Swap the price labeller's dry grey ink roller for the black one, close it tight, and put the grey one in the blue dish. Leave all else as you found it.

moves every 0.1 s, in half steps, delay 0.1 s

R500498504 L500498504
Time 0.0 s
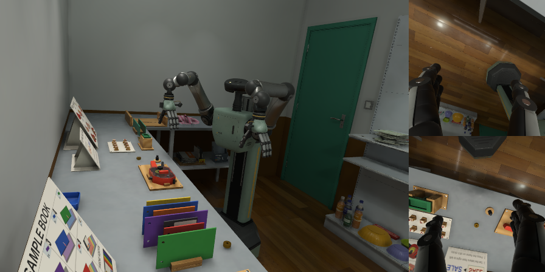C513 R452579642500600501569500428126t500425645i523574647m500574647r477574647e479510716 L567580551501600500432500573126t500576645i523426647m500426647r477426647e611511613

Ri500503499r500503499
Ri500511495r500511495
Ri500517491r500517491
Ri500519489r500519489
Ri500516489r500516489
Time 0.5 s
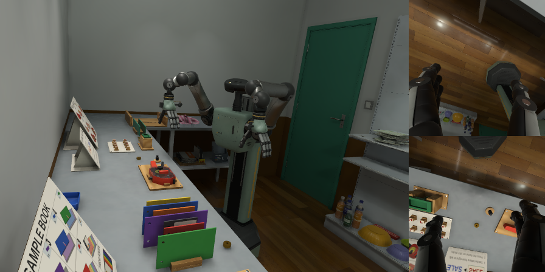C513 R452579642500600501569500428126t500425645i523586641m500574647r477586641e479510715 L567580551501600500432500573126t500576645i523426647m500426647r477426647e611511613

Ri500512491r500512491
Ri500508493r500508493
Ri500505496r500505496
hold
R502498502 L500496502
R502492502e498494496 L500488502e494492498
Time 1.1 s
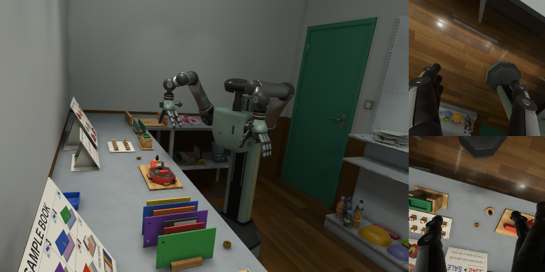C513 R452579642500600501569500428126t500424645i523603629m500574647r477603629e479510715 L567580551501600500432500573126t500576645i523426647m500426647r477426647e611511613

R500482504e498484496 L502480504e496484498
R500474504e498476496 L502472504e498476498
R500466504e500470496 L500466504e496468498
R500458504e500464494 L500458504e494462498
R500452504e504460492 L500452504e490458499
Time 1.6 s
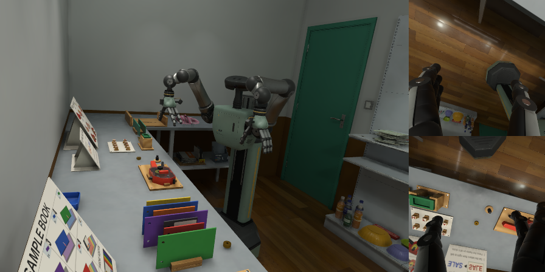C513 R452573642500600501569500428126t500424645i523603629m500574647r477603629e479505715 L567574551500600500432500573126t500576645i523426647m500426647r477426647e611505614

R502446502e511458491 L500444502e486454501
R502448504e508458492 L500446502e488456501
R500458504e502462494 L500456504e494460498
R500460504e498462496 L500460504e496462498
R500460504e500462494 L500458502e496460498
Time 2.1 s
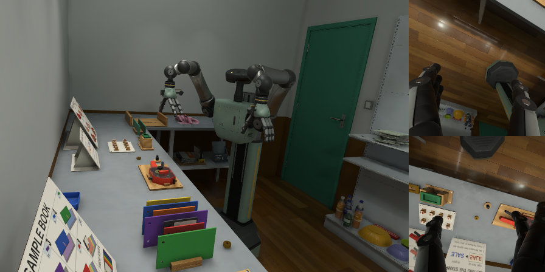C513 R452560642500600501569500428126t500424645i523603629m500574647r477603629e480493715 L567561551501600500432500573126t500576645i523426647m500426647r477426647e609493614

R500458504e500462494 L502456502e494460498
R500458504e498462496 L502458504e496460496
R502458504e500462496 L500458504e496460496
R502456504e502460494 L500454504e492460498
R500458504e500462494 L500456504e494460498
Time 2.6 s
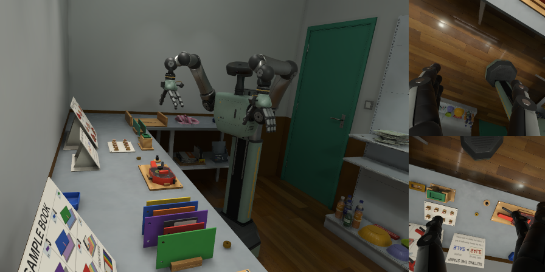C513 R452550642500600501569500428126t500424645i523603629m500574647r477603629e480481715 L568551551501600500432500573126t500576645i523426647m500426647r477426647e610482614

R500458504e500462494 L500456504e494460498
R500458504e500462494 L500456504e494460498
R500458502e502462494 L500456504e494460498
R500460504e500462494 L502460504e496462498
R502458504e500462494 L500458504e494460498
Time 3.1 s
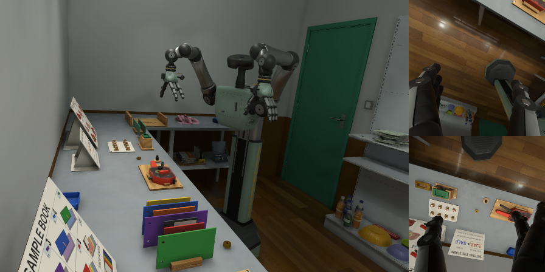C513 R452538642500600501569500428126t500424645i523603629m500574647r477603629e480470715 L567539551501600500432500573126t500576645i523426647m500426647r477426647e609470614

R502456504e500462494 L500456504e492460498
R500456504e500462494 L500454504e492460498
R500458504e500462494 L500456504e494460498
R500462504e500462496 L500460504e494462496
R500460504e500462494 L502458504e494462498
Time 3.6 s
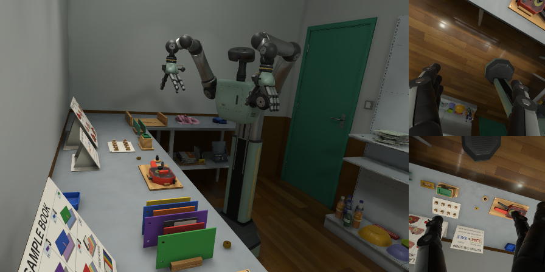C513 R452525642500600501569500428126t500424645i523603629m500574647r477603629e480458715 L567526551501600500432500573126t500576645i523426647m500426647r477426647e609459614

R502456504e500462494 L502456504e494460498
R502460504e498462494 L500458504e494460496
R500460504e498462494 L500458504e494460496
R500458504e500462494 L500456504e494460498
R500460504e498462496 L500460504e496462496
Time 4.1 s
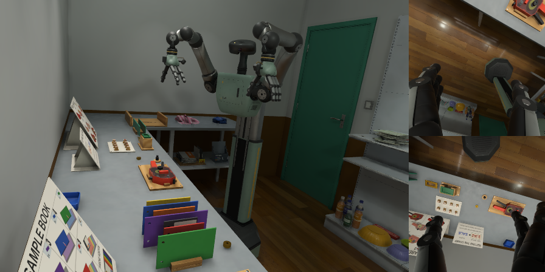C513 R452514642500600501569500428126t500424645i523603629m500574647r477603629e480447715 L567515551501600500432500573126t500576645i523426647m500426647r477426647e610447614

R502466504e494464498 L500466504e500464492
R502476504e492472498 L502474504e500472492
R500484504e496486496 L502482504e496484496
R500492504e502496494
hold
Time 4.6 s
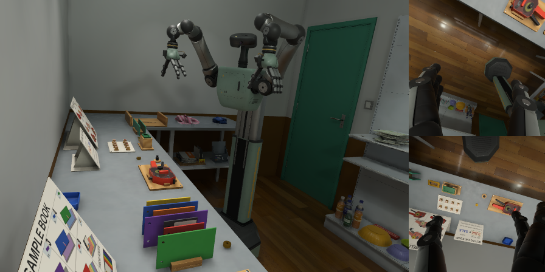C513 R452507642500600501569500428126t500424645i523603629m500574647r477603629e478438716 L568507551501600500432500573126t500576645i523426647m500426647r477426647e611439613

hold
L500496504
hold
hold
B502502500
B505507500
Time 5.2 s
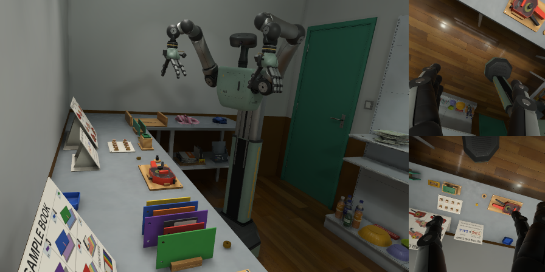C513 R452506642500600501569500428126t500424645i523603629m500574647r477603629e479438716 L567507551501600500432500573126t500576645i523426647m500426647r477426647e611438613

B510514500
B514519500
B518524500
B522530500
B526534500
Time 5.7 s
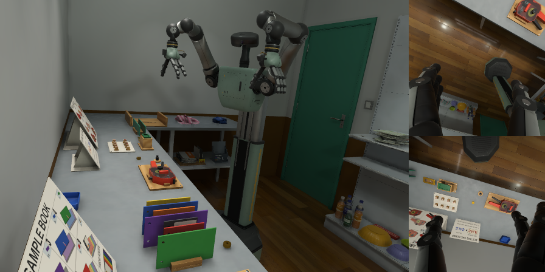C513 R453506630500600501569500428126t500424645i523603629m500574647r477603629e480438705 L569507539501600500432501573126t500576645i523426647m500426647r477426647e612439603

B529539500
B532542500
B535547500
B537550501
B538552501
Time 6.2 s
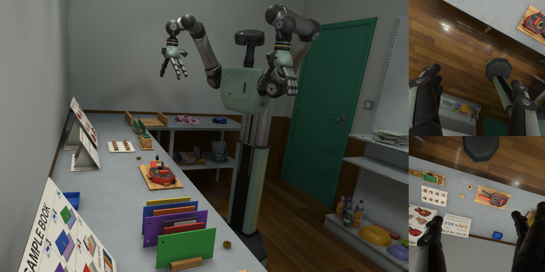C513 R456506602500600500569500428126t500424645i523603629m500574647r477603629e483438678 L572507511501600500432501573126t500576645i523426647m500426647r477426647e615438576

B540553500
B542555500
B542556500
B542557500
B542557500
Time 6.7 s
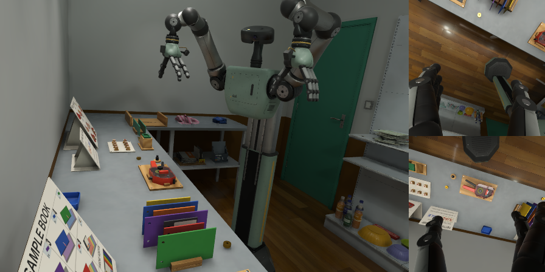C513 R461506564500600501570500428126t500424645i523603629m500574647r477603629e488438641 L577507472501600500431500573126t500576645i523426647m500426647r477426647e620438539

B542556500
B541555500
B541554500
B538551500
B536548501
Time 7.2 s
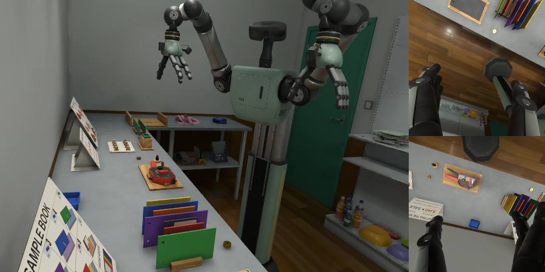C513 R466506526500600501570501428126t500424645i523603629m500574647r477603629e492438603 L581507434501600500431500573126t500576645i523426647m500426647r477426647e624438501

B533544501
B530541500
B527537500
B524532500
B520527500
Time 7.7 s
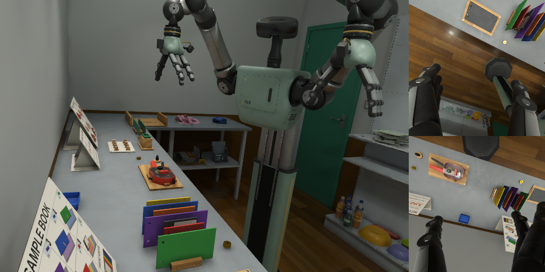C513 R469506497500600501570501428126t500424645i523603629m500574647r477603629e496437574 L585507406501600500431500573126t500576645i523426647m500426647r477426647e628438471

B516522500
B513516500
B508510500
B504505500
hold
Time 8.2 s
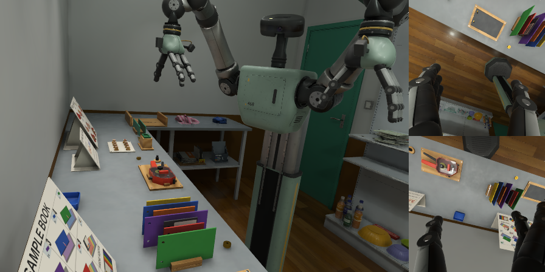C513 R471506485500600501570501428126t500424645i523603629m500574647r477603629e497437560 L586507394501600500431500573126t500576645i523426647m500426647r477426647e630438458

hold
hold
hold
hold
hold
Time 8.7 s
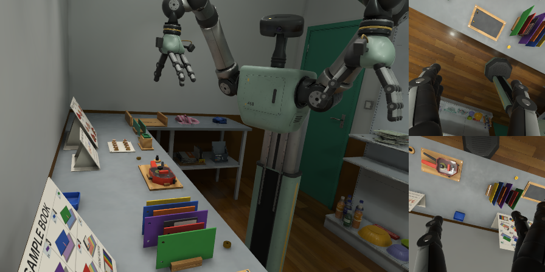C513 R471506486500600501570500428126t500424645i523603629m500574647r477603629e497438559 L586507395501600500431500573126t500576645i523426647m500426647r477426647e630438457

hold
hold
R499508514t500501500
R499520522500502500500t500504500m500496500e487498519
R494532530500506500500t500507500m500493500e474500531
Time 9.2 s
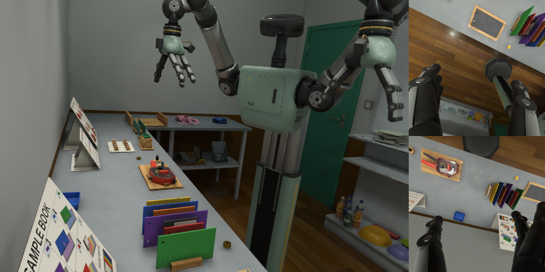C513 R471508487500600501570500428126t500425645i523603629m500573647r477603629e496438560 L587507395501600500431500573126t500576645i523426647m500426647r477426647e630438457

R494540538500512500500t500509500m500490500e458510536
R494550546500522500500t500510500m500490500e448518541
R493552550498532500500t500509500m500490500
R493554550498538500500t500508499m500490499 L500498504
R493556550500540500500t500506499m500489499
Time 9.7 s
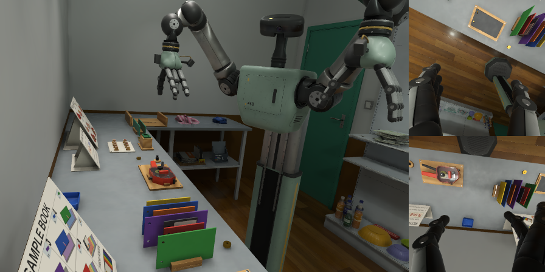C513 R469520497500600500553500416102t500438646i523603629m500558647r477603629e485440572 L586507394501600500431500573126t500576645i523426647m500426647r477426647e630438457

R493554550500540500500t500506500m500489500
R493552548500538500500t500507500m500489500
R493554548500540500500t500508500m500489500
R495554550500540498500t500509500m500489500e468530536
R493554550500540498500t500509500m500489500
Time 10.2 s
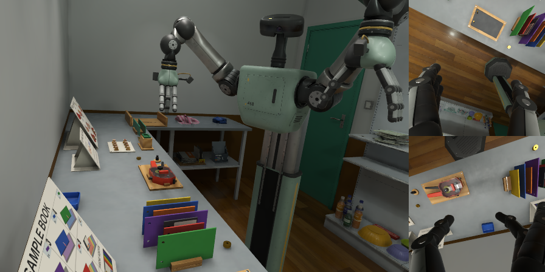C513 R467534508500600500522500402079t500446645i523603629m500543646r477603629e472449583 L586507394501600500431500573126t500576645i523426647m500426647r477426647e630438457

R493554548500540500500t500509500m500488500
R493554548498540500500t500509500m500490500
R493554548498538500500t500509500m500495500
R495554550500540500500t500509500m500497500
R495554550500540500500t500510500m500498500
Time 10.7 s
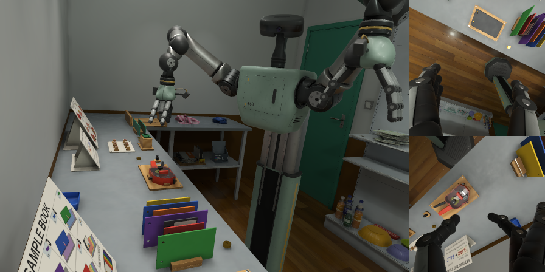C513 R465551522500600500480500402051t500460645i523603629m500528647r477603629e464459595 L586507395501600500431500573126t500576645i523426647m500426647r477426647e629439457

R493554550500540500500t500511499
R493554548500540500500t500509498i500498502m500485496r500498502
R495554548500540500500t500501500i500499500m500499500r500499500
R495554548500538500500t500502500i500500499m500503501r500500499
R493554548500538500500i500501499r500501499
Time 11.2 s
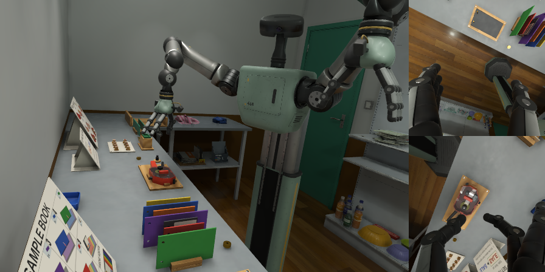C513 R463567535501600500444500417034t500470645i523601630m500521645r477601630e458470605 L586507395501600500431500573126t500576645i523426647m500426647r477426647e629439457

R493554548500540500500
R493554548500540502500
R495554548500538502500
R496552546500536500500
R496552546500532500500e496548534
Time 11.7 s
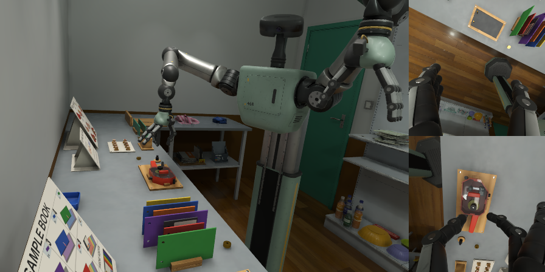C513 R461582548500600500418500443037t500471645i523603629m500526647r477603629e455481616 L586507395501600500431500573126t500576645i523426647m500426647r477426647e629439457

R496548542500524500500e498550534
R496540536500514500500e501540528
R497528526e501528518
R499518518e501516512
R501508510e500512506
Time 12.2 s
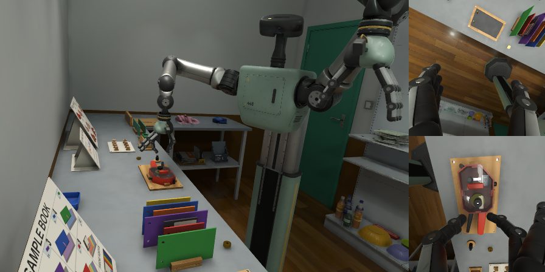C513 R459593557500600500410500457037t500471645i523603629m500526647r477603629e455492625 L586507395501600500431501573126t500576645i523426647m500426647r477426647e629438457

R502500504
hold
hold
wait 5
R502516500
R500538500
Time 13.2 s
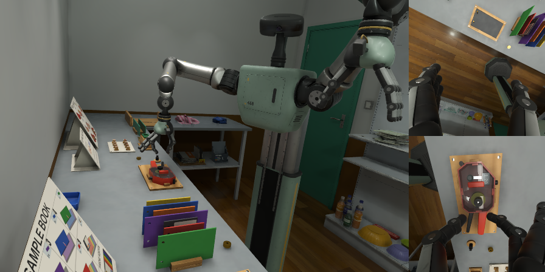C513 R459594558500600500410500457037t500471645i523603629m500526647r477603629e456494626 L586507395501600500431501573126t500576645i523426647m500426647r477426647e630438457

R498560500e491538483
R496570498e491552487
R498562502e493540484
R500542500e495526488
R502530502500500502500e496524492
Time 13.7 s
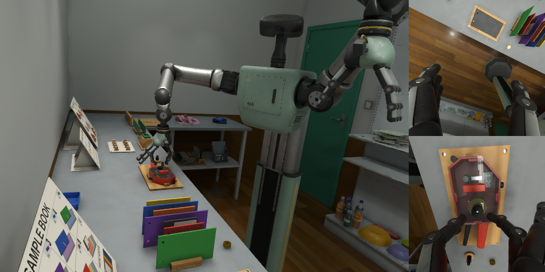C513 R458609557501600500410501457037t500471645i523603629m500526647r477603629e454503622 L586507395501600500431501573126t500576645i523426647m500426647r477426647e629439457

R502522502e496520496
R502512502e500512498
hold
hold
hold
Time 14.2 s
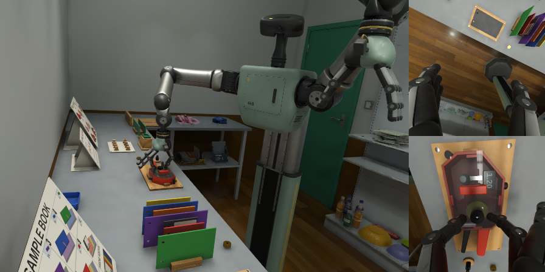C513 R458614557500600500410500457037t500471644i523603629m500526646r477603629e453506622 L586507395500600500431500573126t500576645i523426647m500426647r477426647e629438457

R502498500m500499500
R502492498500498500500t500504500m500496500
R502492498
R502494500498496500500t500504500m500496500
R502496500498494500500t500504500m500496500
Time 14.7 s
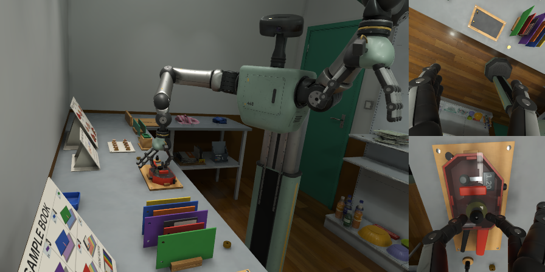C513 R458613557500600500410500456032t500474644i523603629m500523646r477603629e453506622 L586507395501600500431501573126t500576645i523426647m500426647r477426647e629438457

R502498502500490500500t500504500m500496500
R502498502500482500500t500504500m500496500
R502500500500470500500t500504500m500499500
R502500500500450500500t500504500m500501500
R502498502500428500500t500502500m500495499
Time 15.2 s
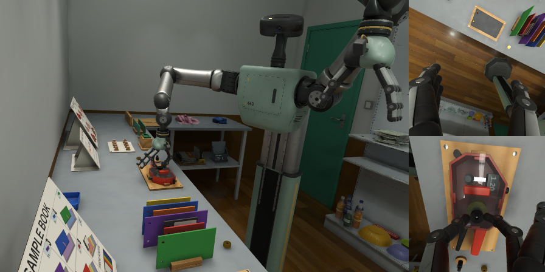C513 R459613557500600500416500446024t500478644i523603629m500520647r477603629e453506622 L586507395501600500431501573126t500576645i523426647m500426647r477426647e629438457

R500498502500412502500t500509497i500495504m500484494r500495504e498490492
R500498502500402502500t500515494i500494505m500474489r500494505
R500498502500396500500t500518492i500494505m500473487r500494505
R500498502502394500500t500519492i500494505m500473487r500494505
R500498502500394500500i500494505r500494505
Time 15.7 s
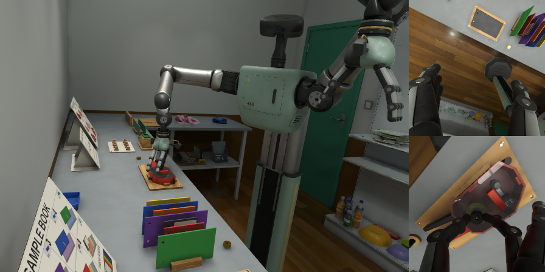C513 R459613557500600500489500401019t500480644i523598633m500517646r477598633e453505622 L586507395501600500431500573126t500576645i523426647m500426647r477426647e629439457

R498498500500394500500i500493505m500473488r500493505
R498498500500396502500i500493504r500493504
R498498498500394502500i500493504r500493504
R500498498500394500500i500493504r500493504
R500496498500396500500i500493504r500493504
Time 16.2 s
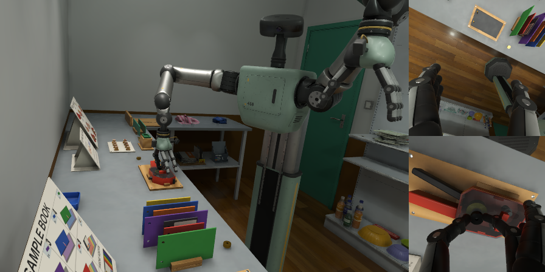C513 R459613557500600500578500438019t500480644i523587640m500517646r477587640e453505621 L586507395501600500431501573126t500576645i523426647m500426647r477426647e629439457

R500498498500396500500e498508498
R500498498500394500500
R502498498500394500500i500497501r500497501
R502496496498392500500e498492492
R504496496498392500500
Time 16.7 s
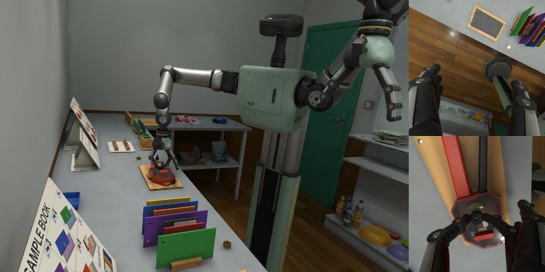C513 R458613557500600500595500532019t500480644i523580644m500517646r477580644e453505621 L586507395501600500431501573126t500576645i523426647m500426647r477426647e629438457

R504498498500394502500i500499501r500499501
R504498498500394502500e500508498
R506498498500394500500
R506498498500394500500
R506498498500392500500
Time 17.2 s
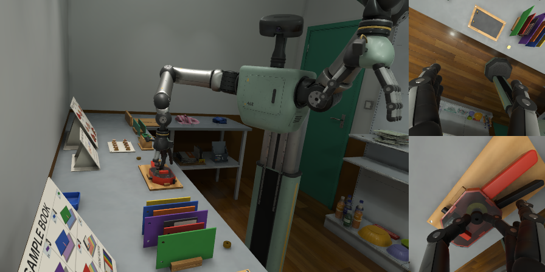C513 R458613557500600500523500597019t500480644i523578645m500517646r477578645e453505622 L586507395501600500431501573126t500576645i523426647m500426647r477426647e629439457

R506498500500394500500e498492494
R506498500500396500500e498500496
R506498502500392500500
R506498502500394500500
R504498504502398500500
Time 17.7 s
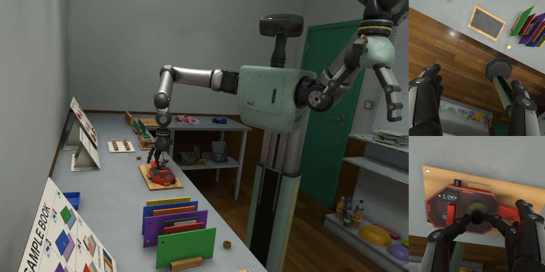C513 R458613556500600499430500571019t500481644i523578646m500517646r477578646e453505622 L586507395501600500431501573126t500576645i523426647m500426647r477426647e630438457

R504498504502412500500
R504498504500446500500
hold
hold
hold
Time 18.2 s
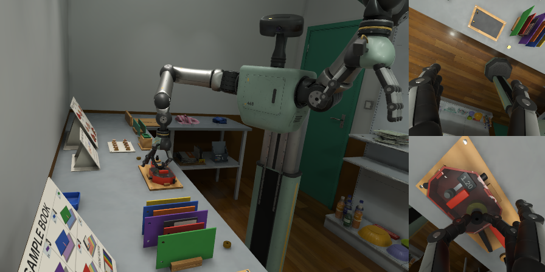C513 R458612556499600499401500516019t500481644i523578646m500517646r477578646e453504621 L586507395501600500431500573126t500576645i523426647m500426647r477426647e630438457

R504500504502510498500t500509497m500486495
R504500504502522498500t500499500m500499500
R504500502500550500500m500501500
R504500504500578500500
R502500504500598500500t500499500e500502498 Le492502498
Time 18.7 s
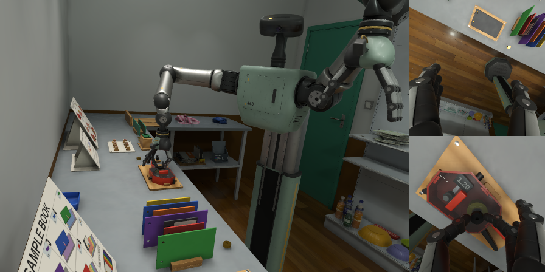C513 R458612556500600500404500528022t500480644i523578646m500519647r477578646e453505621 L586507395501600500431501573126t500576645i523426647m500426647r477426647e630438457

R500500500500606500500m500499499
R502498498500608500500t500496500m500502500
R502498500500608500500t500496500
R502498502500608500500t500498500m500502500e498504498
R502500502500610502500m500501499
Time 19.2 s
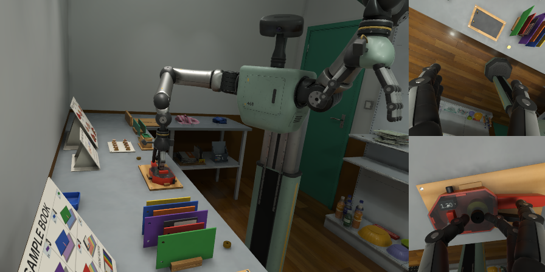C513 R459613557500600500477500597028t500476644i523578646m500522647r477578646e453507622 L586507395501600500431500573126t500576645i523426647m500426647r477426647e629439457

R502498500500608502500i500509495m500501500r500509495
R502498502498608500500i500517490m500501500r500517490
R500498502498608500500t500499500i500517489r500517489e500502500
R500500502500610500500i500512491r500512491
R502500500500608500500i500509493r500509493
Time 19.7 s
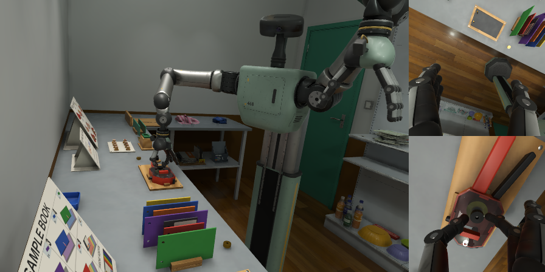C513 R459613557500600500573500569030t500476645i523592638m500523647r477592638e454508623 L586507395501600500431500573126t500576645i523426647m500426647r477426647e629439457

R502498500500610500500i500507494r500507494
R502498502500610500500e498500494
R502498502500608500500
R502498500500608500500
R502500502500608500500
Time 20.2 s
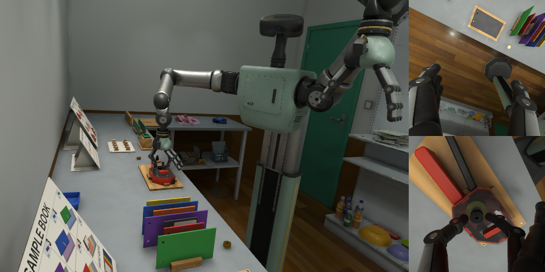C513 R459613557500600500596500472031t500475645i523602630m500523647r477602630e454509623 L586507395501600500431501573126t500576645i523426647m500426647r477426647e629439457

R502500502500608500500i500501500r500501500
R502498502500610500500
R500498502500608500500e498498498
R500498502500610500500
R502498500500610502500
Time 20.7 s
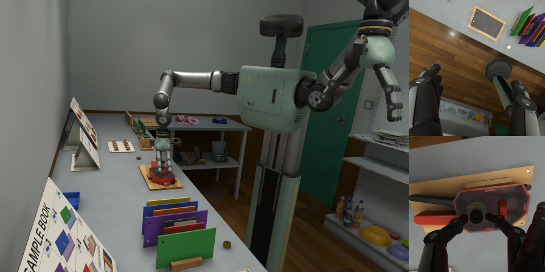C513 R459613557500600500525500403031t500475645i523603629m500523647r477603629e454511624 L586507395501600500431500573126t500576645i523426647m500426647r477426647e629439457

R502498500500608502500
R502498502498610500500
R502498502498608500500e502502502
R502500502500602500500
R502500500500588500500
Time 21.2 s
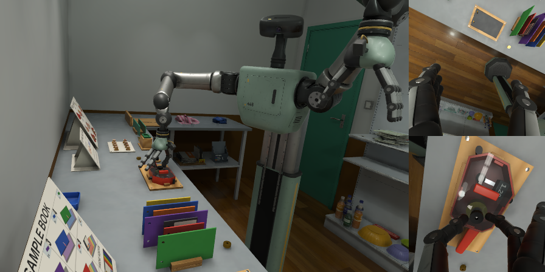C513 R459613557500600500429500430031t500475645i523603629m500523647r477603629e454512624 L586507395501600500431501573126t500576645i523426647m500426647r477426647e629438457

R502500502500554500500
hold
hold
hold
Rt500503500m500497500
R500500500500496502500t500504500m500495500
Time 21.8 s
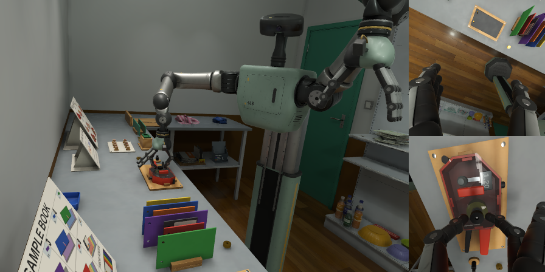C513 R459613557500600500406500465031t500475645i523603629m500523647r477603629e454513624 L586507395501600500431501573126t500576645i523426647m500426647r477426647e630438457

R500500500500494502500
R502498502500490500500t500504500m500495500
R502498502500482500500t500499500m500495500
R502498502500470500500t500502499m500495498
R502500502500446500500t500510497i500497502m500485494r500497502e498494498
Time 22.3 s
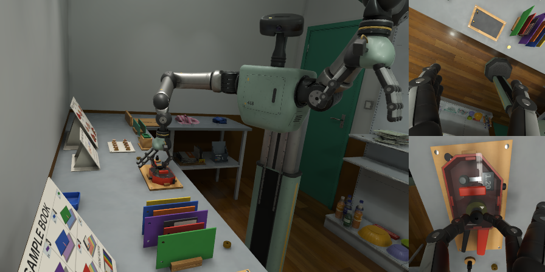C513 R458613557500600500410500457023t500478645i523603629m500519647r477603629e454513624 L586507395501600500431501573126t500576645i523426647m500426647r477426647e630438457

R502500502500424500500t500517494i500494505m500475488r500494505
R502498502500410500500t500518493i500494505m500473487r500494505
R502498500500398500500t500518493i500494505m500473487r500494505
R502498500500392500500i500494505r500494505e496492492
R502498502500392500500i500493505r500493505
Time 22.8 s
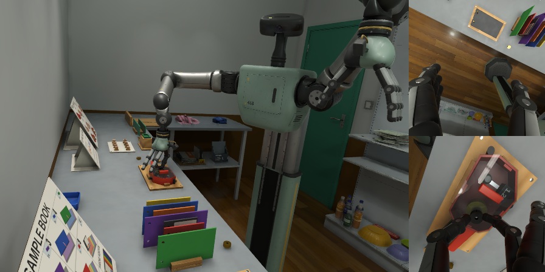C513 R458613557500600500461500408019t500480644i523596634m500517646r477596634e454512624 L586507395501600500431501573126t500576645i523426647m500426647r477426647e630438457

R502496502502392500500i500493505r500493505
R502498502502392500500
R502498502500392500500i500496503r500496503e498492496
R502498502500390500500
R502498502500392500500i500499500r500499500
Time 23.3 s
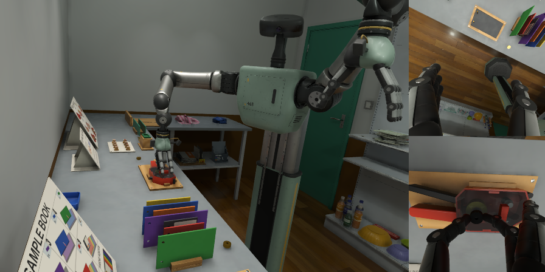C513 R459613557500600500559500420019t500480644i523588641m500517646r477588641e454510624 L586507395501600500431501573126t500576645i523426647m500426647r477426647e629439457

R500498502500392500500i500501499r500501499
R500498502500394500500e497490490
R500498502500392502500i500498501
R500496502500392502500
R502498502502392500500
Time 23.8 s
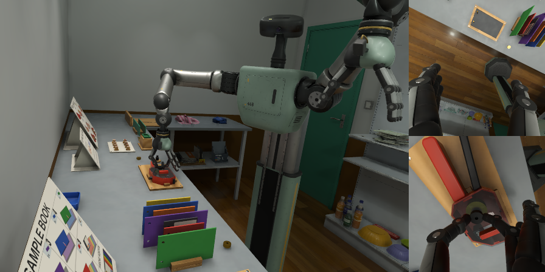C513 R458613557500600500600500509019t500480644i523587641m500517646r477584643e454509623 L586507395501600500431500573126t500576645i523426647m500426647r477426647e629439457

R502498500502392500500i500497502
R502498500500392500500e498494494
R500498500500392500500
R502498500500392500500i500500499e496488494
R502496500498394500500
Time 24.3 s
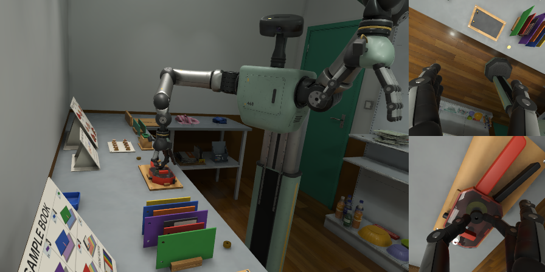C513 R458613557500600501543499590019t500480644i523583643m500517646r477584643e453508622 L586507395501600500431501573126t500576645i523426647m500426647r477426647e629438457

R502498500500394500500i500500499
R500498502500392500500i500496502
R500496502500390500500e498492496
R502498502500392500500
R502498500500394500500
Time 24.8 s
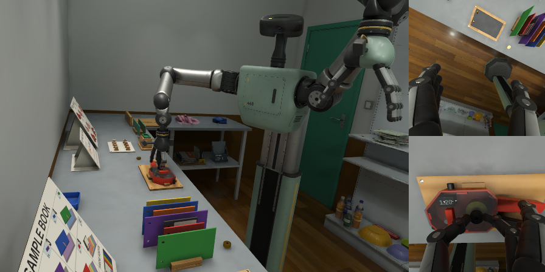C513 R458613557500600500455500589019t500480644i523581644m500517646r477584643e453506622 L586507395501600500431501573126t500576645i523426647m500426647r477426647e629438457

R502498500498400500500e500492498
R502498500498412500500
R502496500500446500500
hold
hold
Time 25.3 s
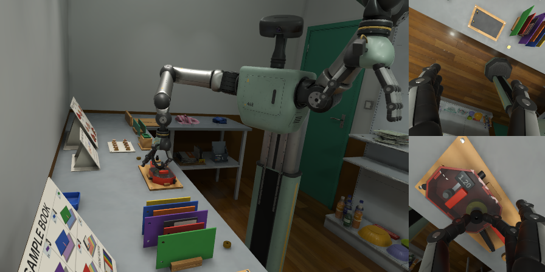C513 R458613557500600500401500517019t500480644i523579645m500517646r477584643e453505621 L586507395501600500431501573126t500576645i523426647m500426647r477426647e629439457

hold
R504498502500508500500t500509497m500486495r500503499
R504500502500522500500t500499500m500499500r500501500
R504500502500550500500m500501500
R502498502500578500500t500499500r500498501
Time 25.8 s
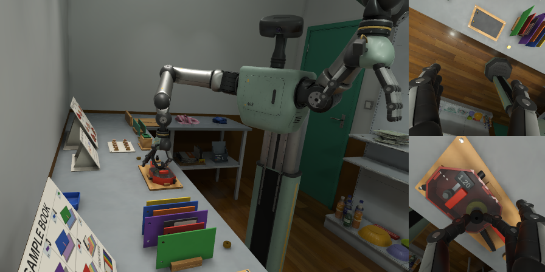C513 R458613557500600500402500521020t500480644i523579645m500518646r477585643e453505621 L586507395501600500431501573126t500576645i523426647m500426647r477426647e629439457

R502498502500596500500t500499500e500502500
R502500500500606500500t500498500i500502499m500500499r500499501
R500500500500608502500t500496500i500504498m500504500r500502499
R502500502500610502500t500497500i500504498m500504500r500503498
R502498502498610500500t500499500i500505497m500503500r500505497e500504500
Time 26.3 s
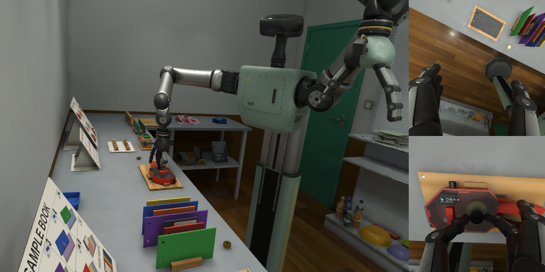C513 R459613557500600500457500590026t500477644i523580644m500521646r477584643e453507622 L586507395501600500431501573126t500576645i523426647m500426647r477426647e629439457

R502498502498610500500i500512493r500510493
R502498502500608500500t500499500i500513491r500513491
R502498502500608500500i500513491
R500498500500608500500i500510492r500506495e498502496
R502500500500610500500r500504497
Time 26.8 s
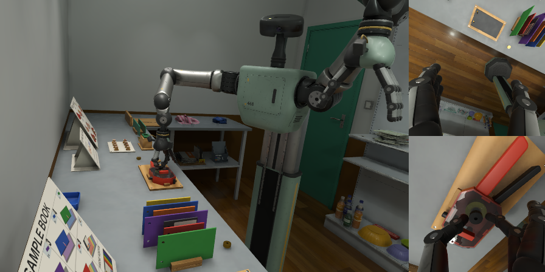C513 R459613557500600500557500582031t500475645i523595635m500524646r477595636e454508623 L586507395501600500431501573126t500576645i523426647m500426647r477426647e629439457

R502498500500610500500i500504497r500504497
R502498502500608500500i500503498
R502498502500610500500r500504496e498500498
R502498502498610500500r500504496
R500498500500608502500
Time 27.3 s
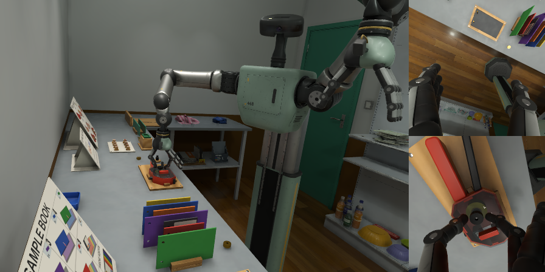C513 R459613557500600500600500493031t500475645i523603629m500524646r477599632e454509623 L586507395501600500431500573126t500576645i523426647m500426647r477426647e629439457

R500500502500608500500
R502500500498610500500
R502498502500610500500e498498498
R502498502500608500500
R500498500500610500500
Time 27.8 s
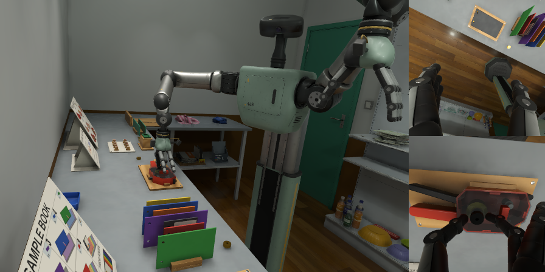C513 R459613557500600500544500410031t500475645i523603629m500524646r477603629e454511624 L586507395501600500431501573126t500576645i523426647m500426647r477426647e629439457

R502498502500610500500
R502498502500608500500
R502498502498608500500e500500498
R502500502498608502500
R502498500500602502500
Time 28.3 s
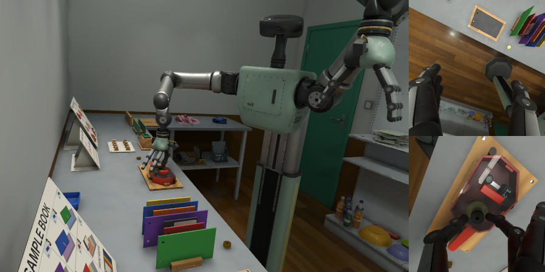C513 R459613557500600500445500417031t500475645i523603629m500524646r477603629e454512624 L586507395501600500431501573126t500576645i523426647m500426647r477426647e629439457

R502500502500588500500
R500498500498554500500
R502498502500518500500
hold
hold
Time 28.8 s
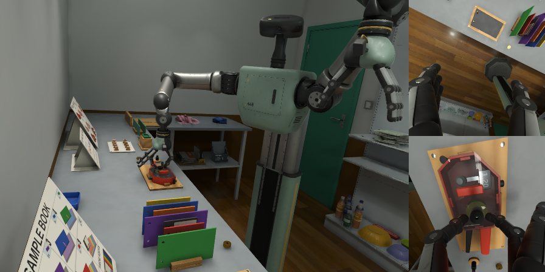C513 R459613557500600500406500465031t500475645i523603629m500524646r477603629e454513625 L586507395501600500431501573126t500576645i523426647m500426647r477426647e629439457

R502500500t500501500m500499500
R502500498500496500500t500504500m500496500
R502500498500494500500
R502498500500490500500t500504500m500496500
R502498502500480500500t500504500m500496500
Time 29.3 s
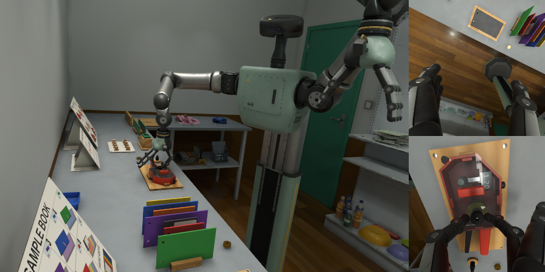C513 R459613556500600500407500462026t500478644i523603629m500521646r477603629e454513624 L586507395501600500431501573126t500576645i523426647m500426647r477426647e629439457

R502498502500470500500t500504500m500501500
R502498502500448500500t500502500m500495499
R500498502500426500500t500508497i500497502m500484494r500497503e498492496
R500498502500410500500t500515494i500494505m500474489r500494505
R502498500500398500500t500517493i500494505m500472487r500494505
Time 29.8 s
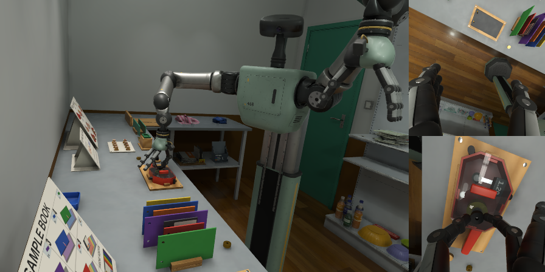C513 R459613557500600500436500423020t500480645i523601631m500518646r477601630e454512624 L586507395501600500431501573126t500576645i523426647m500426647r477426647e629439457

R502498500500392500500t500519492i500494505r500494505
R502498502500392500500i500494505r500494505e498494494
R502498502500392500500i500493505r500493505
R502498500500394500500i500493505r500493505
R502498500500392500500r500493504e496490492
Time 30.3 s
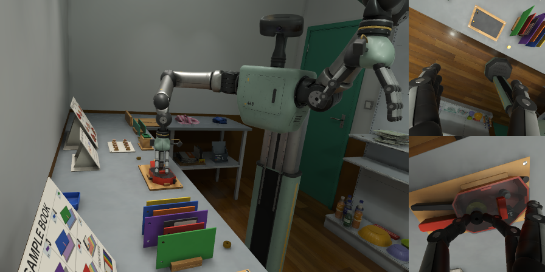C513 R459613557500600500532500405019t500481644i523591638m500517646r477592638e454511624 L586507395501600500431501573126t500576645i523426647m500426647r477426647e630438457

R502498500500392500500i500496502r500493504
R502498500500392500500
R502498500500392500500i500498501r500494503
R502498500500392500500i500496502
R502498500502392500500e497494490
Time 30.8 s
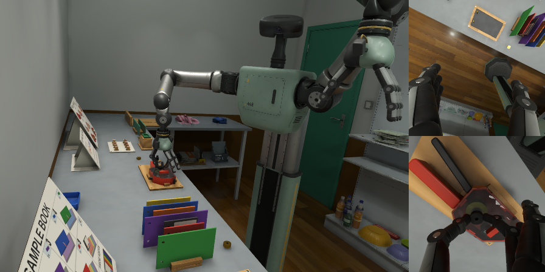C513 R459613557500600500598500479019t500481644i523586641m500517646r477582643e454510623 L586507395501600500431501573126t500576645i523426647m500426647r477426647e629439457

R502498500500394502500i500496502r500496502
R502498500500392502500i500497502
R504498500500392500500e496490492
R504498500500390500500
R504496500500392500500i500500499
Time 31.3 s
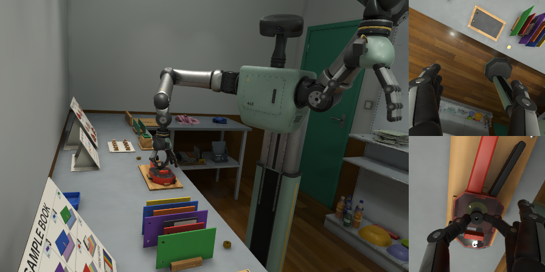C513 R459613557500600500576500565019t500481644i523581644m500517646r477578645e454508623 L586507395501600500431501573126t500576645i523426647m500426647r477426647e629439457

R504498500500392500500
R504498500500392500500e497492490
R504496500500392500500i500497501
R502498500500392502500
R502498500500390502500
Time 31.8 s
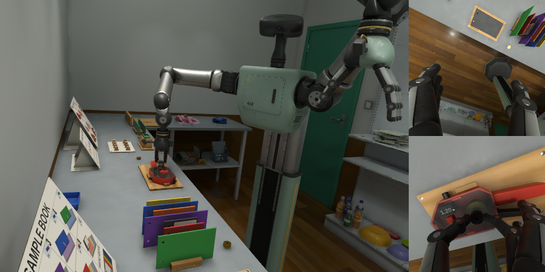C513 R459613557500600500484500599019t500481644i523580644m500517646r477578645e453506622 L586507395501600500431501573126t500576645i523426647m500426647r477426647e629439457

R502496500500392500500e498490494
R502498500500394500500
R502498500500398500500
R502498500500410500500
R502498500500448500500
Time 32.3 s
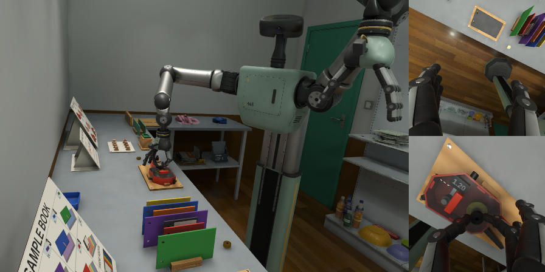C513 R459613557500600500405500531019t500481644i523578645m500517646r477578645e453505621 L586507395501600500431501573126t500576645i523426647m500426647r477426647e629439457

R502498500500482500500
Rt500516494m500477490
Rt500514495m500479492r500499500
R502498500500502500500t500508497m500487496
R502498500500510500500t500503499m500495499
R502498502500522500500t500499500m500499500r500501500
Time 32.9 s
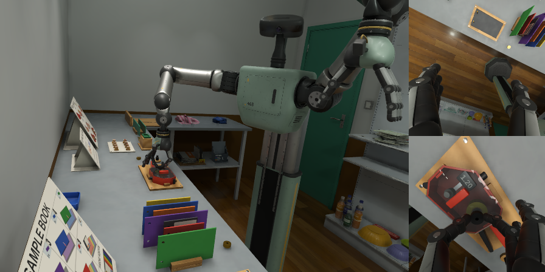C513 R459613557500600500401500517020t500481644i523578645m500518646r477577646e453505621 L586507395501600500431501573126t500576645i523426647m500426647r477426647e629439457

R502498502500548500500m500500499e498496494
R502498502500576500500t500499500m500500499
R502500502500596500500m500500499
R502500502500606500500t500497500m500502500
R502498502498608500500m500502500
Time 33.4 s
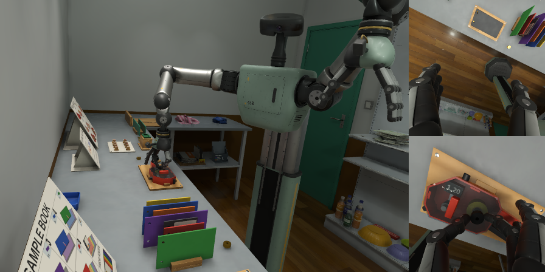C513 R459613557500600500425500566024t500479645i523578645m500520646r477578645e453505621 L586507395501600500431501573126t500576645i523426647m500426647r477426647e630438457

R502498502498610500500m500502500e498504500
R502498502500610500500i500502499r500502499
R500498500500608500500t500499500i500512494m500501500r500513493
R502498500500608500500t500499500i500517491m500501500r500514492
R502498502500610500500i500514492r500514492e498502496
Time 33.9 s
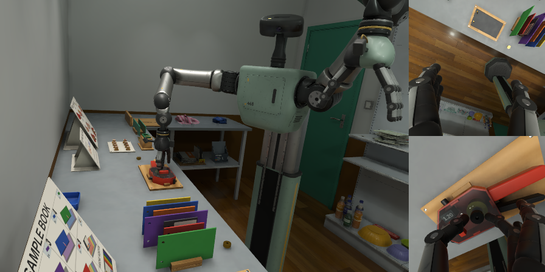C513 R459613557500600500518500598029t500476645i523581643m500523646r477582644e453507622 L586507395501600500431500573126t500576645i523426647m500426647r477426647e629439457

R502498500500610500500t500499500i500512491r500512492
R502498500500610500500i500509493r500510492
R502500502500610500500i500507494
R500500502500608500500r500504496
R500498502500608500500i500501499r500503498e498500494
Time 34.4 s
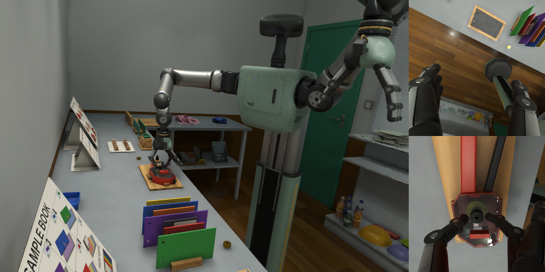C513 R459613557500600500594500533031t500475645i523602630m500523646r477598633e454509623 L586507395501600500431500573126t500576645i523426647m500426647r477426647e629439457

R502498502500610500500i500503497
R502498500500610500500r500504496
R502500502500610500500r500503497
R502498502500610500500
R502498502500608500500e498498496
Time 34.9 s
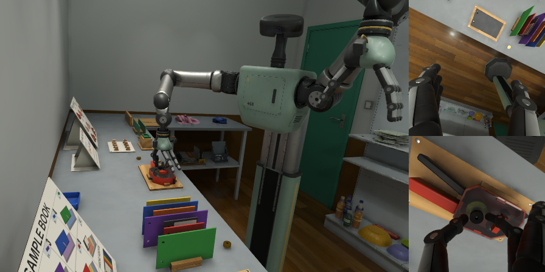C513 R459613557500600500576500436031t500475645i523600631m500523646r477601630e454510623 L586507395501600500431501573126t500576645i523426647m500426647r477426647e629439457

R502498502500608500500
R502498500500610502500
R502500502500610500500
R502498500498608500500
R502498502500608500500e500504500
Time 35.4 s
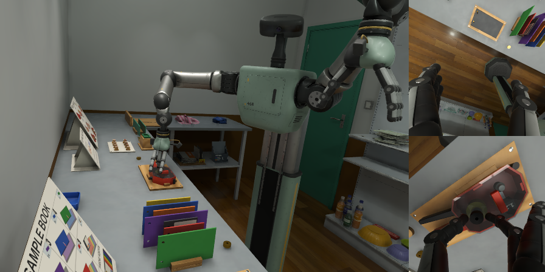C513 R459613557500600500483500401031t500475645i523600631m500523646r477602629e454512624 L586507395501600500431500573126t500576645i523426647m500426647r477426647e629439457

R500498502500606500500
R500500500500602502500
R502500500500590502500e498500500
R502498502500554500500
hold
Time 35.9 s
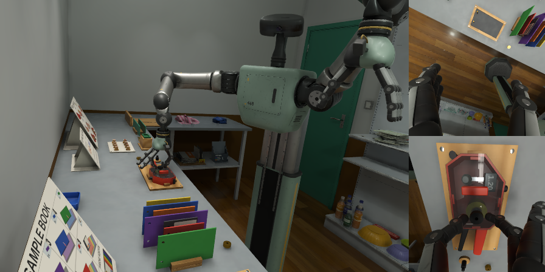C513 R459613557500600500409500457031t500475645i523600631m500523646r477602629e454513624 L586507395501600500431501573126t500576645i523426647m500426647r477426647e630438457

hold
hold
R502500500498498500500t500503500i500502498m500497500
R502500500498496500500t500505500m500495500
R502498502500494500500
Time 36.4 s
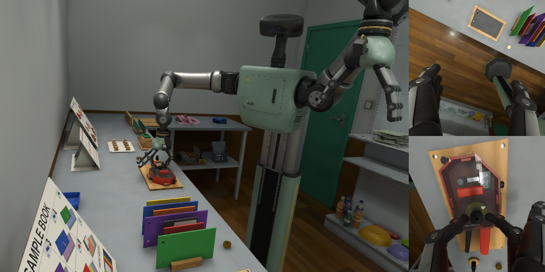C513 R459613557500600500407500464029t500476645i523600632m500522646r477602629e454512624 L586507395501600500431501573126t500576645i523426647m500426647r477426647e629439457

R502498502500490500500t500504500i500503497m500495500
R502498500500482500500t500499500m500499500
R502498500500470500500t500506498i500502498m500489496r500498502
R502498502500448500500t500514495i500499501m500479491r500494505
R502500502500426500500t500519492i500496503m500472486
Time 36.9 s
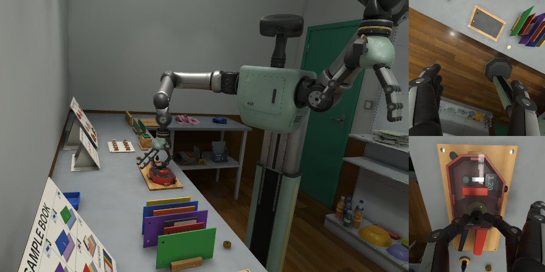C513 R459613556500600500416500446022t500479645i523599633m500518646r477601630e454512624 L586507395501600500431501573126t500576645i523426647m500426647r477426647e629439457

R502498502500408502500t500516493i500494504m500476489r500494505
R502498502500396502500t500517493i500494504m500474488r500494505e496488492
R500498502500394500500t500517493i500493504r500493505
R500496500500392500500i500493504r500493505
R502498500500394500500i500493504r500493504
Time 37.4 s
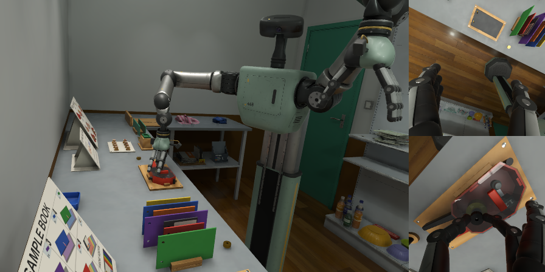C513 R459613557500600500492500400019t500480644i523589639m500517646r477592638e454511624 L586507395501600500431500573126t500576645i523426647m500426647r477426647e629439457

R502498500502394500500i500493504r500494504
R500498500502392500500i500493504r500495503
R500498500500390500500i500493503r500495502e498492496
R502496500500390500500r500498501
R502498500500392500500r500497501
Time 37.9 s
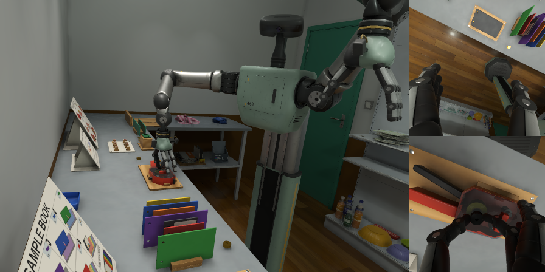C513 R459613557500600500574500433019t500480644i523580644m500517646r477584643e454510624 L586507395501600500431501573126t500576645i523426647m500426647r477426647e629439457

R502498498500392500500r500496502e496490494
R502496498500392500500
R504496498500392500500
R504498498500390500500
R504498498500390500500
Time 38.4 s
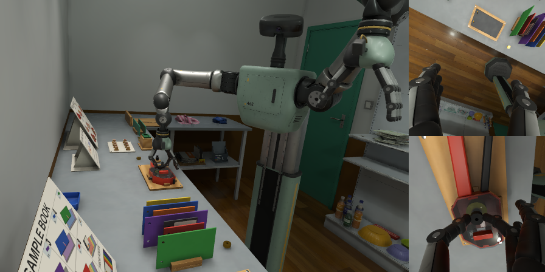C513 R458613557500600500593500538020t500480644i523577645m500517646r477579645e454509623 L586507395501600500431501573126t500576645i523426647m500426647r477426647e629439457

R504496498500390500500e496488494
R506496498500392500500
R506498498500392500500
R504498498498392500500
R504496498498392500500
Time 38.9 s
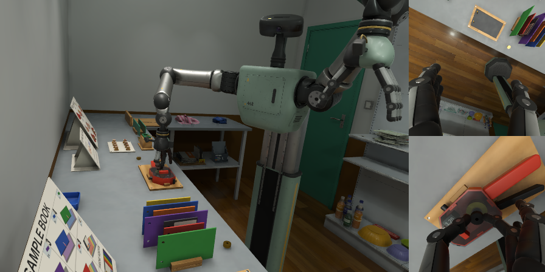C513 R458613557500600500514500599020t500480644i523577645m500518646r477579645e453507622 L586507395501600500431501573126t500576645i523426647m500426647r477426647e629439457

R506496500500392500500e498492492
R506498500500392500500
R506498500500392500500
R506496500500392500500e498490494
R506496502500400500500
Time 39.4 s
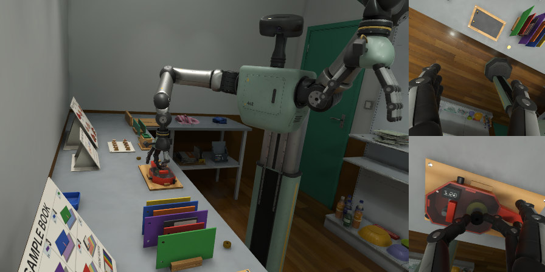C513 R458613556500600500423500564020t500480644i523577645m500518646r477579645e453506622 L586507395501600500431501573126t500576645i523426647m500426647r477426647e630439457

R504498502500412500500
R504498502500446500500
hold
hold
hold
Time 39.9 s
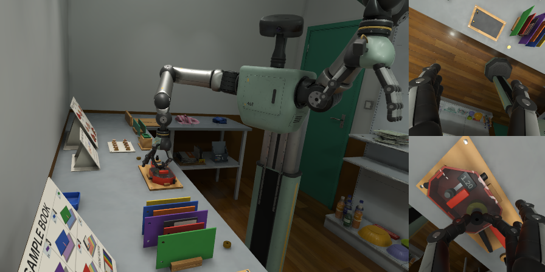C513 R459613556500600500401500516019t500481644i523577645m500518646r477579645e453505621 L586507395501600500431501573126t500576645i523426647m500426647r477426647e629439457

R504498504500508500500t500509497m500486495
R504498504500522500500t500501500m500499500
R504498504500550500500t500499500m500501500
R502498502500578500500e498502492
R502498502500596500500t500499499m500499499
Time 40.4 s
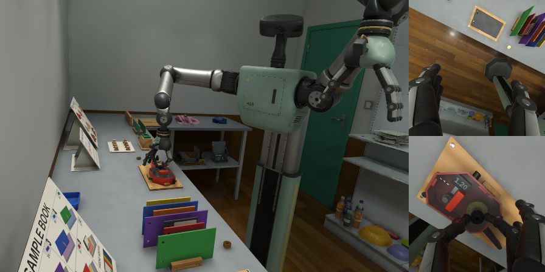C513 R459612557500600500409500542023t500479644i523577645m500520647r477579645e453505622 L586507395501600500431501573126t500576645i523426647m500426647r477426647e629439457

R500498500500606500500t500498500i500502499m500500499r500502499
R502500500500608500500t500497500m500502500e500504498 Le494504498
R502498500500608500500t500497500m500502500
R502498502500610500500t500499500
R502498502500610500500
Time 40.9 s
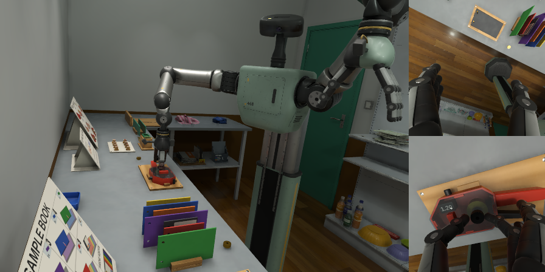C513 R459612557500600500487500599028t500476644i523579644m500522646r477580644e453506622 L586507395501600500431501573126t500576645i523426647m500426647r477426647e630439457

R500498502498610500500t500499500i500510495m500501500r500510494e500502500
R500500502498610500500i500516491r500514492
R502498500500608500500r500513492
R502498500500608500500t500499501i500511492r500512491
R502498500500608500500i500509493r500509493e498502496
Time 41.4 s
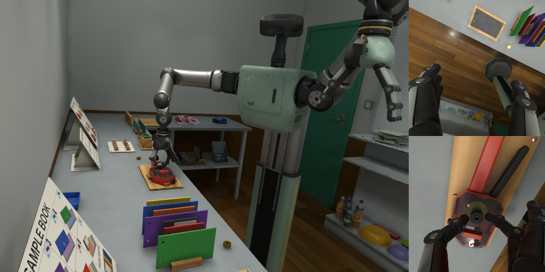C513 R459612557500600500579500561030t500476644i523593636m500523646r477594636e454508623 L586507395501600500431501573126t500576645i523426647m500426647r477426647e630439457

R502500502500610500500m500501500r500507494
R502498502500608500500i500504497
R502498502500608500500i500503498
R502498502500608500500r500503497
R502500502500608500500r500503498e498500496
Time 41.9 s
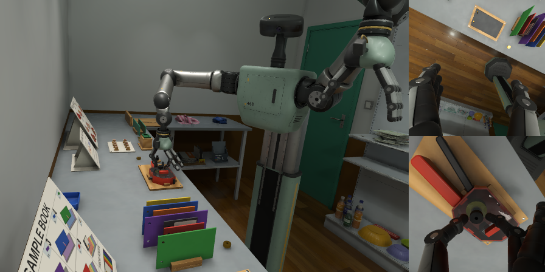C513 R459612557500600500593500463031t500475645i523603629m500524646r477599632e454510624 L586507395501600500431501573126t500576645i523426647m500426647r477426647e629439457

R500500502500610500500
R500498500500608500500r500503498
R502498500500610500500
R502498502500608500500
R502498502500608500500e498498498
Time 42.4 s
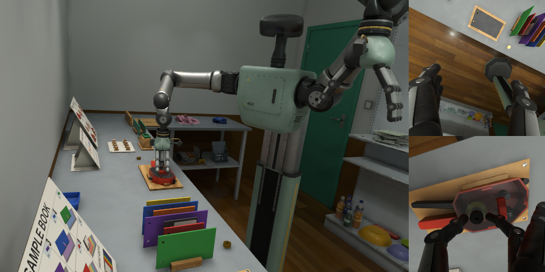C513 R459612557500600500514500401031t500475645i523603629m500524646r477602629e454511624 L586507395501600500431501573126t500576645i523426647m500426647r477426647e629439457

R502500502500610500500
R502498500500608502500
R502498502500608502500
R502498502498602500500
R502498502498590500500e500498498
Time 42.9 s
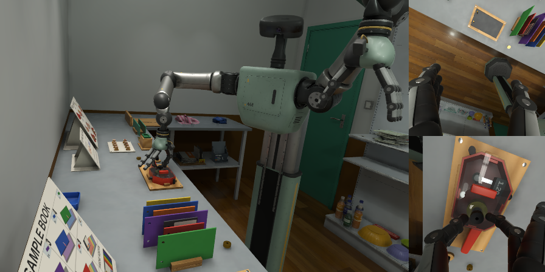C513 R459612557500600500423500436031t500475645i523603629m500524646r477602630e454512624 L586507395501600500431501573126t500576645i523426647m500426647r477426647e629439457

R502498502500554500500
hold
R502500500500502500500
hold
Rt500502500m500499500
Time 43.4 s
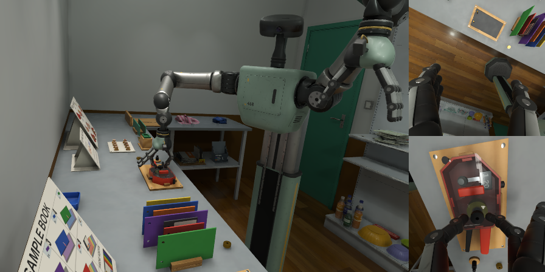C513 R459612557500600500406500465031t500475645i523603629m500524646r477602630e454512624 L586507395501600500431501573126t500576645i523426647m500426647r477426647e629439457

Rt500505500m500496500
R500500500500496500500t500505500
R500500500500494500500t500505500m500496500
R502498500500490500500t500501500m500496500
R502498502500482500500m500496500
R500500502500470500500t500505498m500495498
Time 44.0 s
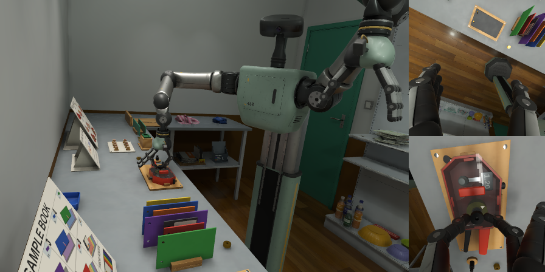C513 R459612557500600500408500461024t500479645i523603629m500520647r477602630e454512624 L586507395501600500431501573126t500576645i523426647m500426647r477426647e629439457

R502500502500448500500t500513496i500497503m500485494r500498502
R502498500500426500500t500519492i500494505m500476489r500495504
R502498500500408500500t500520492i500492506m500474488r500492506
R502498500500396500500i500494505m500473488r500493505
R502498500500394500500i500494505r500493505e498494498
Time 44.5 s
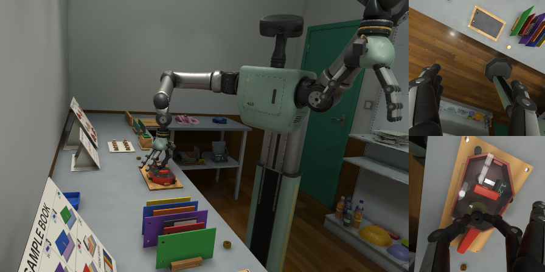C513 R459613557500600500444500417019t500481645i523597634m500518646r477596634e454512624 L586507395501600500431501573126t500576645i523426647m500426647r477426647e629439457

R502498500500392500500i500493505r500493504
R502496500500392500500i500494504r500493504e498492496
R502496500500394500500r500493504
R502498500500392500500i500496502r500493504
R502498500500392500500i500496502r500493504e496490492
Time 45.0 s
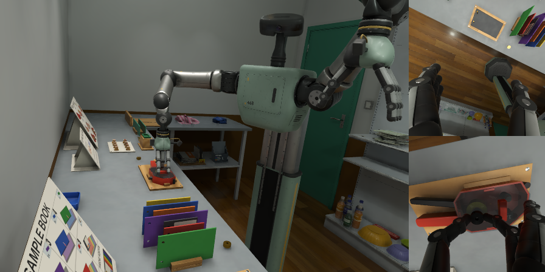C513 R459612557500600500541500409019t500481645i523589640m500518646r477586641e454511624 L586507395501600500431501573126t500576645i523426647m500426647r477426647e630438456

R502496500500392500500i500495503r500494503
R502496498500392500500i500495502
R504498498500392500500
R504498500500392500500
R504496500500394500500i500496502e497490490
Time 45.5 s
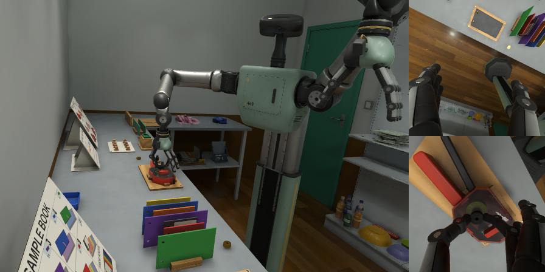C513 R458613557500600500599500489019t500481645i523581644m500518646r477579645e454509623 L586507395501600500431501573126t500576645i523426647m500426647r477426647e630439457

R504498498500392500500
R502498498500392500500
R502496498500390500500
R504496500500392502500
R504498500500392500500e498492494
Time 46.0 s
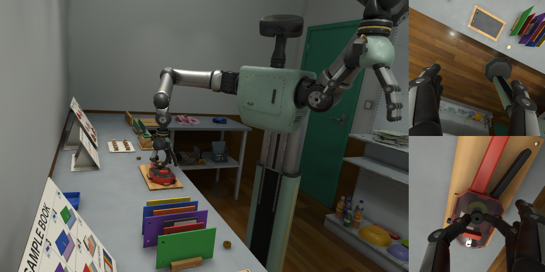C513 R458612557500600500562500579019t500481645i523577645m500518646r477578645e453508622 L586507395501600500431501573126t500576645i523426647m500426647r477426647e629439457

R504498500500392500500
R502498500500392500500
R502498500500392500500e498492494
R502496500500392500500
R502494500500392500500
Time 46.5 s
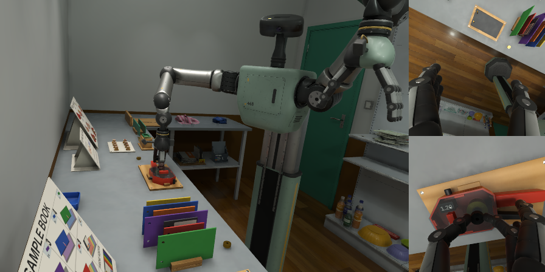C513 R459612557500600500464500593019t500482645i523577645m500518646r477578645e453506621 L586507395501600500431501573126t500576645i523426647m500426647r477426647e630439457

R502492500500394500500
R502490502500400500500e500490500
R502490502500412500500e498486496
R502492502500446500500
hold
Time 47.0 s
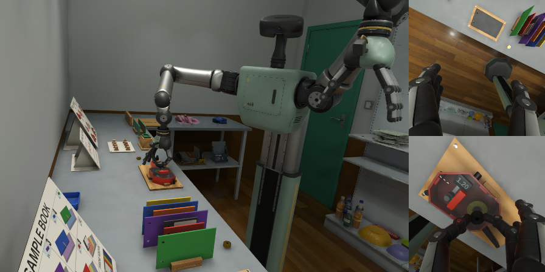C513 R459610556500600500403500525019t500481645i523577645m500518646r477578645e453504621 L586507395501600500431500573126t500576645i523426647m500426647r477426647e630439457

R502500502
hold
R498496500
R490484501500506500500
R482474505500520500500
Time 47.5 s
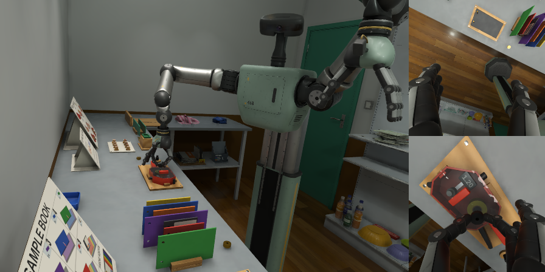C513 R459610556500600500401500517019t500481645i523577645m500518646r477578645e453503621 L586507395501600500431501573126t500576645i523426647m500426647r477426647e630438456

R472478507500552500500
R464486506500582500500
R462492506500596500500
R466496506500598500500
R468498506500600500500e500498500
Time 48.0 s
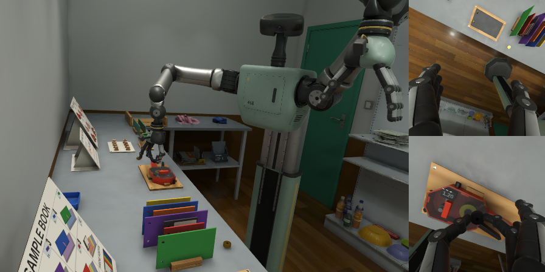C513 R450606557500600500425500566019t500481645i523577645m500518646r477578645e454503624 L586507395501600500431501573126t500576645i523426647m500426647r477426647e630438456

R466496504500602502500
R466496504500602502500
R468498506500600500500
R468500506500598500500
R466498504500600502500
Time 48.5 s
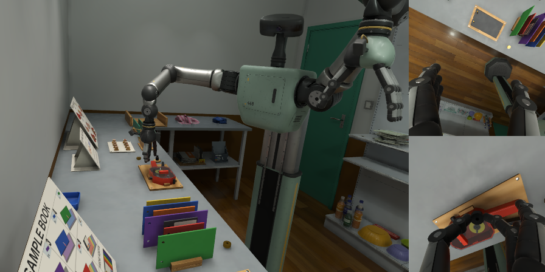C513 R441605559500600500511500599019t500481645i523577645m500518646r477578645e454504625 L586507395501600500431501573126t500576645i523426647m500426647r477426647e630438457

R466500504500600502500m500472487r500499500e496500492
R468502504500600500500e494500492
R468506504500600500500e495506488
R468508506500600500500e497508488
R470512504500600502500
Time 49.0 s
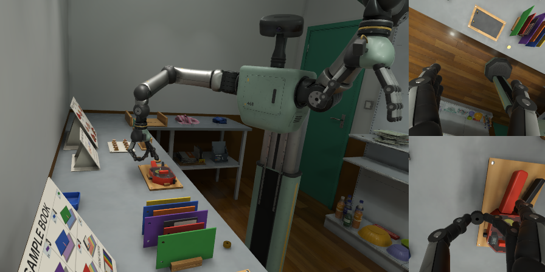C513 R431606559500600500588500548019t500481645i523577645m500518646r477577645e454505623 L586507395501600500431500573126t500576645i523426647m500426647r477426647e630439457

R474516505500600502500
R476520505500600500500
R478524505498600500500
R484528503498598502500
R488532503500598502500e497516486
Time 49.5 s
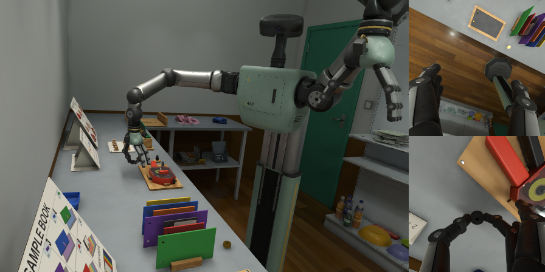C513 R423612560500600500590500456019t500481645i523577645m500518646r477577645e453510621 L586507395501600500431501573126t500576645i523426647m500426647r477426647e630439457

R492540502500586500500e497518482
R494546500500570500500e497524480
R498542502500540500500e497520482
R500530502
R502514502
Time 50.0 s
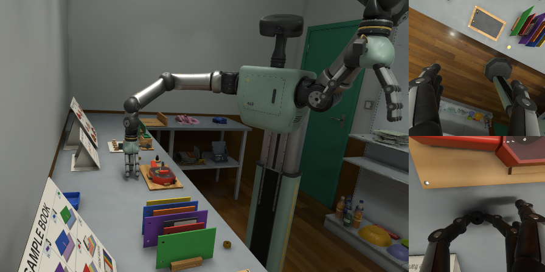C513 R420623561500600500541500409019t500481645i523577645m500518646r477577645e452515617 L586507395501600500431501573126t500576645i523426647m500426647r477426647e630439457

hold
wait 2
Rt500514495m500478491
Rt500505499m500492498
Rt500499500m500500501
R502498502500502500500m500501500
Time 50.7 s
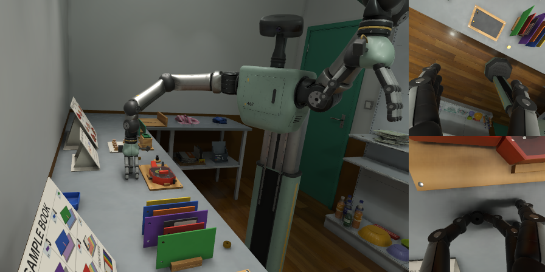C513 R420625561500600500540500409020t500481645i523577645m500518646r477577645e452516617 L586507395501600500431501573126t500576645i523426647m500426647r477426647e630439457

Rt500499499
Rm500500499
Rt500497500i500502499m500502499r500502499
R502496500t500494500i500509495m500505499r500509495
R502482500i500515491r500514493
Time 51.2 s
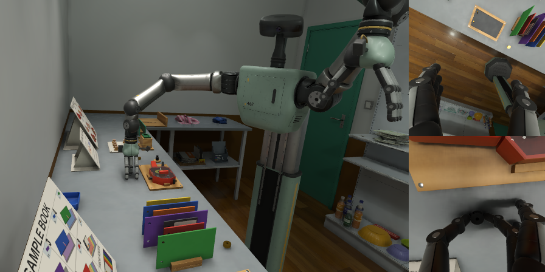C513 R420625561500600500540500408025t500479645i523578645m500521646r477578645e452516617 L586507395501600500431501573126t500576645i523426647m500426647r477426647e630439457

R504462500t500497500i500517490m500502500r500518489
R510440497i500515490r500514491
R522424493498500500500i500511492m500500501r500510492
R543426488498500498500r500507495
R563440479498500498500
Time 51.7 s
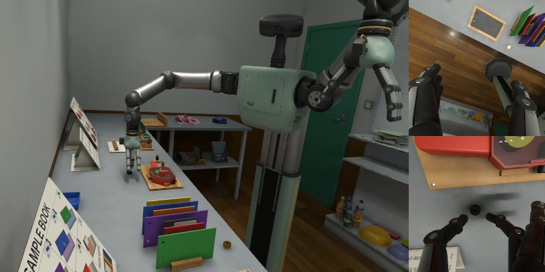C513 R422613560500600499540499408033t500474645i523599633m500524646r477598633e453512621 L586507395501600500431501573126t500576645i523426647m500426647r477426647e630439457

R580462472498500498500i500502498
R590482469498500498500i500501499
R594494469498500498500e498498494
R594498467496500498500e495496486
R590500469
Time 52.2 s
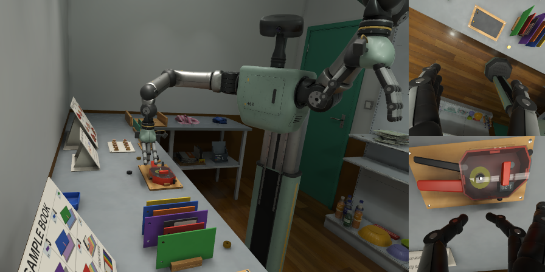C513 R444604553501600497540497408033t500474645i523602629m500525647r477602629e454509623 L586507395501600500431501573126t500576645i523426647m500426647r477426647e629439457

R584500472498500498500
R565498479
R545500486
R522500495
hold
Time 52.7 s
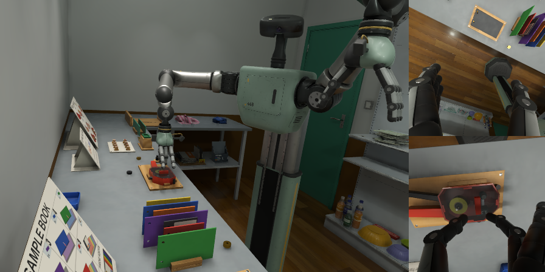C513 R463604546502600495539495408033t500474645i523602629m500525647r477602629e452510618 L586507395501600500431500573126t500576645i523426647m500426647r477426647e629439457

hold
hold
R502498500
R502506500t500503500m500496500
R502520502t500502500m500496499
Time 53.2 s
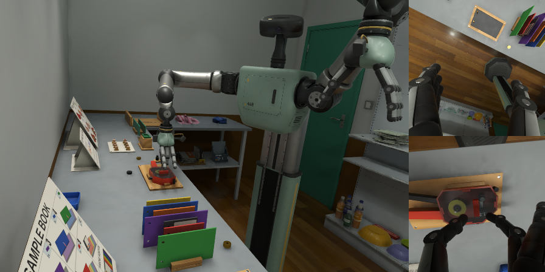C513 R464604545502600495539495408033t500474645i523602629m500525647r477602629e452510618 L586507395501600500431501573126t500576645i523426647m500426647r477426647e629439457

R502528502t500508498i500497503m500487496r500498502
R502528502t500502500i500500499m500498500r500500499
R502524502t500504499i500499500m500495499r500500499
R502520502t500510497i500498502m500487495r500498502
R502514502t500499501i500502498m500503501r500502498
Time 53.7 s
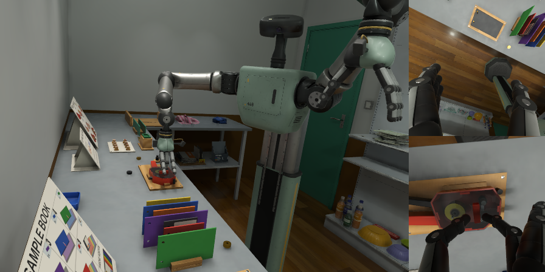C513 R464611545502600496539495408021t500479644i523600632m500517645r477600632e452513616 L586507395501600500431501573126t500576645i523426647m500426647r477426647e629439457

Rr500504496
Rm500510504
Ri500504496m500505502
Ri500503498m500501500
Rt500503500i500504496m500496500
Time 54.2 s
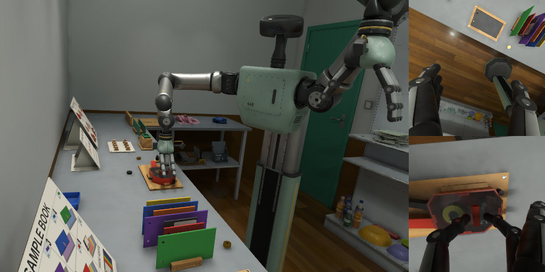C513 R464613546502600495539495408024t500479645i523598633m500520647r477599633e452514616 L586507395501600500431501573126t500576645i523426647m500426647r477426647e629439457

R502500502t500505500m500494500
hold
Rt500505500m500494500
Rt500505500m500494499
Rt500505500m500494499
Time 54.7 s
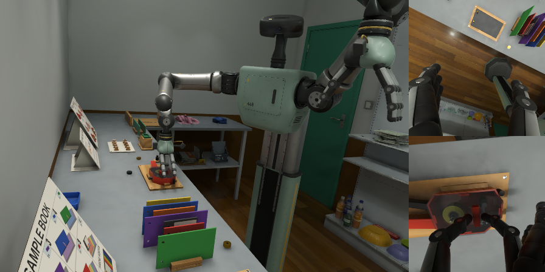C513 R464613546502600495539495408014t500483645i523602629m500515647r477599633e452514616 L586507395501600500431501573126t500576645i523426647m500426647r477426647e629439457

Rt500502499m500496498
Rt500505498i500498502m500490496r500502498
R500492500t500509496i500495504m500484493r500499501
R500480500t500510496i500494505m500483493r500496503
R492466498t500511496i500494505r500495504
R478458491i500494505r500494504
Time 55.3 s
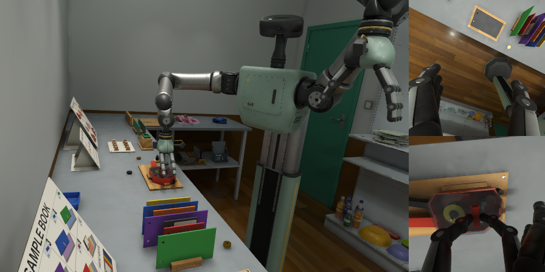C513 R464611546502600495539495408009t500485645i523598632m500512646r477596635e452514617 L586507395501600500431501573126t500576645i523426647m500426647r477426647e629439457

R455462478i500493505r500494504
R428476464i500493504e492484466
R412490457i500493504r500495503e490488453
R406500453i500493504r500495503e493496448
R414518457i500493504r500495503e493506442
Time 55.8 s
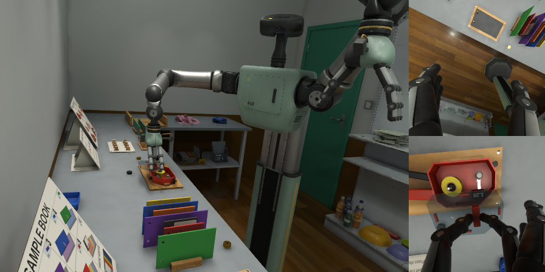C513 R449604538502600495539495408009t500485645i523588639m500512647r477588640e451510611 L586507395501600500431501573126t500576645i523426647m500426647r477426647e630439457

R424540462i500493503r500496502
R445558473498502502500i500494503
R471566486
R488562497500500502500i500497502r500497501
R498544502
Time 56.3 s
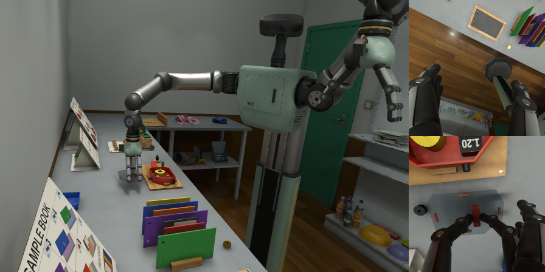C513 R431616529503600495539494408009t500485645i523579644m500512647r477582643e450515597 L586507394501600500431501573126t500576645i523426647m500426647r477426647e630439457

R502524502t500511495r500497501
Rr500497501
R502500502
hold
hold
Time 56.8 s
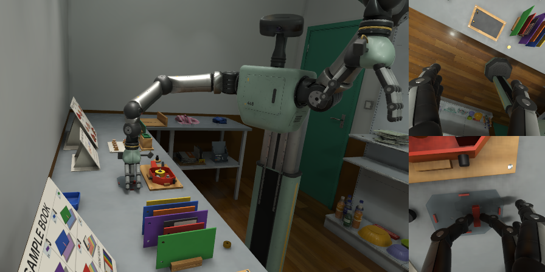C513 R430623528502600495539495408009t500486645i523577645m500512647r477578645e450518595 L586507395501600500431500573126t500576645i523426647m500426647r477426647e630439457

Rt500505498m500492497
R502498502500498500500t500499500m500499500
Rm500501500
R502498502500502500500
Rt500499500m500501500
hold
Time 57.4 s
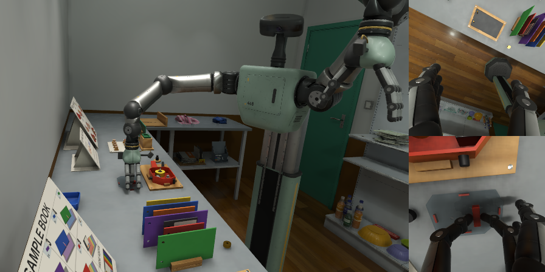C513 R430623529502600495539495408012t500484645i523577645m500514647r477577645e450518595 L586507395501600500431501573126t500576645i523426647m500426647r477426647e630439457

Rt500495500i500502499m500505500r500502499
R502496502t500493500i500513493m500506499r500512494
R502480502t500495500i500514492r500514492
R504462502500502500500t500498500i500514492m500502500r500517490
R518442507500512500500i500512491r500514490
R535430514500524500500t500501500i500511492r500510492e498470532
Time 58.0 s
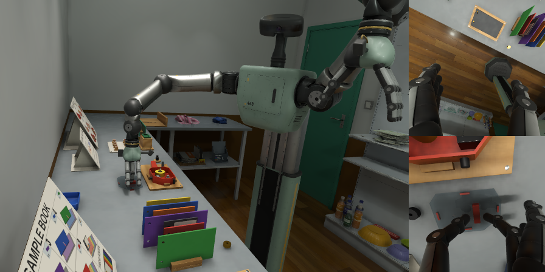C513 R431619529502600495538495408024t500478645i523591638m500519646r477592638e450516597 L586507395501600500431501573126t500576645i523426647m500426647r477426647e630439457

R563442523500534500500i500508494e502474544
R584462532500540500500r500502498
R594480535500542500500i500501499r500505496
R598496537500542498500
R596500535500542498500i500501499r500506494e505506526
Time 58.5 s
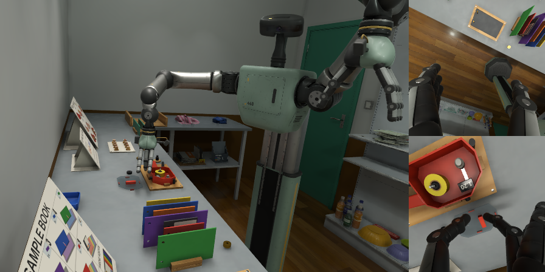C513 R449606535500600494507494400023t500479645i523602630m500519647r477597634e450512609 L586507395501600500431501573126t500576645i523426647m500426647r477426647e630439457

R590502535500538500500r500503497e501488512
R571504526500524500500r500503497
R547504519500512498500
R525504511
hold
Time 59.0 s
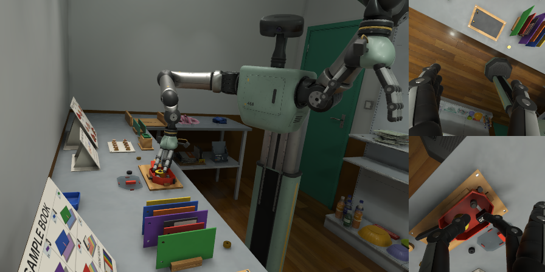C513 R469607543498600494480494402023t500479645i523601630m500519647r477600631e451512614 L586507395501600500431500573126t500576645i523426647m500426647r477426647e629439457

hold
hold
R502514500t500501500m500499500r500502498
R502530500t500503499i500501499m500494498r500501499
R502536502t500501500i500502498m500499500r500502498
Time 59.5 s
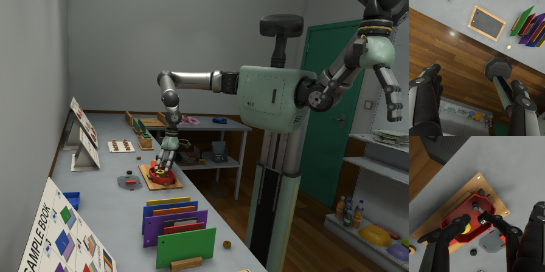C513 R470609543499600494479494402023t500479645i523601630m500519647r477601631e451513613 L586507395501600500431501573126t500576645i523426647m500426647r477426647e629439457

R500534504
R500526502r500504496
R502520502
Rr500503497
R502502502
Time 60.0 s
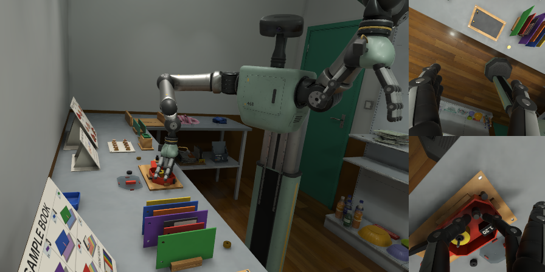C513 R470617543499600495479495402020t500480645i523601631m500518647r477600632e451517612 L586507395501600500431501573126t500576645i523426647m500426647r477426647e629439457

hold
Rr500503498
Rt500502500i500502498m500498500r500503497
Rt500505500m500495500r500503497
R502500500m500495500
Rt500505500i500502498m500494500
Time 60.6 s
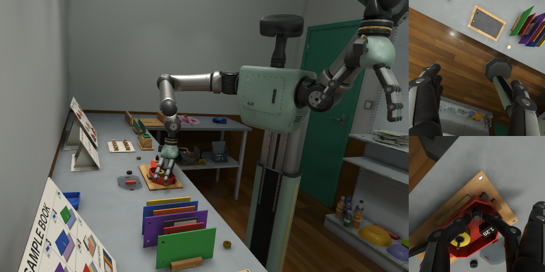C513 R470618543499600495479494402019t500481645i523601631m500517647r477601631e451517612 L586507395501600500431500573126t500576645i523426647m500426647r477426647e629439457

Rt500505500m500494500
Rt500505500m500494500
Rt500502499i500502498m500496498r500499501
R500500502t500505497i500500499m500491495r500496504
R500498502t500508496i500496503m500486493r500494505
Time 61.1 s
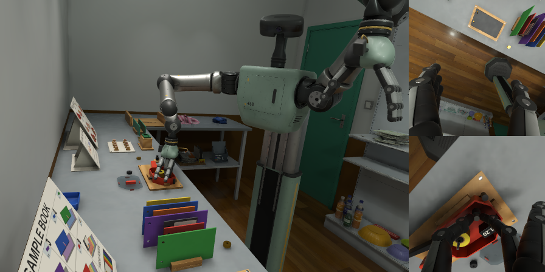C513 R470618543499600494479494402009t500486645i523600632m500512647r477602629e451517612 L586507395501600500431501573126t500576645i523426647m500426647r477426647e629439457

R502486502i500494505m500487494r500494505
R502472502t500508497i500495504r500494505
R500456502i500497502r500494505
R494442496i500497502r500493505e496466500
R475444479502494504500e493460476
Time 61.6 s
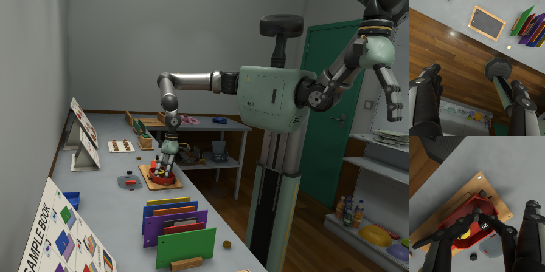C513 R470610543499600494479494402007t500486645i523591639m500511646r477593637e451515613 L586507395501600500431501573126t500576645i523426647m500426647r477426647e629439457

R452454459502488506500i500497502e490458457 Le494498498
R435472444501482510500i500497502r500496502e491468445
R421486438503476514500
R421492434501472516500r500496502
R421496434499472518500r500495503
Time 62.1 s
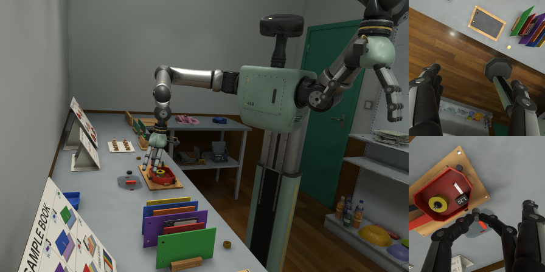C513 R453602530491599495496495400007t500486645i523588641m500511646r477586641e450506603 L586507394501600500431501573126t500576645i523426647m500426647r477426647e629439457

R421498438499472520500
R421498438499470520500e501496444
R421498438497472518500e503494452
R417498436495472518500e502504456
R419500436495472518500e504512458
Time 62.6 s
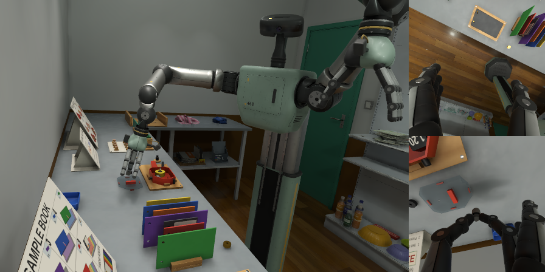C513 R431602511477597490524495403007t500486645i523587641m500511646r477582644e450505589 L586507395501600500431501573126t500576645i523426647m500426647r477426647e630438457

R419500436493470518500e504510460
R421498438491470516500
R421498438491472516500
R419500438491472516500
R421502440491472516500
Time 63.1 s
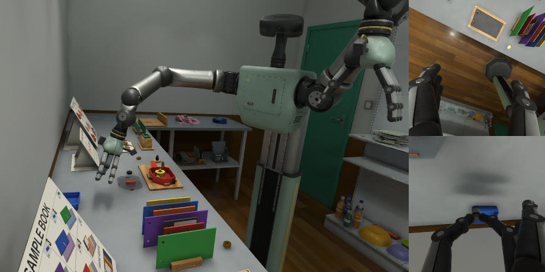C513 R408602492468592476550495413007t500486645i523587641m500511646r477581644e451507578 L586507395501600500431501573126t500576645i523426647m500426647r477426647e630439457

R423508442491476514500
R429516444491480512500
R450524461494488508500
R475528481
R490518493
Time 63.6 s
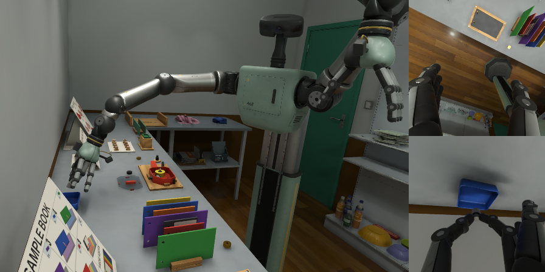C513 R390606478465587465565496424007t500486645i523587641m500511646r477581644e456515562 L586507394501600500431501573126t500576645i523426647m500426647r477426647e630439457

hold
R504500504
hold
hold
hold
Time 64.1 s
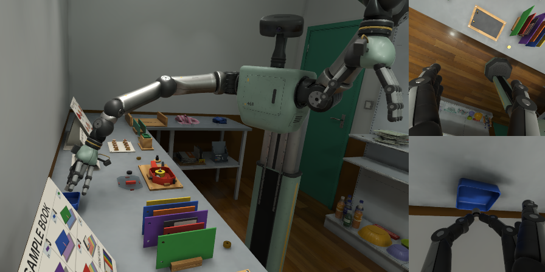C513 R389608477464586465565496424007t500486645i523587641m500511646r477581644e458517559 L586507395501600500431500573126t500576645i523426647m500426647r477426647e630439457

hold
R502500504
hold
hold
hold
R502516500
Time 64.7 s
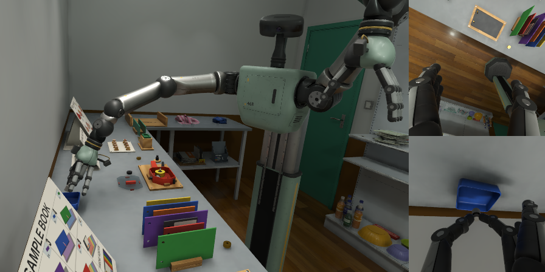C513 R389608477464586465565496424007t500486645i523587641m500511646r477581644e458518559 L586507395501600500431500573126t500576645i523426647m500426647r477426647e630439457

R502536496
R504546498500498500500
R502542500
R502532504
R504522502
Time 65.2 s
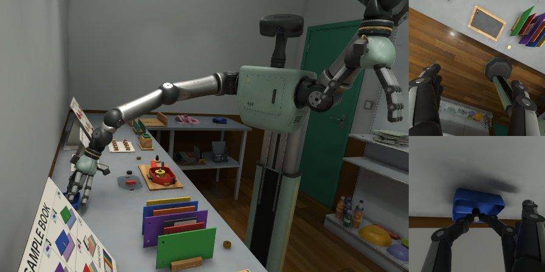C513 R389617476465587465565496424007t500486645i523587641m500511646r477581644e462525554 L586507394501600500431500573126t500576645i523426647m500426647r477426647e630439457

R504510504
hold
hold
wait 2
R504496508
hold
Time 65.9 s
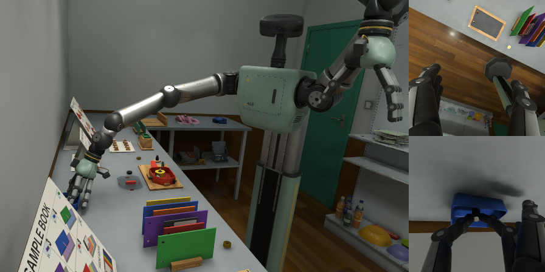C513 R389621476465587464565496424007t500486645i523587641m500511646r477581644e464528552 L586507394501600500431500573126t500576645i523426647m500426647r477426647e630439457

hold
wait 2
Rt500504498m500494498
R504498504500498500500t500499500m500499500
Rm500501500
R504498504498502500500
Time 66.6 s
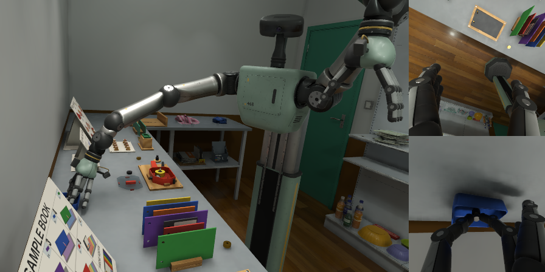C513 R389620476465587464565496425008t500486645i523587641m500511647r477581644e463527553 L586507394501600500431500573126t500576645i523426647m500426647r477426647e630439457

Rt500499500m500501500
hold
R502496504t500495500i500501499m500505500r500501499
R502492504t500494500i500508494m500507500r500511493
R504476504t500495500i500511492r500513492
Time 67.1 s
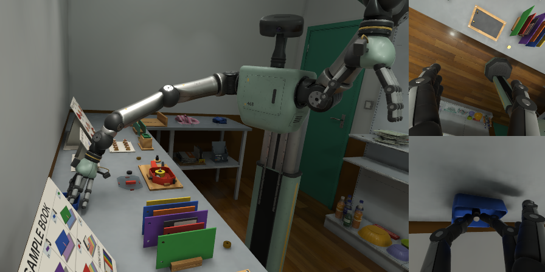C513 R389620476465586464565495424013t500483645i523587641m500514647r477581644e463527553 L586507395501600500431500573126t500576645i523426647m500426647r477426647e630439457

R506458508t500498500i500511492m500503500r500513491
R511444527502502498500i500508493r500511491e470448540
R519442549502506498500i500505496r500509493e461440564
R530454576502514496500i500503497
R539474592504522492500
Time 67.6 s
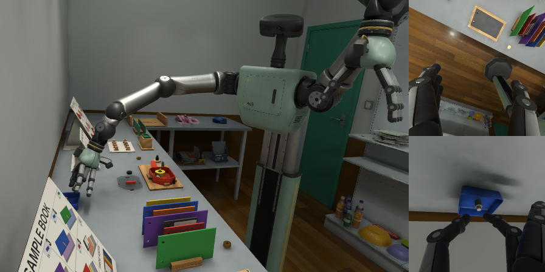C513 R391610481464587466563496423023t500479645i523599632m500519647r477599632e456516565 L586507394501600500431500573126t500576645i523426647m500426647r477426647e630439457

R541490598507528490500
R541498598507532488500i500504496
R543502600505532488500i500504496e491490564
R541500598505532488500
R541500600505534486500
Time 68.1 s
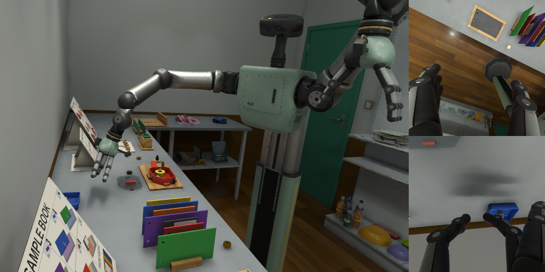C513 R402606507464591479541495409023t500479645i523600632m500519647r477602630e450510588 L586507395501600500431500573126t500576645i523426647m500426647r477426647e630439457

R541500598503532486500r500500499
R541500600503532488500
R541500600503532488500r500501499e505492562
R541500600503532486500
R541498598501532486500r500503498
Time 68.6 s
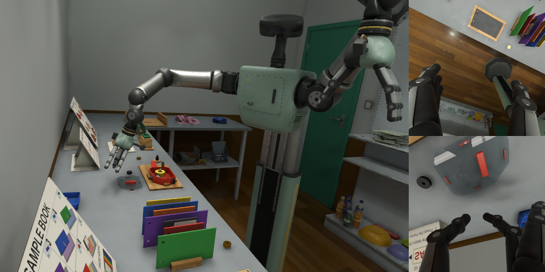C513 R413606535470595491511494401023t500479645i523600632m500519647r477599632e450508608 L586507395501600500431500573126t500576645i523426647m500426647r477426647e629439457

R541500600501532486500r500503497
R541500600499532488500r500502498
R541498602499534488500
R541498598499532488500
R541500598497532488500
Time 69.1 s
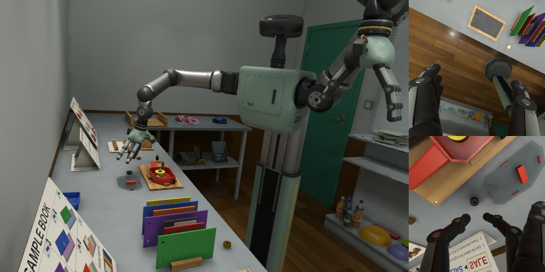C513 R424606562480598498479494402023t500479645i523600632m500519647r477602629e456509630 L586507395501600500431500573126t500576645i523426647m500426647r477426647e629439457

R541500600497532488500
R541500600497532488500
R541500600495532488500
R541498600493532490500
R541498598494530492500
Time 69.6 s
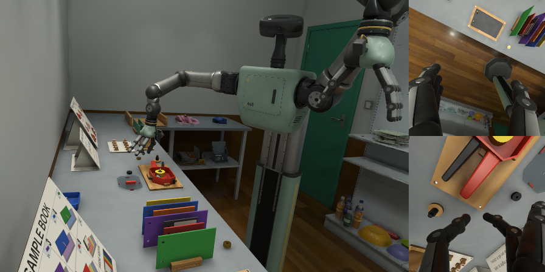C513 R435607590491600499450495414023t500479645i523600632m500519647r477603629e471509653 L586507395501600500431500573126t500576645i523426647m500426647r477426647e629439457

R541502596496524492500e575500562
R537506590496516494500e573502554
R528510568498508496500e558506539
R520512545500504498500e531502520
R511508521500502500500
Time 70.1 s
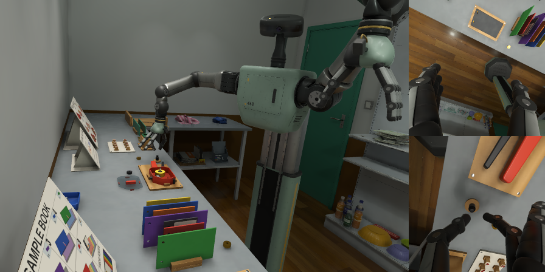C513 R445608614497600496434495425023t500479645i523600632m500519647r477603629e491509670 L586507395501600500431501573126t500576645i523426647m500426647r477426647e629438457

R504502506
hold
hold
hold
hold
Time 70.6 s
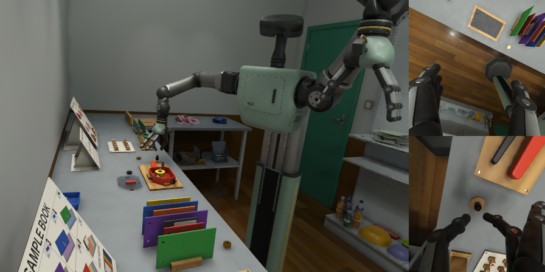C513 R446609617497600496433495426023t500479645i523600632m500519647r477603629e493509671 L586507395501600500431501573126t500576645i523426647m500426647r477426647e629439457

R502498498
R502498496
hold
hold
hold
R498514500t500501500i500503497m500499500
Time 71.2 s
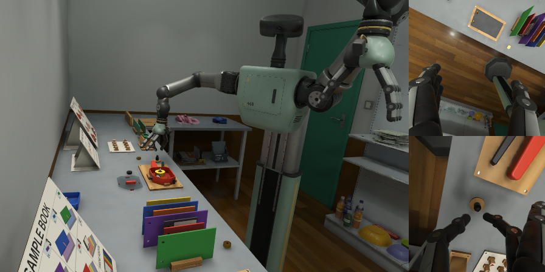C513 R446609617497600496433495426023t500479645i523600632m500519647r477603629e492509671 L586507395501600500431501573126t500576645i523426647m500426647r477426647e629439457

R496530498i500504496
R496534498
R498532498t500501500i500504496
R502526500
R504518500
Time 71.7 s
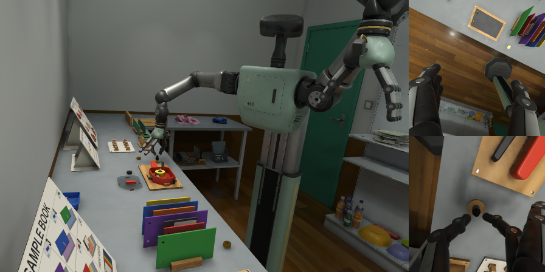C513 R444616616497600496433495426021t500480645i523600632m500518647r477603629e489509669 L586507395501600500431501573126t500576645i523426647m500426647r477426647e629439457

R502508500
hold
hold
R502500500t500501500i500503497m500498500
Rt500505500m500495500
R504500502m500495500
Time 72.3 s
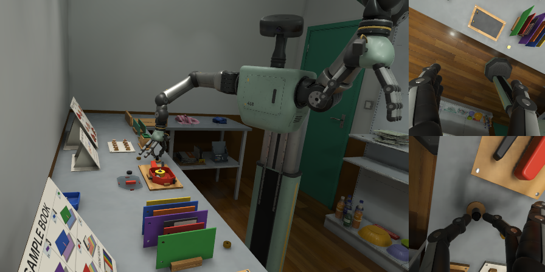C513 R445619616497600496433495426020t500480645i523600632m500518647r477603629e488509668 L586507395501600500431501573126t500576645i523426647m500426647r477426647e629439457

Rt500505500m500494500
Rt500505500m500494500
R502498500t500502500m500499500
Rt500503499i500503497m500495498r500499501
R502498500t500505498i500501499m500491496r500495504
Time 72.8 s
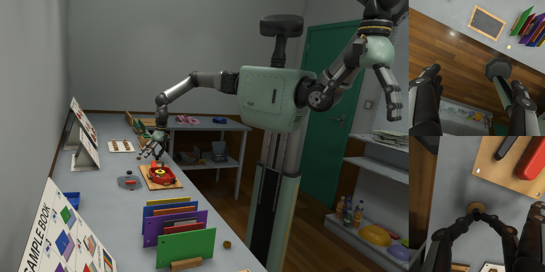C513 R445619616497600496433495426010t500485645i523599632m500513648r477603629e488509668 L586507395501600500431501573126t500576645i523426647m500426647r477426647e629439457

R502486500i500499501m500491496r500494505
R502472500t500506498i500498502m500490496r500494505
R502454496t500507497i500497502m500489496r500494505
R507440488500496500500t500508497i500496503m500488495r500494505
R516438465500492500500t500509497i500495503m500487495r500493505
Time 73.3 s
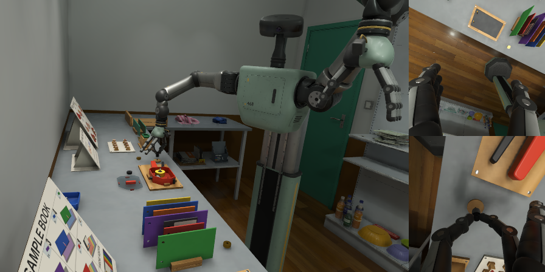C513 R445612615496600496433494426007t500486645i523595636m500511646r477595636e490509669 L586507395501600500431501573126t500576645i523426647m500426647r477426647e629439457

R523446439500486500500i500493504e481504487
R528464419502482500500i500493504e457506472
R533482406502480500500t500508496i500493504r500496502
R535494404500480500500i500493504r500496502
R535498402500478498500i500493504r500496502
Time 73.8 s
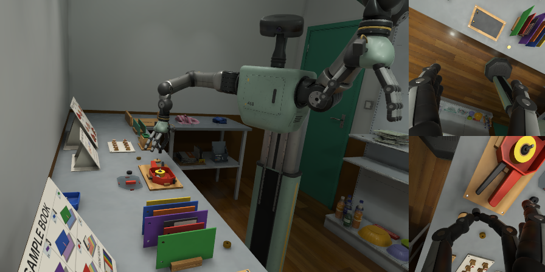C513 R452602595497600496446495416007t500487645i523585641m500511647r477587641e483509664 L586507395501600500431501573126t500576645i523426647m500426647r477426647e629439457

R535498404500480500500t500508497i500494503r500495503
R537498402498480500500
R537498404498478500500
R537498404500478500500e435496404
R535500402500480500500e441496397
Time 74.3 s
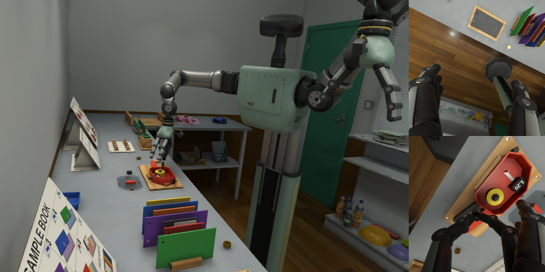C513 R462602569498600495463495407007t500486645i523579645m500511647r477581644e464509644 L586507395501600500431501573126t500576645i523426647m500426647r477426647e629439457

R533504404498480500500e452500393
R533518414498482500500e461502398
R528528423500486500500e471514402
R519534453500492500500e483516437
R511536481e494516466
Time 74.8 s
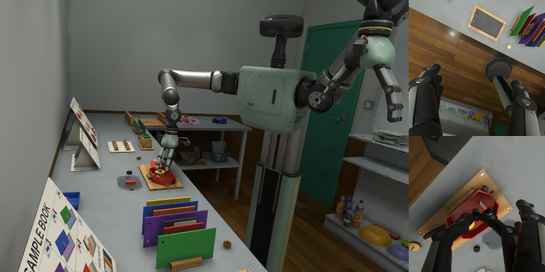C513 R470607545499600495479495402007t500487645i523579645m500511647r477581644e452509616 L586507394501600500431501573126t500576645i523426647m500426647r477426647e629439457

R502522498
hold
R500498504498500500500
hold
hold
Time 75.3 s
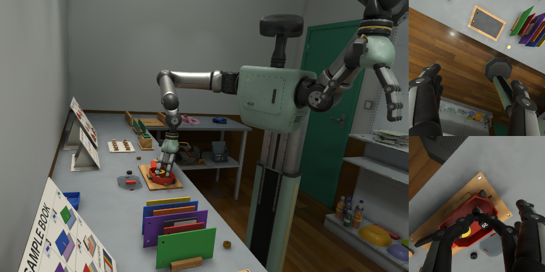C513 R470611544499600495479495402007t500487645i523579645m500511647r477581644e451512612 L586507395501600500431501573126t500576645i523426647m500426647r477426647e629439457

R502500500
R500502502498500500500
R500506502
R502508502
R502508502
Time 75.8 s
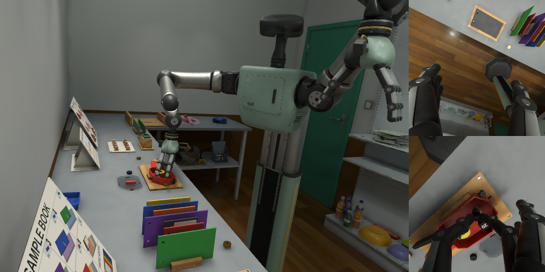C513 R470612543499600494479494402007t500487645i523579645m500511647r477581644e451512613 L586507395501600500431501573126t500576645i523426647m500426647r477426647e629439457

R502508502
R500510502
R500510500
R502510500
R502510502
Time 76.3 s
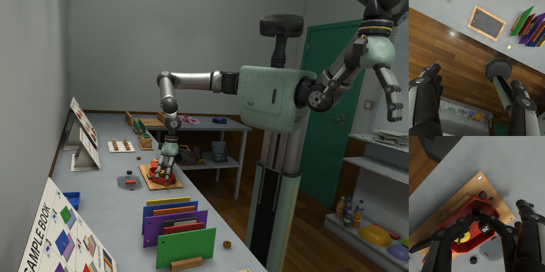C513 R470615543499600494479494402007t500487645i523579645m500511647r477581644e451513612 L586507395501600500431500573126t500576645i523426647m500426647r477426647e629439457

R502510502
R502508502
R502508502
R500508502
R500506502
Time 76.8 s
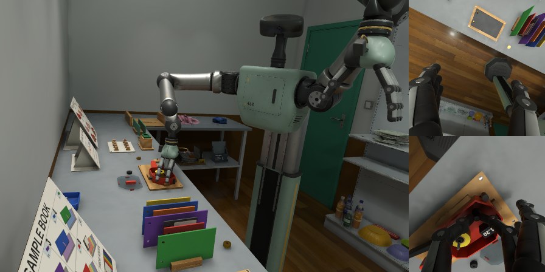C513 R470618543499600494479494402007t500487645i523579645m500511647r477581644e451515612 L586507395501600500431500573126t500576645i523426647m500426647r477426647e629439457

R502498502
hold
hold
hold
hold
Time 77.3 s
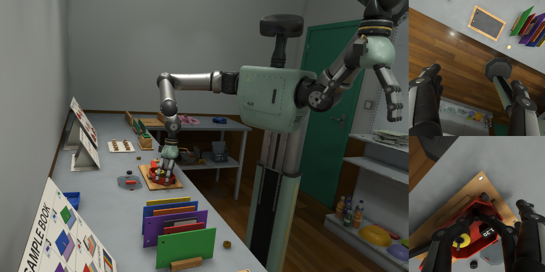C513 R470618544499600494479494402007t500487645i523579645m500511647r477581644e451515612 L586507395501600500431500573126t500576645i523426647m500426647r477426647e629439457

hold
Ri500499500m500488495
R500500500500498500500t500504499m500494498
Rt500499500i500501500m500500501
Ri500501500m500501500
R502500502500502500500t500499500
Rm500501499
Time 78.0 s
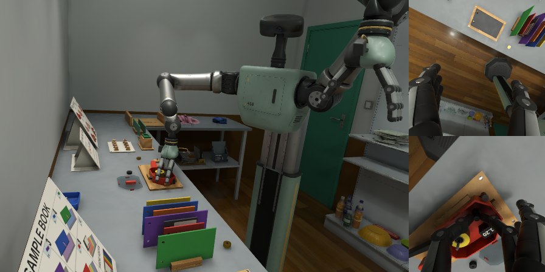C513 R470618543499600494480494402010t500485645i523579645m500512647r477581644e451515612 L586507395501600500431500573126t500576645i523426647m500426647r477426647e629439457

Rt500498500m500501500
Rt500494500i500503499m500506500r500503499
R502496502t500493500i500513493m500507500r500511493
R500480502t500495500i500517489m500505500r500511493
R496464500500498500500t500499500i500515490m500502500r500513490
R476454493500490500500i500511492r500513490
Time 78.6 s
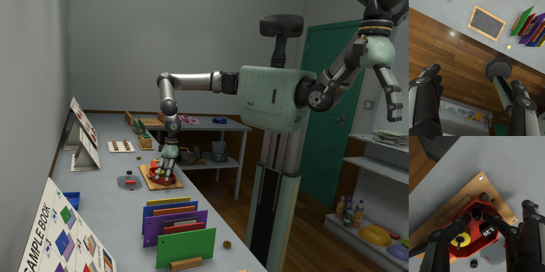C513 R470616543499600494479494402022t500479645i523589639m500519647r477588641e451514612 L586507395501600500431500573126t500576645i523426647m500426647r477426647e629439457

R455454484500480500500i500507494r500511491
R427466474500468500500i500504496m500499500r500507494
R412484467502460500500i500503497r500507494
R404494465502456500500i500502498r500505495e492486458
R404500465500456500500r500504496e493484452
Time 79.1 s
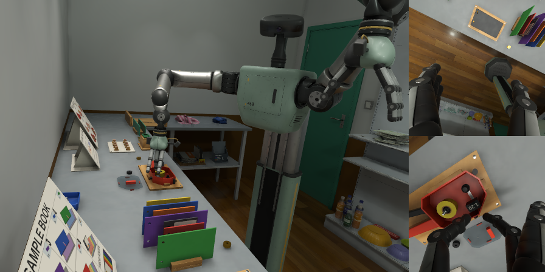C513 R455607538501600494502494400021t500480645i523598633m500519647r477598633e451510611 L586507395501600500431501573126t500576645i523426647m500426647r477426647e629439457

R408506467500456502500r500502498e495492448
R417512472500460502500
R443520481500474502500i500505495
R469524488500488502500
R488516497
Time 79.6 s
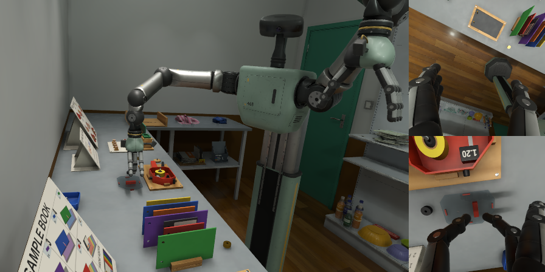C513 R432610529503600495538495407021t500480645i523597634m500518647r477603629e449508598 L586507395501600500431501573126t500576645i523426647m500426647r477426647e630439457

R498506502
hold
hold
R502514502t500499500m500502500
R502530502
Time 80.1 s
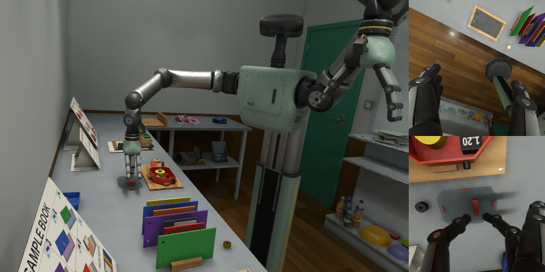C513 R430613528502600495539495408021t500480645i523598633m500518647r477603629e449510596 L586507395501600500431501573126t500576645i523426647m500426647r477426647e630439457

R502534502500502500500
R502532504t500499500
R502526502
R502520502
hold
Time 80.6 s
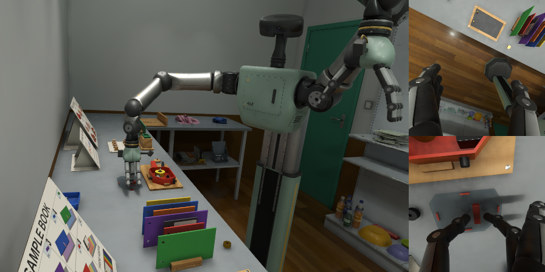C513 R430621529502600496538495408024t500479645i523598633m500520647r477603629e450514594 L586507395501600500431501573126t500576645i523426647m500426647r477426647e630439457

hold
hold
R502500502t500504500m500496500
Rt500505500m500494500
Rt500505500
R500500502t500505500m500494500
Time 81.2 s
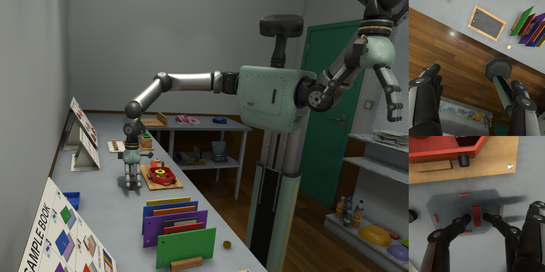C513 R430623529502600495538495408019t500481645i523598633m500517647r477603629e450515594 L586507395501600500431500573126t500576645i523426647m500426647r477426647e630439457

Rt500505500m500494500
Rt500505500m500499500
Rt500502499m500496498
R502498502t500505497i500503497m500489495r500497503
R504482502t500508496i500499500m500483493r500494505
R506462502t500510495i500496503m500482492r500494505
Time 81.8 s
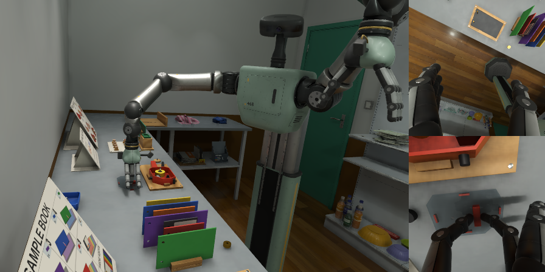C513 R430623529502600495538495408010t500485645i523598633m500513647r477602629e450515594 L586507395501600500431500573126t500576645i523426647m500426647r477426647e630439457

R514438507i500496503m500484493r500494505
R527424515i500497502r500494505
R549432525t500510496i500499501r500494505e502464540
R568450534r500494504
R582472542
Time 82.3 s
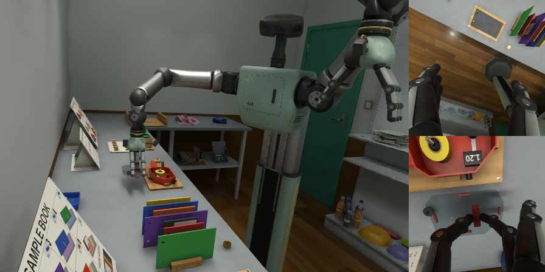C513 R435609531502600495538495408009t500486644i523589640m500512646r477594636e450507603 L586507395501600500431500573126t500576645i523426647m500426647r477426647e630439457

R588490545500498500500i500500499r500497502
R588502545r500495503
R582508540
R562514531
R539516520
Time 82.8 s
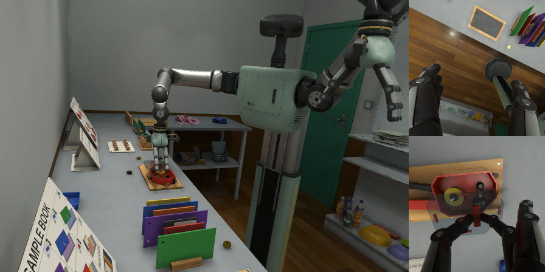C513 R459605543501600495539495408009t500486644i523585643m500512646r477586642e452508615 L586507395501600500431500573126t500576645i523426647m500426647r477426647e629439457

R520512509r500498501e500502500
R508504502500500498500e498496496
hold
Rr500498501
hold
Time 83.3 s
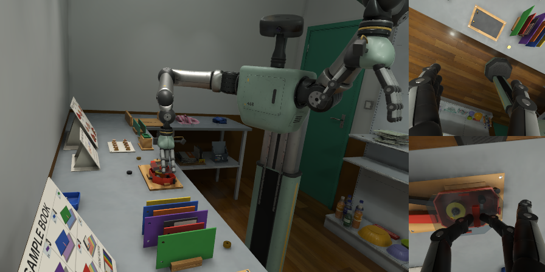C513 R465608546502600495539495408009t500486644i523584643m500512646r477584643e452509617 L586507395501600500431500573126t500576645i523426647m500426647r477426647e629439457

hold
R500498502
hold
R500500502
hold
hold
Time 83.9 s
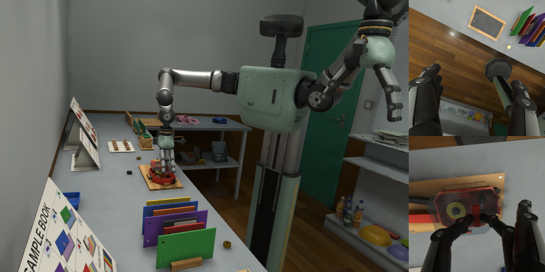C513 R464608546502600495539495408009t500486644i523584643m500512646r477582644e452508617 L586507395501600500431500573126t500576645i523426647m500426647r477426647e629439457

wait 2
R502500500500498502500
R502504500
R502506502
R502508502
R502508502
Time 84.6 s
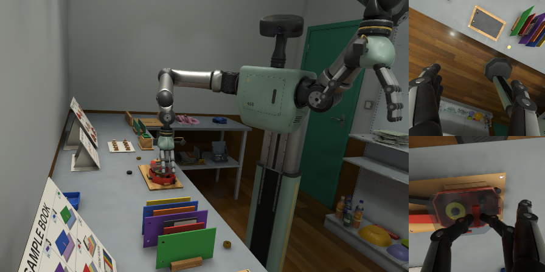C513 R464609546502600495540495408009t500486644i523584643m500512646r477582644e452509616 L586507395501600500431500573126t500576645i523426647m500426647r477426647e629439457

R502510502
R500510502
R500508502
R502508500
R502510500
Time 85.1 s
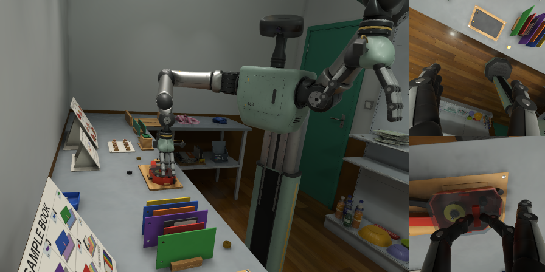C513 R464612546502600495540495408009t500486644i523584643m500512646r477582644e452510616 L586507395501600500431501573126t500576645i523426647m500426647r477426647e629439457

R502510502
R502506502
hold
R502498502
hold
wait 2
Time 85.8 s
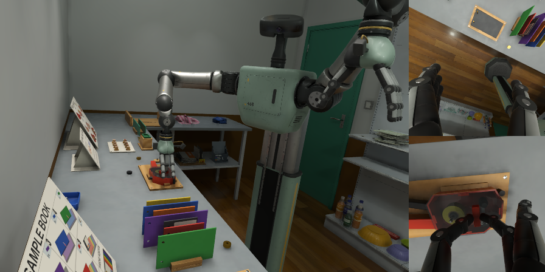C513 R464613546502600495540495408009t500486644i523584643m500512646r477582644e452511615 L586507395501600500431500573126t500576645i523426647m500426647r477426647e629439457

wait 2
R500500500500498500500t500505498i500502499m500492497
Rt500501500i500501500m500499500
Rt500499500m500501500
Rt500499500
R502500502t500499500i500499500m500501500
Rt500498500i500501500m500501500r500501499
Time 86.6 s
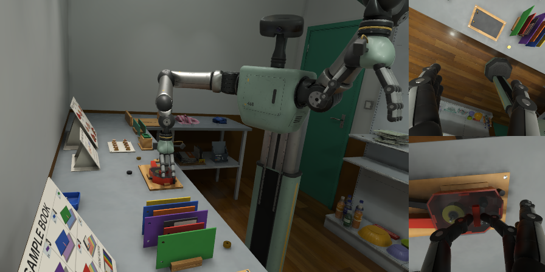C513 R464613546502600495540495409011t500485644i523584643m500514647r477582644e452511615 L586507395501600500431501573126t500576645i523426647m500426647r477426647e629439457

Rt500494500i500503498m500506500r500505497
R502496502t500488500i500511493m500509499r500512492
R502484502t500484501i500512492m500511500r500513491
R498470502t500489500i500510493r500513491
R480466509500502500500t500497500i500506495m500504500r500509493
R457468516t500501500i500505496r500506495
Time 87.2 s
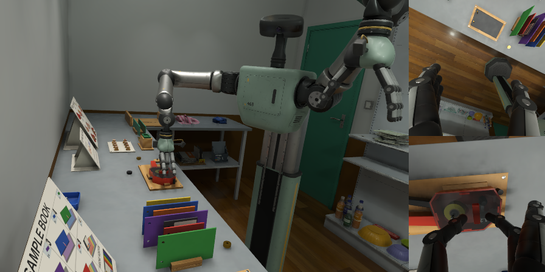C513 R464610546502600495541495409036t500471645i523595635m500525647r477596635e452510616 L586507395501600500431501573126t500576645i523426647m500426647r477426647e629439457

R435478523r500504497
R420488530502500502500i500504497
R412494533504500502500i500504496
R410498533
R412502531504500502500i500504497e496492496
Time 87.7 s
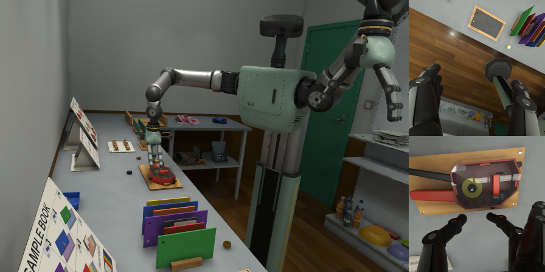C513 R446605552501600496540496408036t500472645i523600632m500526646r477603629e454508623 L586507395501600500431501573126t500576645i523426647m500426647r477426647e629439457

R416506530i500503498
R422516528504500502500i500503497
R433528524
R457532516i500502498
R481532509
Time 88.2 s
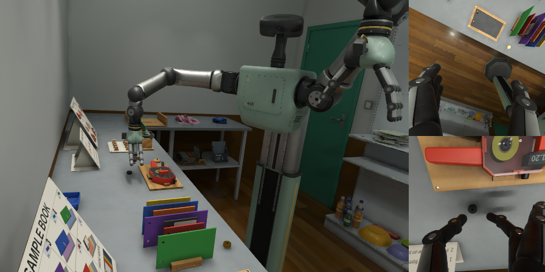C513 R423609559500600499540499408036t500472645i523600631m500526646r477603629e453508621 L586507395501600500431501573126t500576645i523426647m500426647r477426647e630439457

R496518502
hold
hold
hold
hold
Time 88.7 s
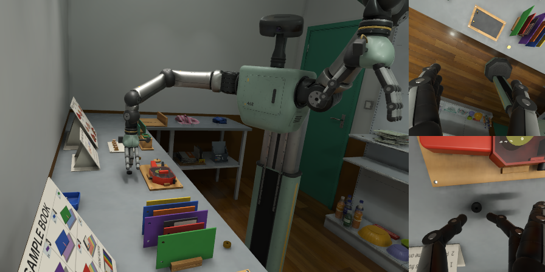C513 R420614560500600500540500408036t500472645i523601631m500526646r477603629e453510619 L586507395501600500431501573126t500576645i523426647m500426647r477426647e630439457

hold
R502514502i500502498m500499500
R502532502t500504499i500501499m500494498r500499501
R502538502t500501500i500502498m500499500r500500499
R502536502t500502500i500502498m500497500r500499500
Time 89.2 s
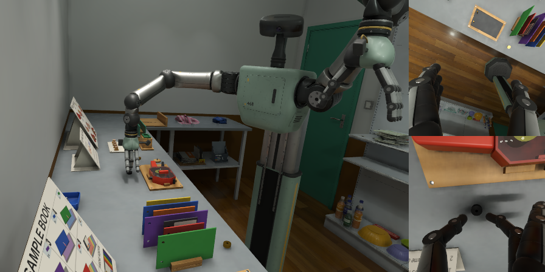C513 R420619561500600500540500408032t500473644i523600631m500523646r477602629e452511618 L586507395501600500431501573126t500576645i523426647m500426647r477426647e630439457

R502530502t500506499i500499500m500492498r500498502
R502520500t500500501i500503497m500501501r500502498
R502510500i500503498
Ri500505496r500504496
R502498502t500499500
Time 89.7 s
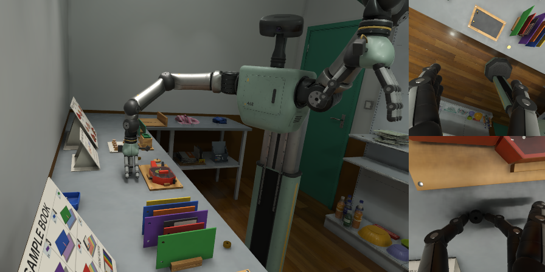C513 R420625560500600499540500408030t500475645i523600632m500523647r477599632e452514616 L586507395501600500431501573126t500576645i523426647m500426647r477426647e630439457

Rr500503498
Rt500503500m500498500r500504497
Rt500505500m500494500
R502500502t500505500
Rt500505500m500494500
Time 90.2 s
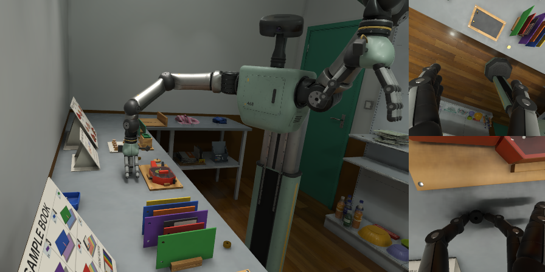C513 R420625561500600499540499408026t500477645i523602630m500521647r477601630e452514616 L586507395501600500431501573126t500576645i523426647m500426647r477426647e630439457

Rt500505500m500494500
Rt500503499m500494498r500501499
Rt500507497i500498502m500487495r500499501
Rt500512495i500495504m500480491r500495504
R502496500t500513495i500492506r500493506
R504480500t500514495i500493505m500480492r500493505
R504464500500490500500i500493505r500494505
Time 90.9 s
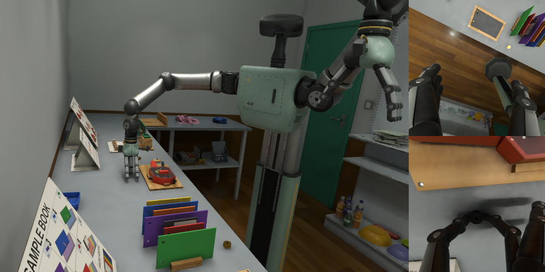C513 R420625561500600499540500408020t500480645i523597634m500517646r477597634e452514616 L586507395501600500431501573126t500576645i523426647m500426647r477426647e630439457

R506456500500458500500i500493504r500494504e498472502
R510454501502428500500i500493504r500493504
R512458499502412500500i500493504r500495503
R516464499500404500500i500493504r500495503
R520470499500404500500i500493504r500495503
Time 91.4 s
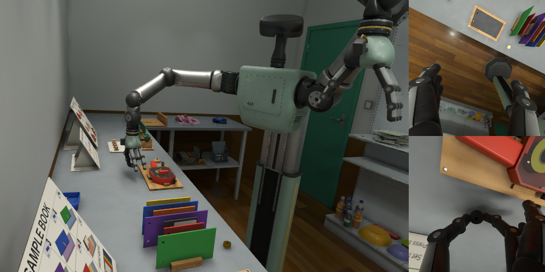C513 R422614560500600500577500437020t500480645i523586641m500517647r477587641e452508619 L586507395501600500431501573126t500576645i523426647m500426647r477426647e629439457

R522472499500404500500i500494503r500496502
R526476499500404500500e502480504
R530480500500404500500e502482502
R532484498502404500500r500498501e500484500
R534488498502406500500
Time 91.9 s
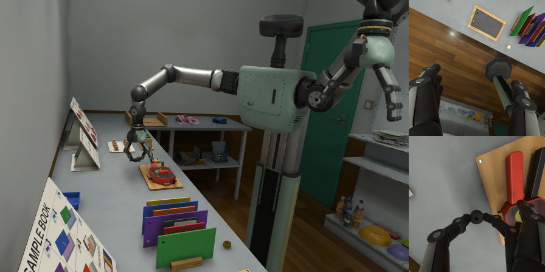C513 R428607560500600500597500524020t500480645i523579645m500517647r477582644e453503622 L586507395501600500431501573126t500576645i523426647m500426647r477426647e629439457

R534490498500406500500
R534492498500404500500
R536496498500404500500
R538498498500404498500e500490498
R536498498500404498500e498486492
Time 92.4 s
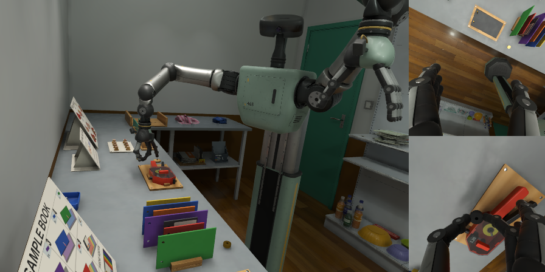C513 R437605559500600500540500591020t500480645i523578645m500517647r477580644e454502624 L586507395501600500431501573126t500576645i523426647m500426647r477426647e629439457

R534498496500404500500
R536500498500404500500e500510502
R536500500500406500500e500510500
R536500498500404500500e498500496
R536500498500404500500
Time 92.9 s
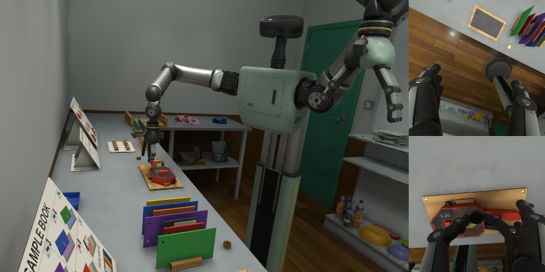C513 R446606559500600500460500592020t500480645i523578645m500517647r477580644e454501624 L586507395501600500431500573126t500576645i523426647m500426647r477426647e629439457

R538504498500404500500
R536504496500410500500
R536510498500432500500
R534514500500460500500
R520510501500482500500
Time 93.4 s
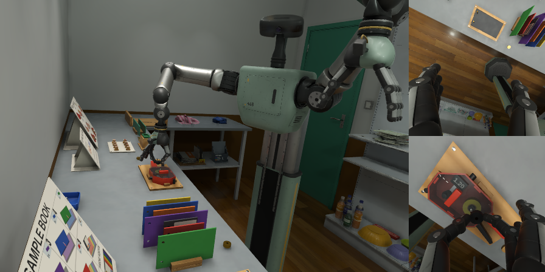C513 R455607557500600500404500528020t500480645i523578645m500517647r477580644e454501623 L586507395501600500431501573126t500576645i523426647m500426647r477426647e629439457

R508502500
hold
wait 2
R500500500
R500504500
R500506502
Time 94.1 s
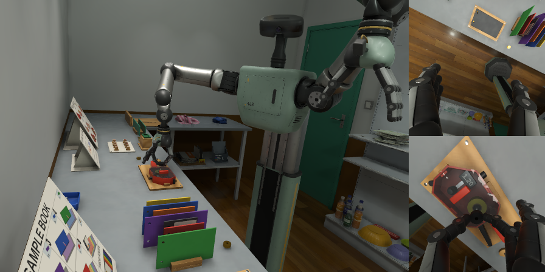C513 R459609557500600500401500516020t500480645i523578645m500517647r477580644e453502622 L586507395501600500431501573126t500576645i523426647m500426647r477426647e629439457

R500506502500498500500
R502506502
R502508502
R502508502
R502506500
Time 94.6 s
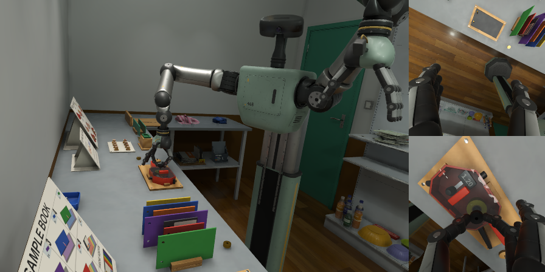C513 R458611557500600500401500516020t500480645i523578645m500517647r477580644e453503621 L586507395501600500431501573126t500576645i523426647m500426647r477426647e629439457

R502506500
R502506502
hold
R502500502
hold
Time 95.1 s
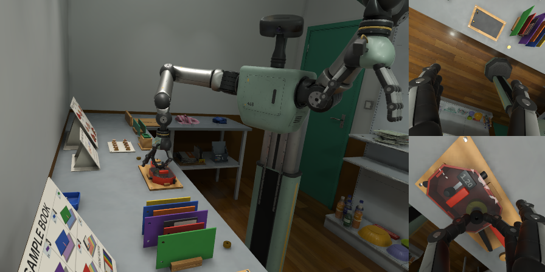C513 R458612557500600500401500516020t500480645i523578645m500517647r477580644e453503621 L586507395501600500431501573126t500576645i523426647m500426647r477426647e629439457

hold
R502500500500524500500t500518493m500473488
R502500500500550500500t500519492m500472486r500499500
R502500500498576500500m500471486
R502500500498596500500i500499500r500499500
R502500500500602500500
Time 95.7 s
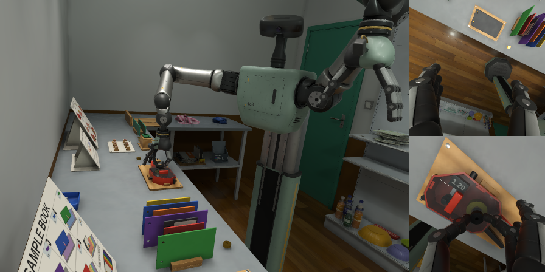C513 R459613557500600500413500549019t500481645i523578645m500517646r477579645e453504621 L586507395501600500431500573126t500576645i523426647m500426647r477426647e629439457

R502500500500606500500e500504496
R500500500498606500500
R500500500498606500500
R502500500500606500500
R500500500500604500500e498502496
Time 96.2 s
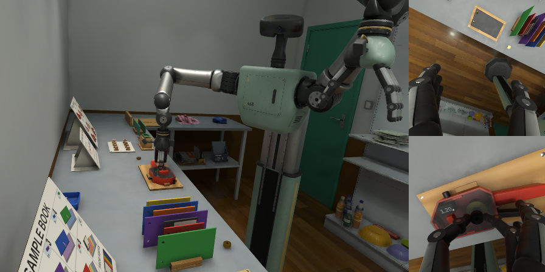C513 R459613557500600500493500600019t500481644i523577645m500517646r477579645e453506622 L586507395501600500431501573126t500576645i523426647m500426647r477426647e629439457

R500500500500604500500
R502500500500604500500
R502500502498606500500
R502500502498606500500e500504500
R502500502500606500500
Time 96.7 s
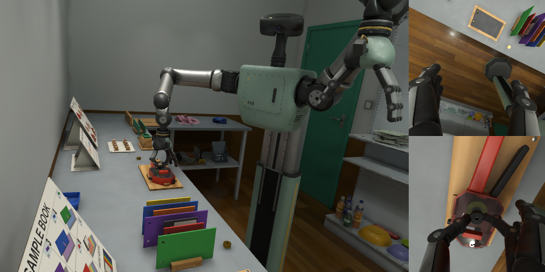C513 R459613557500600500580500560019t500481644i523577645m500517646r477579645e454508623 L586507395501600500431501573126t500576645i523426647m500426647r477426647e630438457

R502500502500606500500
R502500502500604500500
R502500502500606500500e498502496
R502500502500606500500
R502500502500604500500
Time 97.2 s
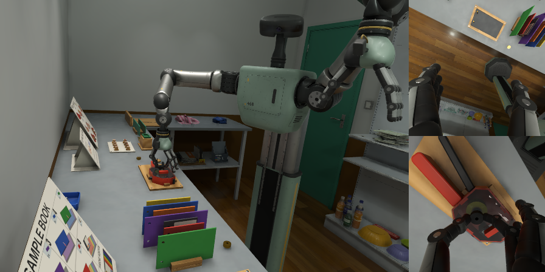C513 R459613557500600500594500465019t500481644i523577645m500517646r477579645e454509623 L586507395501600500431500573126t500576645i523426647m500426647r477426647e629439457

R502500502500604500500
R502500502500604500500e498500494
R502500502500604500500
R502500502500606500500
R502500502500606500500
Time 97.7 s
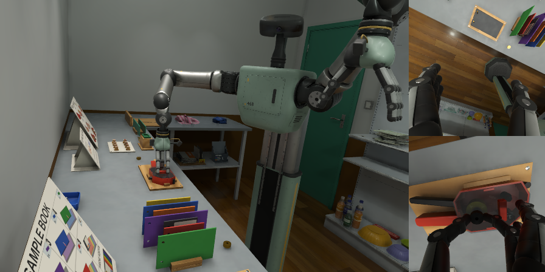C513 R458613557500600500521500402019t500481644i523577645m500517646r477579645e454510623 L586507395501600500431501573126t500576645i523426647m500426647r477426647e629439457

R502500502500604500500
R502500502500604500500
R502500502500602500500e498500494
R502500502500598500500
R502500502500590500500
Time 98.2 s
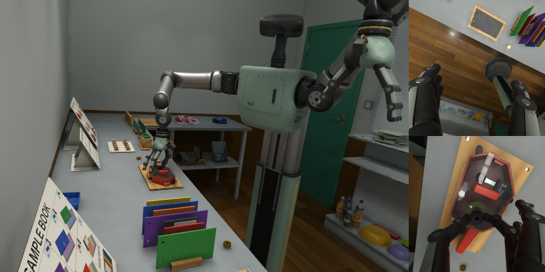C513 R458613557500600500430500429019t500481644i523577645m500517646r477579645e454512624 L586507395501600500431501573126t500576645i523426647m500426647r477426647e629439457

R502500502500554500500
hold
hold
hold
R502500500500492500500t500509497m500485495
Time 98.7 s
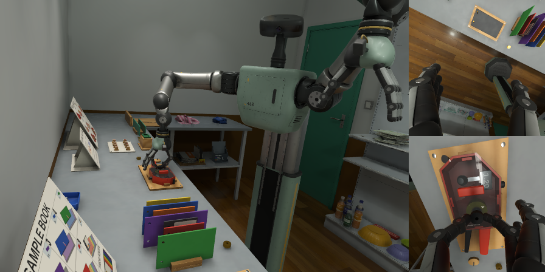C513 R459613557500600500406500465019t500481644i523577645m500517646r477579645e454512624 L586507395501600500431501573126t500576645i523426647m500426647r477426647e629439457

R502500500500478500500t500499500m500499500
R502500500500450500500m500501500
R502500500500422500500
R502500502500404500500t500499500e498494496
R502500502500396500500i500502499m500500499r500502499
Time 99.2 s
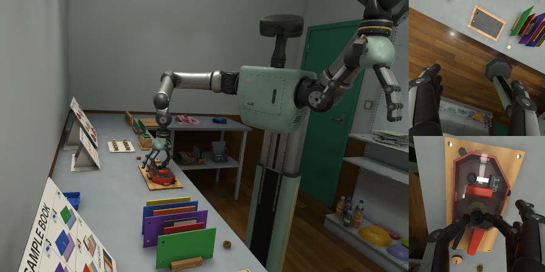C513 R459613557500600500425500433023t500479645i523577645m500520647r477579645e454512624 L586507395501600500431501573126t500576645i523426647m500426647r477426647e629439457

R502498500500392500500t500495500m500503500
R502498500500392500500t500496500m500504500e496490494
R500498500500388500500
R500498502500390500500t500499500i500511495r500511494
R502498502500392500500i500514492r500514492
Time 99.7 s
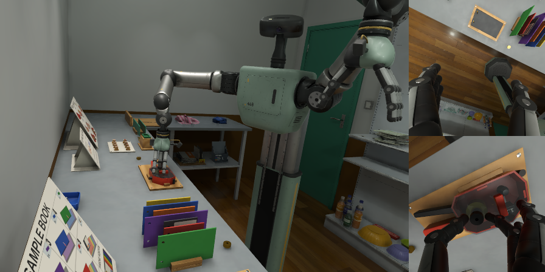C513 R459613557500600500518500402031t500475645i523579644m500523647r477580644e454510623 L586507395501600500431500573126t500576645i523426647m500426647r477426647e629439457

R502498502500390500500i500516490r500513492
R502498500500392500500i500513491r500512491e497490490
R502498500500390500500i500509493r500509493
R502498500500390500500i500505495r500507495
R502500502500390500500i500502498
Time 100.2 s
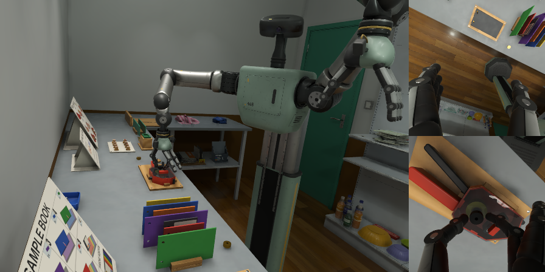C513 R459613557500600500590500456032t500475645i523599633m500524647r477597634e454509623 L586507395501600500431501573126t500576645i523426647m500426647r477426647e629439457

R500500502500392502500i500502498r500501499e498494496
R500500502500392502500
R502498500500390500500r500502498
R502498500500392500500i500503498r500503497e496490492
R502498500500392500500i500505495
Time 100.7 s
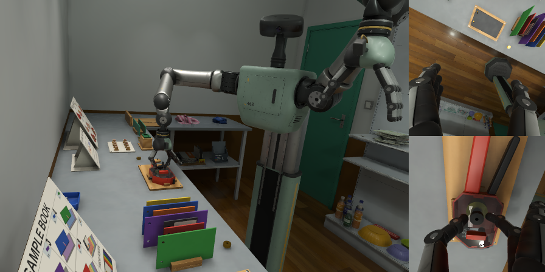C513 R459613557500600500577500564032t500475645i523597634m500524647r477600631e453508623 L586507395501600500431501573126t500576645i523426647m500426647r477426647e629439457

R502498502500390500500i500504496
R502498502500392500500i500503497
R502498502500392500500
R502500502500392500500e498490494
R500500502500390500500
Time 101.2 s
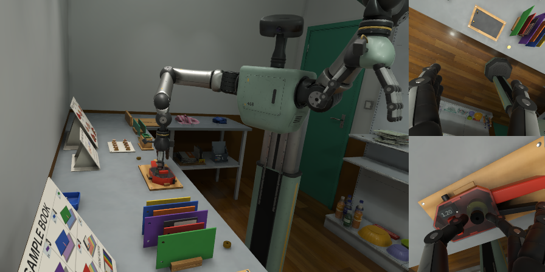C513 R459613557500600500485500599032t500475645i523602630m500524647r477600631e453507622 L586507395501600500431501573126t500576645i523426647m500426647r477426647e629439457

R500498500500390502500
R502498502500392500500
R502498502500400500500e498492494
R502498502500414500500
R502498500500446500500
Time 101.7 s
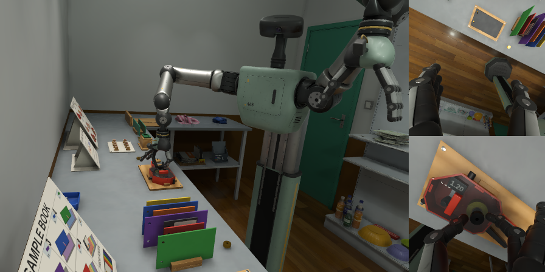C513 R459613557500600500408500539032t500475645i523602629m500524647r477600631e453505621 L586507395501600500431501573126t500576645i523426647m500426647r477426647e629439457

R502500500500482500500
hold
hold
R500496502t500502500m500497500r500502498
R500494502500504500500t500505500m500494500
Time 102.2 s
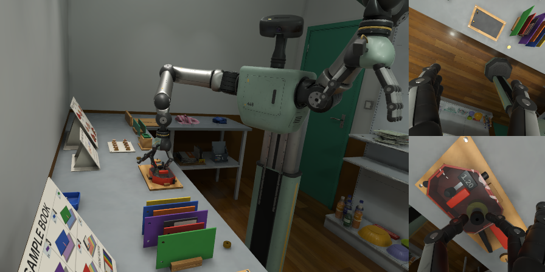C513 R459613557500600500401500516032t500475645i523602629m500524647r477600631e453504621 L586507395501600500431501573126t500576645i523426647m500426647r477426647e629439457

R502496500500506500500
R502498500500510500500t500505500m500494500r500503497
R502498502500518500500t500505500m500499499
R502498502500532500500t500503499m500492497r500503497
R502500502500554502500t500510496i500496503m500482493r500501499e498498496
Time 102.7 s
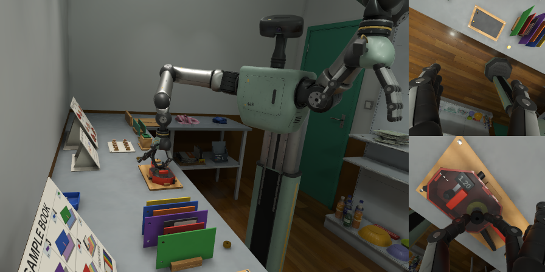C513 R459612557500600500404500527023t500479645i523602629m500520647r477599632e453504621 L586507395501600500431501573126t500576645i523426647m500426647r477426647e629439457

R500500502500574502500t500517493i500494505m500472488r500497502
R502498500498590500500t500518492i500494505m500471486r500495504
R502498500498602500500t500519492i500494505r500495504
R502498500500606500500i500493505r500497502
R502498500500608500500i500493504r500498502e498502496 Le494502498
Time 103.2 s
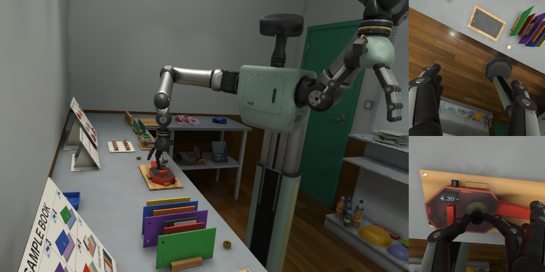C513 R458613557500600500444500583019t500481644i523596635m500518646r477592638e453506622 L586507395501600500431501573126t500576645i523426647m500426647r477426647e630438457

R502498500500608500500i500493504r500498501
R502498500498608500500i500493504r500498501
R502498500498608500500i500494504
R502498500500608500500i500494503e498504498
R502498500500608500500i500494503
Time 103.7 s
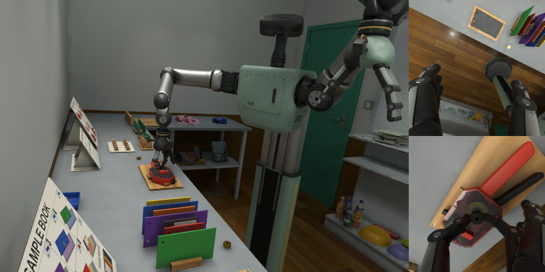C513 R458613557500600500542500591019t500481644i523585641m500518646r477585642e454507623 L586507395501600500431501573126t500576645i523426647m500426647r477426647e630438457

R502498500500608500500i500494503
R502498500500608500500e498502498
R502498500500608500500
R502498500500606502500
R502498500500608502500
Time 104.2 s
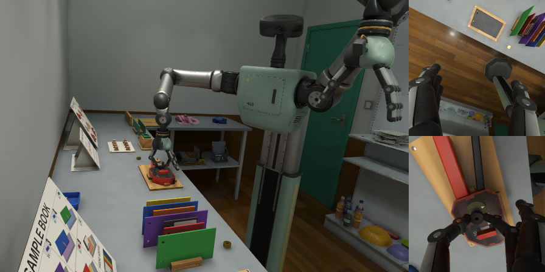C513 R458613557500600500600500500019t500481644i523578645m500518646r477584643e454508623 L586507395501600500431500573126t500576645i523426647m500426647r477426647e629439457

R502498500498608500500e500502500
R502498500498608500500
R502498500500608500500
R502498500500608500500
R500498500500608500500e498500498
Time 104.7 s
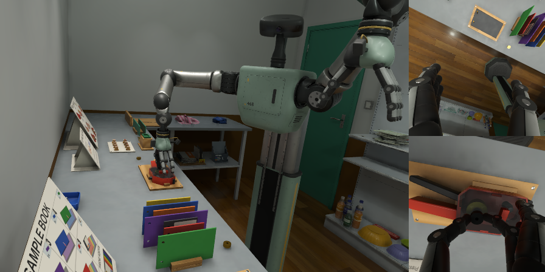C513 R459613557500600500552500415019t500481644i523578645m500518646r477584643e454510623 L586507395501600500431501573126t500576645i523426647m500426647r477426647e629439457

R500498500500608500500
R502498500500610500500
R500498502500608500500
R500498502500606500500
R502498502500608502500e500502500
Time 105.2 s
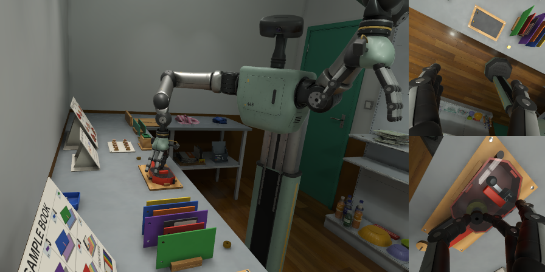C513 R458613557500600500454500411019t500481644i523578645m500517646r477584643e454512624 L586507395501600500431501573126t500576645i523426647m500426647r477426647e629439457

R502500502500602502500
R502500500500590500500
R502498502500554500500
hold
R500498502500502500500t500516494m500475490
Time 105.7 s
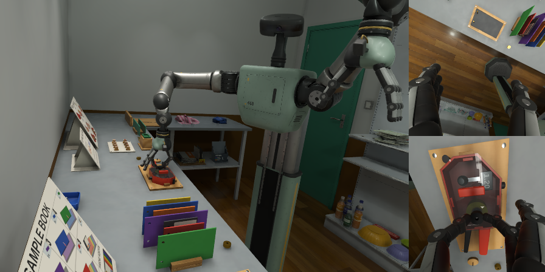C513 R459613557500600500407500464019t500481644i523578645m500518646r477584643e454513624 L586507395501600500431501573126t500576645i523426647m500426647r477426647e630438457

Rt500510496i500499500m500484494r500504497
Rt500506498m500490497r500503498
R502498502500492500500t500502499i500501500m500496499r500501499
R502498502500478500500t500501500i500501500m500500499r500501500
R502500502500450500500t500500499m500500499e496490496
R500500502500424500500t500500499m500500499
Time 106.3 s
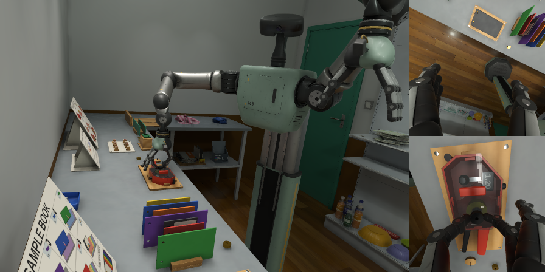C513 R459613557500600500410500457022t500479645i523578645m500519647r477582644e454513624 L586507395501600500431501573126t500576645i523426647m500426647r477426647e630438457

R500498500500404500500t500499500m500500499
R502498500500396500500t500497500i500504498m500503500r500504498
R502498502500392500500t500496500
R502498502500392500500e498492494
R502498500500390500500t500499500i500510495r500507496
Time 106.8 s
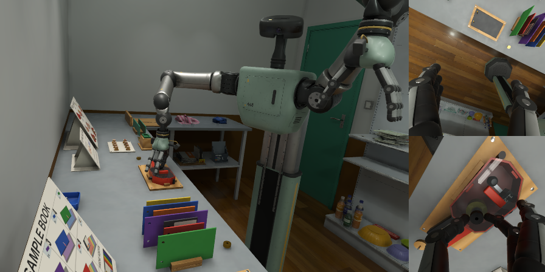C513 R458613557500600500476500403028t500476645i523580644m500522646r477587642e454511624 L586507395501600500431501573126t500576645i523426647m500426647r477426647e629439457

R502498500500390500500i500515491m500501500r500506496
R502500502500390500500i500513491r500510492
R502500502500392500500i500511492r500508494e498494494
R502498502500392500500i500508493
R500498500500390502500t500499500i500506495
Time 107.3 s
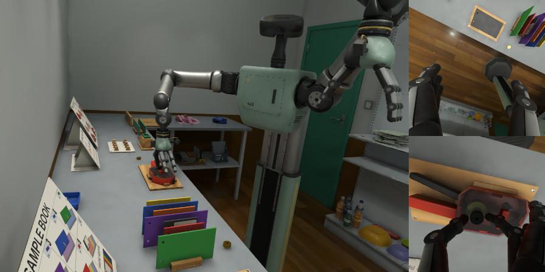C513 R459613557500600500572500430030t500475645i523596634m500523646r477594636e454510624 L586507395501600500431501573126t500576645i523426647m500426647r477426647e629439457

R502500502500390502500m500501500r500504496
R502498500500390500500r500504496e497492490
R502498502502390500500
R502498500500392500500r500502498
R502500502500392500500
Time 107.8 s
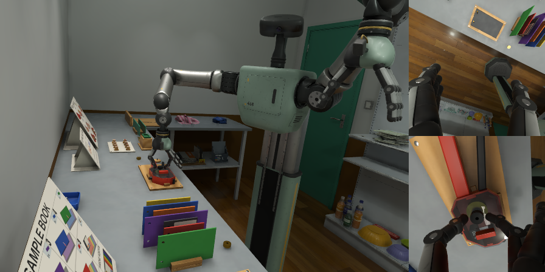C513 R458613557500600500596500527032t500474645i523602630m500524646r477597634e454508623 L586507395501600500431500573126t500576645i523426647m500426647r477426647e629439457

R502498502500392502500e496490492
R502498502500392502500r500504497
R500498500500390500500
R500500502500390500500r500505496
R502498502500392500500r500504496e498490492
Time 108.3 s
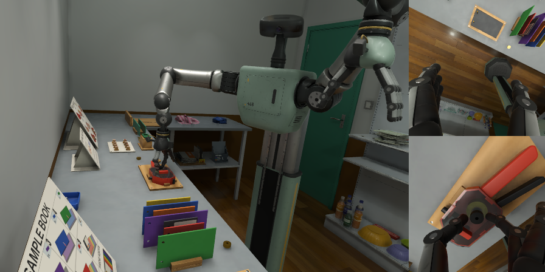C513 R458613557500600500526500597032t500474645i523602630m500524646r477598634e453507622 L586507395501600500431500573126t500576645i523426647m500426647r477426647e629439457

R502498502500392500500r500504497
R502498500500392500500
R502498500500392500500
R502498500500392500500e497490490
R502500502500400500500
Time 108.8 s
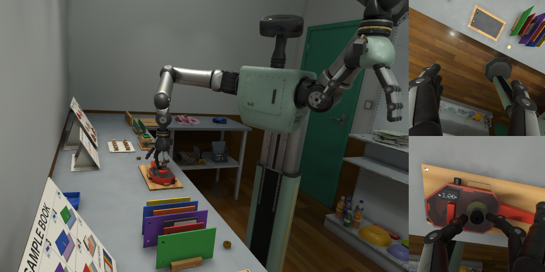C513 R458613557500600500430500571032t500474645i523602629m500524646r477602630e453505621 L586507395501600500431501573126t500576645i523426647m500426647r477426647e629439457

R502500502500412502500
R502500502500446500500
R500496500500482500500
hold
hold
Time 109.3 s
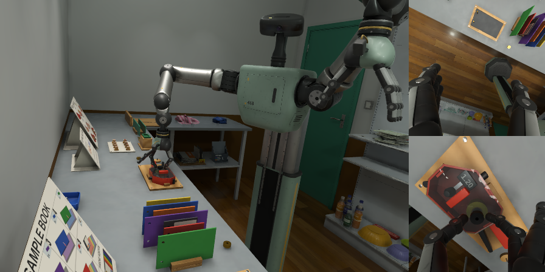C513 R458613557500600500401500516032t500474645i523602630m500524646r477603629e453504621 L586507395501600500431501573126t500576645i523426647m500426647r477426647e630438457

Rt500501500m500499500
R502500502500504500500t500504500m500496500
R502500502500506500500
R502498500500510500500t500504500m500496500
R502498500498520500500t500504500m500496500
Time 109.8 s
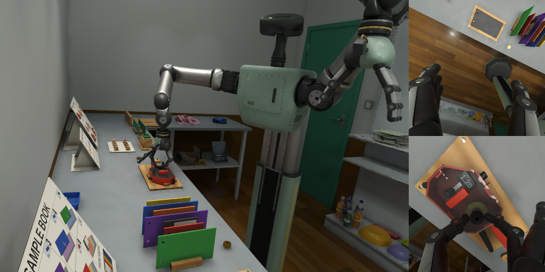C513 R458613557500600500402500519026t500477645i523602630m500521646r477603629e453504621 L586507395501600500431501573126t500576645i523426647m500426647r477426647e630438457

R502498502498532500500t500504500m500496500
R502500502500552500500t500500501m500499500
R502500502500572500500t500507498i500498502m500489496r500497502
R502500502500590500500t500514495i500494505m500478491r500494505
R502498502500602500500t500518492m500472487r500494505e498504496
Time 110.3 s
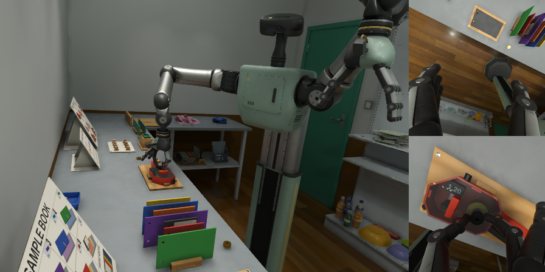C513 R458613557500600499422500563021t500480645i523601630m500519646r477601631e453505621 L586507395501600500431501573126t500576645i523426647m500426647r477426647e630438457

R502498502500608500500i500494505r500494505
R502498502500608500500t500518492i500494505m500472487r500494505
R502498502500608500500i500493505r500493505
R502498500500608500500i500493505r500493504e498502498
R502498500500606500500i500495504r500493504
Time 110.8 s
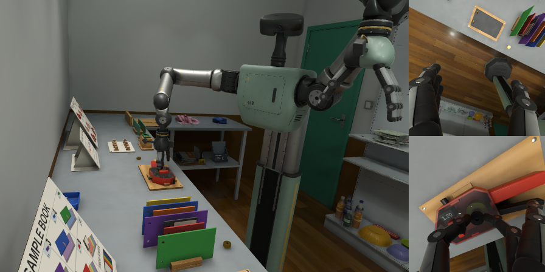C513 R458613557500600500513500599019t500481644i523591638m500518646r477591638e453507622 L586507395501600500431501573126t500576645i523426647m500426647r477426647e630438456

R502498500498608500500i500495503r500493504
R502498500498610500500i500498501r500493504
R502498500500610500500i500501499r500493504e498502496
R502498500500608500500
R502498498500606500500
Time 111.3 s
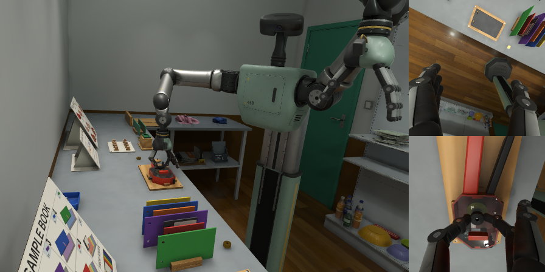C513 R458613557500600500591500540019t500481644i523583643m500518646r477581644e454508623 L586507395501600500431501573126t500576645i523426647m500426647r477426647e630438456

R502498500500610500500
R502498500500608502500e498502496
R502498500500608502500
R502498498498608500500
R500498500498608500500
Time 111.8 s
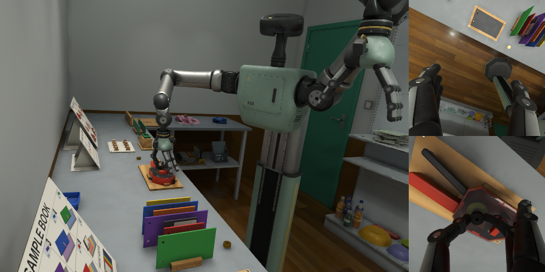C513 R459613557500600500582500442019t500481644i523584643m500518646r477579645e454510623 L586507395501600500431501573126t500576645i523426647m500426647r477426647e630438457

R500498500500608500500e498500496
R500498500500608500500
R500498500500608500500
R500498500500608500500
R500498502500608500500
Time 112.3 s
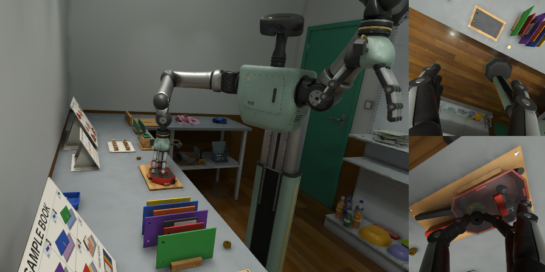C513 R459613557500600500493500400019t500481644i523584643m500518646r477579645e454511624 L586507395501600500431501573126t500576645i523426647m500426647r477426647e630438456

R500498502500606500500e500502500
R500498502500608500500
R500498502500602500500
R502498502500588500500
R502498502500552502500e498500496
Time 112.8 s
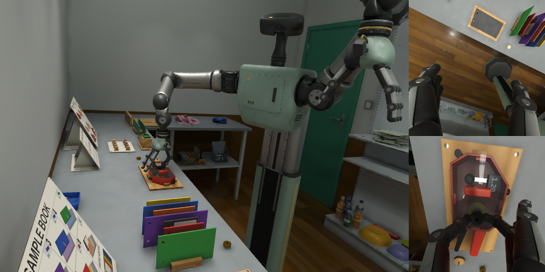C513 R458613557500600500413500451019t500481644i523584643m500518646r477579645e454513624 L586507395501600500431500573126t500576645i523426647m500426647r477426647e630438456

R502498502500518500500
hold
R502498502500500500500
hold
R502498502500498500500t500514495i500504498m500479491
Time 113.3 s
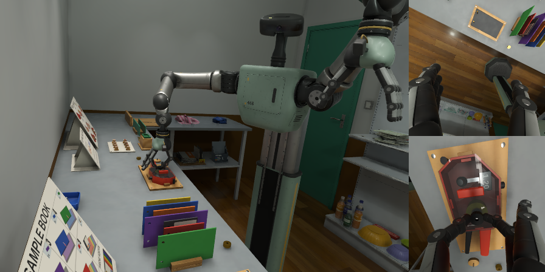C513 R458613557500600500406500465019t500481644i523584643m500518646r477579645e454513624 L586507395501600500431501573126t500576645i523426647m500426647r477426647e630438457

R502498502500492500500t500505499i500501499m500492498
R502496502500478500500t500499500i500499500m500500501
R502498502500450500500m500501500
R500498502500424500500t500499499
R500498502500406500500i500502500m500500499e498494496
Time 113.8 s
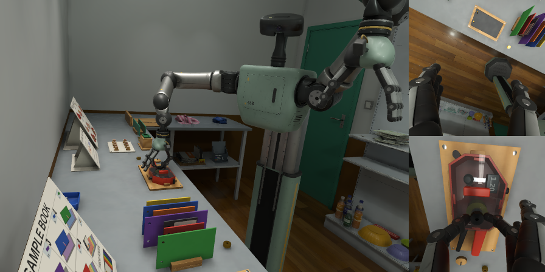C513 R459613557500600500420500440024t500479645i523583643m500520647r477579645e454513624 L586507395501600500431501573126t500576645i523426647m500426647r477426647e630438457

R500498502500396500500t500497500i500504498m500503500r500504498
R502500500500390500500t500497500m500503500
R502500500500390500500t500497500e496492492
R502498502500392502500i500506496r500508495
R502496502500390502500i500510493m500501500r500513492
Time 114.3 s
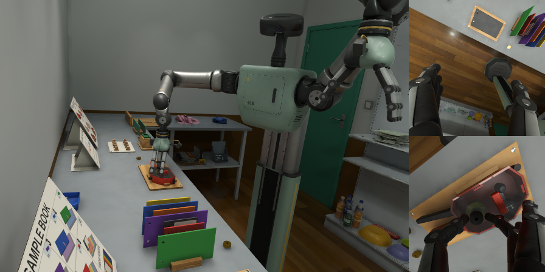C513 R458613557500600500507500400029t500476644i523588641m500523647r477583643e454511624 L586507395501600500431501573126t500576645i523426647m500426647r477426647e630438457

R502498502502390500500r500513491
R502500500502392500500i500507494r500512491e496494492
R500500500500392500500i500505495r500508493
R502498500500390500500r500506495
R502500502500392500500i500508493e498496496
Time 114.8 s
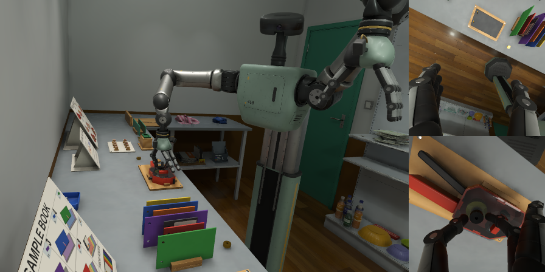C513 R458613557500600500585500447031t500475644i523596635m500523647r477599632e454510623 L586507395501600500431500573126t500576645i523426647m500426647r477426647e630438456

R502498502500390500500
R500498502500390500500
R502498502500390500500i500503497e497490490
R502498502500392502500i500501499
R502498500500392502500
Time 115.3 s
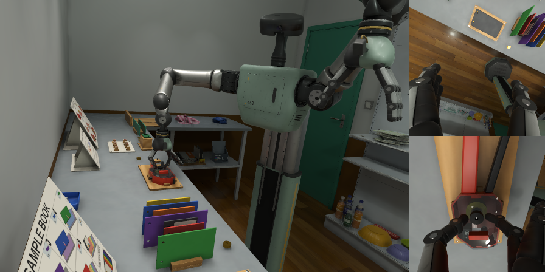C513 R458613557500600500589500546031t500475644i523602630m500523647r477602629e454508623 L586507395501600500431501573126t500576645i523426647m500426647r477426647e630438456

R502500502500390500500i500502498
R502500500500390500500e496490492
R502498500500390500500
R502496500500392500500
R502498502500392500500
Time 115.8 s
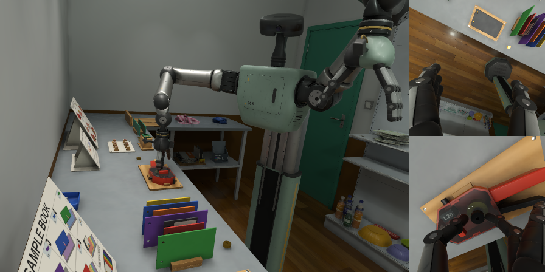C513 R458613557500600500494500600031t500475644i523601631m500523647r477602629e453506622 L586507395501600500431501573126t500576645i523426647m500426647r477426647e630438457

R502498502500392502500
R502498502500390502500e498490494
R502500502500392500500
R500500502500398500500
R500498500500412500500
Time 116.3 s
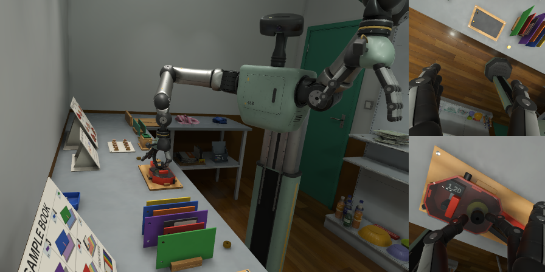C513 R459613557500600500412500547031t500475644i523601631m500523647r477602629e453505621 L586507395501600500431501573126t500576645i523426647m500426647r477426647e630438457

R502498500500446500500
hold
hold
hold
R500498502t500502501i500501498m500497500
R500498502500502500500t500504501m500495500
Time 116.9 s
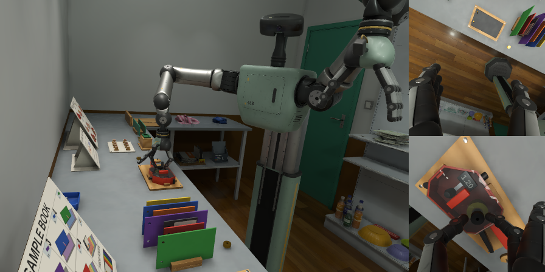C513 R458613557500600500401500516031t500475644i523601631m500523647r477602629e453505621 L586507395501600500431501573126t500576645i523426647m500426647r477426647e630438457

R500498502500506500500m500495500
R502498502500510500500t500505500m500495500
R502498502500520500500t500506500m500499500
R502498502500532500500t500501500m500499500
R502498502500552502500t500507497i500503497m500488495r500498502e500500494
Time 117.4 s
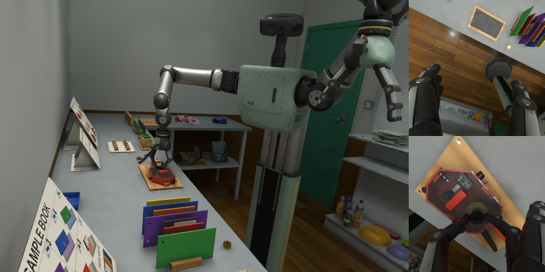C513 R458613557500600500404500528023t500480646i523598633m500520647r477602629e453505621 L586507395501600500431501573126t500576645i523426647m500426647r477426647e630438457

R500498502500572502500t500514494i500501500m500477490r500494505
R500498500500592500500t500519491i500497502m500470485r500494505
R502498500500602500500i500495504m500471487r500494505e498502496 Le494502498
R502498500500608500500i500494505r500494505
R502498500498610500500i500493505r500493505
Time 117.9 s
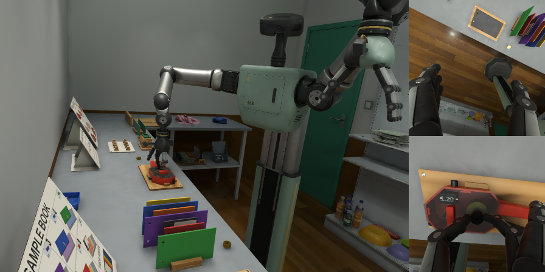C513 R458613557500600500453500588019t500481644i523595636m500518646r477596635e453506621 L586507395501600500431501573126t500576645i523426647m500426647r477426647e630438456

R502496502498608500500t500518493i500495503r500493505
R502496502500606500500e498500498
R502498500500606500500i500496502m500471486r500495503
R500498500500608500500i500494503r500497502
R500498502500608500500
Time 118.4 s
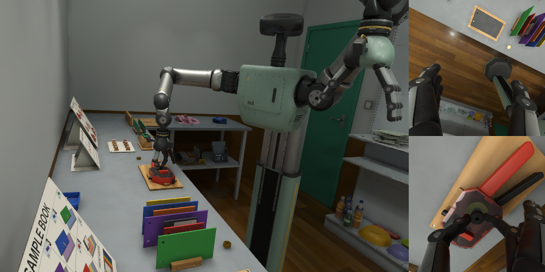C513 R458613557500600500551500586019t500481645i523587641m500518646r477587641e453507622 L586507395501600500431501573126t500576645i523426647m500426647r477426647e630438456

R500498500498608500500i500494503r500498501
R500498500498608502500i500495503r500499500e500504500
R502498500500608502500
R500498500500608500500i500497501r500498501
R500498500500610500500i500499500r500496502e498500498
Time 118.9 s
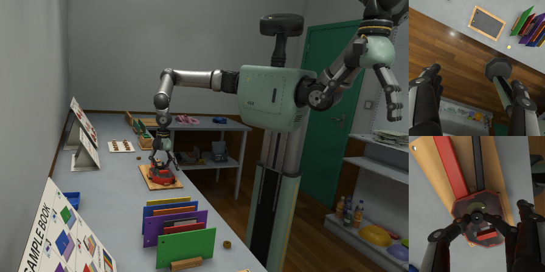C513 R458613557500600500600500500019t500481645i523580645m500518646r477585642e454509623 L586507395501600500431501573126t500576645i523426647m500426647r477426647e630438456

R500496502500608500500
R502496502500608500500i500499500r500497501
R502498502498608500500r500497501
R500498500498608502500
R500496500500608502500r500497501e498500498
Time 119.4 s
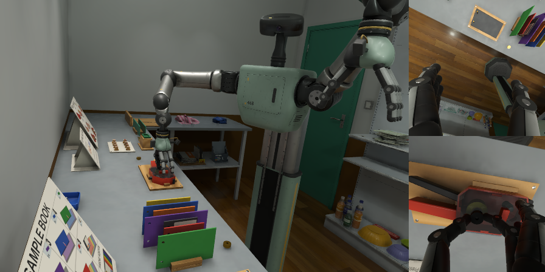C513 R458613557500600500552500415019t500481645i523577645m500518646r477580644e454511624 L586507395501600500431501573126t500576645i523426647m500426647r477426647e630438456

R502496500500610500500
R502498500500608500500
R500498502500606500500
R500498502498606500500e500500498
R502498502498606500500
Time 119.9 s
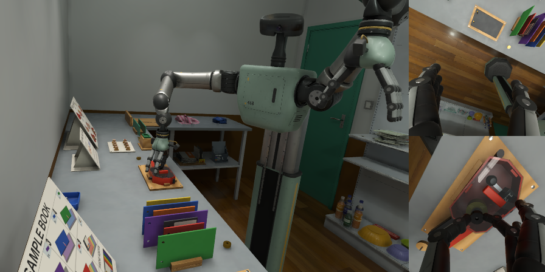C513 R458613557500600500454500411019t500481645i523577645m500518646r477577645e454512624 L586507395501600500431500573126t500576645i523426647m500426647r477426647e630438456

R502496500500602500500
R502498502500588500500
R500498500500554500500
R500496502500520500500
hold
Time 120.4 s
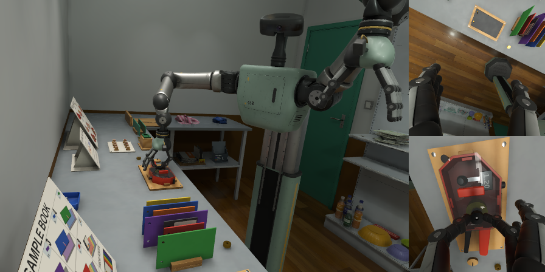C513 R458613557500600500406500465019t500481645i523577645m500517646r477577645e454513624 L586507395501600500431501573126t500576645i523426647m500426647r477426647e630438456

hold
R502498500
hold
R502498500500494500500t500510497m500485495
R502496500500486500500t500499500m500499500
R502496500500466500500m500501500
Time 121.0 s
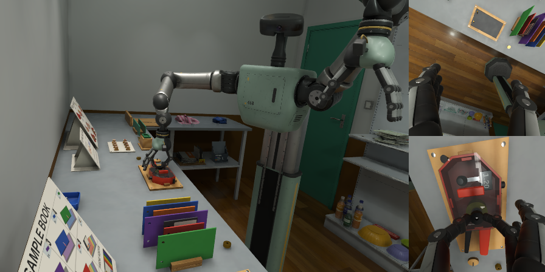C513 R458613557500600500407500463019t500481645i523577645m500518646r477577645e454513624 L586507395501600500431501573126t500576645i523426647m500426647r477426647e630438456

R502498502500438500500e498494498
R502498502500414500500t500500499m500500499
R502498502500400500500t500499500m500501500
R502498502500392500500t500496500m500504500e498494496
R502500502500390500500t500496500m500504500
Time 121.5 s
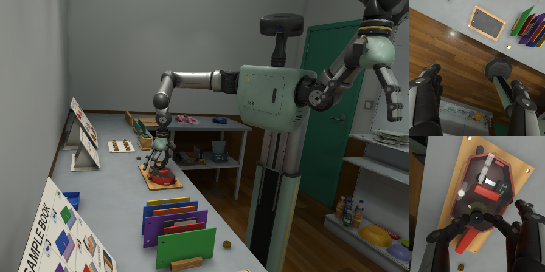C513 R458613557500600500447500415024t500478645i523577645m500520647r477577645e454512624 L586507395501600500431501573126t500576645i523426647m500426647r477426647e630438456

R502500500500392500500
R500500502500392500500t500499500i500512494r500512494e498496492
R500498502500390500500i500517491r500517491
R502498500500392502500i500514492r500514492
R502498502500392502500i500513491r500513491e497492490
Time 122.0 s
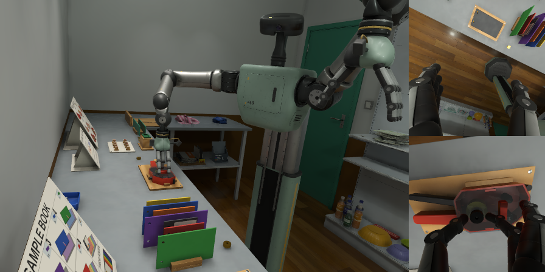C513 R458613557500600500547500412032t500475645i523587641m500524647r477587640e454511624 L586507395501600500431500573126t500576645i523426647m500426647r477426647e630438456

R502498502502390500500i500510492r500510492
R500498500502390500500i500508494
R502498500500390500500r500504496
R504500502500390500500i500502498
R504500502500390500500e498492494
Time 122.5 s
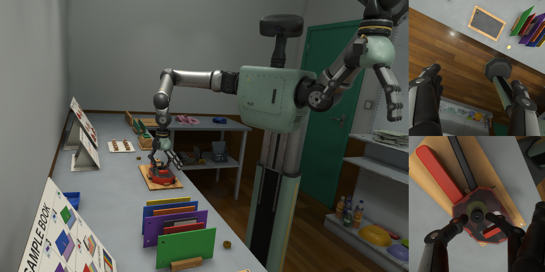C513 R458613557500600500599500485032t500475645i523601630m500524647r477601631e454509623 L586507395501600500431501573126t500576645i523426647m500426647r477426647e629439457

R502498502500392500500i500501499
R500498500500390500500i500504497
R502500500500392500500
R502498500500392500500i500502498e496490492
R502498502500392502500
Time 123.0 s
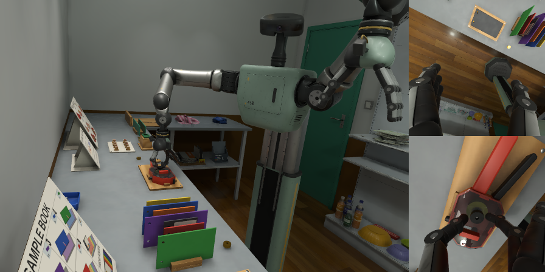C513 R458613557500600500554500584032t500475645i523602629m500524647r477602629e454508623 L586507395501600500431500573126t500576645i523426647m500426647r477426647e630438456

R500498502500392502500
R502498502500392500500
R502498502500390500500e496492492
R502498502500390500500
R502498500500390500500
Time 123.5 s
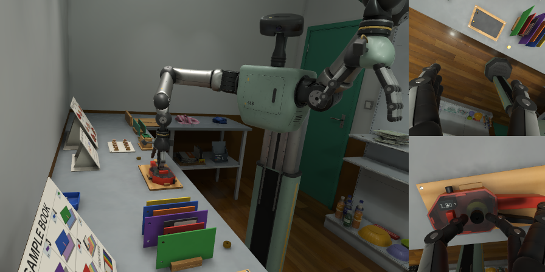C513 R458613557500600500455500590032t500475645i523603629m500524647r477602629e453506622 L586507395501600500431501573126t500576645i523426647m500426647r477426647e630438457

R502500502502396500500
R500500502500402500500e497492488
R500498502500428500500
R502498500500466502500
hold
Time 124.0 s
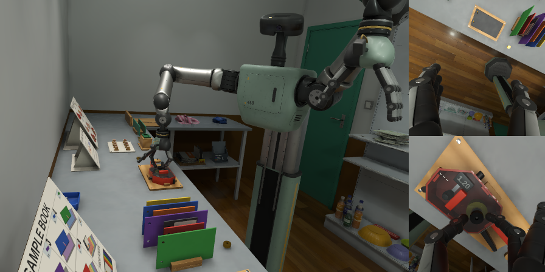C513 R458613557500600500402500520032t500475645i523603629m500524647r477602629e453504621 L586507395501600500431500573126t500576645i523426647m500426647r477426647e630438456

hold
hold
Rt500504500m500496500
R500498500500502498500t500506500m500495500
R500498500500506498500m500495500
R502498502498510500500t500506500m500495500
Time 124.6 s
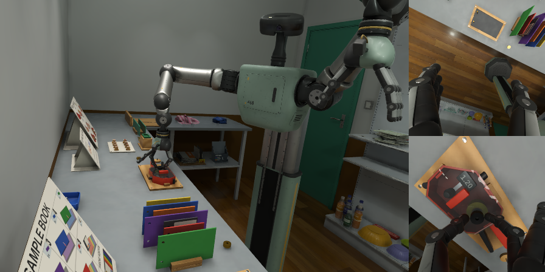C513 R458613557500600500401500517026t500477645i523603629m500521647r477602629e453504620 L586507395501600500431500573126t500576645i523426647m500426647r477426647e630438456

R502498502498520500500t500501500m500499500
R502498502500532500500t500509497i500497503m500487495r500499501
R502500502500552500500t500517493i500494505m500474488r500497503
R502500502500572500500t500523489i500494505m500466482r500494505
R502498502500588500500i500494505r500494505
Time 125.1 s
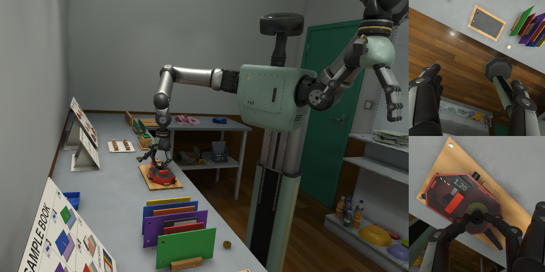C513 R458613557500600500409501542020t500481645i523601631m500518646r477601630e453505621 L586507395501600500431501573126t500576645i523426647m500426647r477426647e630438456

R502498502500596500500t500522490i500494505m500467483r500494505e498502496
R502498502500598500500i500494505r500494505
R504498502500600500500i500493505r500493505
R504498502500600500500r500493504
R504496500500598500500r500493504
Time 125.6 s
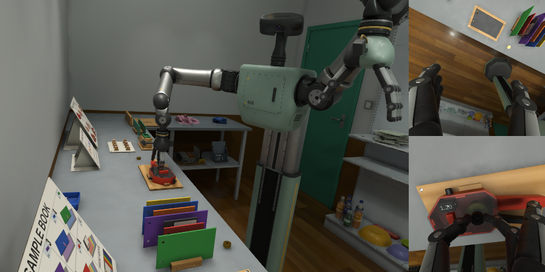C513 R458613557500600500476500597019t500482644i523592638m500518646r477592637e453507622 L586507395501600500431501573126t500576645i523426647m500426647r477426647e630438456

R504498500500600500500i500498501r500493504e498500496 Le494502498
R504498500500598500500i500498501r500493504
R504496500500600500500i500498501r500493504
R504496498498600500500i500497502
R502496498498598500500
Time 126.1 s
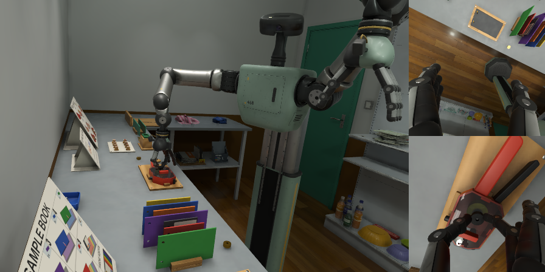C513 R458613557500600501565500576019t500482644i523587641m500518646r477582644e453508622 L586507395501600500431501573126t500576645i523426647m500426647r477426647e630438456

R502496498498598500500e498498494
R502496496500598500500
R502496496500600500500
R502496496498600502500
R502496496498598502500
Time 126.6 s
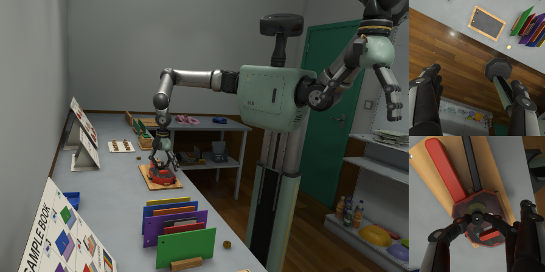C513 R458613557501600500600500492019t500482644i523585643m500518646r477579645e454509623 L586507395501600500431501573126t500576645i523426647m500426647r477426647e630438456

R500496496498596500500
R500496496500592500500
R498496496500578500500e498500496
R498498498500558502500
R498496498498532502500
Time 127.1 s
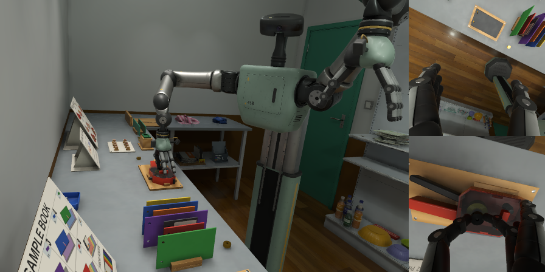C513 R459613557501600500560500420019t500482644i523585643m500518646r477579645e454511623 L586507395501600500431501573126t500576645i523426647m500426647r477426647e630438456

hold
R498498498500502500500
hold
R496496498
Rt500526487i500501499m500461477
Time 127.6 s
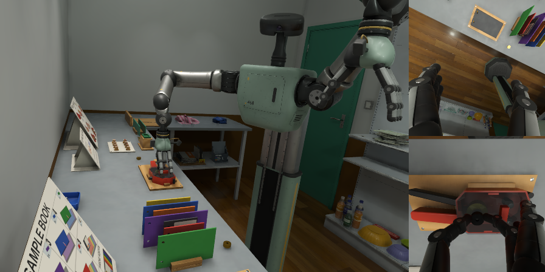C513 R459613557501600500547500412018t500482644i523585643m500518646r477579645e454511623 L586507395501600500431501573126t500576645i523426647m500426647r477426647e630438456

R496498498498504502500t500535479m500450463
R496498498498510502500t500536477m500449460
R494498498500526502500t500537477i500498501
R494498498500540502500i500497501
R494498498500546502500
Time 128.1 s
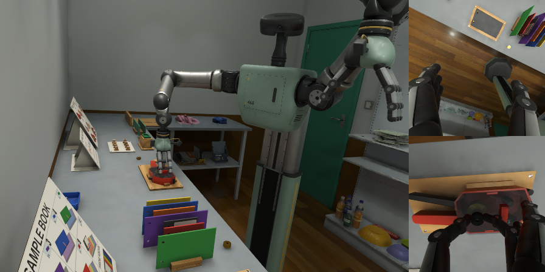C513 R459613557501600500538500408017t500482644i523585642m500517646r477579645e454511624 L586507395501600500431500573126t500576645i523426647m500426647r477426647e630438456

R494500498500548502500t500536478i500497501m500449460r500499500
R494500498500550502500i500496502e496496494
R494500500500546502500
R494500500500528502500
hold
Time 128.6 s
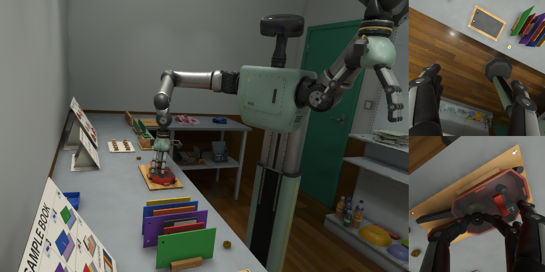C513 R459613557500600500495500400017t500482644i523579645m500517646r477578645e454511623 L587507395501600500431500573126t500576645i523426647m500426647r477426647e629439457

hold
Rt500528485m500458473
R492498500t500510496m500483494
Rt500499500m500499500
Rm500501500
hold
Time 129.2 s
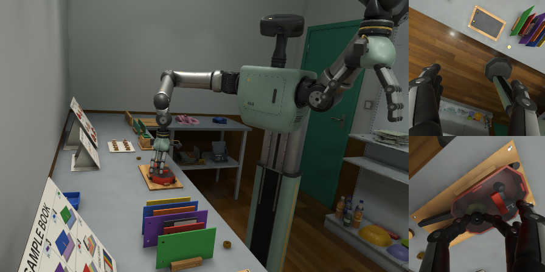C513 R459613556500600500491500400020t500480644i523578645m500518646r477578645e454511623 L586507395501600500431500573126t500576645i523426647m500426647r477426647e629439457

Rt500501499
Rt500499499m500502499
Rt500494500i500508496m500507500r500508496
Rt500489500i500514492m500511500r500514492
R502496502t500486500i500514492m500512500r500514492
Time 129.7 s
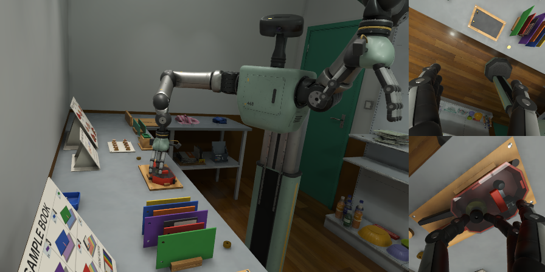C513 R458613556500600500491500400027t500477644i523580644m500522646r477579644e454511623 L586507395501600500431501573126t500576645i523426647m500426647r477426647e629439457

R502480502t500491500i500513491m500508500r500513491
R504460502500498500500i500511491r500511492
R508436502498486500500i500509493r500509493
R512418505500472500500e503456514
R524416509500460500500r500503497e506442506
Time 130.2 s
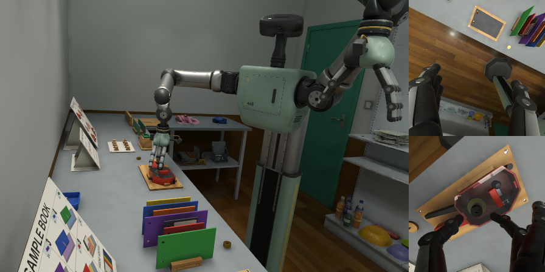C513 R458605557500600499495499400050t500465644i523600631m500533646r477599632e455509626 L586507395501600500431501573126t500576645i523426647m500426647r477426647e630439457

R535424516502456500500e505444512
R551442521502456500500e507460512
R561460523502458500500e505470514
R555478523502470498500e506484508
R543490518500484498500
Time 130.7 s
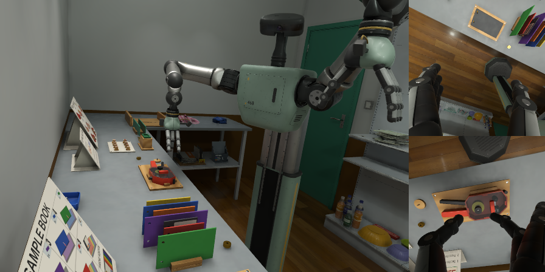C513 R469587561499600499535500406050t500465644i523602629m500533646r477602629e457496630 L586507395501600500431500573126t500576645i523426647m500426647r477426647e630438456

R523498511500494500500
R508498504
hold
hold
hold
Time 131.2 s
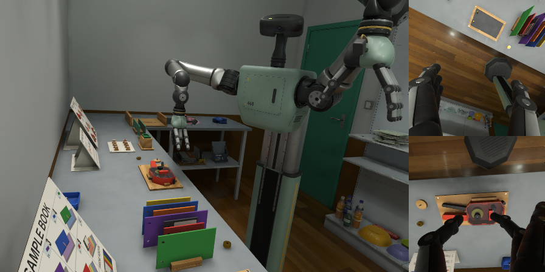C513 R475586563499600500542500409050t500465644i523602629m500533646r477602629e458496632 L586507395501600500431501573126t500576645i523426647m500426647r477426647e630439457

hold
hold
hold
hold
hold
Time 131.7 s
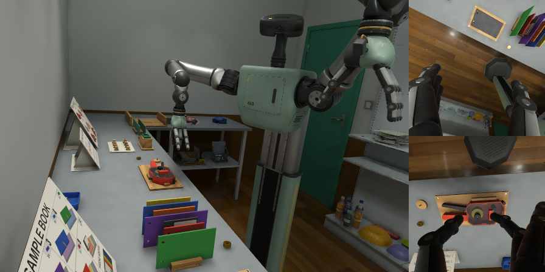C513 R475586563499600500542500409050t500465644i523602629m500533646r477602629e458496631 L586507395501600500431501573126t500576645i523426647m500426647r477426647e630439457

hold
hold
hold
hold
hold
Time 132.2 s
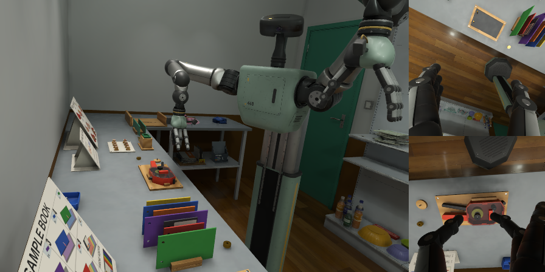C513 R475586563499600500542500409050t500465644i523602629m500533646r477602629e458496631 L586507395501600500431501573126t500576645i523426647m500426647r477426647e630439457

done
